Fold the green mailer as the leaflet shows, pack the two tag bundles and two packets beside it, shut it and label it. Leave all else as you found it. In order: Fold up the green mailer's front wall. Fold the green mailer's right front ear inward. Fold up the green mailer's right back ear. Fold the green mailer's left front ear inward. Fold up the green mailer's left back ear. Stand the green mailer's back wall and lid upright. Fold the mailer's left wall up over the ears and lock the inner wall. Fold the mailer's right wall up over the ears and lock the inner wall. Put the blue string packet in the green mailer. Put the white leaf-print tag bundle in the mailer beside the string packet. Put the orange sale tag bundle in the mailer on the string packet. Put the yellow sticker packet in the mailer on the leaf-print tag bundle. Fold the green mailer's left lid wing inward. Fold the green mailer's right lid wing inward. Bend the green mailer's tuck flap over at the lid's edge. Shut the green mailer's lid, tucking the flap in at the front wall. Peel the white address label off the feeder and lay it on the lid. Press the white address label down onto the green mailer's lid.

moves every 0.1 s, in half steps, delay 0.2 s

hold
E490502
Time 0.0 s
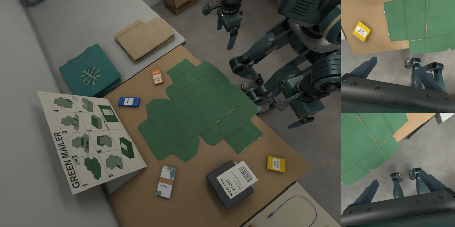C566 R539638394500600501476500597110e537591469 L577641308500600500477500597110e649605294

E465505
E433510
E408513
E403514
E420512
hold
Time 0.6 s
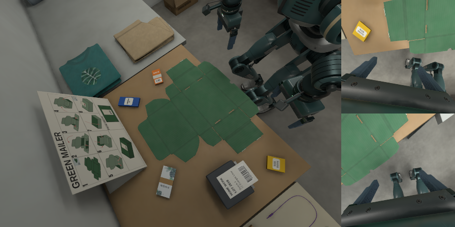C566 R539638394500600501476500597110e537592469 L577641308500600500477500597110e649605294

hold
hold
hold
hold
hold
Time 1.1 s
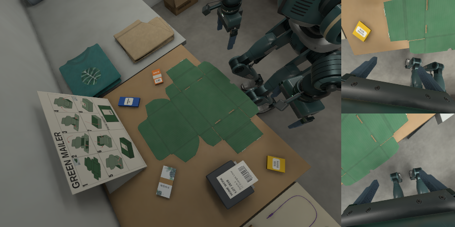C566 R539638394500600501476500597110e537591469 L577641308500600500477500597110e649605294

hold
R500498500 L500498500
R500490500e500490500 L500490500e500490500
R500476500e500476500 L500476500e500476500
R500462500e500462500 L500462500e500462500
R500452500e500454500 L500452500e500456500
R500444500e502450499 L500444500e498450500
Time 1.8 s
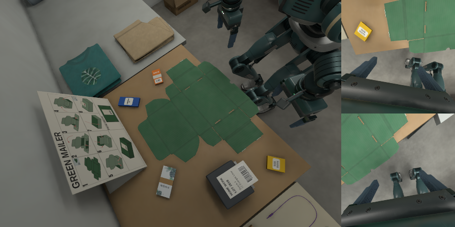C566 R539634394500600501476500597110e537589469 L577637308500600500477500597110e649603294

R500452500e500454500 L500452500e500454500
R500456500e500456500 L500456500e500456500
R500458500e500456500 L500458500e500456500
R500456500e500456500 L500456500e500456500
R500458500e500458500 L500458500e500458500
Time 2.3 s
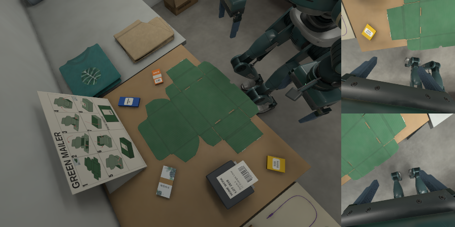C566 R539622394500600501476500597110e538577468 L577624308500600500477500597110e648591294

R500456500e500458500 L500456500e500458500
R500458500e500460500 L500458500e500458500
R500460500e500460500 L500458500e500458500
R500460500e500460500 L500460500e500460500
R500462500e500460500 L500462500e500460500
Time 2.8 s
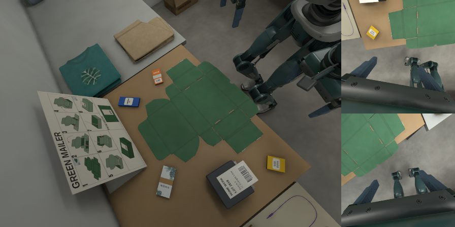C566 R539610394500600501476500597110e538566468 L577613308500600500477500597110e648579294

R500466500e500462500 L500466500e500462500
R500476500e498468501 L500476500e502468500
L500490500
R500498500
hold
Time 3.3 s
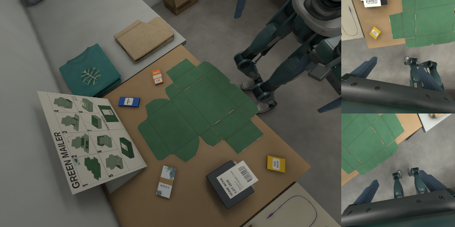C566 R539602394500600501476500597110e538556469 L577605308500600500477500597110e648569294

hold
hold
B501500501
B506502509
B515506524
B525511542
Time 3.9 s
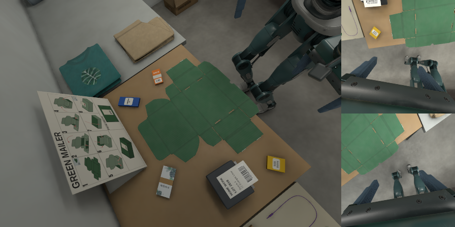C566 R539602394500600501476500597110e537556469 L577605308500600500476500597110e649569294

B533515557
B539518566
B541518569
B540518566
B535516559
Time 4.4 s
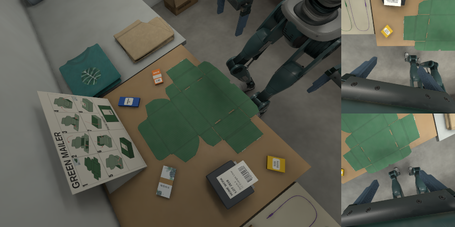C566 R534602370500600500461500592110e521556443 L586605291500600500462500592110e658569288

B528512547
B518507531
B508503514
hold
hold
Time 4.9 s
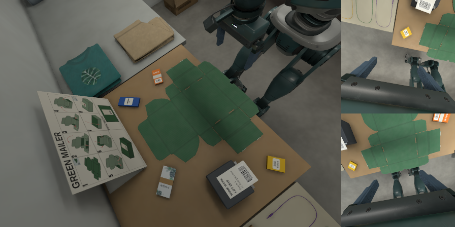C566 R534602339500600501444499583110e507556409 L599605271500600500445500583110e671569283

hold
hold
hold
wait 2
L495500497497502501500
L488500492493506503500
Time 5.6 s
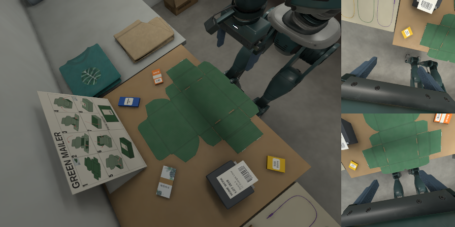C566 R534602339500600501444500583110e506556408 L600605271500600500444500583110e671569283

L482502488488510504500
L474502482485514504500
L464500478479520505500
L456498472474526506500
L448496470470532509500e482470498
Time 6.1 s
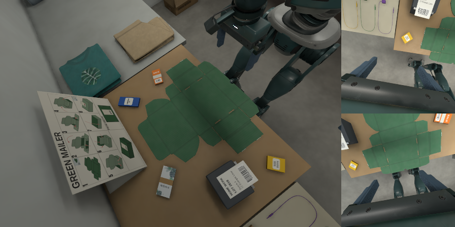C566 R534602339500600501444499583110e506556408 L595605268497600491451506587110e670567283

L438492467464538510500e479466498
L429488469458546508500e475464498
L420486472455552506500e471464497
L411480478452560503500e468462497
L404478485447568503500e467462499
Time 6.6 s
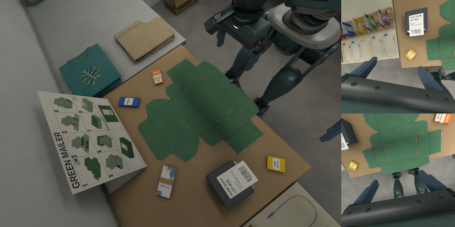C566 R534602339500600501444499583110e506556408 L579603261483592464481533593110e665559282

L401482493445576499500e467470499
L409496496443576495500e472488495
L421512495445574492500
L432522500446570490500
L439528507445572489500e489528488
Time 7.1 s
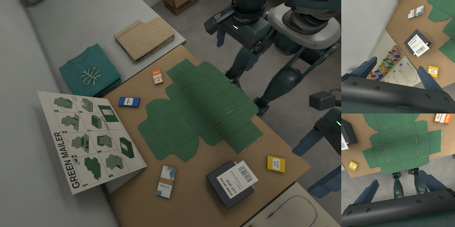C566 R534602339500600501444499583110e506556408 L555600258453569445534571561110e656551281

L438526523442576489500e492536487
L430512535438580494500e492540487
L420488550435584504500e491538489
L421468563432586512500e492538490
L433466573429588512500e498536492
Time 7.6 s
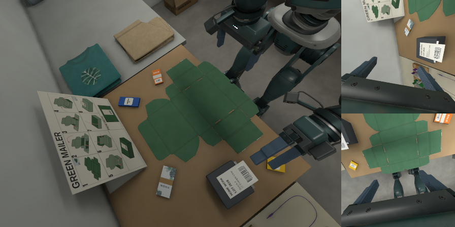C566 R534602339500600501444499583110e506556408 L537605263423547457557581486110e652557278

L453476579424586512500e500538493
L473488583420584511500
L488490581417582511500
L498486574411578514500
L509490562408574515500
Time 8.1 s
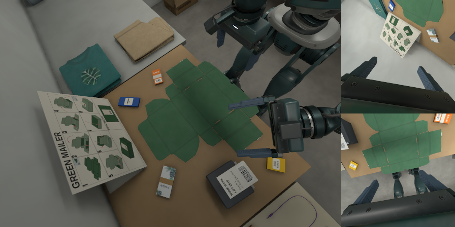C566 R534602339500600501444500583110e506556408 L524599283403524505507546411110e650566276

L521502548407570512500e499526497
L530520527408566507500e499528497
L538538504410560504500e499528497
L543548483413554499500e499524497
Re500500500 L546558468418550493500e498520499
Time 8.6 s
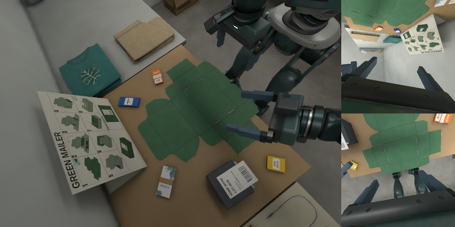C566 R534602339500600501444500583110e506556408 L529600296416536541447467422110e650573275

Re501500498 L547574462418552485500e489516498
L548588465420560479500e478510497
L548592472426564477500
L547586474435564475500
L545574473443560473500
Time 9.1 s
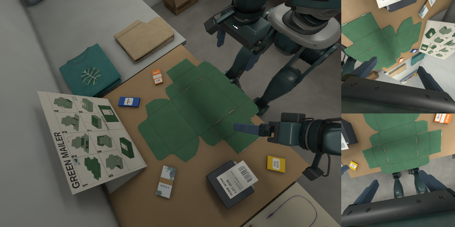C566 R534602339500600501444499583110e506555408 L541618288443574537420441495110e648578275

L543560469451556472500
L540548467459552472500
L537538467465546474500
L534530468470540477500
L530520470476534479500
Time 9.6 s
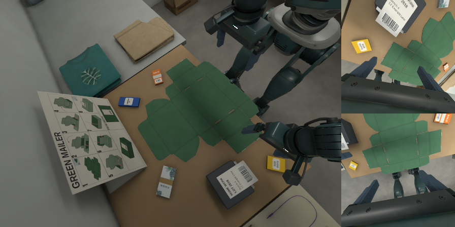C566 R534602339500600501444499583110e506555408 L552635280478596518424472559110e640578274

L524514475481528482500
L518510481486522485500
L515508486489516488500
L508504491493510493500
L503500495496506495500
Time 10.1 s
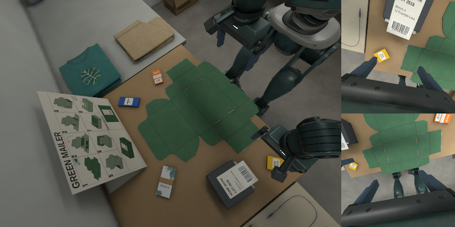C566 R534602339500600501444499583110e506556408 L559639273497600502440496580110e635577274

L501500498
L500500500500500500500
hold
hold
R504522515496516492490 L481504528
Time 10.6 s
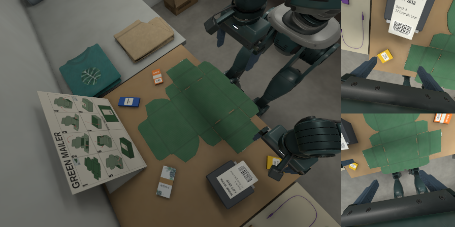C566 R534602339500600501444500583110e506556408 L559640272500600500444500583110e634577274

R510544531490534483475 L461508558500500500497
R512564547482550476500 L441510583500500500500
R514572551480558472469 L432510596500500500496
R516578555480560469500 L429512601
R516578555480562469471 L428512603
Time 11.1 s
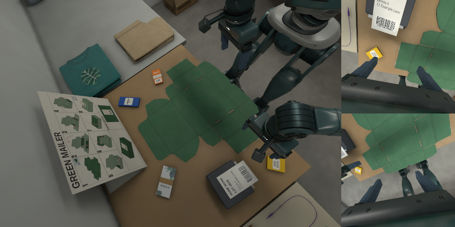C566 R536612346511599490468513594087e500561417 L551641284500600500443500582105e627578274

R516578555480562469500 L429514604
R518580556481562470474 L429514604502500501496
R518580556481562470500 L430514603
R518580556480562469476 L431520598
R518580556479562471500 L446552579499500502500
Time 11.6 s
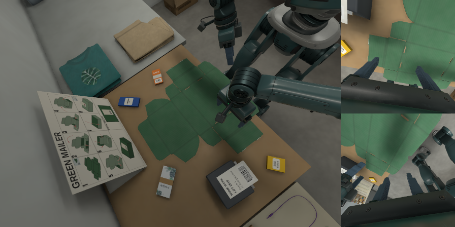C566 R541634362523588459534532589038e494582451 L530645314500600500443500582101e598581283

R517582553479560471479 L463584555
R521594536480550479500 L480592530
R524602519482536488486 L490576515
R523594501487518498500 L498546503
R516576491489506505500e526556498
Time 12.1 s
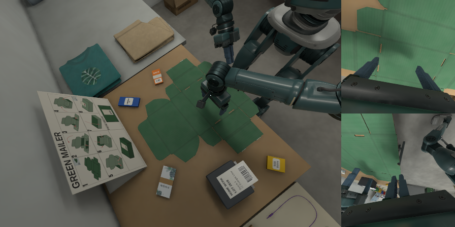C566 R546655372517575436574533558003e501599472 L521661327500600500443500582101e587589292

R510542490e511530491
R503516495e503510495
Re501502498
L500500500
R500504500 L500504500
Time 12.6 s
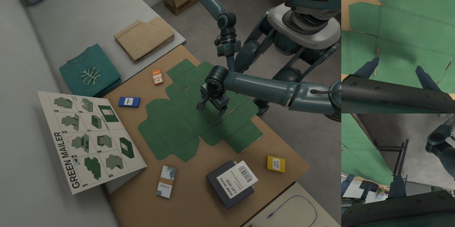C566 R549667371513571430577537552000e507612474 L521665328500600500443500582101e586592293

R497520498e509512501 L497524501
R492540497502498501500e518524502 L497546501
R487546494e519530501 L500550500
R483540489e516526498 L500538500
R479526485 L500526500
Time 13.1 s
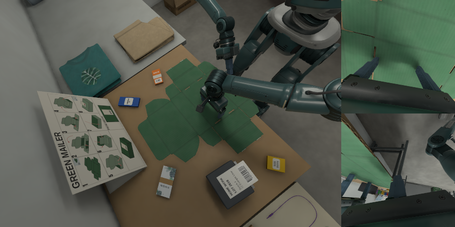C566 R548673371513571431576537553000e509614474 L521671328500600500443500582101e586594294

R477510484 L500526500501500498500
R482482488
R483456489
R481442485501502498500
R479440481505502496500
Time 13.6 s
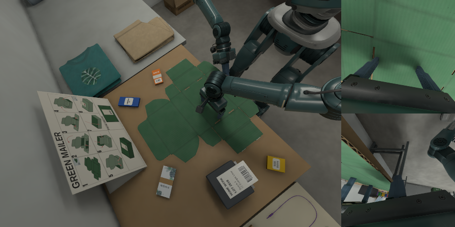C566 R545675368513572432576537553000e510617473 L521671327500600500443500582100e585595295

R472440476508502491500
R469444474513502487500
R463454470516502484500e465452459
R459464467517502482500
R453478466521502480500
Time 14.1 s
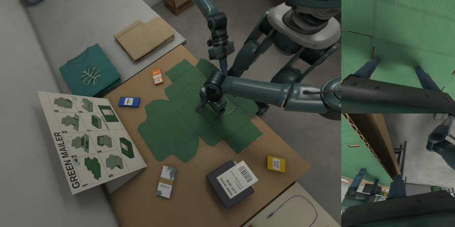C566 R539661365518576438579526556000e504608469 L520671327500600500443500582100e585595295

R452490465522502479500
R450502463520502482500 L504526501501500498500
R450516463515502486500
R452530467
R458544474504500498500
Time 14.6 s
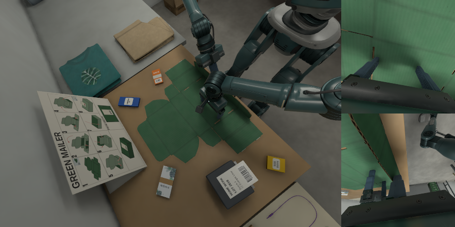C566 R528658357531582451582503557000e498600457 L520671327499600500443500582100e585595295

R467552480
R476554486
R484546492
hold
hold
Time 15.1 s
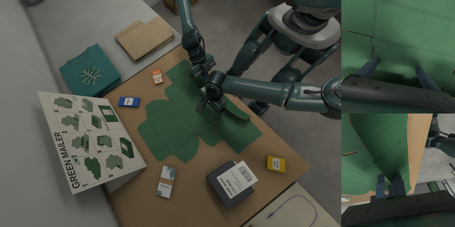C566 R522664351534581452581500558000e498604450 L520671327499600500443500582100e585596295

hold
hold
hold
hold
hold
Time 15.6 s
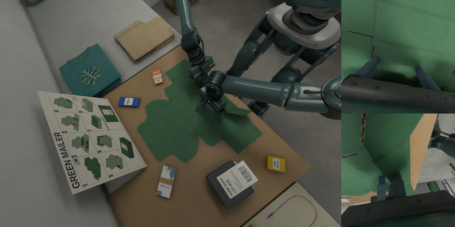C566 R521665351534581452581500558000e499605450 L520671327499600500443500582100e585596295

hold
hold
hold
hold
hold
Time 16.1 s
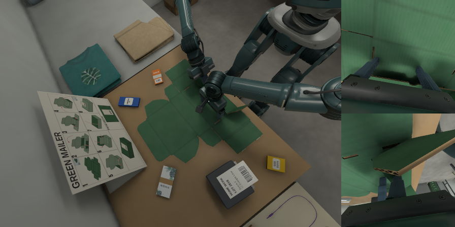C566 R521667351533581452582500558000e499605450 L520671327499600500443500582100e585596295

hold
hold
hold
hold
R495512504
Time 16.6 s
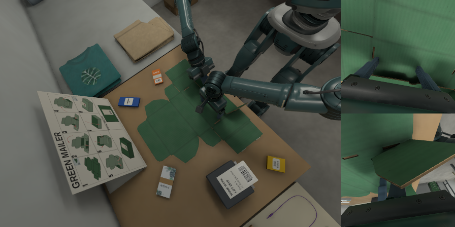C566 R521667351533581452582500558000e499605450 L520671327499600500443500582100e585595295

R500492517
R510472536505502503500
R525462563513502509500
R539464582521500512511
R541480593523500513500
R536496597518500510526
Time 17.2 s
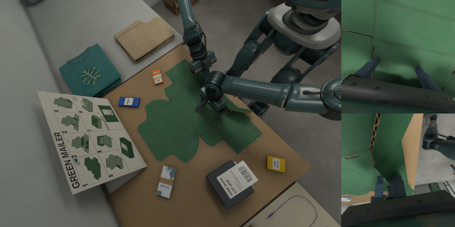C566 R524660360529585456582501557000e497599458 L520671327500600500443500582100e585595295

R527508591511500505500e511480563
R518516580506500502524
R512524571
R507532568500498500516
R502534557
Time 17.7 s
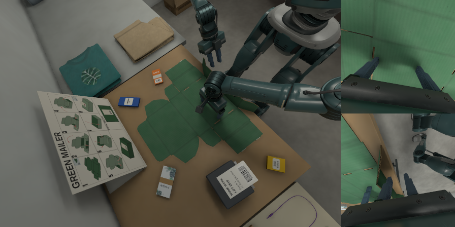C566 R531660381523591465582500557036e499595471 L520671327499600500443500582100e585596295

R498532542
R497522522501500498500
hold
hold
hold
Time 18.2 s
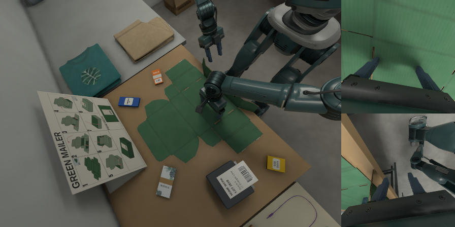C566 R533667394524591465582501557052e505594483 L520671327500600500443500582100e585596295

hold
hold
R497502498
hold
R497502498
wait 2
R475502495
R451504491
R439504487
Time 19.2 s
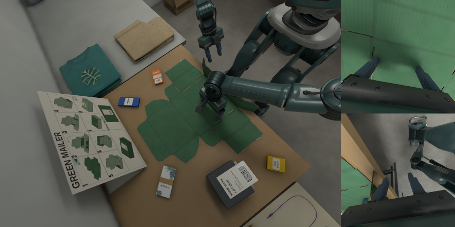C566 R532667394524591466582500557052e505594483 L520671327500600500443500582100e585596295

R437504486
R441504477
R448502467
R459502453e480500458
R471502446498500499500
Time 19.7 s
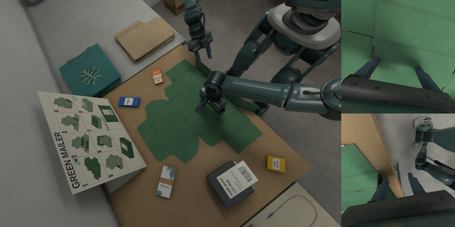C566 R518668390524591466582500557052e503594480 L520671327499600500443500582100e585596295

R486502439
R497502437500500500494
R511500437
R521502444500500500480
R529502457
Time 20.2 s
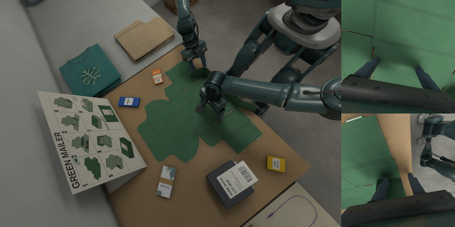C566 R513668377525591466582500558051e499596467 L520671327500600500443500582100e585595295

R530502470500500500480
R527502482
R520502489500500500484
R516502494
R511502495
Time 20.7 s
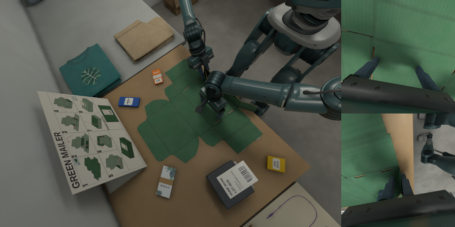C566 R519668367524591466582500557017e497598458 L520671327499600500443500582100e585595295

R511502495
R509502494
hold
hold
hold
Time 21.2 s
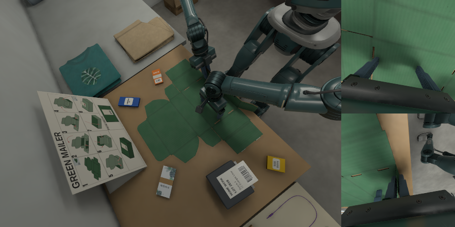C566 R521668367523591466582501557007e497598457 L520671327500600500443500582100e585595295

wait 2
R506500495498498496507
R502494497
R491486503501500498516
R480474508500500500500
R476464510500498500512
R467444521
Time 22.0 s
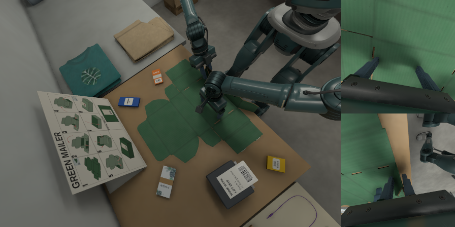C566 R521665367524591466582500557028e497598458 L520671327500600500443500582100e585595295

R458428527502492501494
R444436525503472509500
R435456517505450518491
R434480508509434523500
R433494503509424526491e488478451
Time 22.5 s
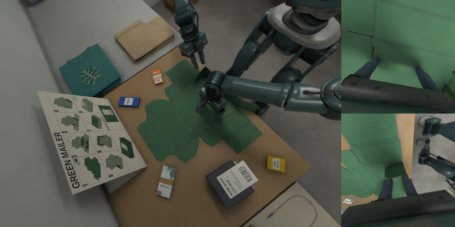C566 R510651373524592470573503568025e496590464 L520671327499600500443500582100e585595295

R431502499510418528500
R429502498509418530495
R435506497508424527500
R437508496508430524494
R435518492507434522500
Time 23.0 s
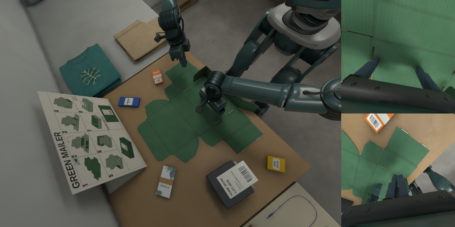C566 R493649373514599491512507599006e494585453 L520671327500600500443500582100e585596295

R429530488506436519500
R421552478503442514500
R420568472502450508500
R430568474501462503500
R447554478501474503500
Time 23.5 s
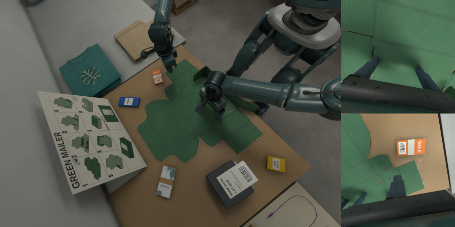C566 R475657370501600500456501590000e494586442 L520671327499600500443500582100e585596295

R470532487499486502500
hold
hold
hold
R501516491500502500500
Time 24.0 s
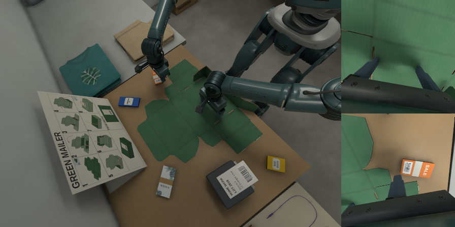C566 R466666367500600500442500581000e496591433 L520671327500600500443500582100e585595295

R506528485
R505534486
R500532493
R501528496
R503524492
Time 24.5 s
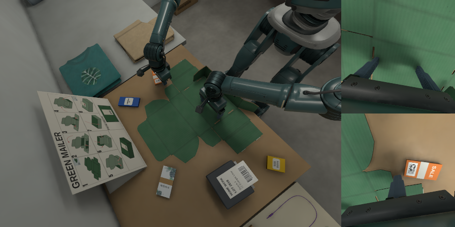C566 R467671365500600500443500582000e497594430 L520671327500600500443500582100e585596295

R505516489
R505506486
R507496483
R507482486
R506468487
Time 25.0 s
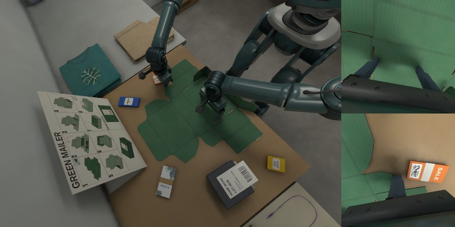C566 R468674363500600501443499582000e498596428 L520671327499600500443500582100e585596295

R511460481
R518458474
R524458465
R529470457493500496500
R535482449490500493500
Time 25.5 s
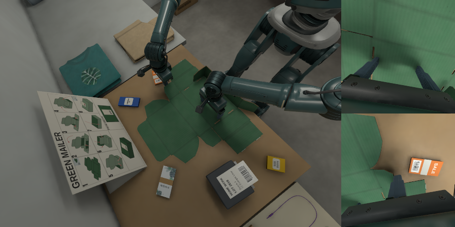C566 R469664361499600501443499582000e497592428 L520671327499600500443500582100e585596295

R537502445486498488500
R532514449485500487500
R528516456483500489500
R528520456485500490500
R525528459485500490500
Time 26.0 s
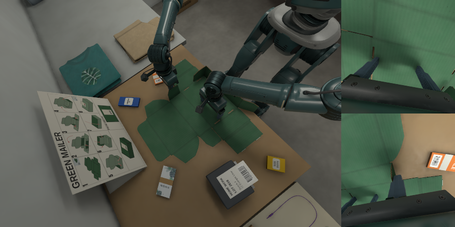C566 R478662349506599491443511582000e498591423 L520671327500600500443500582100e585596295

R522538464485500490500
R515542474480500487500
R510542482479500485500
R501528491485500490500
R499514494493500496500
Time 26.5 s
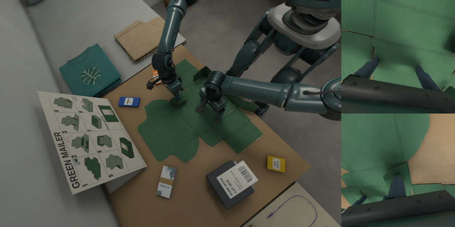C566 R484669340516596476445529579000e501598421 L520671327499600500443500582100e585596295

hold
hold
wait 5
R498502499500500500510
R507480504502500501507
R517462511505500503517
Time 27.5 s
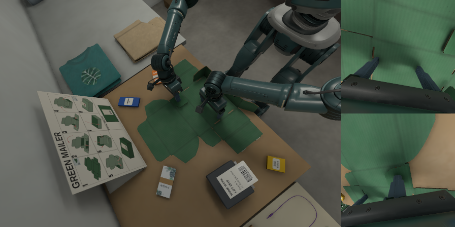C566 R484671340520594472446534577000e501601422 L520671327499600500443500582100e585596295

R527460511510500507500
R535476509513500509530e489468502 L506522502501500498492
R538488504515500510500 L512498501
R538494504515500510527 L517466500501498498480
R540498505515500510500 L522426496502494501500
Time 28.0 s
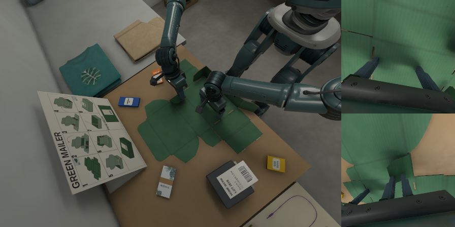C566 R491664342514597478445526579026e498594426 L520671327500600500443500582096e585595295

R538500504512500511523 L533402498505486503487
R537506503509500511500 L554412495512464503500e561458450
R535512502508500513521 L574432495519444504490e584470444
R536514500508500513500 L588448492525428505500
R536516500505502513521 L593458495527420506496
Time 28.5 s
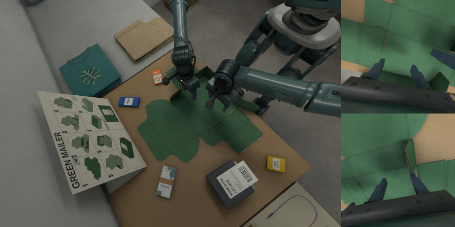C566 R499664343505599488443513581063e498592423 L528655327498600504433496574070e593587287

R533520501504502512500 L593476503529416500500
R530524501504500512509 L590494510529416493497
R522532500504500508500 L588508514531418490500
R513536499502500504500 L585514517532420488500
R504536501 L580520518530424489500
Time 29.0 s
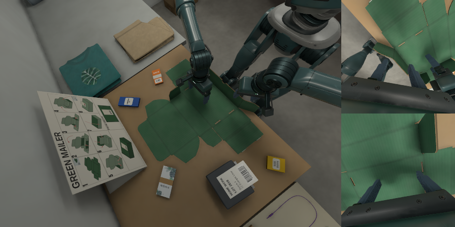C566 R508668343493600493443502582096e500592419 L552646327487597522402484511055e623586275

R502532501 L569528516527432489497
R499528502500500500500 L551556510520448492500e565506508
L533584505513466495500
L515588503508484496500
L506570499
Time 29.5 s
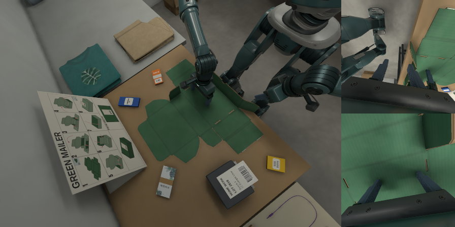C566 R510672343491599494443500582096e501595417 L572655331476591534416498446052e649589276

L498540499
hold
L497504498
hold
L496500495
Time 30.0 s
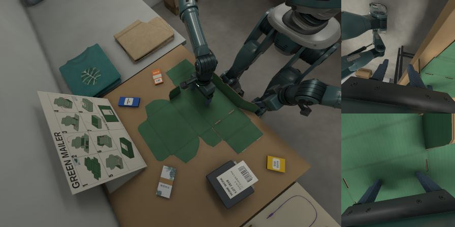C566 R510672343491599494443500582096e501595417 L573667331476590535418500442052e648593277

L486502478
L475506462
L468508451
L465508452498500499500
L457506461
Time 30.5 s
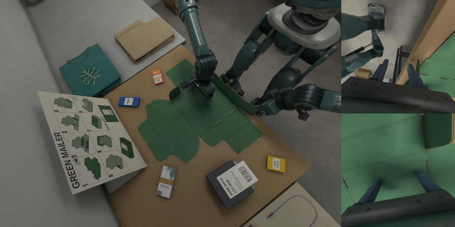C566 R510672343491599494443500582096e501595417 L570667326476590535418500442052e647593276

L448504474
L440502488
L440502500
L442502511
L444502522500500500492e444506503
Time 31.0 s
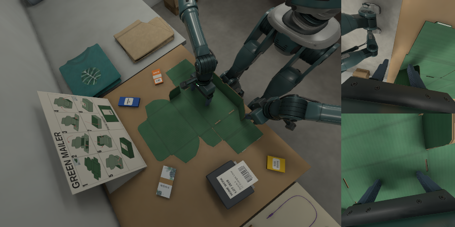C566 R510672343491599494443500582096e501595417 L558668320476591534418500442052e639594276

L451502532
L460502541500500500479
L476502539
L485500533501500503482
L492502526
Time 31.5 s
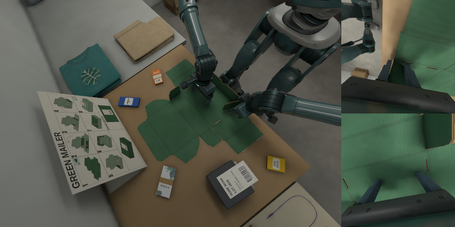C566 R510672343491599494443500582096e501594417 L546668327476591534418500443031e625597277

L498502521502500501486
L502502516
L499502512
hold
R500528500
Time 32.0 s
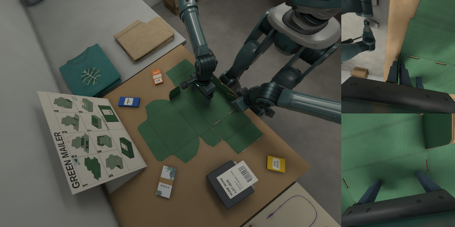C566 R510672343491599494443500582096e501595417 L545668332475591534418499442008e622598278

hold
L498502511
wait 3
L498500511504502498507
L498494506
L500484500503502499522
L501474481
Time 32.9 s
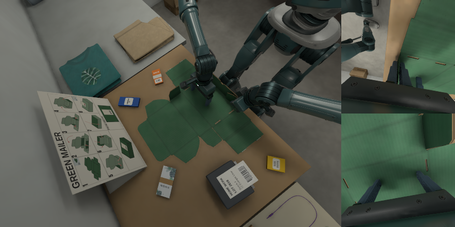C566 R510672343491599494443500582096e501595417 L545668333475591534419499442012e622598278

L502464472500500500512
L508444460501502498500
L512428450498508499493
L506436438490528500494
L493458432483550500488
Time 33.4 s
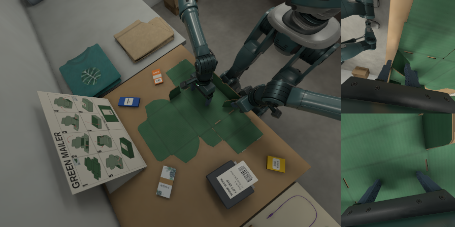C566 R510672343491599494443500582096e501595417 L547657327476591534418499443035e625594276

L483480433477568499500
L479494435472576498485e449478504
L476502435470582499500
L475504434470582501496
L475506437473578501500
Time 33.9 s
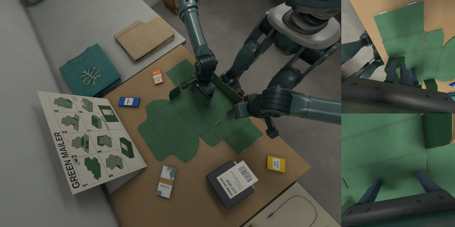C566 R510672343491599494443500582096e501595417 L544649309493597523400493500012e619586276

L474510442476570500493
L470518441477566501500
L465532438480564501500
L456552434487558501500
L448568434493550500500
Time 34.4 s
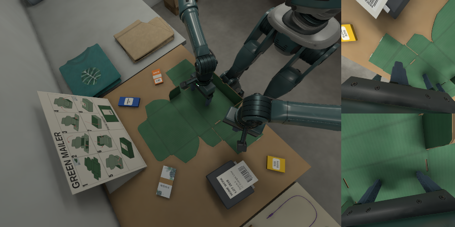C566 R510672343491599494443500582096e501595417 L538651295500600505417497556000e612585278

L452568443497538501500
L463556458497526501500
L478532475499514502500
L490514490
hold
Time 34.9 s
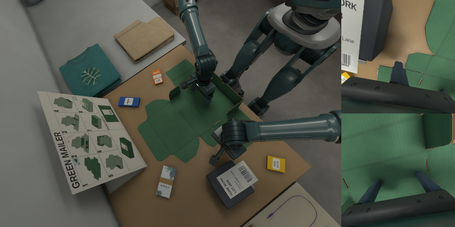C566 R510672343491599494443500582096e501595417 L527666281500600500442501582000e600591284

hold
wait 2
L497504498
L497506498
hold
hold
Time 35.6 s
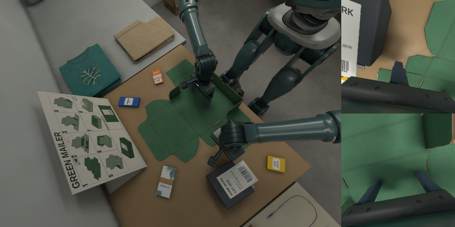C566 R510672343491599494443500582096e501595417 L527666281499600499443500582000e599592284

hold
L493524500501500498500
L489542502
L488544507
L488528507
L487516513
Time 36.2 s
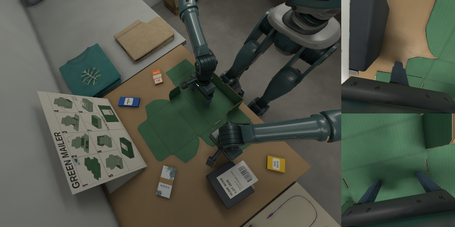C566 R510672343491599494443500582096e501595417 L526671281500600500443500582000e597594286

L483514518
L482504519
L483492518
L488474511
L487460513
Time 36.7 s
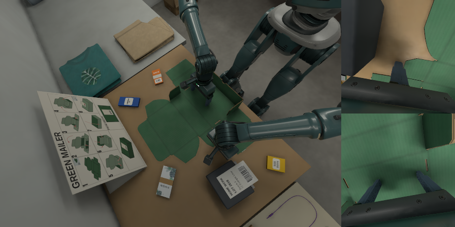C566 R510672343491599494443500582096e501595417 L524672283501600499443501582000e594595288

L480456523
L474458531503500502500
L466468542507500504500
L462482549510502507500
L460502555516502508500
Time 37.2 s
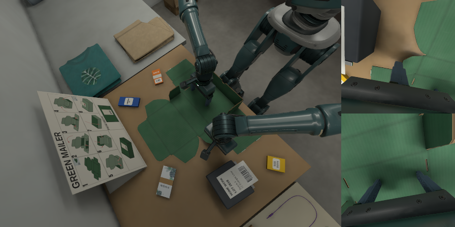C566 R510672343491599494443500582095e501595417 L521663286501600499442501581000e594591287

L460520555518500510500
L466520542517498511500
L467520541515500513500
L473530537515500510500
L476538532515500510500
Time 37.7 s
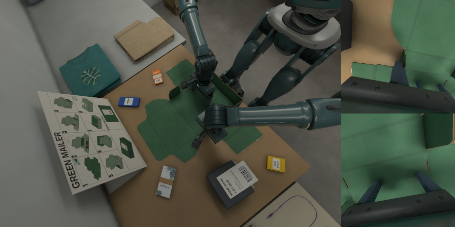C566 R510672343491599494443500582095e501595417 L512662299493599511443487581000e589594291

L481544524520500513500
L487542515523500516500
L491528506517500511500
hold
hold
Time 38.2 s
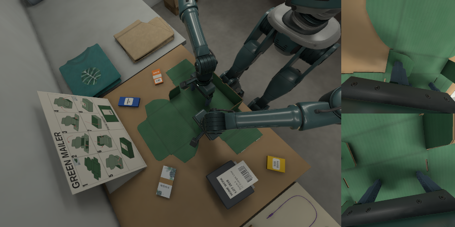C566 R510672343491599494443500582095e501595417 L508670306483595526445469578000e590600293

hold
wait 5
L494510498
L483492489496500499500
L468472473489500498500
L449462451473500494500
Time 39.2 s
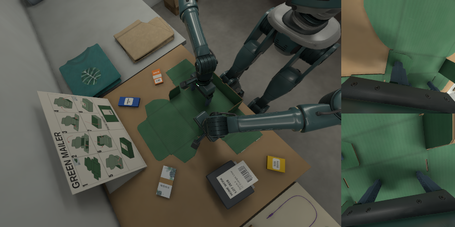C566 R510672343491599494443500582095e501595417 L508670306481594529446466577000e591601293

L445464438457498488500
L468474440455498484500
L500486450465498484500
L511496466481498489500
L505500486492498494500
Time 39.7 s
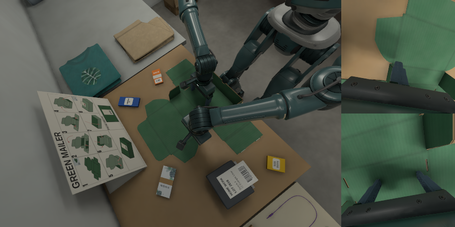C566 R510672343491599494443500582095e501595416 L498662295488599504444490582000e577593302

hold
hold
hold
hold
L501518503504502498500
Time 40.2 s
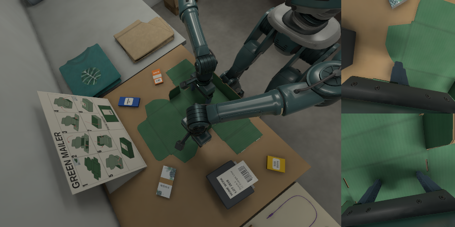C566 R510672343491599494443500582095e501595417 L500661291493600495442500582000e576591303

L503528509505502496500
L508520513
L514498512499502502500
L519480511496502507500
L520470513493500510500
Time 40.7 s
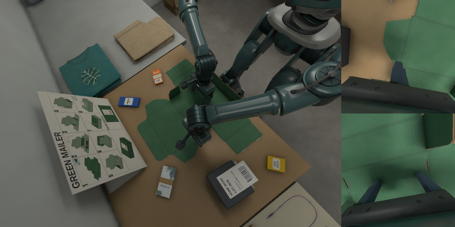C566 R510672343491599494443500582095e501595417 L501664293495600497443500582000e578593301

L522470515493500510500e540472455
L528476519494500508500e539474461
L533482522494500508500e542476463
L535486526494500508500e541484468
L539498529496500507500e541492472
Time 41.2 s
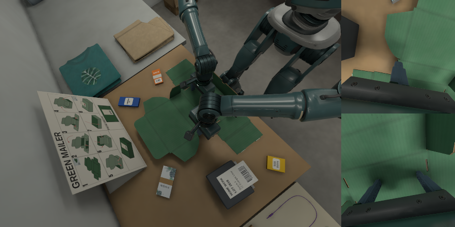C566 R510672343491599494443500582095e501595417 L506657296486599491444500583000e587587292

L541506528496500507500
L541514528497500505500
L541520528497500505500
L540526527495500504500
L538534523495500504500
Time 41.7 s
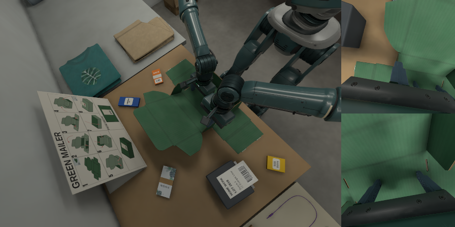C566 R510672343491599494443500582095e501595416 L515651302475595484443499582000e597583284

L530542516497500501500
L524548511498500499500
L515554506499500497500
R501524503501500498488 L510558500501500498500
R503498507
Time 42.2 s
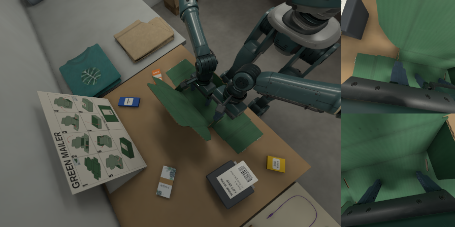C566 R510672343490599494443500582095e502595416 L523651308468592479443499582000e602583282

R504464512501500498466 L499552487
R497420515496500502500
R491396528493500510463
R473406547487502520500 L501522496499500497500
R452434559482502526473
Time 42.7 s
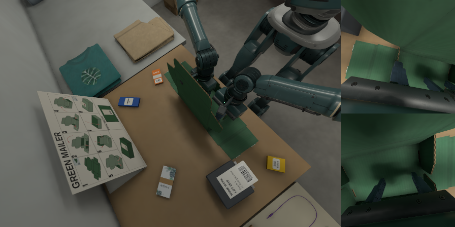C566 R510665345490599493443500582066e499590420 L524656309468592479443499582000e603585281

R440492556487502520500
R443544538494500508488
R457580514
R469586496500500500489
R482578490
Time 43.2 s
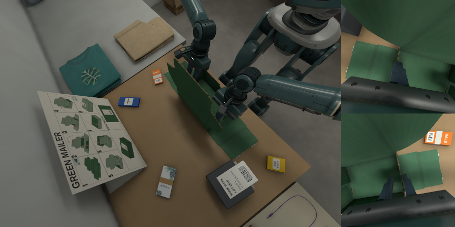C566 R499654358474595482444500583027e494583438 L523656309467592479443499582000e602585282

R488560492500500500482
R495534494
hold
R496510502
R496512502
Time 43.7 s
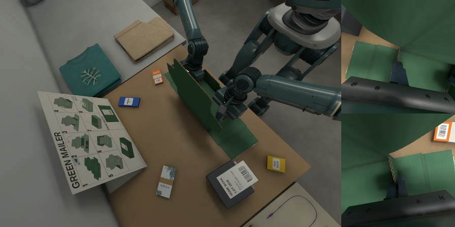C566 R495670356474595482443500582003e495591435 L524656309467592479444499583000e602585282

R496524502
R496534502 L502516497
R495538504 L505492496
L511466491502500494500
R497538505 L530452470508500488500
L556464449515500478500
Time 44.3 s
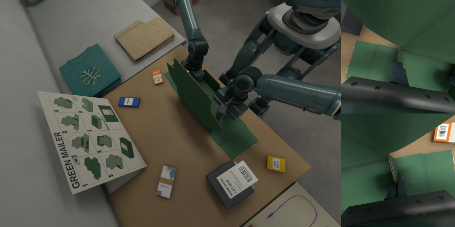C566 R495670356474595482443500582002e496592435 L525656309468592479443499583000e603585281

L574486434519500472500
L582502430520500470500
L582516425520500470500
L577530426519500472500
L564556435513500480500
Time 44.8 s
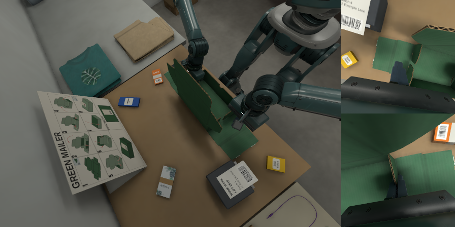C566 R495670356474595481443500582002e495592436 L540648296485598490444500583000e617579276

L550578444506500487500
L532580456e517520500
L519564469
L507536483
hold
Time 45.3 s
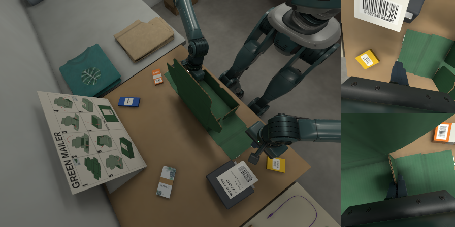C566 R495670356474595482443500582002e495592436 L556662281500600500444500583000e627584275

hold
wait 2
L496504499501500498500
L494504498
hold
L496502499
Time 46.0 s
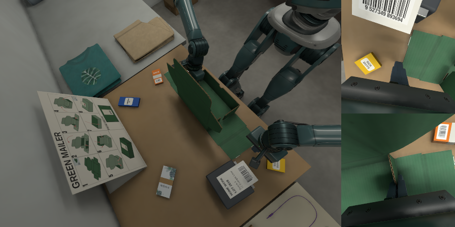C566 R495670356474595481443500582002e495592436 L557666279500600500444500583000e627585275

hold
hold
L486516485500490500500
L475530473500480500500
L472536476500478500500
L477532487500484500500
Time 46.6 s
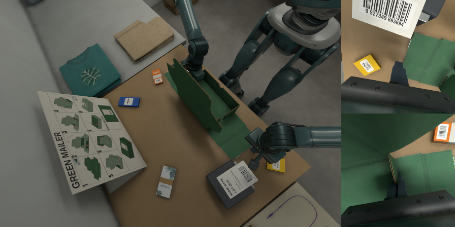C566 R495670356474595481443500582002e495592435 L555668278500600500440500580000e626585275

L483522500
L486512507
L486498510505500503500
L485484512510500510500
L490472508516500516500
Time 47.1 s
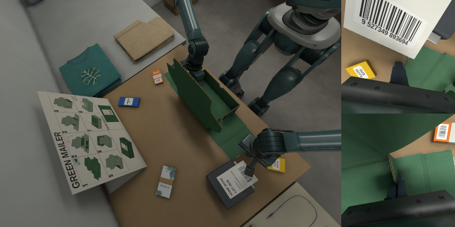C566 R495670356474595481443500582002e495592435 L552672276500600500433500574000e621589276

L487466513523502523500
L480466523533502530500
L476468532542504538500
L472482537548506547500
L470500540549506548500
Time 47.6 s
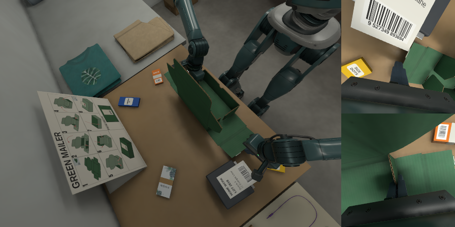C566 R495670356473595482443500582002e495592435 L550664279482596520435473571000e629588275

L473524532538506536500
L476536528526504522500e500566517
L480542525514502512500e497564519
L485542526e494548515
L483528529503502499500
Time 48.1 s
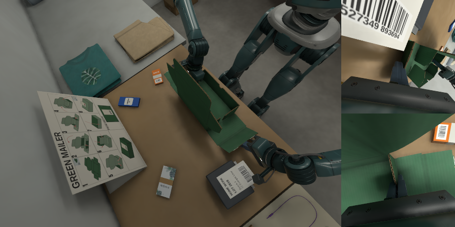C566 R495670356473595482444500583002e495592435 L544665286455575549453434558000e636598277

R499536502502500497500 L481510535
L479494539
L476482542499502497513
L474476542499502497500
R499536504 L476472532498500496524
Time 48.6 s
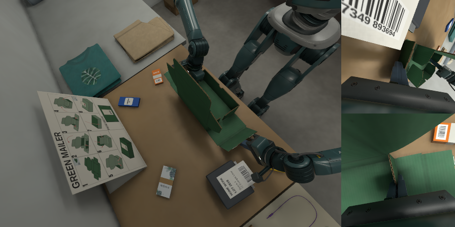C566 R495670356473595482444500583002e495592435 L543664288455574550454433557000e637602278

L478474521497500498500
L478482519495500497519
L478488519495498497500
L477492520495498497514
L469494527
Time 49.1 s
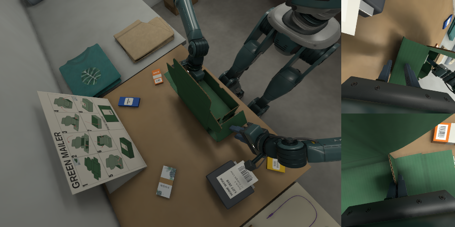C566 R495670356473595482444500583002e495592435 L538658296457576548453435559038e635600277

L459494535496500499500
L455496542493500503500
L455498542486498507500
L459506535470498509500
L462512527453498509500
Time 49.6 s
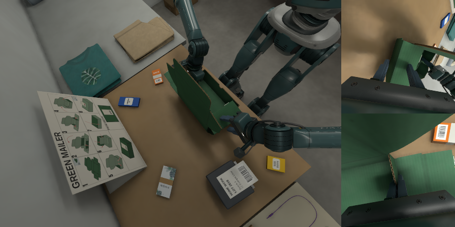C566 R495670356473594482444500583002e495592435 L530655305456578545453437562048e629600278

L473522515441498506500
L479528505436496502497
L486538500432492500497
L488556497432488497494
L492578494444486493500
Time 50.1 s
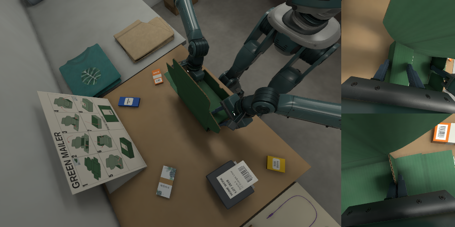C566 R495670356473594482444500583002e496592435 L524656310449586504454469583047e620597278

R492508497501500498500 L491508496501500498500
L493510495507502497500
hold
L492510497501502496510
hold
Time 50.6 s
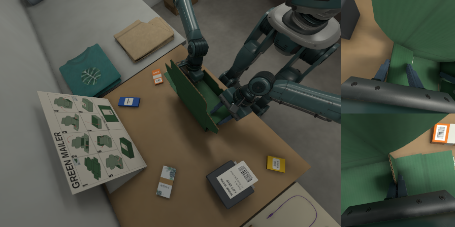C566 R494670356473595482444500583002e495592435 L522655310446582484451484586045e615598279

hold
L499506497498500499492
hold
hold
L502506497
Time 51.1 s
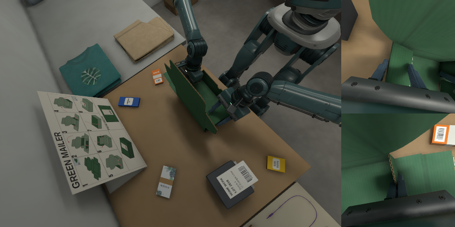C566 R493670356473594482444500583002e495592435 L521656310446583484452485586051e614598280

L502506497499500497500
hold
hold
hold
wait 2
R501512498 L499506497496500495500
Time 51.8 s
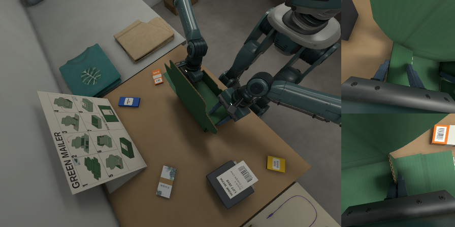C566 R493670356473594482444500583002e495592435 L522656310446583484451485586047e614598280

R501516498 L497506498491498492495
L496506499487498487500
L493504500486500485500
L492502502490500490500
hold
L493504503
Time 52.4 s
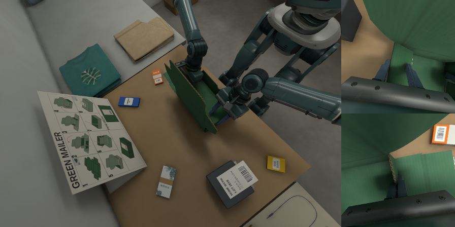C566 R493670356473595482445500584002e495592435 L521656310453585476449497586043e608597282

L493510503
L493512503499502502500
L493516503
L494520501499500502500
L494522501
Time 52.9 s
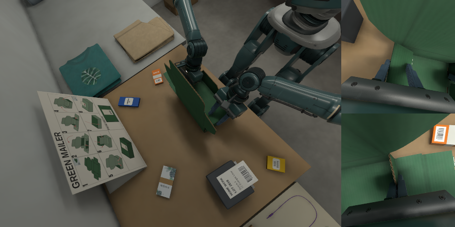C566 R493670356473595482445500584002e495592435 L521656309453585474449498586044e608597282

L494526501498500499500
L494528501
L494532501499500497500
R497504498500500500500 L497504498500500500500
L498504499502500497500
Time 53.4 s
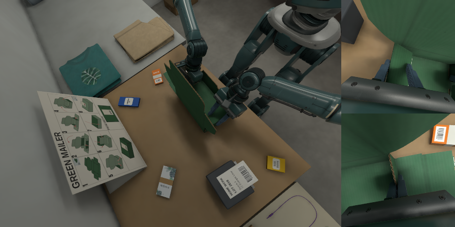C566 R493670356473595482445500583002e496592435 L521657309451583472449499586044e607598282

hold
R500504500 L502504501499500497500
hold
hold
R500500500
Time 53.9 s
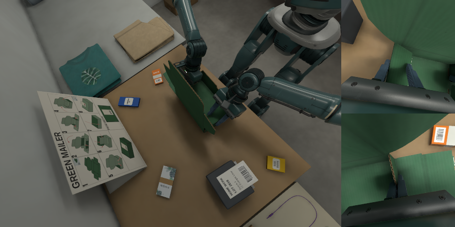C566 R493670356473595483445500584002e495592435 L520657309451583473448498586044e608598282

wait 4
R500500500500500500512
hold
hold
hold
R498502499
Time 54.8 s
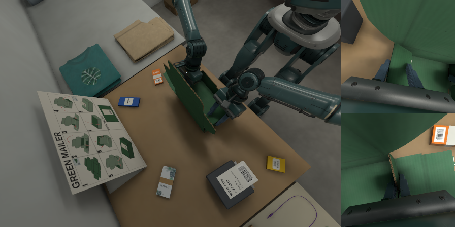C566 R493670356473595483445500584014e495592435 L520657309451583473449498586044e608598282

hold
R497502498
R493502493501504498500
R488502489
R483500489499506497500
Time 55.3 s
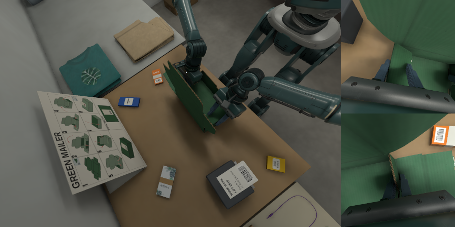C566 R492670356473595483445500584014e496592434 L520657309452583472449498586044e607598282

R486500493
R493500496501502498500
hold
hold
R500500500500500500486
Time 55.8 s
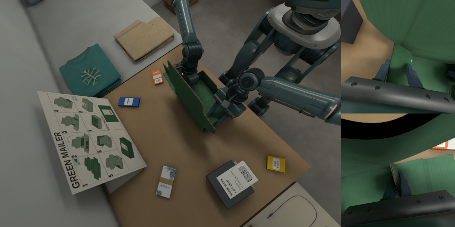C566 R490671354474595484448500586014e496592433 L520657309452583473449498586043e607598282

hold
hold
hold
hold
hold
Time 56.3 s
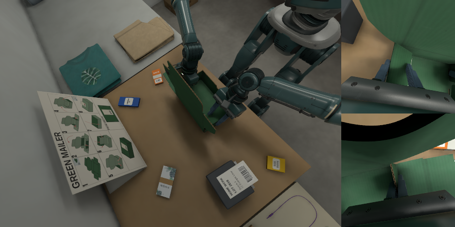C566 R490670354474595485448500586003e496592433 L520657309452583472449498586043e607598282

L500500500
L501496503499502497500
L499494504
L497496505498502499500
L496498507
hold
L498498503500502500500
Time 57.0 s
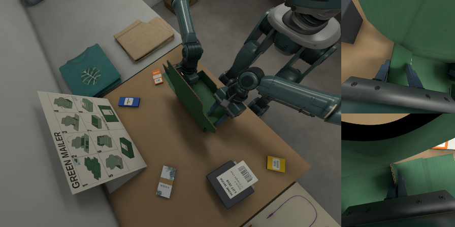C566 R489670354474595484449500586002e496592433 L520657310452584472449499586043e607598282

hold
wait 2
R502502497500498500510
hold
hold
R499500502
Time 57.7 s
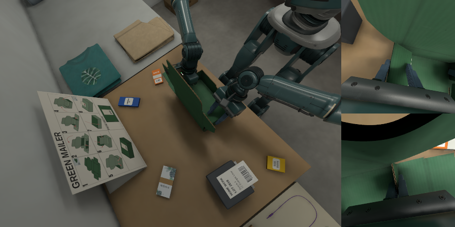C566 R490671354475595484449501586009e496592433 L520657310452584473450499586043e607598282

R499504502
R499512502
R499518502
R497518501
R497520501 L499500502
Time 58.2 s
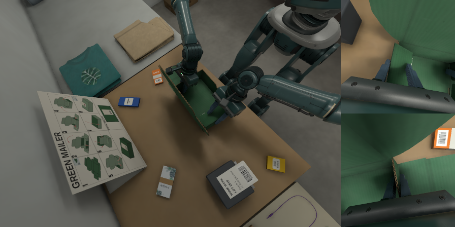C566 R489672354474595484448500586012e496592433 L520656310452584473450499587043e606598282

L498502503
L497504505
L497504505
L497504505
hold
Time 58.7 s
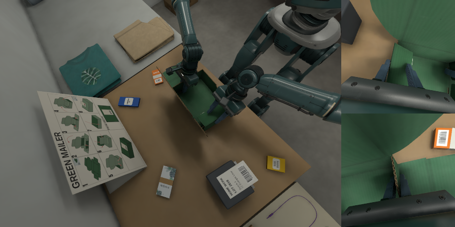C566 R489672354474595484448500586012e496593432 L520656311452583472450500586043e606598283

hold
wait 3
L498504499500500500500
L496508499499500502500
L494512498496498502500
L494514498
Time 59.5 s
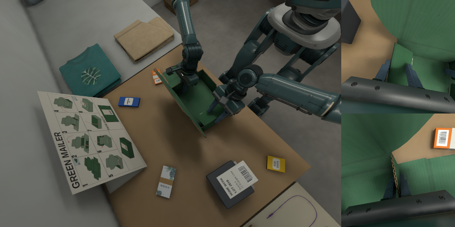C566 R489672354474595484448500586012e496593432 L519656312452583472450500586042e605598283

L495518497
L495520497
L495522497
L496524495
L498528496
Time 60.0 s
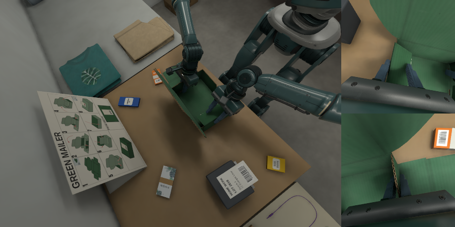C566 R489672354474595484448500586012e496593432 L519658312450582471449500586043e605599284

L496530495
L496534495
L496536495
R497504498 L497504498501500498497
L499502497
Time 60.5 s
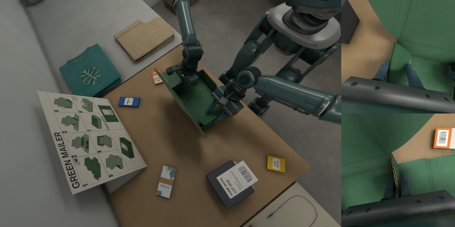C566 R489672354474595484448500586012e496593432 L518659312450581471449500586045e605600284

hold
hold
hold
hold
R499498502504500493500 L503504499498500496500
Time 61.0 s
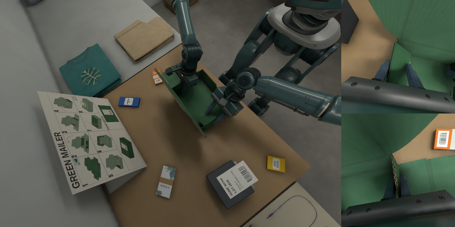C566 R489672353474595484448500586012e496593432 L518659311450582472449499586044e605600284

R499490504506500487500
R498484503508500484500
R498482503508500484500
R500490500507500490500
R500496500
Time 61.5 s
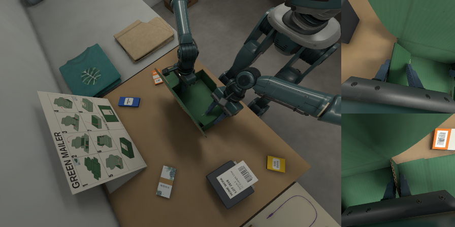C566 R489670354483598489448501586012e496592432 L518659311450582471449499586044e605600284

hold
R500500500500500500488
hold
R500502500
hold
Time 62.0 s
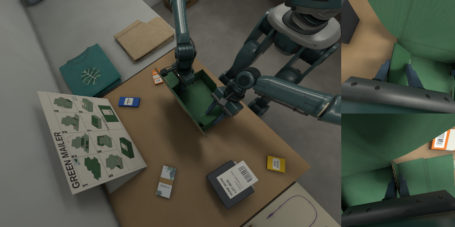C566 R489669354486599491448500586004e496591431 L518659311451582471449500586043e605600284

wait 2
L499502502
L500494500499500497500
R501502498498500499500 L500488500
R502504501497500505500 L500488500498500499500
R502506501495500511500
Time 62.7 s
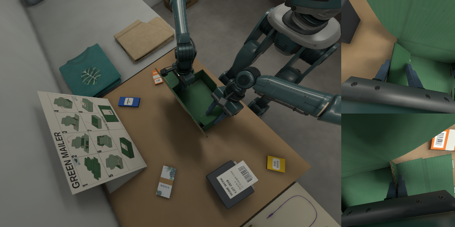C566 R489669354485599491449500586002e496591431 L519659311452582470449501586043e605599284

R501510503494500513500
R499510502493498514500
R499508502494498515500
R502508501495500514500
R502510501497500508500
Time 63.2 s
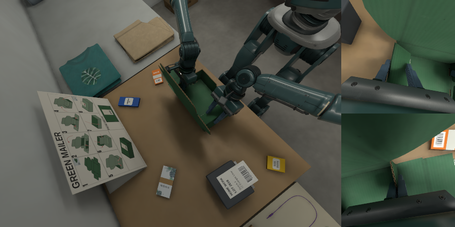C566 R489670354477596485448501586002e496591433 L519657311452582470449501586042e604599284

R500514500
hold
hold
hold
hold
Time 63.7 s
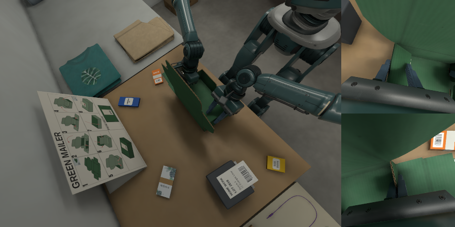C566 R489670355471594482449501586002e496592434 L519657311452582470449501586042e604599284

hold
L497504501
L496508502502500501500
L496510502
L496512502502500501500
L496516502
L496518502
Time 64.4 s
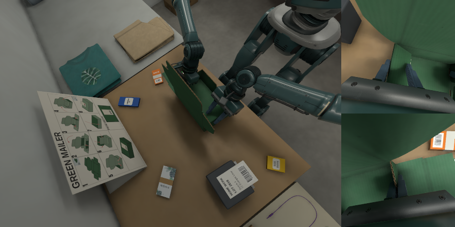C566 R489670354471594483449500586002e496592434 L519658311451582470448501585043e605599284

L496518502
L498518503
L498518503
L498518503
L496518502
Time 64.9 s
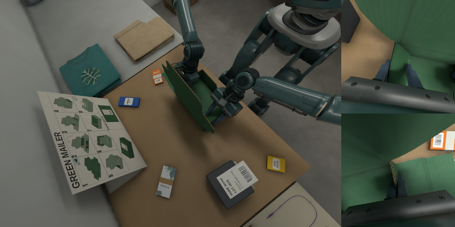C566 R489670354471594483449500586002e496592434 L518661311451582470448500585043e604600284

L496518502
L496518502
L496518502
hold
L498510503
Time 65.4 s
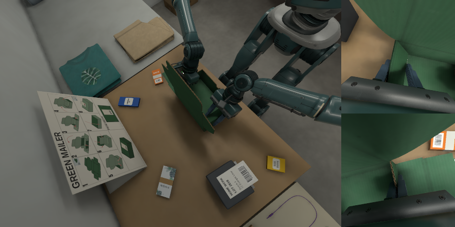C566 R489670354471594483449500586002e496592434 L518663311451582470448500585042e604602285

hold
hold
L500516500501500498495
L502522497501500498490
L506520492501500498490
L506518492501500498490
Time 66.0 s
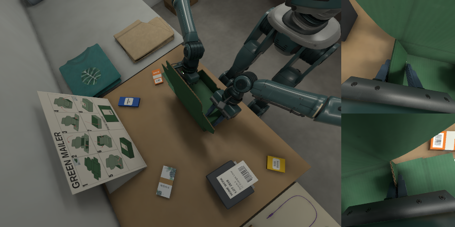C566 R489670354471594483449500586002e496592434 L518665310451582469448501585039e604602285

L509514487501500498490
L509512487501500498490
L508510488499500497490
L507510490499498497490
L506508492499498497490
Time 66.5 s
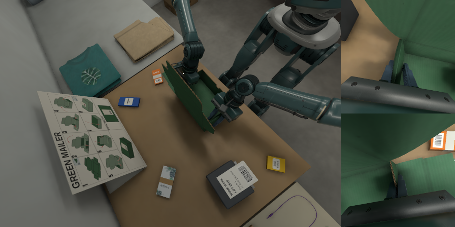C566 R489670355471594482448500586002e496592434 L519666309450582470448499585024e606603284

L504508493499500497490
L503508495499500497490
hold
L502512497
L503518495
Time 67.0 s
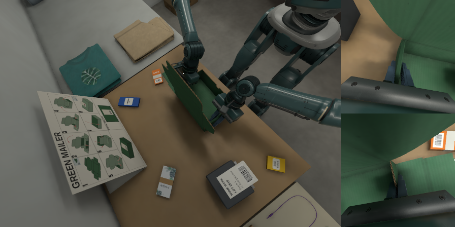C566 R489670354471594483448500586002e496592434 L520666308451582470448499585015e607602284

L503524495499500497495
L503528495
L503534495
L503538495
L503542495501500496497
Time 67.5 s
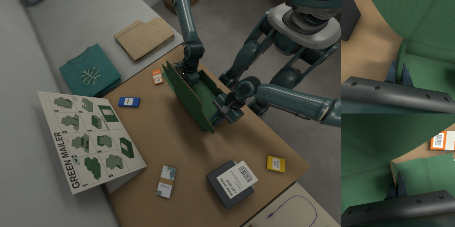C566 R489670354471594482448500586002e496592434 L520667307450581470448499585012e608603284

L503546495501500496497
hold
hold
hold
hold
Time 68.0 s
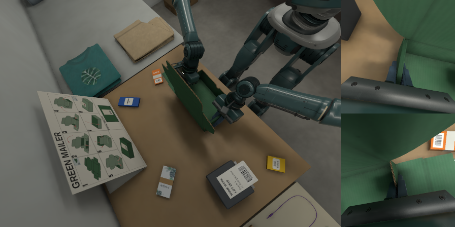C566 R489670354471594482448500586002e496592433 L520667307451581469447500585010e607603284

hold
hold
hold
hold
hold
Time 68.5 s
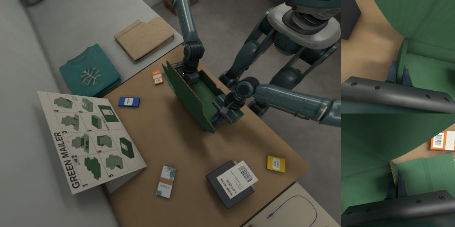C566 R489670354471594482448500586002e496592434 L520668307452582470447500585010e607603284

hold
hold
hold
hold
hold
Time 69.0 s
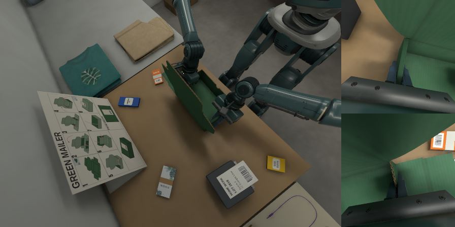C566 R489670354471594482448500586002e496592434 L520668307452582470447500585009e607603284

hold
hold
hold
hold
hold
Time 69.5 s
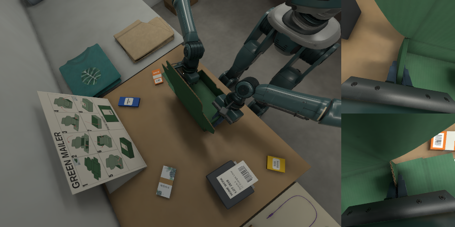C566 R489670354471594482448500586002e496592434 L520668307452583470447500585009e607603284

hold
R500508500503500495500 L499530497
R502504501504500493500 L499524497
L499516497
L499510497
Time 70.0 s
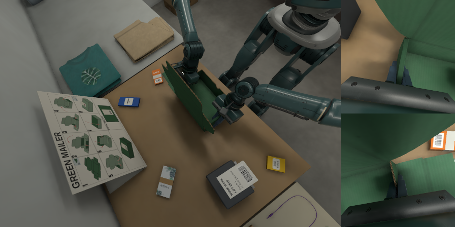C566 R489670354471594483448500586002e496592434 L520668307453583470447500585009e607603284

L499508497
L499508497498502503497
L499508497498502503497
L499508497498502503497
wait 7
L501512496
L501518496
L501526496
L501532496
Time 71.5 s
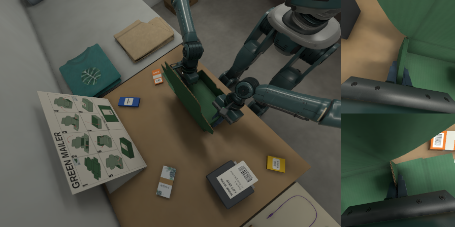C566 R489670355472595484448500586002e496592433 L520668307453583471447500585009e607603284

L501536496
hold
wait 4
L502538494496500502504
L502540494
L502538494
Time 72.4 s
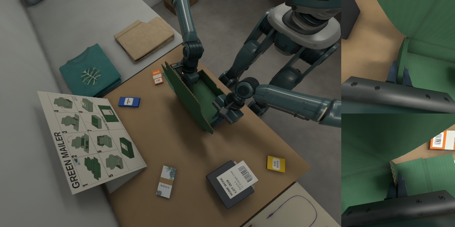C566 R489670355472595484448500586002e496592433 L520668307452583471447500585009e607603284

hold
hold
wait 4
L500522493
L499510494
L499518494
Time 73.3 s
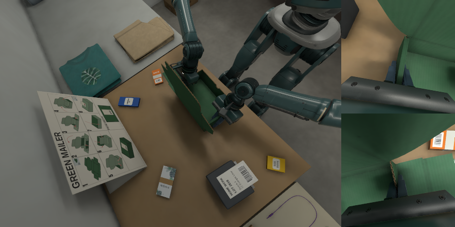C566 R489670355472595484448500586002e496592433 L520669307453584472448499585013e607603284

L499530494
L499542494
L499550494
L499552494
L500550493
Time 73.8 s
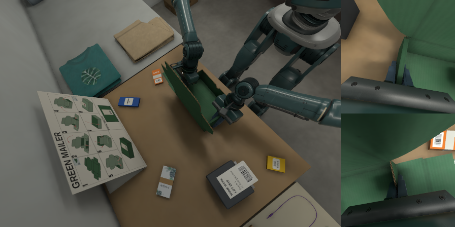C566 R489670355473595484448500586002e496592433 L520668307452583471448500585013e607603284

hold
hold
hold
hold
hold
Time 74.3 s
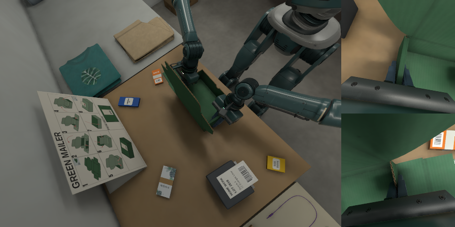C566 R489670355472595484449500586002e496592433 L520669308453584473448499586013e607603284

L498536492
L500524493
L500514493
L500504493494498505496
L500504493
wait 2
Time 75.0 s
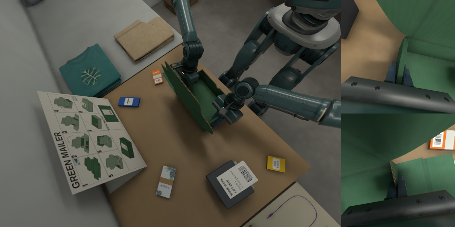C566 R489670355473595484449500586002e496592434 L520668307453584472448500586012e607603284

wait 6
L501510496
L501518496
L501528496
L501538496
L502546494
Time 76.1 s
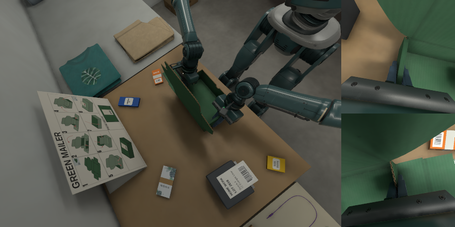C566 R489670355473595484449500586002e496591433 L520668307452583471448500585009e607603284

L503546495
hold
hold
hold
hold
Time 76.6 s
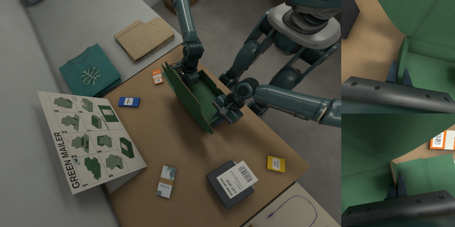C566 R489670355472595484448500586002e496592433 L520668307452583471448500585010e607603284

hold
hold
hold
hold
hold
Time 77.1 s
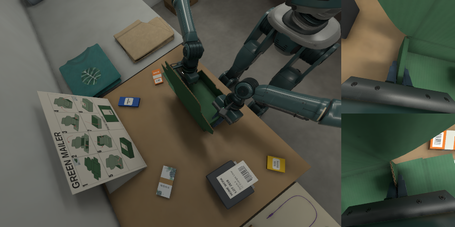C566 R489670355472595484448500586002e496592433 L520669307453583471448500585010e607603284

R498506499502498497517
hold
R497504498501500498500
hold
R499496497501500498505
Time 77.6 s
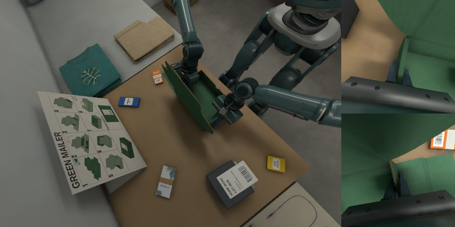C566 R489670355473595484448500585016e496592433 L520669307453584471448500585009e607603284

R500476500
R503452502500500500500
R509428508
R509418518501500498495
R496430545507500490500
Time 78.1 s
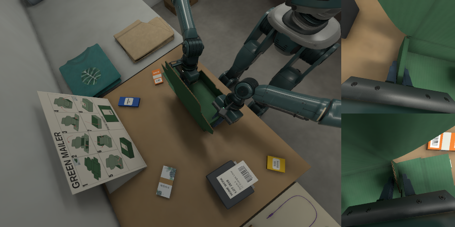C566 R490665356474595484448500585024e495589435 L520669307453584471448500585009e607603284

R477450569511500481490 L500538493
R459474588514500476500 L500524493
R452494596516500472489 L500512493497500505497
R450510599516500472500 L500510493496500507500
R452524596514500476500 L499510494494500505497
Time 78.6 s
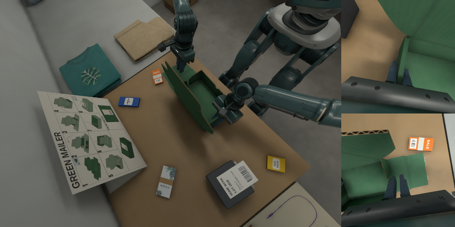C566 R487649369483598490448500585010e493580448 L520669307454584472448500585010e607603284

R457552582510500485500 L499510494494500505497
R464574563506500492500 L499510494497500505497
R474574545e504518515 L499510494497500505497
R483558529e503514507 L499510494495500504497
R491532513502500501500
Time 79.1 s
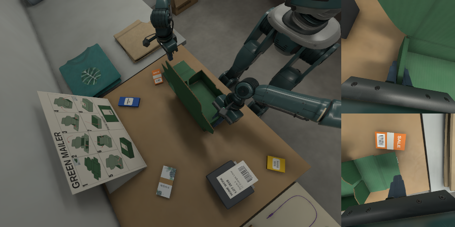C566 R476658392501600500448501585000e495584462 L520669307453584472448500585009e607603284

R498514503
hold
hold
hold
hold
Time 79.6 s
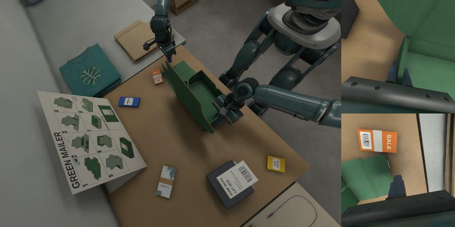C566 R474666396501600501448500585000e495585462 L520669307453584471448500585009e607603284

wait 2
R497518493499500502500
R493536488
R495540489499500502500
R500530490
R505518489
R507508486498500499500
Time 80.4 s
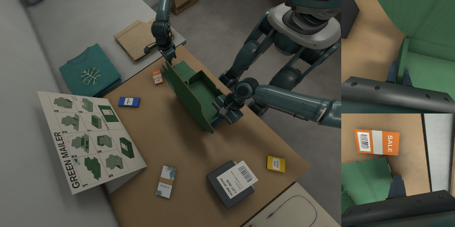C566 R473671394500600500448500585000e495588460 L520669307453584472448500585009e607603284

R506490487495500497500
R504476491489500495500
R507466486481500489500
R510462482472500484500 L499510494
R515464474462498477500
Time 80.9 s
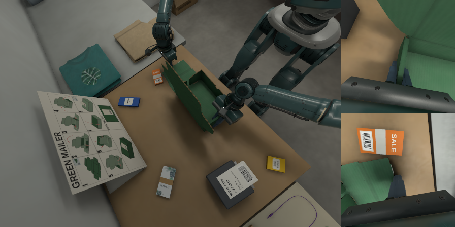C566 R474671392502600497448504585000e495589460 L520669307453584471448500585009e607603284

R520466467453498470500
R523480462444498465500
R524498461442500465500
R519520465453502473500
R516534470468502483500
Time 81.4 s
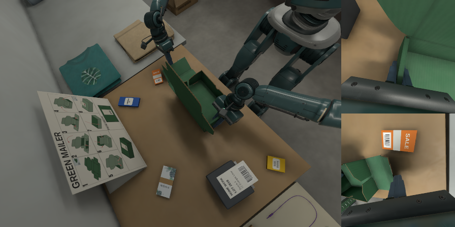C566 R478663387523590464453543577000e498591470 L521669307454584471448500585009e607602284

R515538471484500492500
R515532474493498496500e505534482
R520518475499498497500e505524489
R523502477e500508493
R527486470
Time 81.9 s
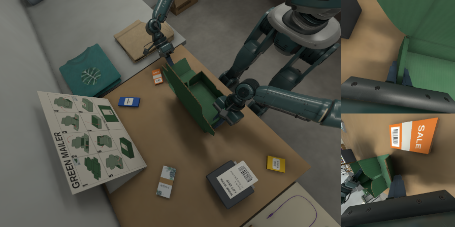C566 R480667381534574442461567563000e501600470 L521669306454584471447501585009e608602284

R528472466501498498514
R530464463500496500500
R520468470502498504526 L495510504495500507500
R515474474501500506500
R511482476502500508521
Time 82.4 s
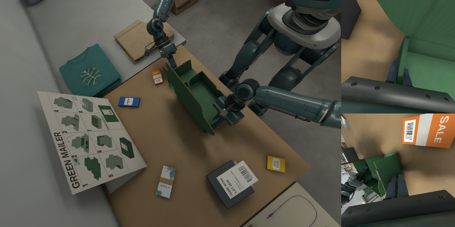C566 R484662375534575443460566564010e500599469 L521669306454584471448500585009e608602284

R510486475500500510500
R510490471499500512513
R515492460498500513500
R520492449494500515500
R523494445493502517500 L495510504
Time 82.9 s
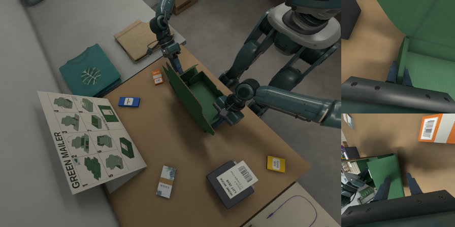C566 R488657369528578444455563564048e499597468 L521669306454584471448500585009e608602283

R522498447497504522500
R519504455508508534500
R514510466522512546496
R507516478531518555500
R500524490534524557500
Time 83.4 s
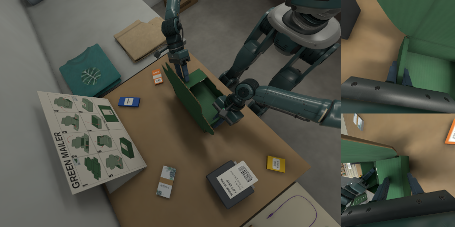C566 R493655356511581442445554564048e497595461 L521669306454584471448500585009e607602284

R495536497531526555500
R494548498524524550496
R496552499513518538500
R494548501506510523487
R492530509
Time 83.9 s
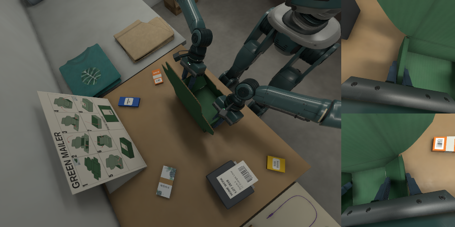C566 R494662353461586466444508583041e496595442 L521669306454584471448500585009e607602284

R492514512502500501490
R491506513501500498490
R490506515501500498490
R491506513503500499490
R493506510504500501490
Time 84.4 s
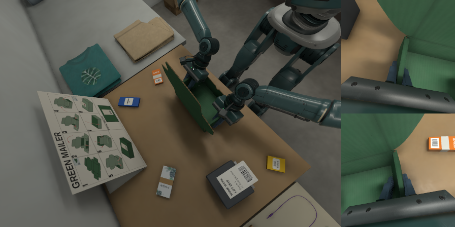C566 R493667354451581469448501585024e497598439 L520669307454584472448500586009e607602284

R494506508506500502490
R496508507506500502491
R496514507
R496520507
R496526507
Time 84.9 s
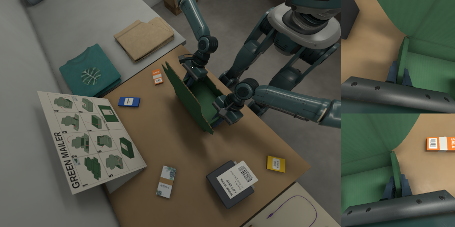C566 R492667355452581468447502585015e496598441 L520669307454584472448500586009e607602284

R494532508506502499494
R494538508
R497540505504500498500
R497540505
R497544505
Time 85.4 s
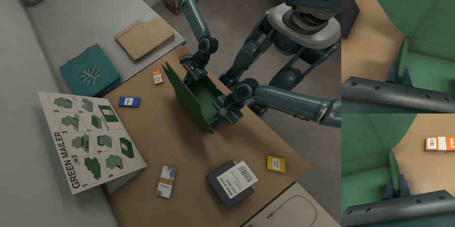C566 R492668356450581469448501585010e497599440 L520669307454584472448500585009e607602284

hold
hold
hold
hold
hold
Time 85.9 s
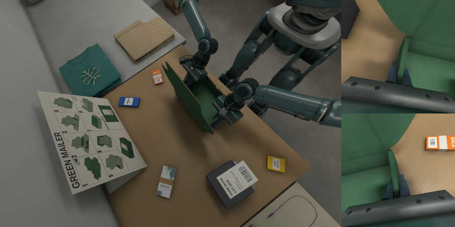C566 R492669356451581469448501585010e497599440 L520669307454584472448500585009e607602284

R495528504
R496518502
R496506502
R497496501
R497494501
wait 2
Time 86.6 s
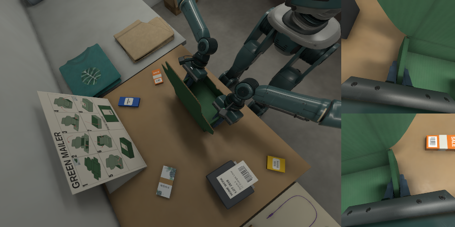C566 R492669356452582470448500585010e497599440 L520669307454584472448500585009e607603284

R497500501
R497508501
R497516501
R497522501
R497530501
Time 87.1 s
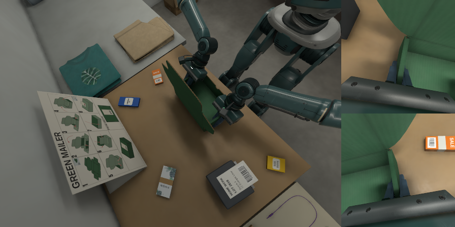C566 R492668356451582470448500585009e497599440 L520668307453583471448500585009e607603284

R497536501
R498542503
R498542503
hold
hold
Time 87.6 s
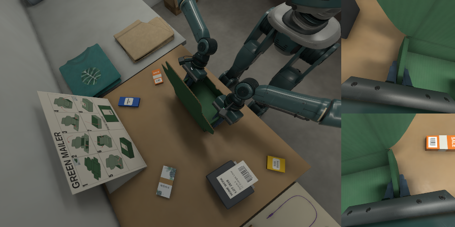C566 R492669356451582470448500585010e497599440 L520669307454584472448500585009e607602284

hold
hold
R496532502499500502512 L498504496496500507509
R498526503499500502526 L498498496496500507524
R498514503 L499490497
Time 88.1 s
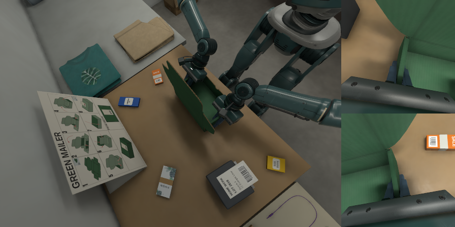C566 R492669356452582470448500585009e497599440 L521669307454584472448500585009e607603284

R502496504 L502480501497500505514
R510458510 L511448505
R520416516498500503524 L520416509499498502505
R523392523497502501500 L529398500500496500500
R518398534500506493521 L532404478502492497512
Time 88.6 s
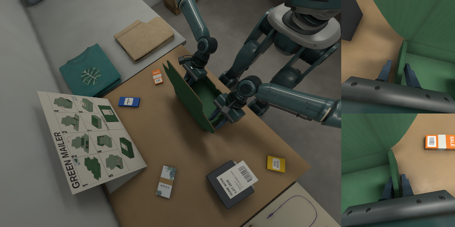C566 R493666357452583471448500585024e496598441 L521663307452582470448500585035e609601282

R498422559502514482500 L530432438506484495500
R480446586506520470522 L526462401509476494515
R467462601506526463500 L521478384510474492500
R466470600506526463515 L521480381510474492515
R469478585505524467500 L522480382509472494500
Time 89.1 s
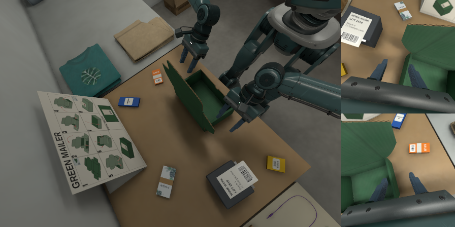C566 R494644370459588476456504590062e494586455 L529643297457585468439499579061e618590277

R475484565505518475500 L522482386507474493510
R488490535503510485500 L519486401506478495500
L513488424505484496500
R500502500 L508494457504490498500
L503498485501496498500
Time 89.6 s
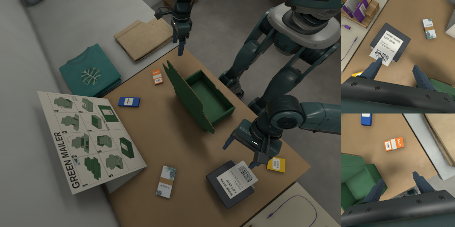C566 R487638389479597485474509596077e498581473 L534638267470589467422497563083e625585275

hold
L499502502
hold
R500500500
L502500501
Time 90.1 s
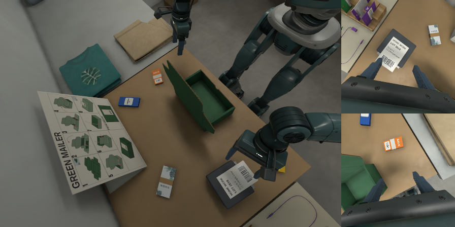C566 R487638389479597485475509596077e498581472 L535637262472590467420497559083e625585275

R501500503 L503500502
hold
hold
hold
B504500500
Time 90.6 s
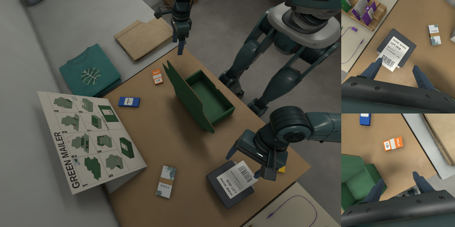C566 R487638390479597485475509596077e498581473 L535637262472590467420497559083e626585275

B514498500
B529496501
L497504498 B543493502
B554492502
B559491501
B560492501
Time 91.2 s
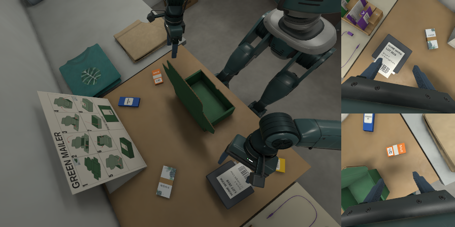C566 R478638385479597485474509596077e488581468 L527637258472590467420497559083e617585270

B555492501
B546494502
B534495501
B519497501
hold
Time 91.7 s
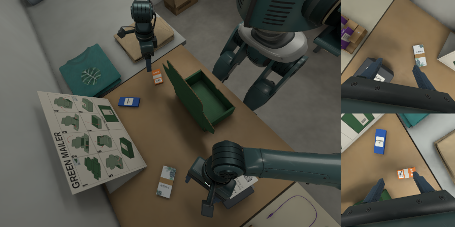C566 R451638371479597485474509596077e462581454 L500638244473590467419497559083e591585257

hold
hold
R498500499
hold
hold
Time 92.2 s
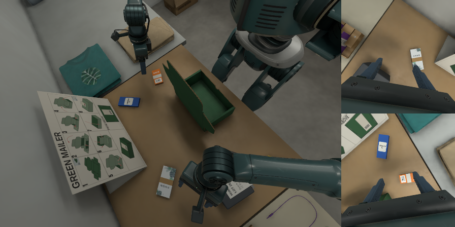C566 R448638369479597485474509596077e457581452 L497637242473590467419497559083e587585255

hold
R479514481502510501500 L480514508504492498500
R456530458503520502500 L455530515506482495500
R436546438506528502500 L434546522509474494500
R426552432508532503500 L424554525510470492500
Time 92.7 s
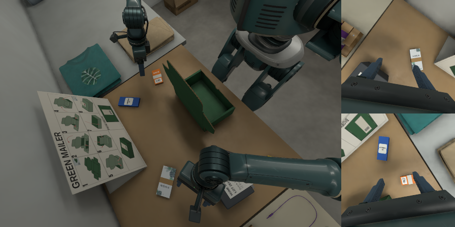C566 R445640366478597487478508597077e457582450 L494639243475591467417497556083e585585256

R424554428508534503500 L421556530511468491500
R425552429507532505500 L419554529510468492500
R436546438507528505500 L432546524509472494500
R451534451505522503500 L450534519508480496500
R472518473 L473516511504490498500
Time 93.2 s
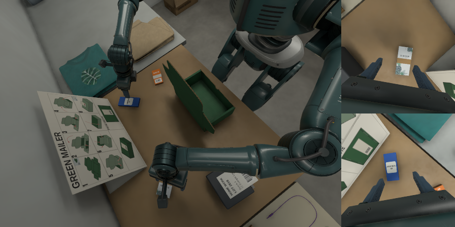C566 R425654347474596501508501600077e454589419 L473654250491596472404500529083e552592270

R490506490499504502500 L491504503500496500500
hold
hold
hold
hold
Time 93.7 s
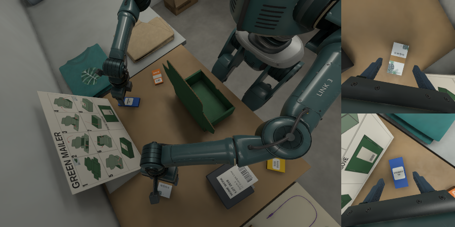C566 R421656343473596503513500599077e455590413 L469656252494596473403500524083e547593274

L501498498
hold
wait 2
R497524501 L501522496500502500500
R494546501502500501500 L500546490500504500500
R494560501 L498562489
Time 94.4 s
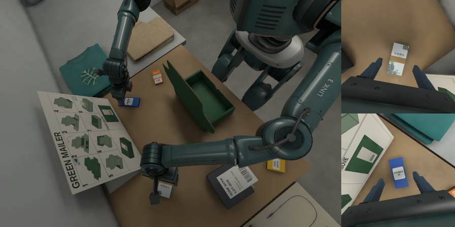C566 R421657343473596503513500599077e455590413 L469656251494596473403500524083e547593273

R494556501 L497558491
R494546501 L498546492
R496534499 L499534494
R498516499 L499518497
R500506500 L500506500
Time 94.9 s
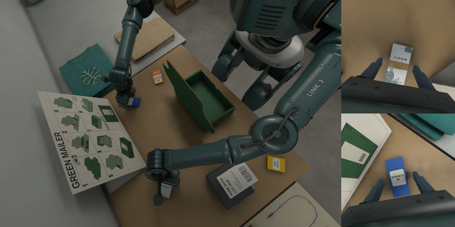C566 R420670344473596504513500599077e457597410 L469669249493596473403500526083e544599278

hold
R500500500500500500470 L500498500500502500470
hold
L500500500
hold
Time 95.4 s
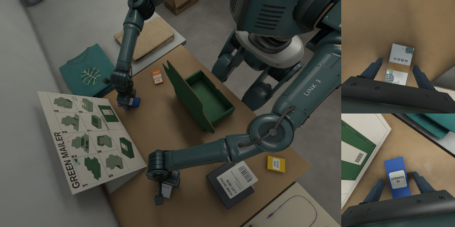C566 R420672344472596504513500599076e457597410 L469671249493596473403500526079e544600279

hold
hold
R500496500 L500498500
R503478499 L501480503
R506458499 L501458506
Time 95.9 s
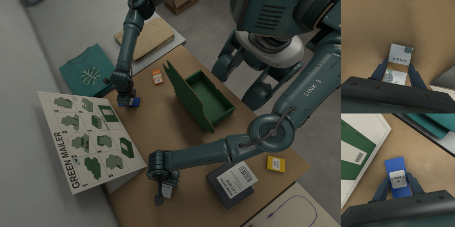C566 R420672344473596504513500599049e457597410 L469671249493596473404500526055e544599278

R508440498 L502440508
R510434500 L502434508
R510440500 L502438508
R508452498 L503450507
R503474499 L502472504
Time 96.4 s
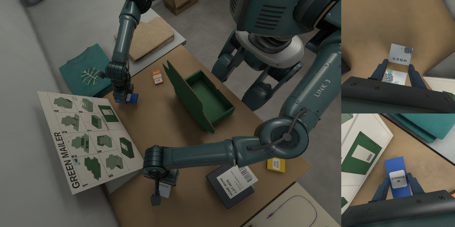C566 R422658343472596504513500599049e455590413 L469657251493596473404500527055e547593273

hold
R500500500
hold
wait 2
R514482519497488498500 L519488494500506500500
R529462539494474498500 L542476485500514500500
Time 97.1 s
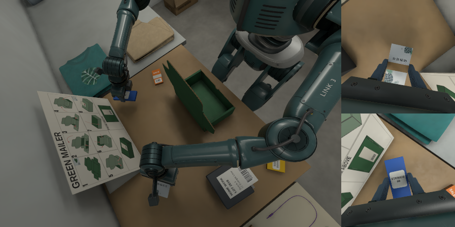C566 R422654343472596504513500599049e455589413 L470653251493596473404500526055e548591273

R542442558491462496500 L563460476501522503500
R548438565489454495500 L574454474502528501500
R543444561491458496500 L579452470500532500500
R534456546492468497500 L577454473500530500500
R519476525497482498500 L565462477500524500500
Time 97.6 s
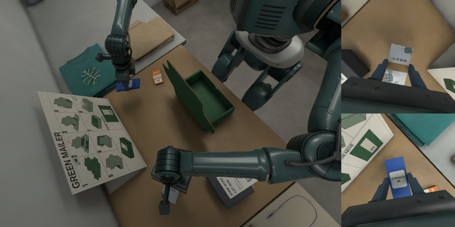C566 R431642355476597490485507599049e454583438 L483645246488596475410499543055e568587260

L549472483501518498500
R500500500 L524486490501510498500
R500502500501500498500 L508496496
hold
R500500500
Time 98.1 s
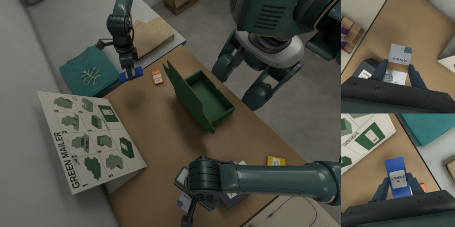C566 R434638360478596485474509596049e455582443 L496638242484596478418499557055e580584256

hold
hold
B496501499
B486505497
L502498501 B472511494
B458517491
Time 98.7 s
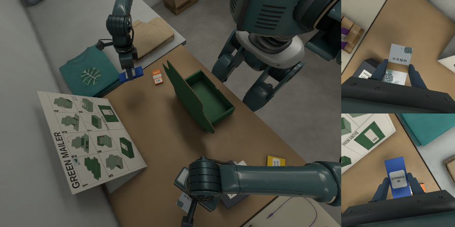C566 R434638360479597485474509596049e455582443 L496638242484596478418500557055e580584257

B449520489
B445521488
B445521488
B451519489
B461516491
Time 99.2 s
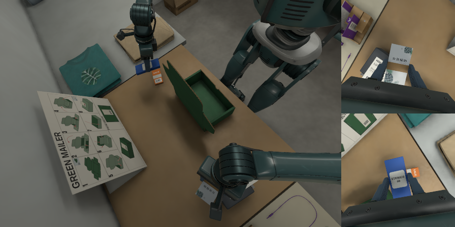C566 R456638370479597486477509597049e479582452 L514638249483596478420500560055e598584262

B475510494
B489504497
hold
hold
hold
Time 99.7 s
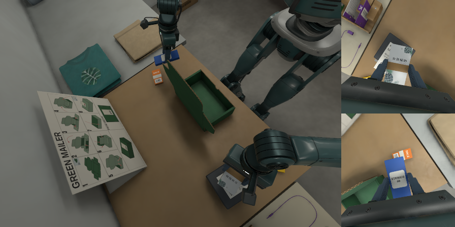C566 R474638377478597486480509597049e500582459 L529637256482596479422499562055e613584265

hold
hold
hold
R512502526502496501500 L509500527500508500500
R528506547502490501500 L521498555500516500500
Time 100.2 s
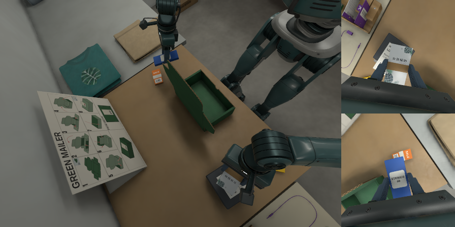C566 R474638377478597486480509597049e499582459 L528638256483596479422500562055e613584265

R553512528502484504500 L532498582500524500500
R571514483504478505500 L536498595500528500500
R576514441507478504500 L538502600500530500500
R569510418505482503500 L536500599500530500500
R566510407503482502500 L531498584501524498500
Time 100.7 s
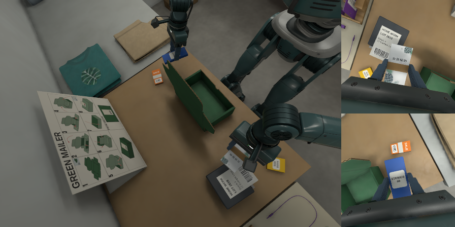C566 R486640380477596486467506594049e501583464 L535637273479596482434500575055e619585264

R566510407503482502500 L523500563501518498500
R566510407505484503500 L513500533500510500500
R560514408504484505500 L504500512500504500500
R536534421502488504500
R510560441502492501500
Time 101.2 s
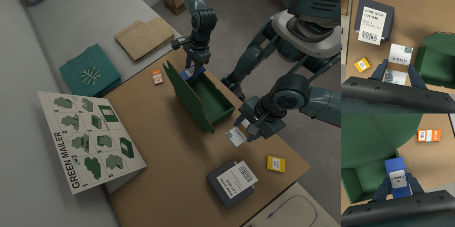C566 R503643356477596486453501588049e497586439 L541637290476596485448500585055e621585264

R495576466500496500500
R492580486
R494578499
R496572502
R499556502
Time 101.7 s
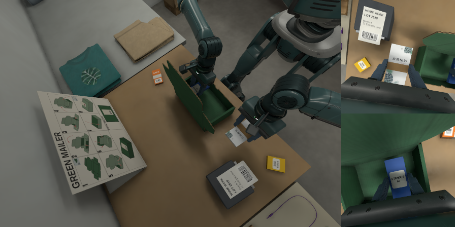C566 R505660345476596486448500586049e499593424 L541637290476596485448500585055e621585264

R500540500
R500520500
R500506500500500500515
hold
hold
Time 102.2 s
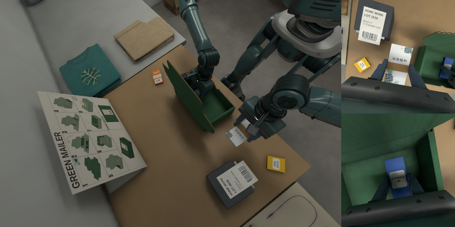C566 R505671345476596486448500586049e501599424 L541637290476596485448500585055e621585264

hold
hold
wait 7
L497500501
hold
hold
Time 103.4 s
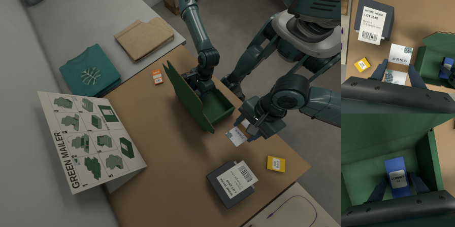C566 R505671345476596486448500586064e501599424 L541637290476596485448500585055e621585264

hold
R502474501 L485504528
R503442502 L466508559
R505410503 L450512587500502500500
R504396512 L444514597
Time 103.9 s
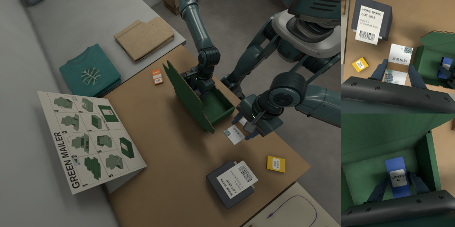C566 R505667345476596486448500586064e501599424 L539638293476596486448500585055e619585264

R481406531500504496500 L441516605
R452430553502508492503 L441520602
R425458569505510489500 L440534583
R415476575506512487500 L444552557
R411484577506514487500 L461572526
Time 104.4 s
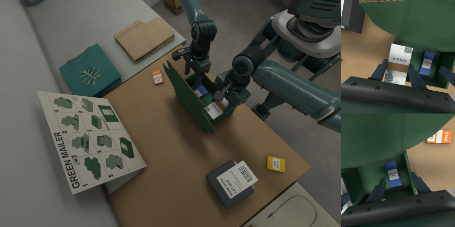C566 R499645353479597488451501587067e497587432 L524642318477596486448500586055e594590274

R411486577505514489500 L477582503
R411486577505516489500 L491586495
R414490572505522489503 L498580496
R426500556502542489500 L501562498
R443514536501560491504 L500542500500502500500
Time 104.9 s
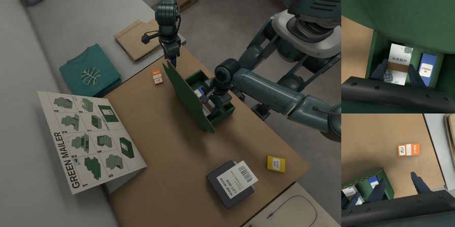C566 R476641373489599494463502593067e497584449 L516662323477596486448500585055e586599282

R459522517500568493500 L500522500
R468522506499568495500 L500508500500500500514
R477522500500568496500
R480524498500570496500
R484526495498570496500e499506483
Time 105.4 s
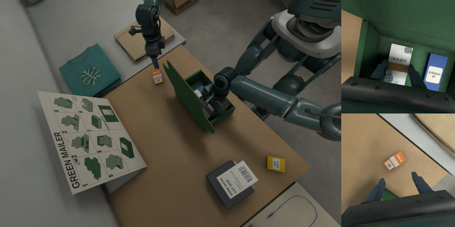C566 R464645380495600498517503598072e498585450 L516670323476596486449500586060e586603284

R484526495498570496500
R484526495499568497500
R484526495499568497500
R484526492498570496500
R485526493498568496500
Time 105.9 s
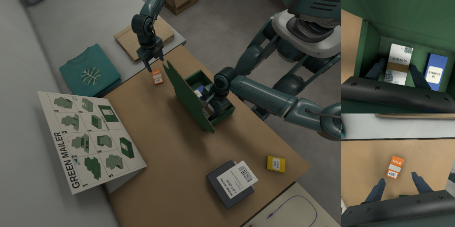C566 R459652379498600500572501570072e497588444 L516670323476596486449500586069e586603284

R487522494499558497500
R490516497498544499500
R494508499498524499500
R497502501500508500500
hold
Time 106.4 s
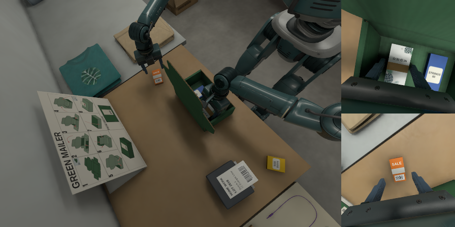C566 R456657378500600499597500526072e498591439 L516670323476596486449500586069e586603284

hold
L502472501
L503440502
L506408501
L514398499501498498503
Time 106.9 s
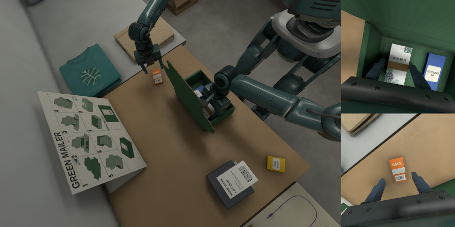C566 R456658378500600500597500525072e498591439 L517666323476596486449500586069e586602283

L537418473504488498500
L562452444508476495503
L578488421510470492500
L582508414510468492500
L583518413510466492500
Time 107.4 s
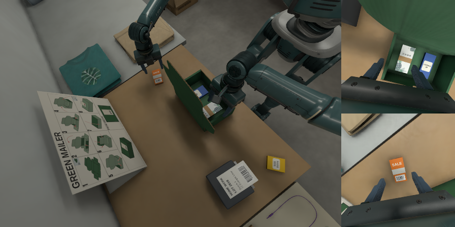C566 R456657378500600500597500525072e498591439 L526647316480597487439498579075e592593276

L583518413510466492505
L583516413510466492500
L583518413510466492503
L583518413510466492500
L582518412510466492503
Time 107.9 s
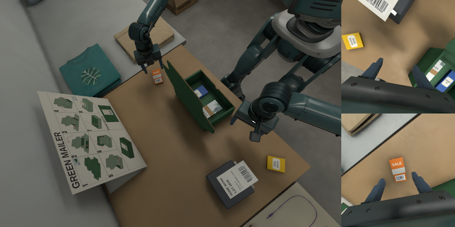C566 R456657378500600500597500525072e498591439 L548651293490599491418497558083e618592265

L581516413510466492500
L579516417509468494500
L567514428508472495500
L552512445506478494500
L530506469
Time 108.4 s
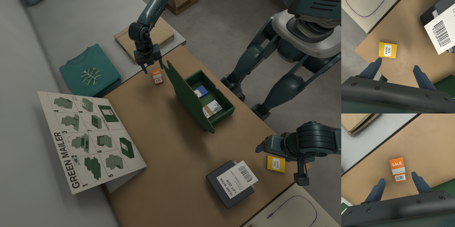C566 R456657378500600500597500525072e498591439 L569656271498600498405499531086e642588263

L512502488501496498500
hold
hold
R503524499 L503522499
R504546500500502500500 L509546496
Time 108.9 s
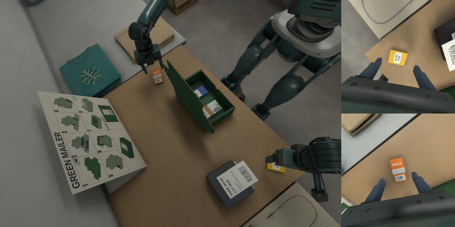C566 R456657378500600500597500525072e498591439 L574657265500600501403500523086e648587264

R504560500 L509558496
R502556501 L508556495497498501500
R502546501 L505546499
R500532500 L503532499
R500516500 L500516500
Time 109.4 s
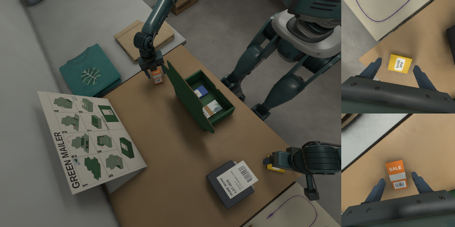C566 R457669378500600500597500524072e499596438 L576669264500600500403500522086e647590265

hold
hold
R500500500500500500471 L500500500500500500471
hold
hold
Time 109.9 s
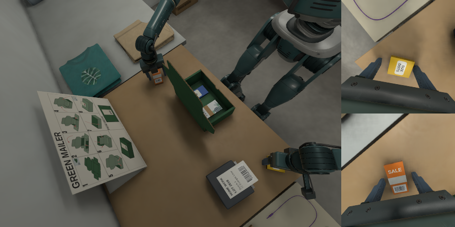C566 R457672378500600500597500524071e499598437 L576672264500600499402500522085e647591265

hold
hold
hold
R500496500 L499496502
R500478500 L499478502
R500458500 L498458499
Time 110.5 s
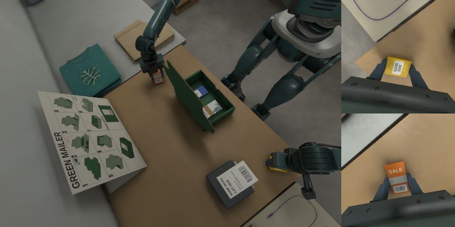C566 R457672378500600500597500524044e499598437 L576672264500600499402500522059e647591265

R500440500 L499442497
R500434500 L500434500
R500438500 L500438500
R502452501 L500452500
R502474501 L500474500
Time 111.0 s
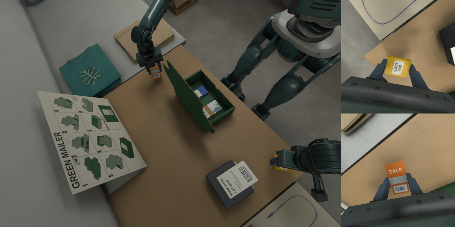C566 R457660378500600500597500524044e498593439 L576659264500600499402500522059e649588265

hold
hold
hold
hold
R520486510500482500500 L482490515500514500500e481496496
R543470521502462501500 L458480531501528498500
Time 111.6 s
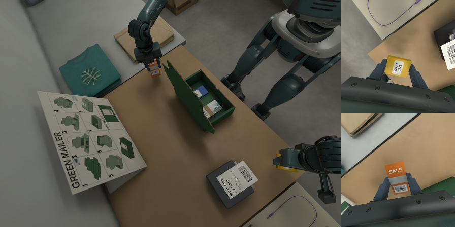C566 R457655378500600500597500524044e498590440 L576654264500600499402500522059e650586265

R562456533502446501500 L436468548500542500500
R572452536500436500500 L425464555502548501500
R576452530500432500500 L419462556502552501500
R577458516501430498500 L418462558500552500500
R573472488501430498500 L420462559500552500500
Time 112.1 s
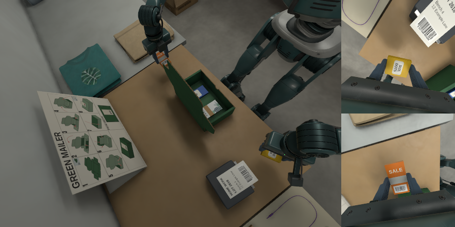C566 R470646384499600500579501561044e498587452 L562647274500600500414500551059e638587263

R568484462501430498500 L424462557500550500500
R565496439501430498500 L435468545500544500500
R563504423500430500500 L451476534500532500500
R563508416500430500500e489500421 L472488518502518501500
R561510415500432500500 Le489494503
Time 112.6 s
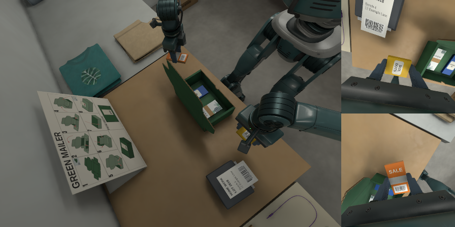C566 R488641377500600500528500596044e498585453 L543638288500600500444500583059e616587265

R560508417500432500500 L500500500
R560512417500432500500
R550524418500436500500
R537538424500444500500
R513560447500466500500
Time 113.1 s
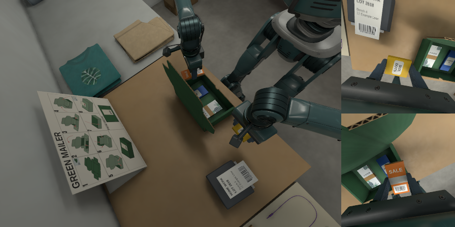C566 R504643355500600500467500594044e497585432 L541637290500600501448499586059e612586266

R492576471499486502500
R486582492
R491578499
R497562501
R500542500
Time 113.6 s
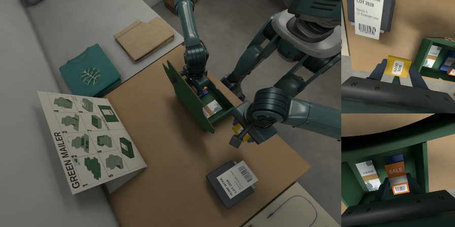C566 R505661345500600501447499585044e500592419 L541637290500600501448499585059e612586266

R500520500
R500506500500500500515
hold
hold
hold
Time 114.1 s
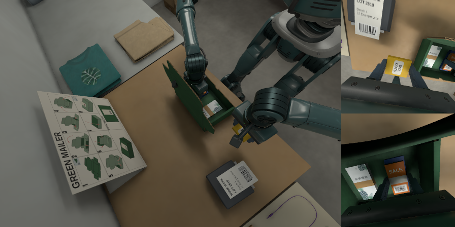C566 R505668345500600500448500585052e502597418 L541637290500600501448499585059e612586266

hold
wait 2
R502472501 L484504526
R503442502 L467510555
R505410508 L453514581
R503396518 L447516594498500499500
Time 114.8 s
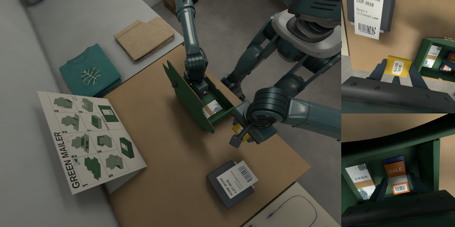C566 R505667345500600501448499585059e501596419 L540637291500600501448499585059e611586266

R489410549 L443516601
R472438581 L442518600
R460464604 L440528588
R455474609 L442544568
R454478610 L459566533500502500500
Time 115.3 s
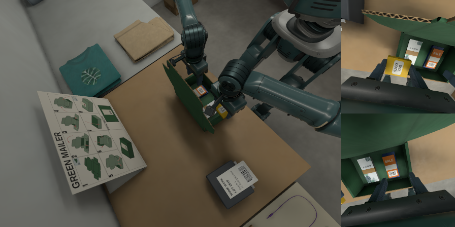C566 R503645355499600500448499585059e497586430 L526642315501600500448500585059e590590276

R455480606 L474580505
R464484590 L488582493
R472488569 L496576495
R483492539 L501560498
L501542498
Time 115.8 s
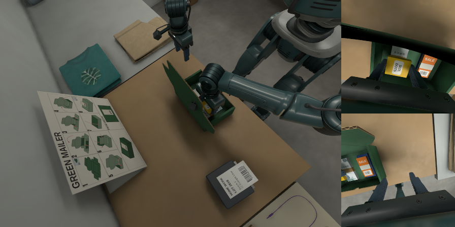C566 R492639382499600500448500585059e499582457 L517658323501600500449501586059e581597286

R500500500 L501520498
L501508498499500502514
L500500500
hold
hold
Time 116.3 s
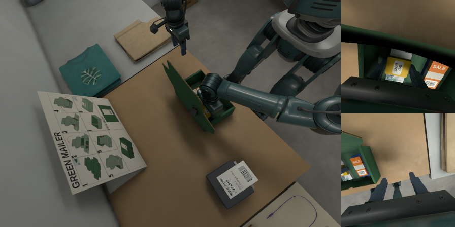C566 R490638387500600500448499585059e500581461 L517668323500600500449500586064e582601287

hold
hold
R514504488497524489496 L502470501
R531510472495548478491 L503438502
R545514460493568470500 L507406497
R551516454490580466496 L513396487501498498497
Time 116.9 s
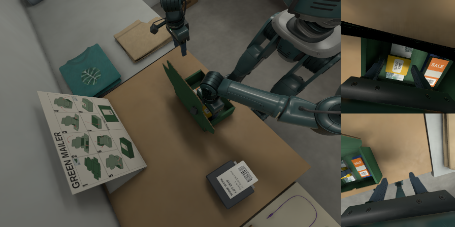C566 R492639385504600499457503590053e500582461 L517664323500600499449500586073e582600287

R555516452491586462500 L523414451503496499500
R554516449489588460495e505522508 L533448415504494500500
R554518449489588461500 L538474387504492500497
R556518450491588462496 L538484383504492500495
R554518453492584463500 L538488383503492502500
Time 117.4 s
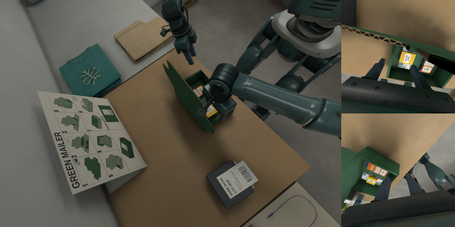C566 R505643373528593478531512594041e500588459 L523644311500600501446499584067e588590278

R549522455490576466500 L538490383503492502497
R539538458492556474500 L539490381503492502500
R530554462496534484500 L538488383504492500497
R521560469499516495500 L533488384509486501500
R512554477500506500462 L523488397516476500500
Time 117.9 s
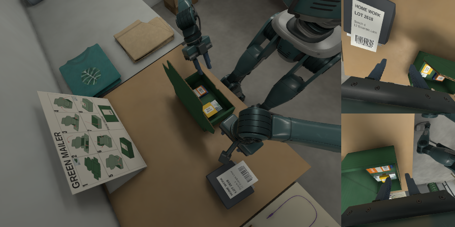C566 R518650361531582453583501556037e503595462 L533641280498600505440494580059e607588268

R506534487 L501488437527462498500
L476490481538450495497
L458492515544444494500
L452494529545442492500
L450494535545444492500
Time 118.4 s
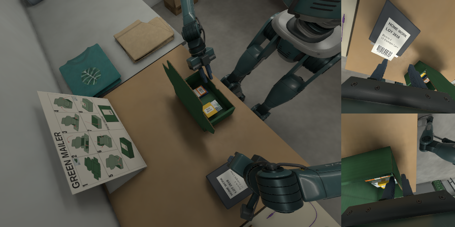C566 R520659357530582451585500552013e503601458 L533638263495596527418480554056e610587266

L449492537544444494497
L450492535544444494500
L450494535545442495500
L450494535545442495500
L450494535544444494500
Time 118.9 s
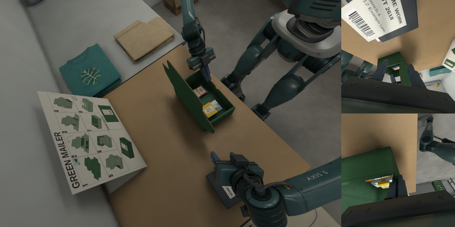C566 R520659357530582451585500552002e503601458 L520636272479579557403476497053e601592271

L450492535544444494500
L453492535544446494497
L459494529538452495500
L468496522530462497500
L483498513517480499500
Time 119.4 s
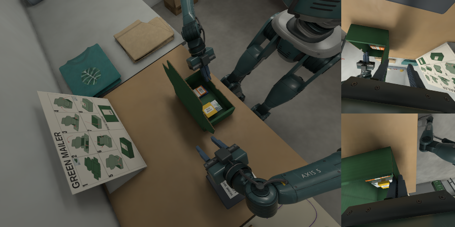C566 R520659357530582451585500552002e503601458 L507634282451556567417493444050e604600272

hold
hold
L500500500
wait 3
R498498499
L500500500500498500500
hold
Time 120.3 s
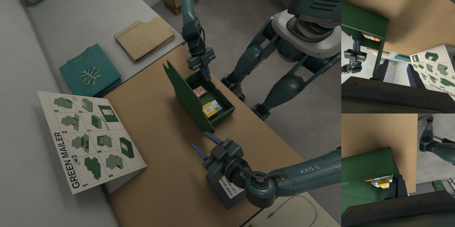C566 R520659357530582451585500552002e503601458 L504633284443550565425501434050e607604272

hold
hold
L509504520500504500500
L520510536498506499500
L532508543498508499500e532500489
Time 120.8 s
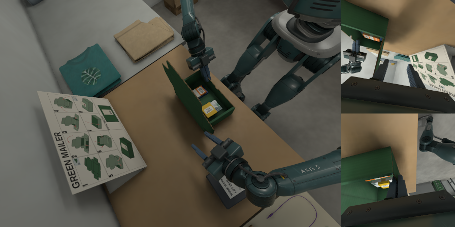C566 R520659357530582451585500552002e503601458 L504633284442550565425500433050e607604272

L539502540500512500500
L536498545500516500500
L524500552500520500500
L506500560502518501500
L489500564502514501489
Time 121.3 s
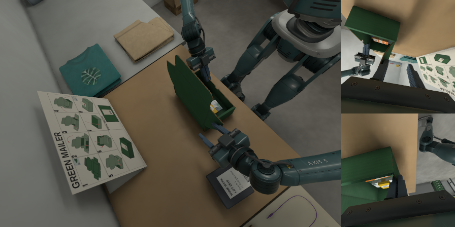C566 R520659357530582451585500552002e503601458 L513634295449551570419500441049e614604270

L476500558500508500500
L471498548500504500476
L472500535
L478500521500500500462
L481500512
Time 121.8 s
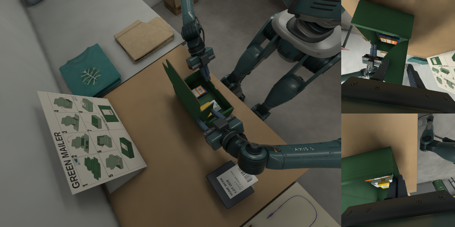C566 R520659357529582451586500551002e503601458 L510634307456551574414500449050e609605272

L483500508502498501460
L487500506
L491500504500500500500
L493500503
hold
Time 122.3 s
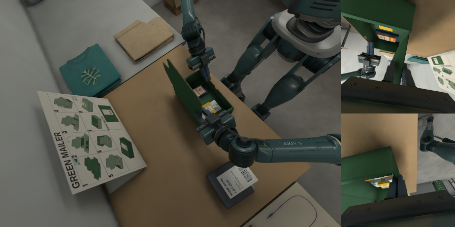C566 R520659357529582451586500551002e503601458 L505635310456550574414500449014e605606274

hold
hold
hold
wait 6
L499500502500496500510
L500500500500496500504
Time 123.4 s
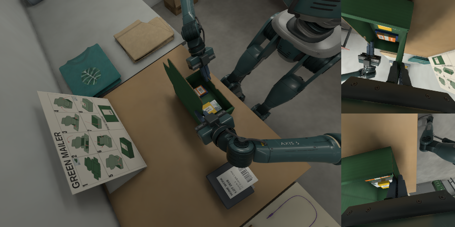C566 R520659357530582451586500552002e503601458 L505634310457550575413500450007e604606274

L505500496500496500516
R500500500 L509500489
L514496485500498500523
L523492470500500500500
R500500500498500499513 L535490451500500500507
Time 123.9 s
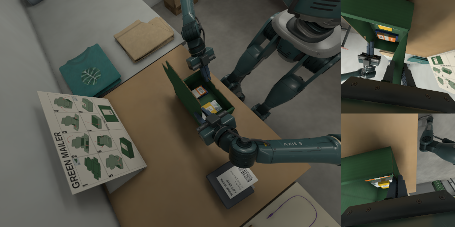C566 R520659357530582451585500552002e503601458 L506634309456550574414500449024e605606274

L555488437497500498500
R500500500500500500523 L573488441493500496500
R498498503 L591498478486500492500
R494490506500500500509 L599514518481500489500
R482464522 L595524551476502485500
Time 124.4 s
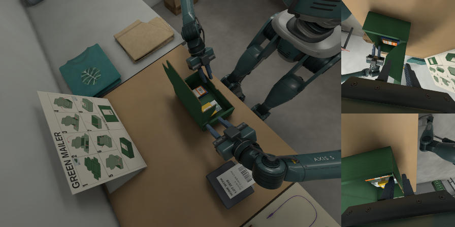C566 R520659357530582451586500552025e503601458 L519632297456554572414500448036e616603269

R470440542498500499504 L580528565474502484500
R450430556493500496500 L548538583475500483500e516482493
R434436558486500492507e520468568 L517546595477500484500
R417448555478500487500e524478561 L499550598478502487500
R407458553473500483507 L494552590481502489500
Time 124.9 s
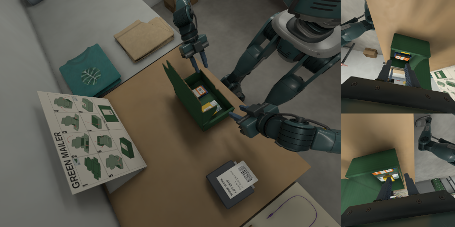C566 R512647366531580448586500552038e504596467 L539640312465573558414500448036e632597265

R403466549471502482500 L489556568488500493500
R400468538472502485500 L486558543493500496500
R397472508475506487500 L487558525
R396478479480512490500 L489550519500500500464
R397484454488516493500 L492530509
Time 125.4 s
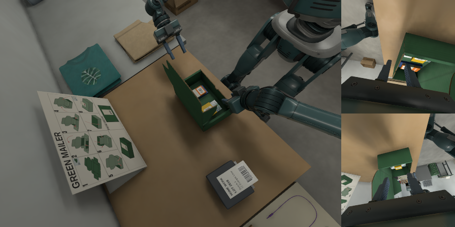C566 R487637378540560431586500550048e509594477 L536654330471582549414500449036e619602268

R404488439491518495503 L498512503
R421492422494516499500
R444498415496514500500
R480502418
R508506432500504500500e493500461
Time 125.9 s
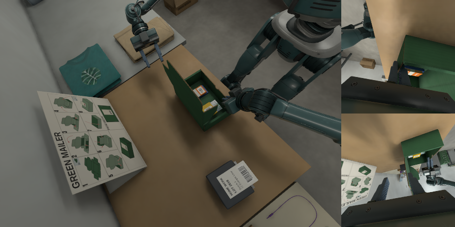C566 R463634364533550420592500538051e502598459 L535659332471582549414500449003e617606270

R515504460
R508502486
hold
hold
hold
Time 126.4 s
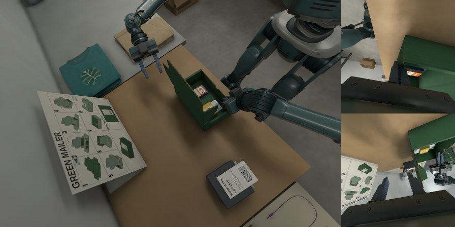C566 R464635353531550419593500536051e500599449 L535659332471582549414500449003e617606270

hold
R521506501
R541512502500498500500
R553512509500494500500
R554504514500488500500
R557500511500484500500
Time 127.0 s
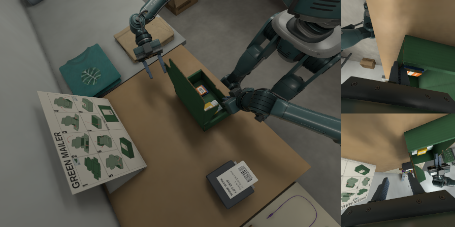C566 R469636353532550419593500537051e501600452 L535659332471582549414500449003e617606270

R558498500500480500500
R556500480498482499500
R552500464498484499489
R543500452
R530498450501496498479
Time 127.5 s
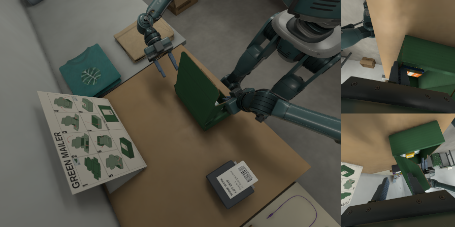C566 R482636353542550424587501549051e502600456 L535659332470581550414500448003e618606270

R520500456
R511500467500500500481
R506500475
R502500480500502500481
R500500484
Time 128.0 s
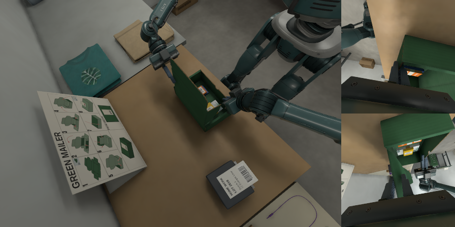C566 R488636344545550426585500552014e501602449 L535659332470582549415500448003e618606270

R502500485
hold
hold
L497500505
hold
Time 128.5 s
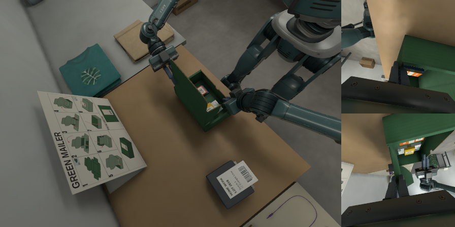C566 R488636342545550426585501553006e501602447 L535659332470582549415500448003e618606269

hold
R503502490499504497500
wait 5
R503502490499504497510
R503502495499504497504
R499502502500504500515
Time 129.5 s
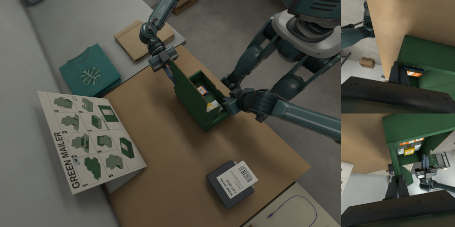C566 R488636342546550427585501553006e501602446 L535659332470582549415500448003e618606269

R495498511
R493496519500502500521
R483492536
R470486554500500500504
R457468567502502504500e500472542
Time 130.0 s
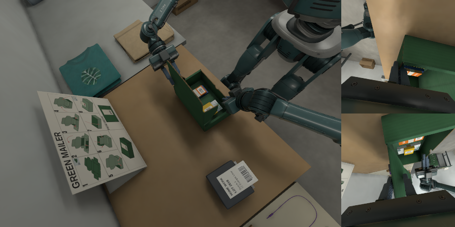C566 R488636343545550426585500552032e501602448 L535659332471582549414500448003e617606270

R457446567504502509500e496458542
R471418541507500516500
R489400510510500522500
R503392483514502527500
R515398472516502528503
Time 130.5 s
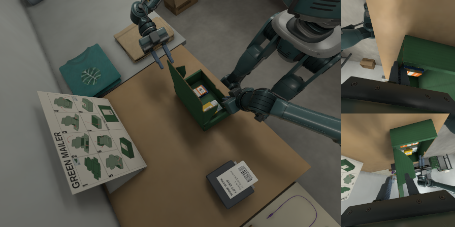C566 R478625358541555427586504551036e501594458 L535659332471582549414500449003e617606270

R533416450515502525500
R547438430514504523504
R558466416512504519500
R562486414508504517500e492464437
R555502425505502510500e495474439
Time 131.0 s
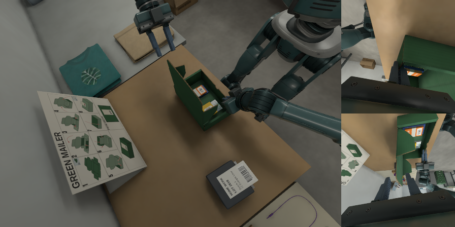C566 R484601348525571435584517551040e498579452 L535659332471582549414500449003e617606270

R543506444503502507500
R523510470
hold
hold
hold
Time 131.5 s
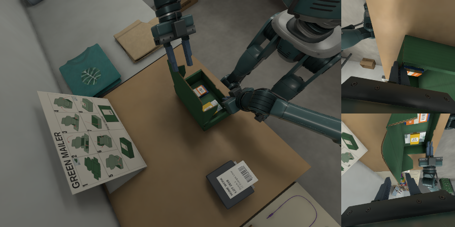C566 R496600331516577438584523550040e496573438 L535659332471582549414500449003e617606270

R500500500
R499502497500498500492
R502520485497498493500
R506538471494498487482
R506548466494498487500
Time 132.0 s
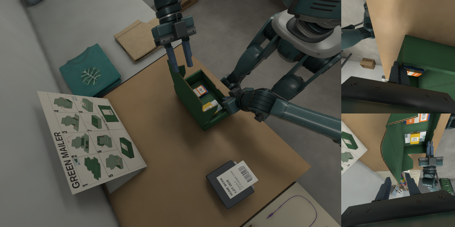C566 R496602330518576437584522550032e496574437 L535659332471582549414500449003e617606270

R508542467492496490484
R506532478492498498500
R507522488491500506488
R509520496485500524500
R510522499478502540500
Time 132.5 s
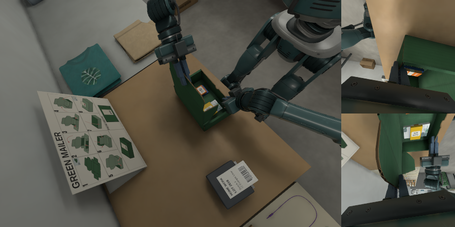C566 R498611323524571433584520551003e497581433 L535659332471582549414500449003e617606270

R512526500472502551500
R512528500470500554500
R510530499469500556500
R510532499470500554500
R508532498471498552500
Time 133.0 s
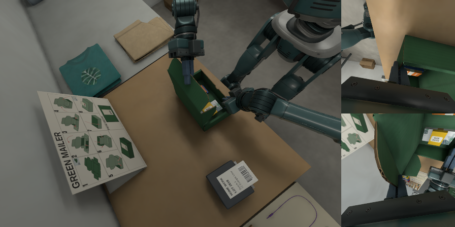C566 R500612324498556417567562540002e497583443 L535659332471582549414500449003e617606270

R508530495472498551500e527604517
R508528495477498542500e537610513
R507524492481498531500e548614506
R505522491484498526500e568626497
R502522492483498527500e591638489
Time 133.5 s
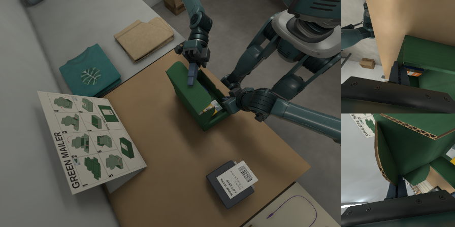C566 R501616325478525406530594518002e503604450 L535659332470582549414500448003e617606270

R500524493479500534500e610636485
R496524495478502536500e601606484
R498520496487502522500e561556488
hold
hold
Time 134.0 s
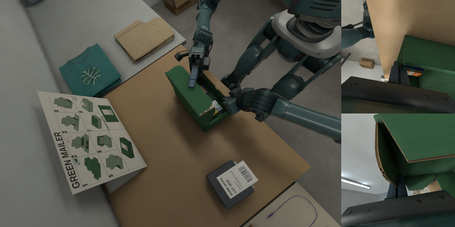C566 R500619324475499403499600499002e527637449 L535659332470582548415500448003e617606270

hold
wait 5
R502506497505502491516
R507498500517502473500e501502487
R513484506528502454524e496502472
R519474511533500445500e478486463
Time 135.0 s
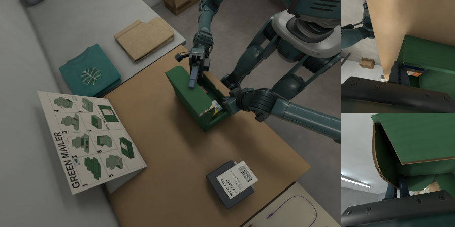C566 R501620324475502403503600501013e527637449 L535659332470582548415500448003e617606270

R519470514534498444515e461472460
R520466517537498443500e450458458
R523464523537500443503
R527462528539504447500
R523464528543508452500
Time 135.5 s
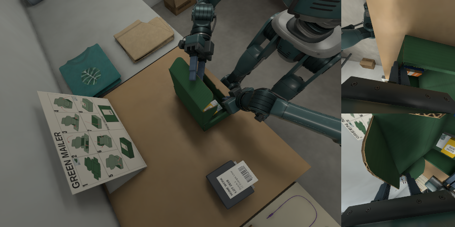C566 R505613328486541410549582530044e520633440 L535659332471582549414500449003e617606270

R506468520552516468500
R490472513559522484500
R481476505562524493500e455384419
R472482500565524497500e460364431
R462494493566522500500e473356437
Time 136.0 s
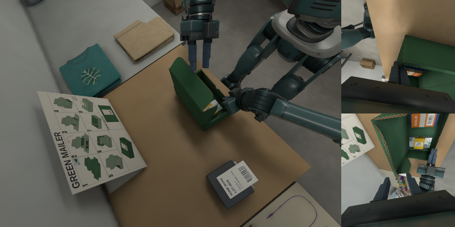C566 R507604333493578438575545548044e508614424 L535659332471582549414500449003e617606270

R453504488562520498500e491368441
R451512484550514498500e510402438
R459514487536510498500e516434451
R476510493519504500500
R492504498
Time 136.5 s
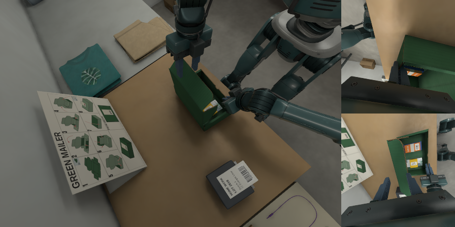C566 R497604330488599488584516551044e503582407 L535659332471582549414500449003e617606270

hold
hold
L500500500500500500513
hold
hold
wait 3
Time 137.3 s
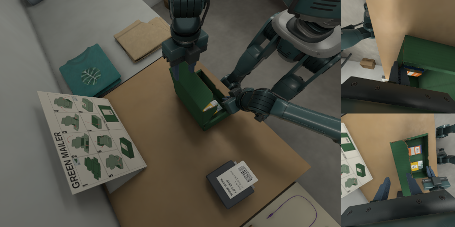C566 R495605329488599493585514551044e504578403 L535659332471582549414500449003e617606270

hold
hold
L501498498500500500511
L500494496
R498506499 L505480489500500500506
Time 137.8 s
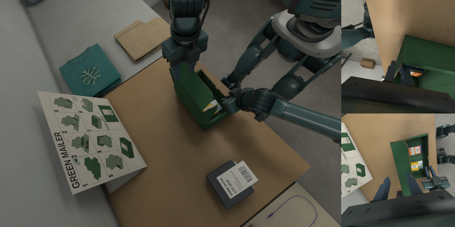C566 R495605329488599493585514551044e504578403 L535659332471582549414500449020e617606270

R496522502e495500509 L517452468
R499536506500502500500e490498520 L531432442498500503500
R510536511501502498500e490498520 L534434418490498517500
R524528515502500497500e490494520 L530446401480498530500
R529526518502500497500e489492522 L525462389472500539500
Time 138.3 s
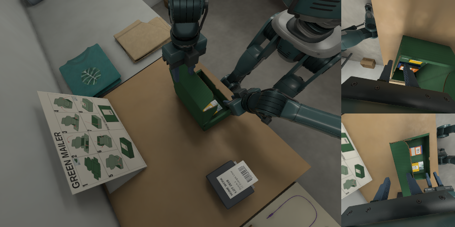C566 R495609330488599493585514551044e503578405 L538651326470582548414499449030e623601267

R531528519503500495500e489496522 L526474385468500546500
R534532521504500493500 L533486384465500554500
R534534521504500493500 L538494399466502552497
R526530516503500495500 L535500430475502541500
R515524509503500495500 L530504458484502530500
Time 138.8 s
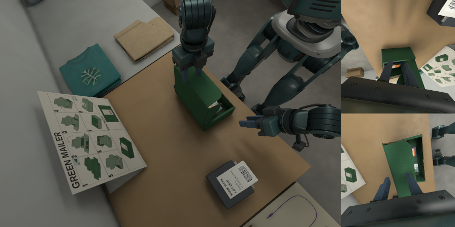C566 R502617334492600495585509551044e501577410 L546641298440575528423456454030e651590265

R509520505 L525506471487502525500
R509520505502500497500 L526508473488504523500
R509520505502500497500 L524506472488502523500
R505514503 L516506477491500515500
R502508501
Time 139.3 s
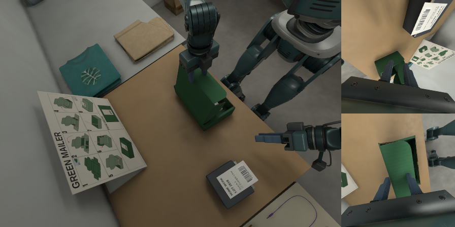C566 R507622337496600497586505551044e501581412 L554642285421558519440429465027e667582270

hold
hold
hold
hold
hold
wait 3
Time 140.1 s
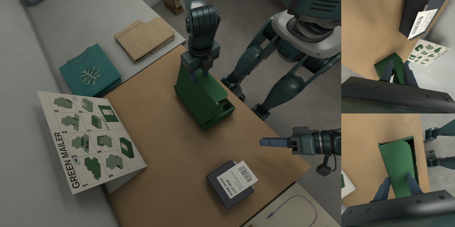C566 R508624338497600498586503551044e501582412 L556642282417553517445423468027e669580271

Le499498502
Le499498502
Le499500502
Le500500500
Le499500502
R498504499500500500500 Le499500502
Le516536512
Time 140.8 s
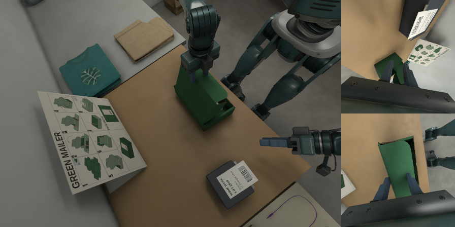C566 R508624338497600498586503551044e501582412 L556643282417553517445423468027e669580271

Le521548515
Le528568524
Le499502502
R500512500 L508504491497502510500e505496503
R503524502501500498500 L524510475489504522500
R507534504 L540516457482504534500
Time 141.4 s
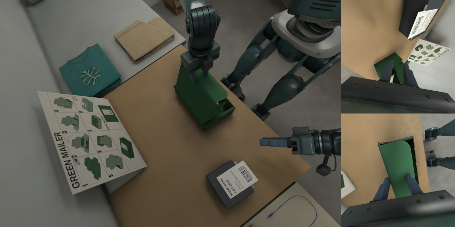C566 R508624338497600498586503551044e501582412 L556642282417553517445423468027e669580271

R509538505500500500500 L547514437476504547500
R512540507495500509500 L541506410472504562500
R519544511491500518500 L523508397470506576500
R521548515486500527500e497488536 L484504406477508577500
R519548514481500531500e499480537 L449502422
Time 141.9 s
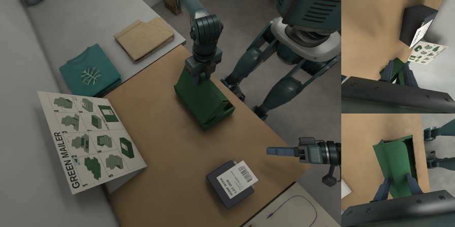C566 R511632340495600497586506551045e500590413 L563650274414548514450416478027e675586274

R518546513480500532500e503500530 L440496445
R519546511480500532500e509522520
R514544508483500527500e512524514
R510540506487500522500e514524511
R507538504490500517500e518524509 L462530482
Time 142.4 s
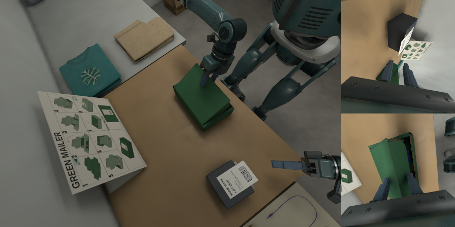C566 R517644343467593481579538548045e498592420 L561647264406533512466407487027e680602279

R507536504493500512500e521522508
R503522502498500508500e521512508
Re518502509
Re520498510
Re519498511
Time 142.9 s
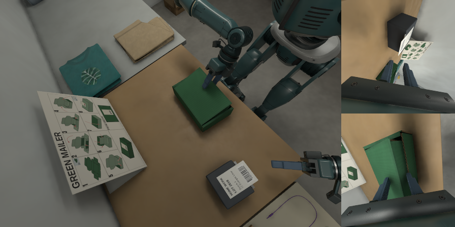C566 R518651344457586474574551544045e499597420 L561647264406533511466407487027e680603279

Re519498511
R498500499500500500500e519498511
Re519498511
R500500500 L500500500500500500500
hold
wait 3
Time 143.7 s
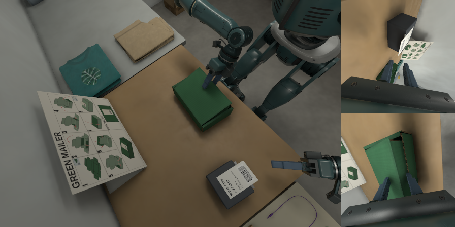C566 R518651344457586474574551544045e499597420 L561647264406533511466407487027e680603279

R505506503506500490511
R509512508513500478520
R511518509520500468500
R513522510523498462507
R510526506521498466500
R507528504515500472500
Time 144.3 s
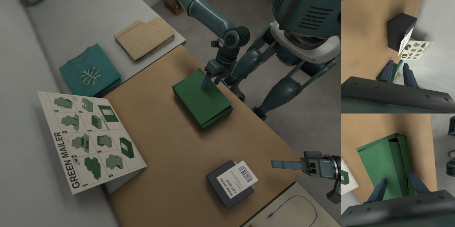C566 R520652345469593481580536548065e499598420 L561647264406533511466407487027e680603279

R503518502509500485500
R498504499504500493496
R481484489
R460464478499500497476
R441448474489500484500
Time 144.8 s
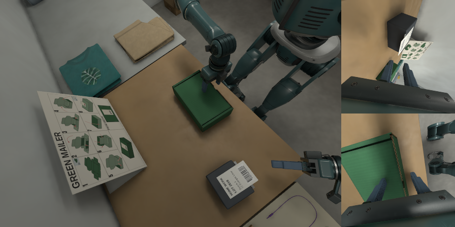C566 R521657346488599493584514552065e499601420 L561647264406533511466407487027e680603279

R436446478478498470460
R443458489475498464500
R461474495478498468500
R479488499486498480500
hold
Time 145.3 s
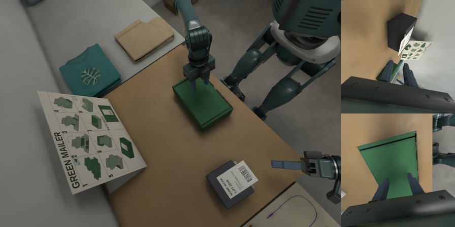C566 R508646341506598482586504551044e498599426 L561647264406533511466407487027e680603279

R500500500498500499500
hold
R500500500
R500492500e500490500 L500492500e500492500
R500478500e500476500 L500478500e500478500
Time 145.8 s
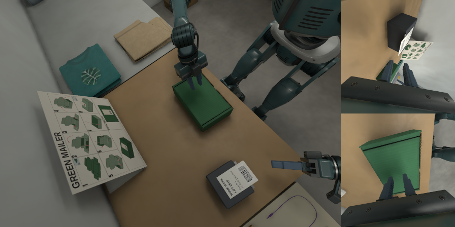C566 R506644341516596475585500552026e497601429 L561647264406533511466407487027e680603279

R500464500e500462500 L500464500e500464500
R502452501e500454500 L500452500e500456500
R500442500e500448500 L500442500e502450501
R500444500e500450500 L502444501e502450501
R500454500e500454500 L502454501e500454500
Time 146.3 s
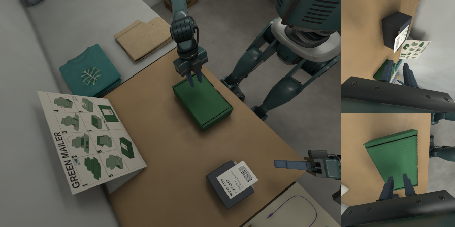C566 R506637341515596475585500552026e497594429 L561640264406533511466407487027e680596279

R501460498e500458500 L500460500e500458500
R500458500e500458500 L500458500e500458500
R500458500e500458500 L500460500e500458500
R500458500e500458500 L499460502e500458500
R500458500e500458500 L500456500e500456500
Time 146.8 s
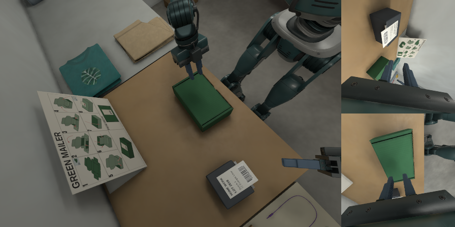C566 R506625341515596475585500552026e497582429 L561627264406533511466407487027e681584279

R500462500e500458500 L500460500e500458500
R500474500e501466503 L500472500e497464498
R500488500
hold
hold
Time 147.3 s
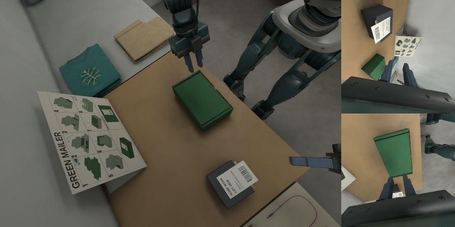C566 R506614341515596475585500552026e497571429 L561617264406533512466407487027e680572279

hold
hold
hold
hold
L501500498503498499500
L501500498508498498500
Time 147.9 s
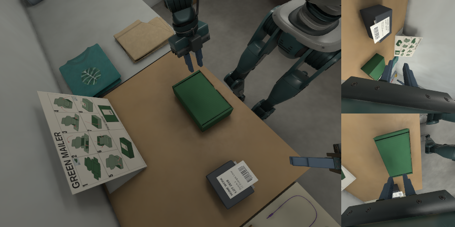C566 R506614341515596475585500552026e497571429 L561617264406533511466407487027e680573279

L501500498511496497500
L502502497514494497500
L503502495519494495500
L503502495524492496500
L503504495526490495500
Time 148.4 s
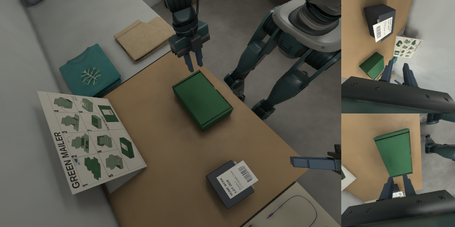C566 R506614341515596475585500552026e497571429 L562617264407534511464409477027e680572279

L503504495529488494500
L502504492535488493500
L502504492537486492500
L504506493540484492500
L502506492543482491500
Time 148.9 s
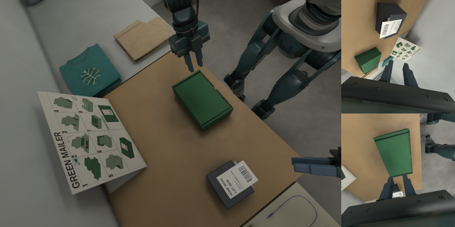C566 R506614341515596475585500552026e497571429 L563618262407536512463421450027e679570278

L502506492547482491500
L501504494550482491500
L501506494553480490500
L499506495556478489500
L499508495558476489500
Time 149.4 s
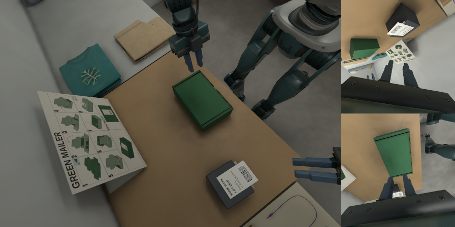C566 R506614341515596475585500552026e497571429 L563619260409539513468453418027e678567276

L496506495561474488500
L496508495564474487500
L495508497568474488500
L494510499568472488500
L493510500571470487500
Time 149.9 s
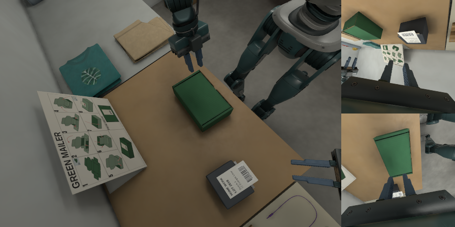C566 R506614341515596475585500552026e497571429 L562622259410541515486507401027e675565274

L492510502572470485500
L490510501575470485500
L489512503577470486500
L488514504579468485500
L489514507579468485500
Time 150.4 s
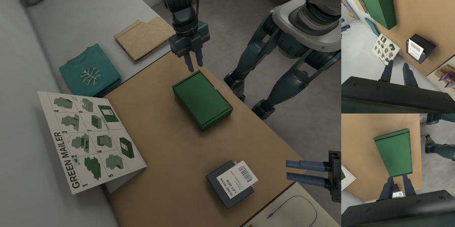C566 R506614341515596475585500552026e497571429 L560624259411542519515566426027e671564272

L487512506580468483500
L487514506580468483500
L488516509580468483500
L489518507581468482500
L489516507583468483500
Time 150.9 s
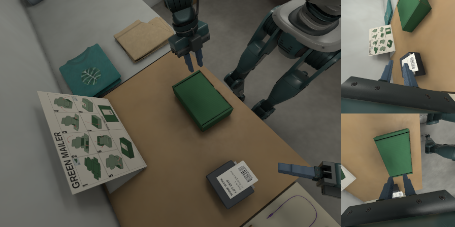C566 R506614341515596475585500552026e497571429 L557628261411539523539592495027e666565269

L489516507583468483500
L490518508583468483500
L490518508583468483500
L491518506580470483500
L493518508580472483500
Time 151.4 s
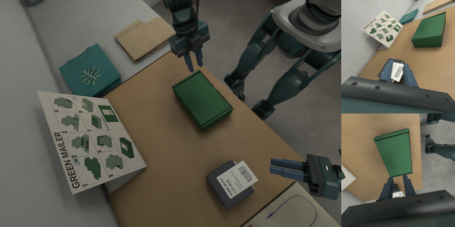C566 R506614341515596475585500552026e497571429 L554632263410535526543560568027e660566267

L494518506579472485500e498526503
L495518504578472484500e513544510
L502520501576472483500e533568522
L502518501578472484500e525556520
L503522499588468483500e516552517
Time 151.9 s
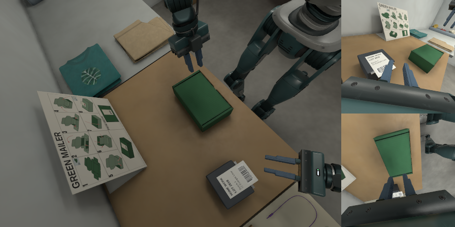C566 R506614341515596475585500552026e497571429 L552637264408530527526496596027e658571267

L505522496590466482500e509540512
L504518498576472487500e506524509
L502514497565478490500e501518505
L504518498562480491500e505518508
L507516497559480491500e503518507
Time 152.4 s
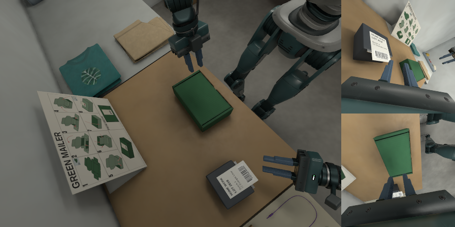C566 R506614341515596475585500552026e497571429 L553641264406525523501434575027e661581270

L507514497556480492500e505516508
R500500500 L508514495551482493500e505514508
L508514495545484495500e505514508
L508512495543486495500e506512506
L508510495538488495500e506512506
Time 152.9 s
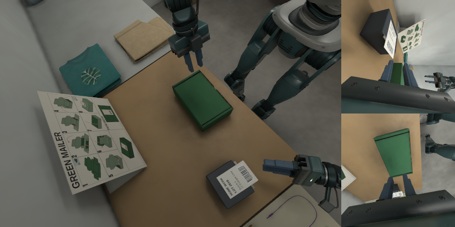C566 R506614341515596475585500552026e497571429 L554645263404522519485407532027e662585272

L507510497534488495500e506510506
L507510497530490497500e504506505
L507508497525492497500e502508504
L505506496520492498500
L504504498515494498500
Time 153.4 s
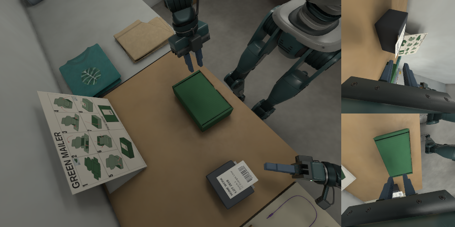C566 R506614341515596475585500552026e497571429 L556648262403520516480402500027e663588273

L503504499512496500500
L501502498507498500500
hold
hold
hold
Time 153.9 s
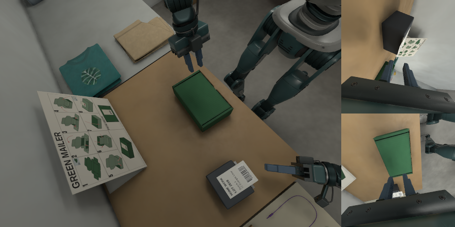C566 R506614341515596475585500552026e497571429 L557649262403519514479403488027e664589274

L480512495
L460522490
L451522489
L456516487
L462508489
L468504490500500500473
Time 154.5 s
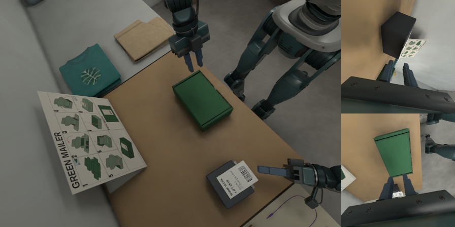C566 R506614341515596476585500552026e497571429 L550652260403519514479403488027e658595274

L481500493
hold
hold
hold
hold
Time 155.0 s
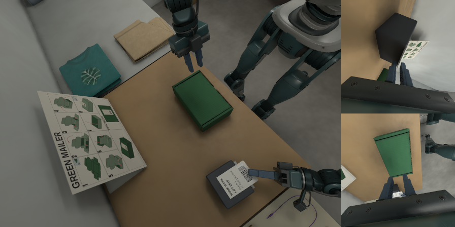C566 R506614341515596475585500552026e497571429 L544653258403519515479403488007e653598274

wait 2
L502514501
hold
L503514502
L514508508
L526502516
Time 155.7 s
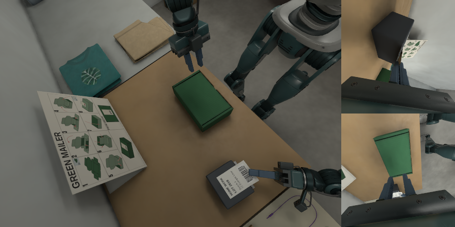C566 R506614342515596475585500552026e497571429 L544652258402517514482402489000e653598274

L543498526
R500502500 L550494530
R491520499 L550490530
R479542499 L550488530
R471564498 L553480532
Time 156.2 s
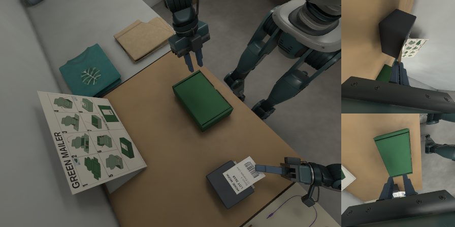C566 R506614341515596475585500552026e497571429 L551651262403519514480403488000e660594274

R466574498499502502500 L559470538
R469568500 L545460549
R475550499 L521456562
R487526499 L478464575
L440476583
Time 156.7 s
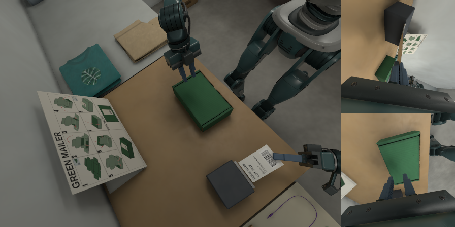C566 R499630341515596475586500551026e498578429 L564645272403519514479403488000e670581274

L418484586
L415486586
L414486588
L417488590
L422494593e464650616
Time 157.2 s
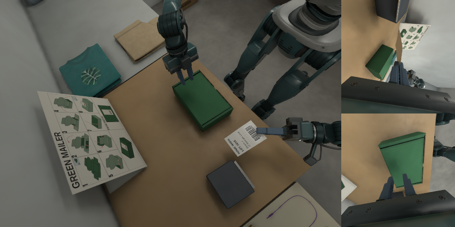C566 R497633341515596475586500551026e499579429 L550638293403519514479403488000e669592278

L429500597e450634629
L432504604e439608627
L436506606e436584625
L436508606e434564621
L439506604e436546613
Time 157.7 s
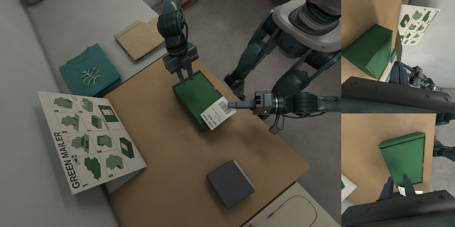C566 R497633341515596475586500551026e499579429 L528637320403519514480403488000e655631313

L449506588e446530593
L461504568e459518571
L477502538e476508539
L492500514e492502514
hold
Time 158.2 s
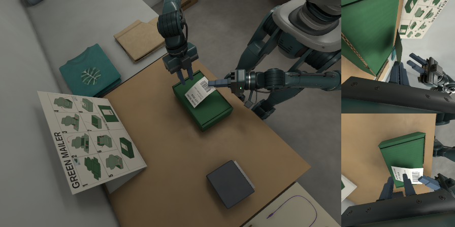C566 R497633341515596475586500551026e499579429 L515638342403519514480403488000e643639335

hold
hold
hold
R500502500 L503500499
hold
hold
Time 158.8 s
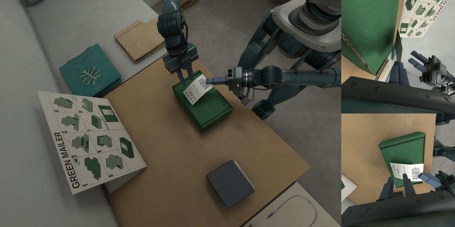C566 R497633341515596475586500551026e499579429 L515638343403519514479403488000e643639335

hold
R504528493507500504500 L500516504500498500500
R509556485515500509500 L500532507500496500500
R512572479519500511500 L504540509500496500500
R510570480519500511500 L509540508
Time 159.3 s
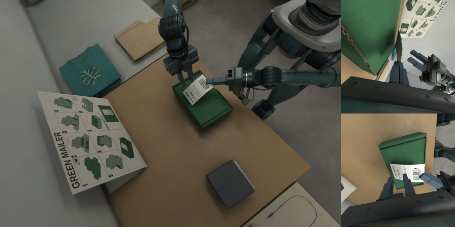C566 R498637340513597478586500551026e499579428 L515640343403519513480403488000e643639335

R509562485517500510500 L510540506
R508552486514500508500 L509536505
R505538489510500506500 L505522503
R502528492507500504500 L502508501
R502514497
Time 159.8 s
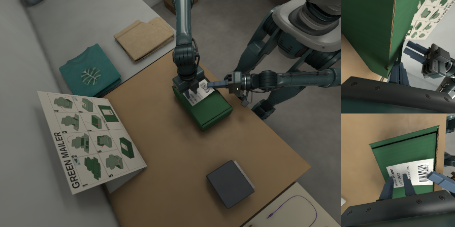C566 R500653336504600493586500552026e503584414 L517650345402519512480403487000e646638337

hold
R502506501500500500500
hold
L500500500500500500510
L502498501500500500509
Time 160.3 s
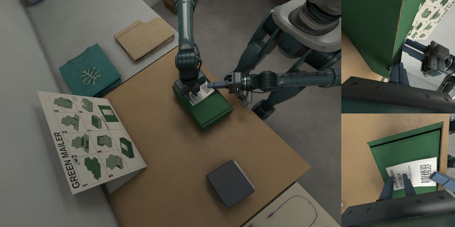C566 R501655335503600495586500551026e505585411 L517650345402519512480403488000e646638336

L503498502
R502508501 L505500503e504498493
R500508500 Le504498486
L502500501500500500504
L510500503e510498495
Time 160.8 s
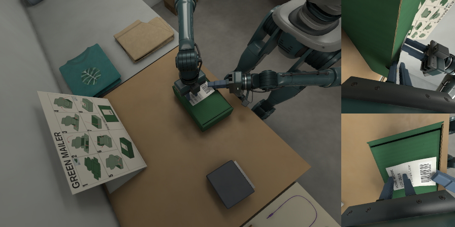C566 R501655335502600495586500552026e505585411 L518650345402519512480403488008e646638336

L523502509501500498496e522496499
L536512510508504491500e530494485
L543526510515510483489e532490463
L540542496519514476500
L534558483522516471500
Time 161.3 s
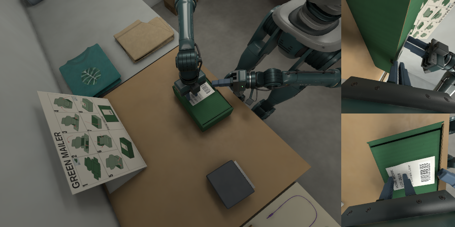C566 R501655335502600495586500551025e505585411 L523651347403521514477404485000e650637334

L519568476517512473500
R496508502 L508572475507506476500
R508508507 L492530483
R521508515
R532508520
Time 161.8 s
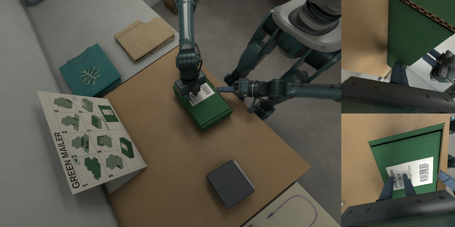C566 R501655335502600495586501551026e505585411 L527660344409532527461411475000e651634317

R534508521 L494504494499500497500
R536508522
R536508522
R534508521
R534508521
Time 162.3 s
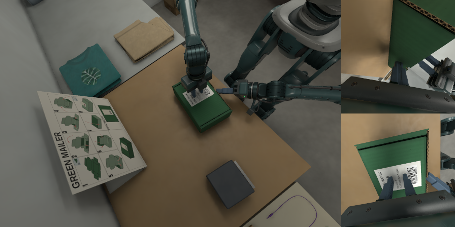C566 R507655339501600494586502552026e503585415 L527661344410533527460412475000e650633315

R532508520
R532508520
R522506513
R514504508
R507486504
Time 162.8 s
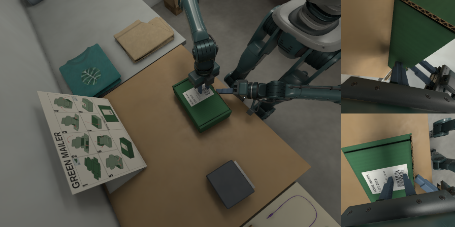C566 R514655343501600494586502552026e503586419 L527661343410534527460412475000e650633315

R503464507501500498507 L498498499
R489444522496500500500 L515490495
R476438547490500501517 L533478487500500500514
R464436567487500502500 L549468466
R457438579485498502512 L552460441500500500529
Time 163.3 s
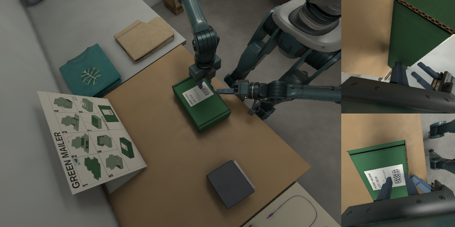C566 R513646348502600492586503552042e500582427 L530659342410534527460412475003e653632314

R455442582485498502500 L553456420
R456444583485500502507 L550454413499500502529
R464452572486500503500 L549454411
R471464555489500503500 L548456412500500500521
R484480530 L542462423
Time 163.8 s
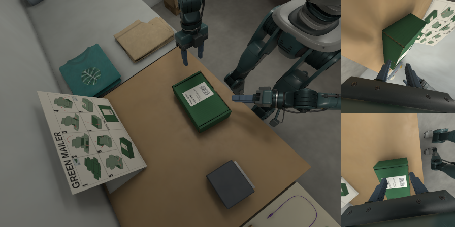C566 R503632367499598479585511551060e499576451 L542649325410534527460412476043e664620299

R491492511 L534472441
R497500501500500500500 L519484465
hold
hold
hold
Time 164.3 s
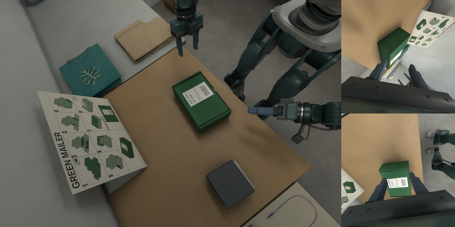C566 R500628373499597475585514551060e501573461 L551641310410534527459412475060e668595279

hold
hold
hold
L499500502
hold
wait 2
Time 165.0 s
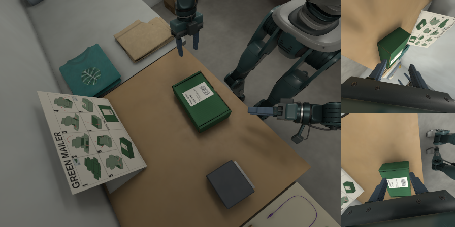C566 R500628373499597475585514551060e501573461 L551641310410534527460412476060e668595279

hold
hold
hold
hold
hold
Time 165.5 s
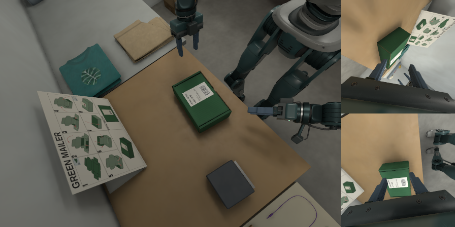C566 R500628373499597475585514551060e501573461 L551641310410534527460412476060e668595279

hold
hold
hold
hold
hold
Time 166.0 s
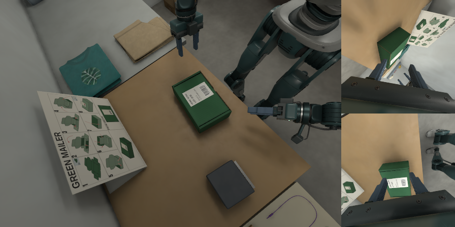C566 R500628373499597475585514551060e501573461 L551641310410534527460412476060e668595279

done
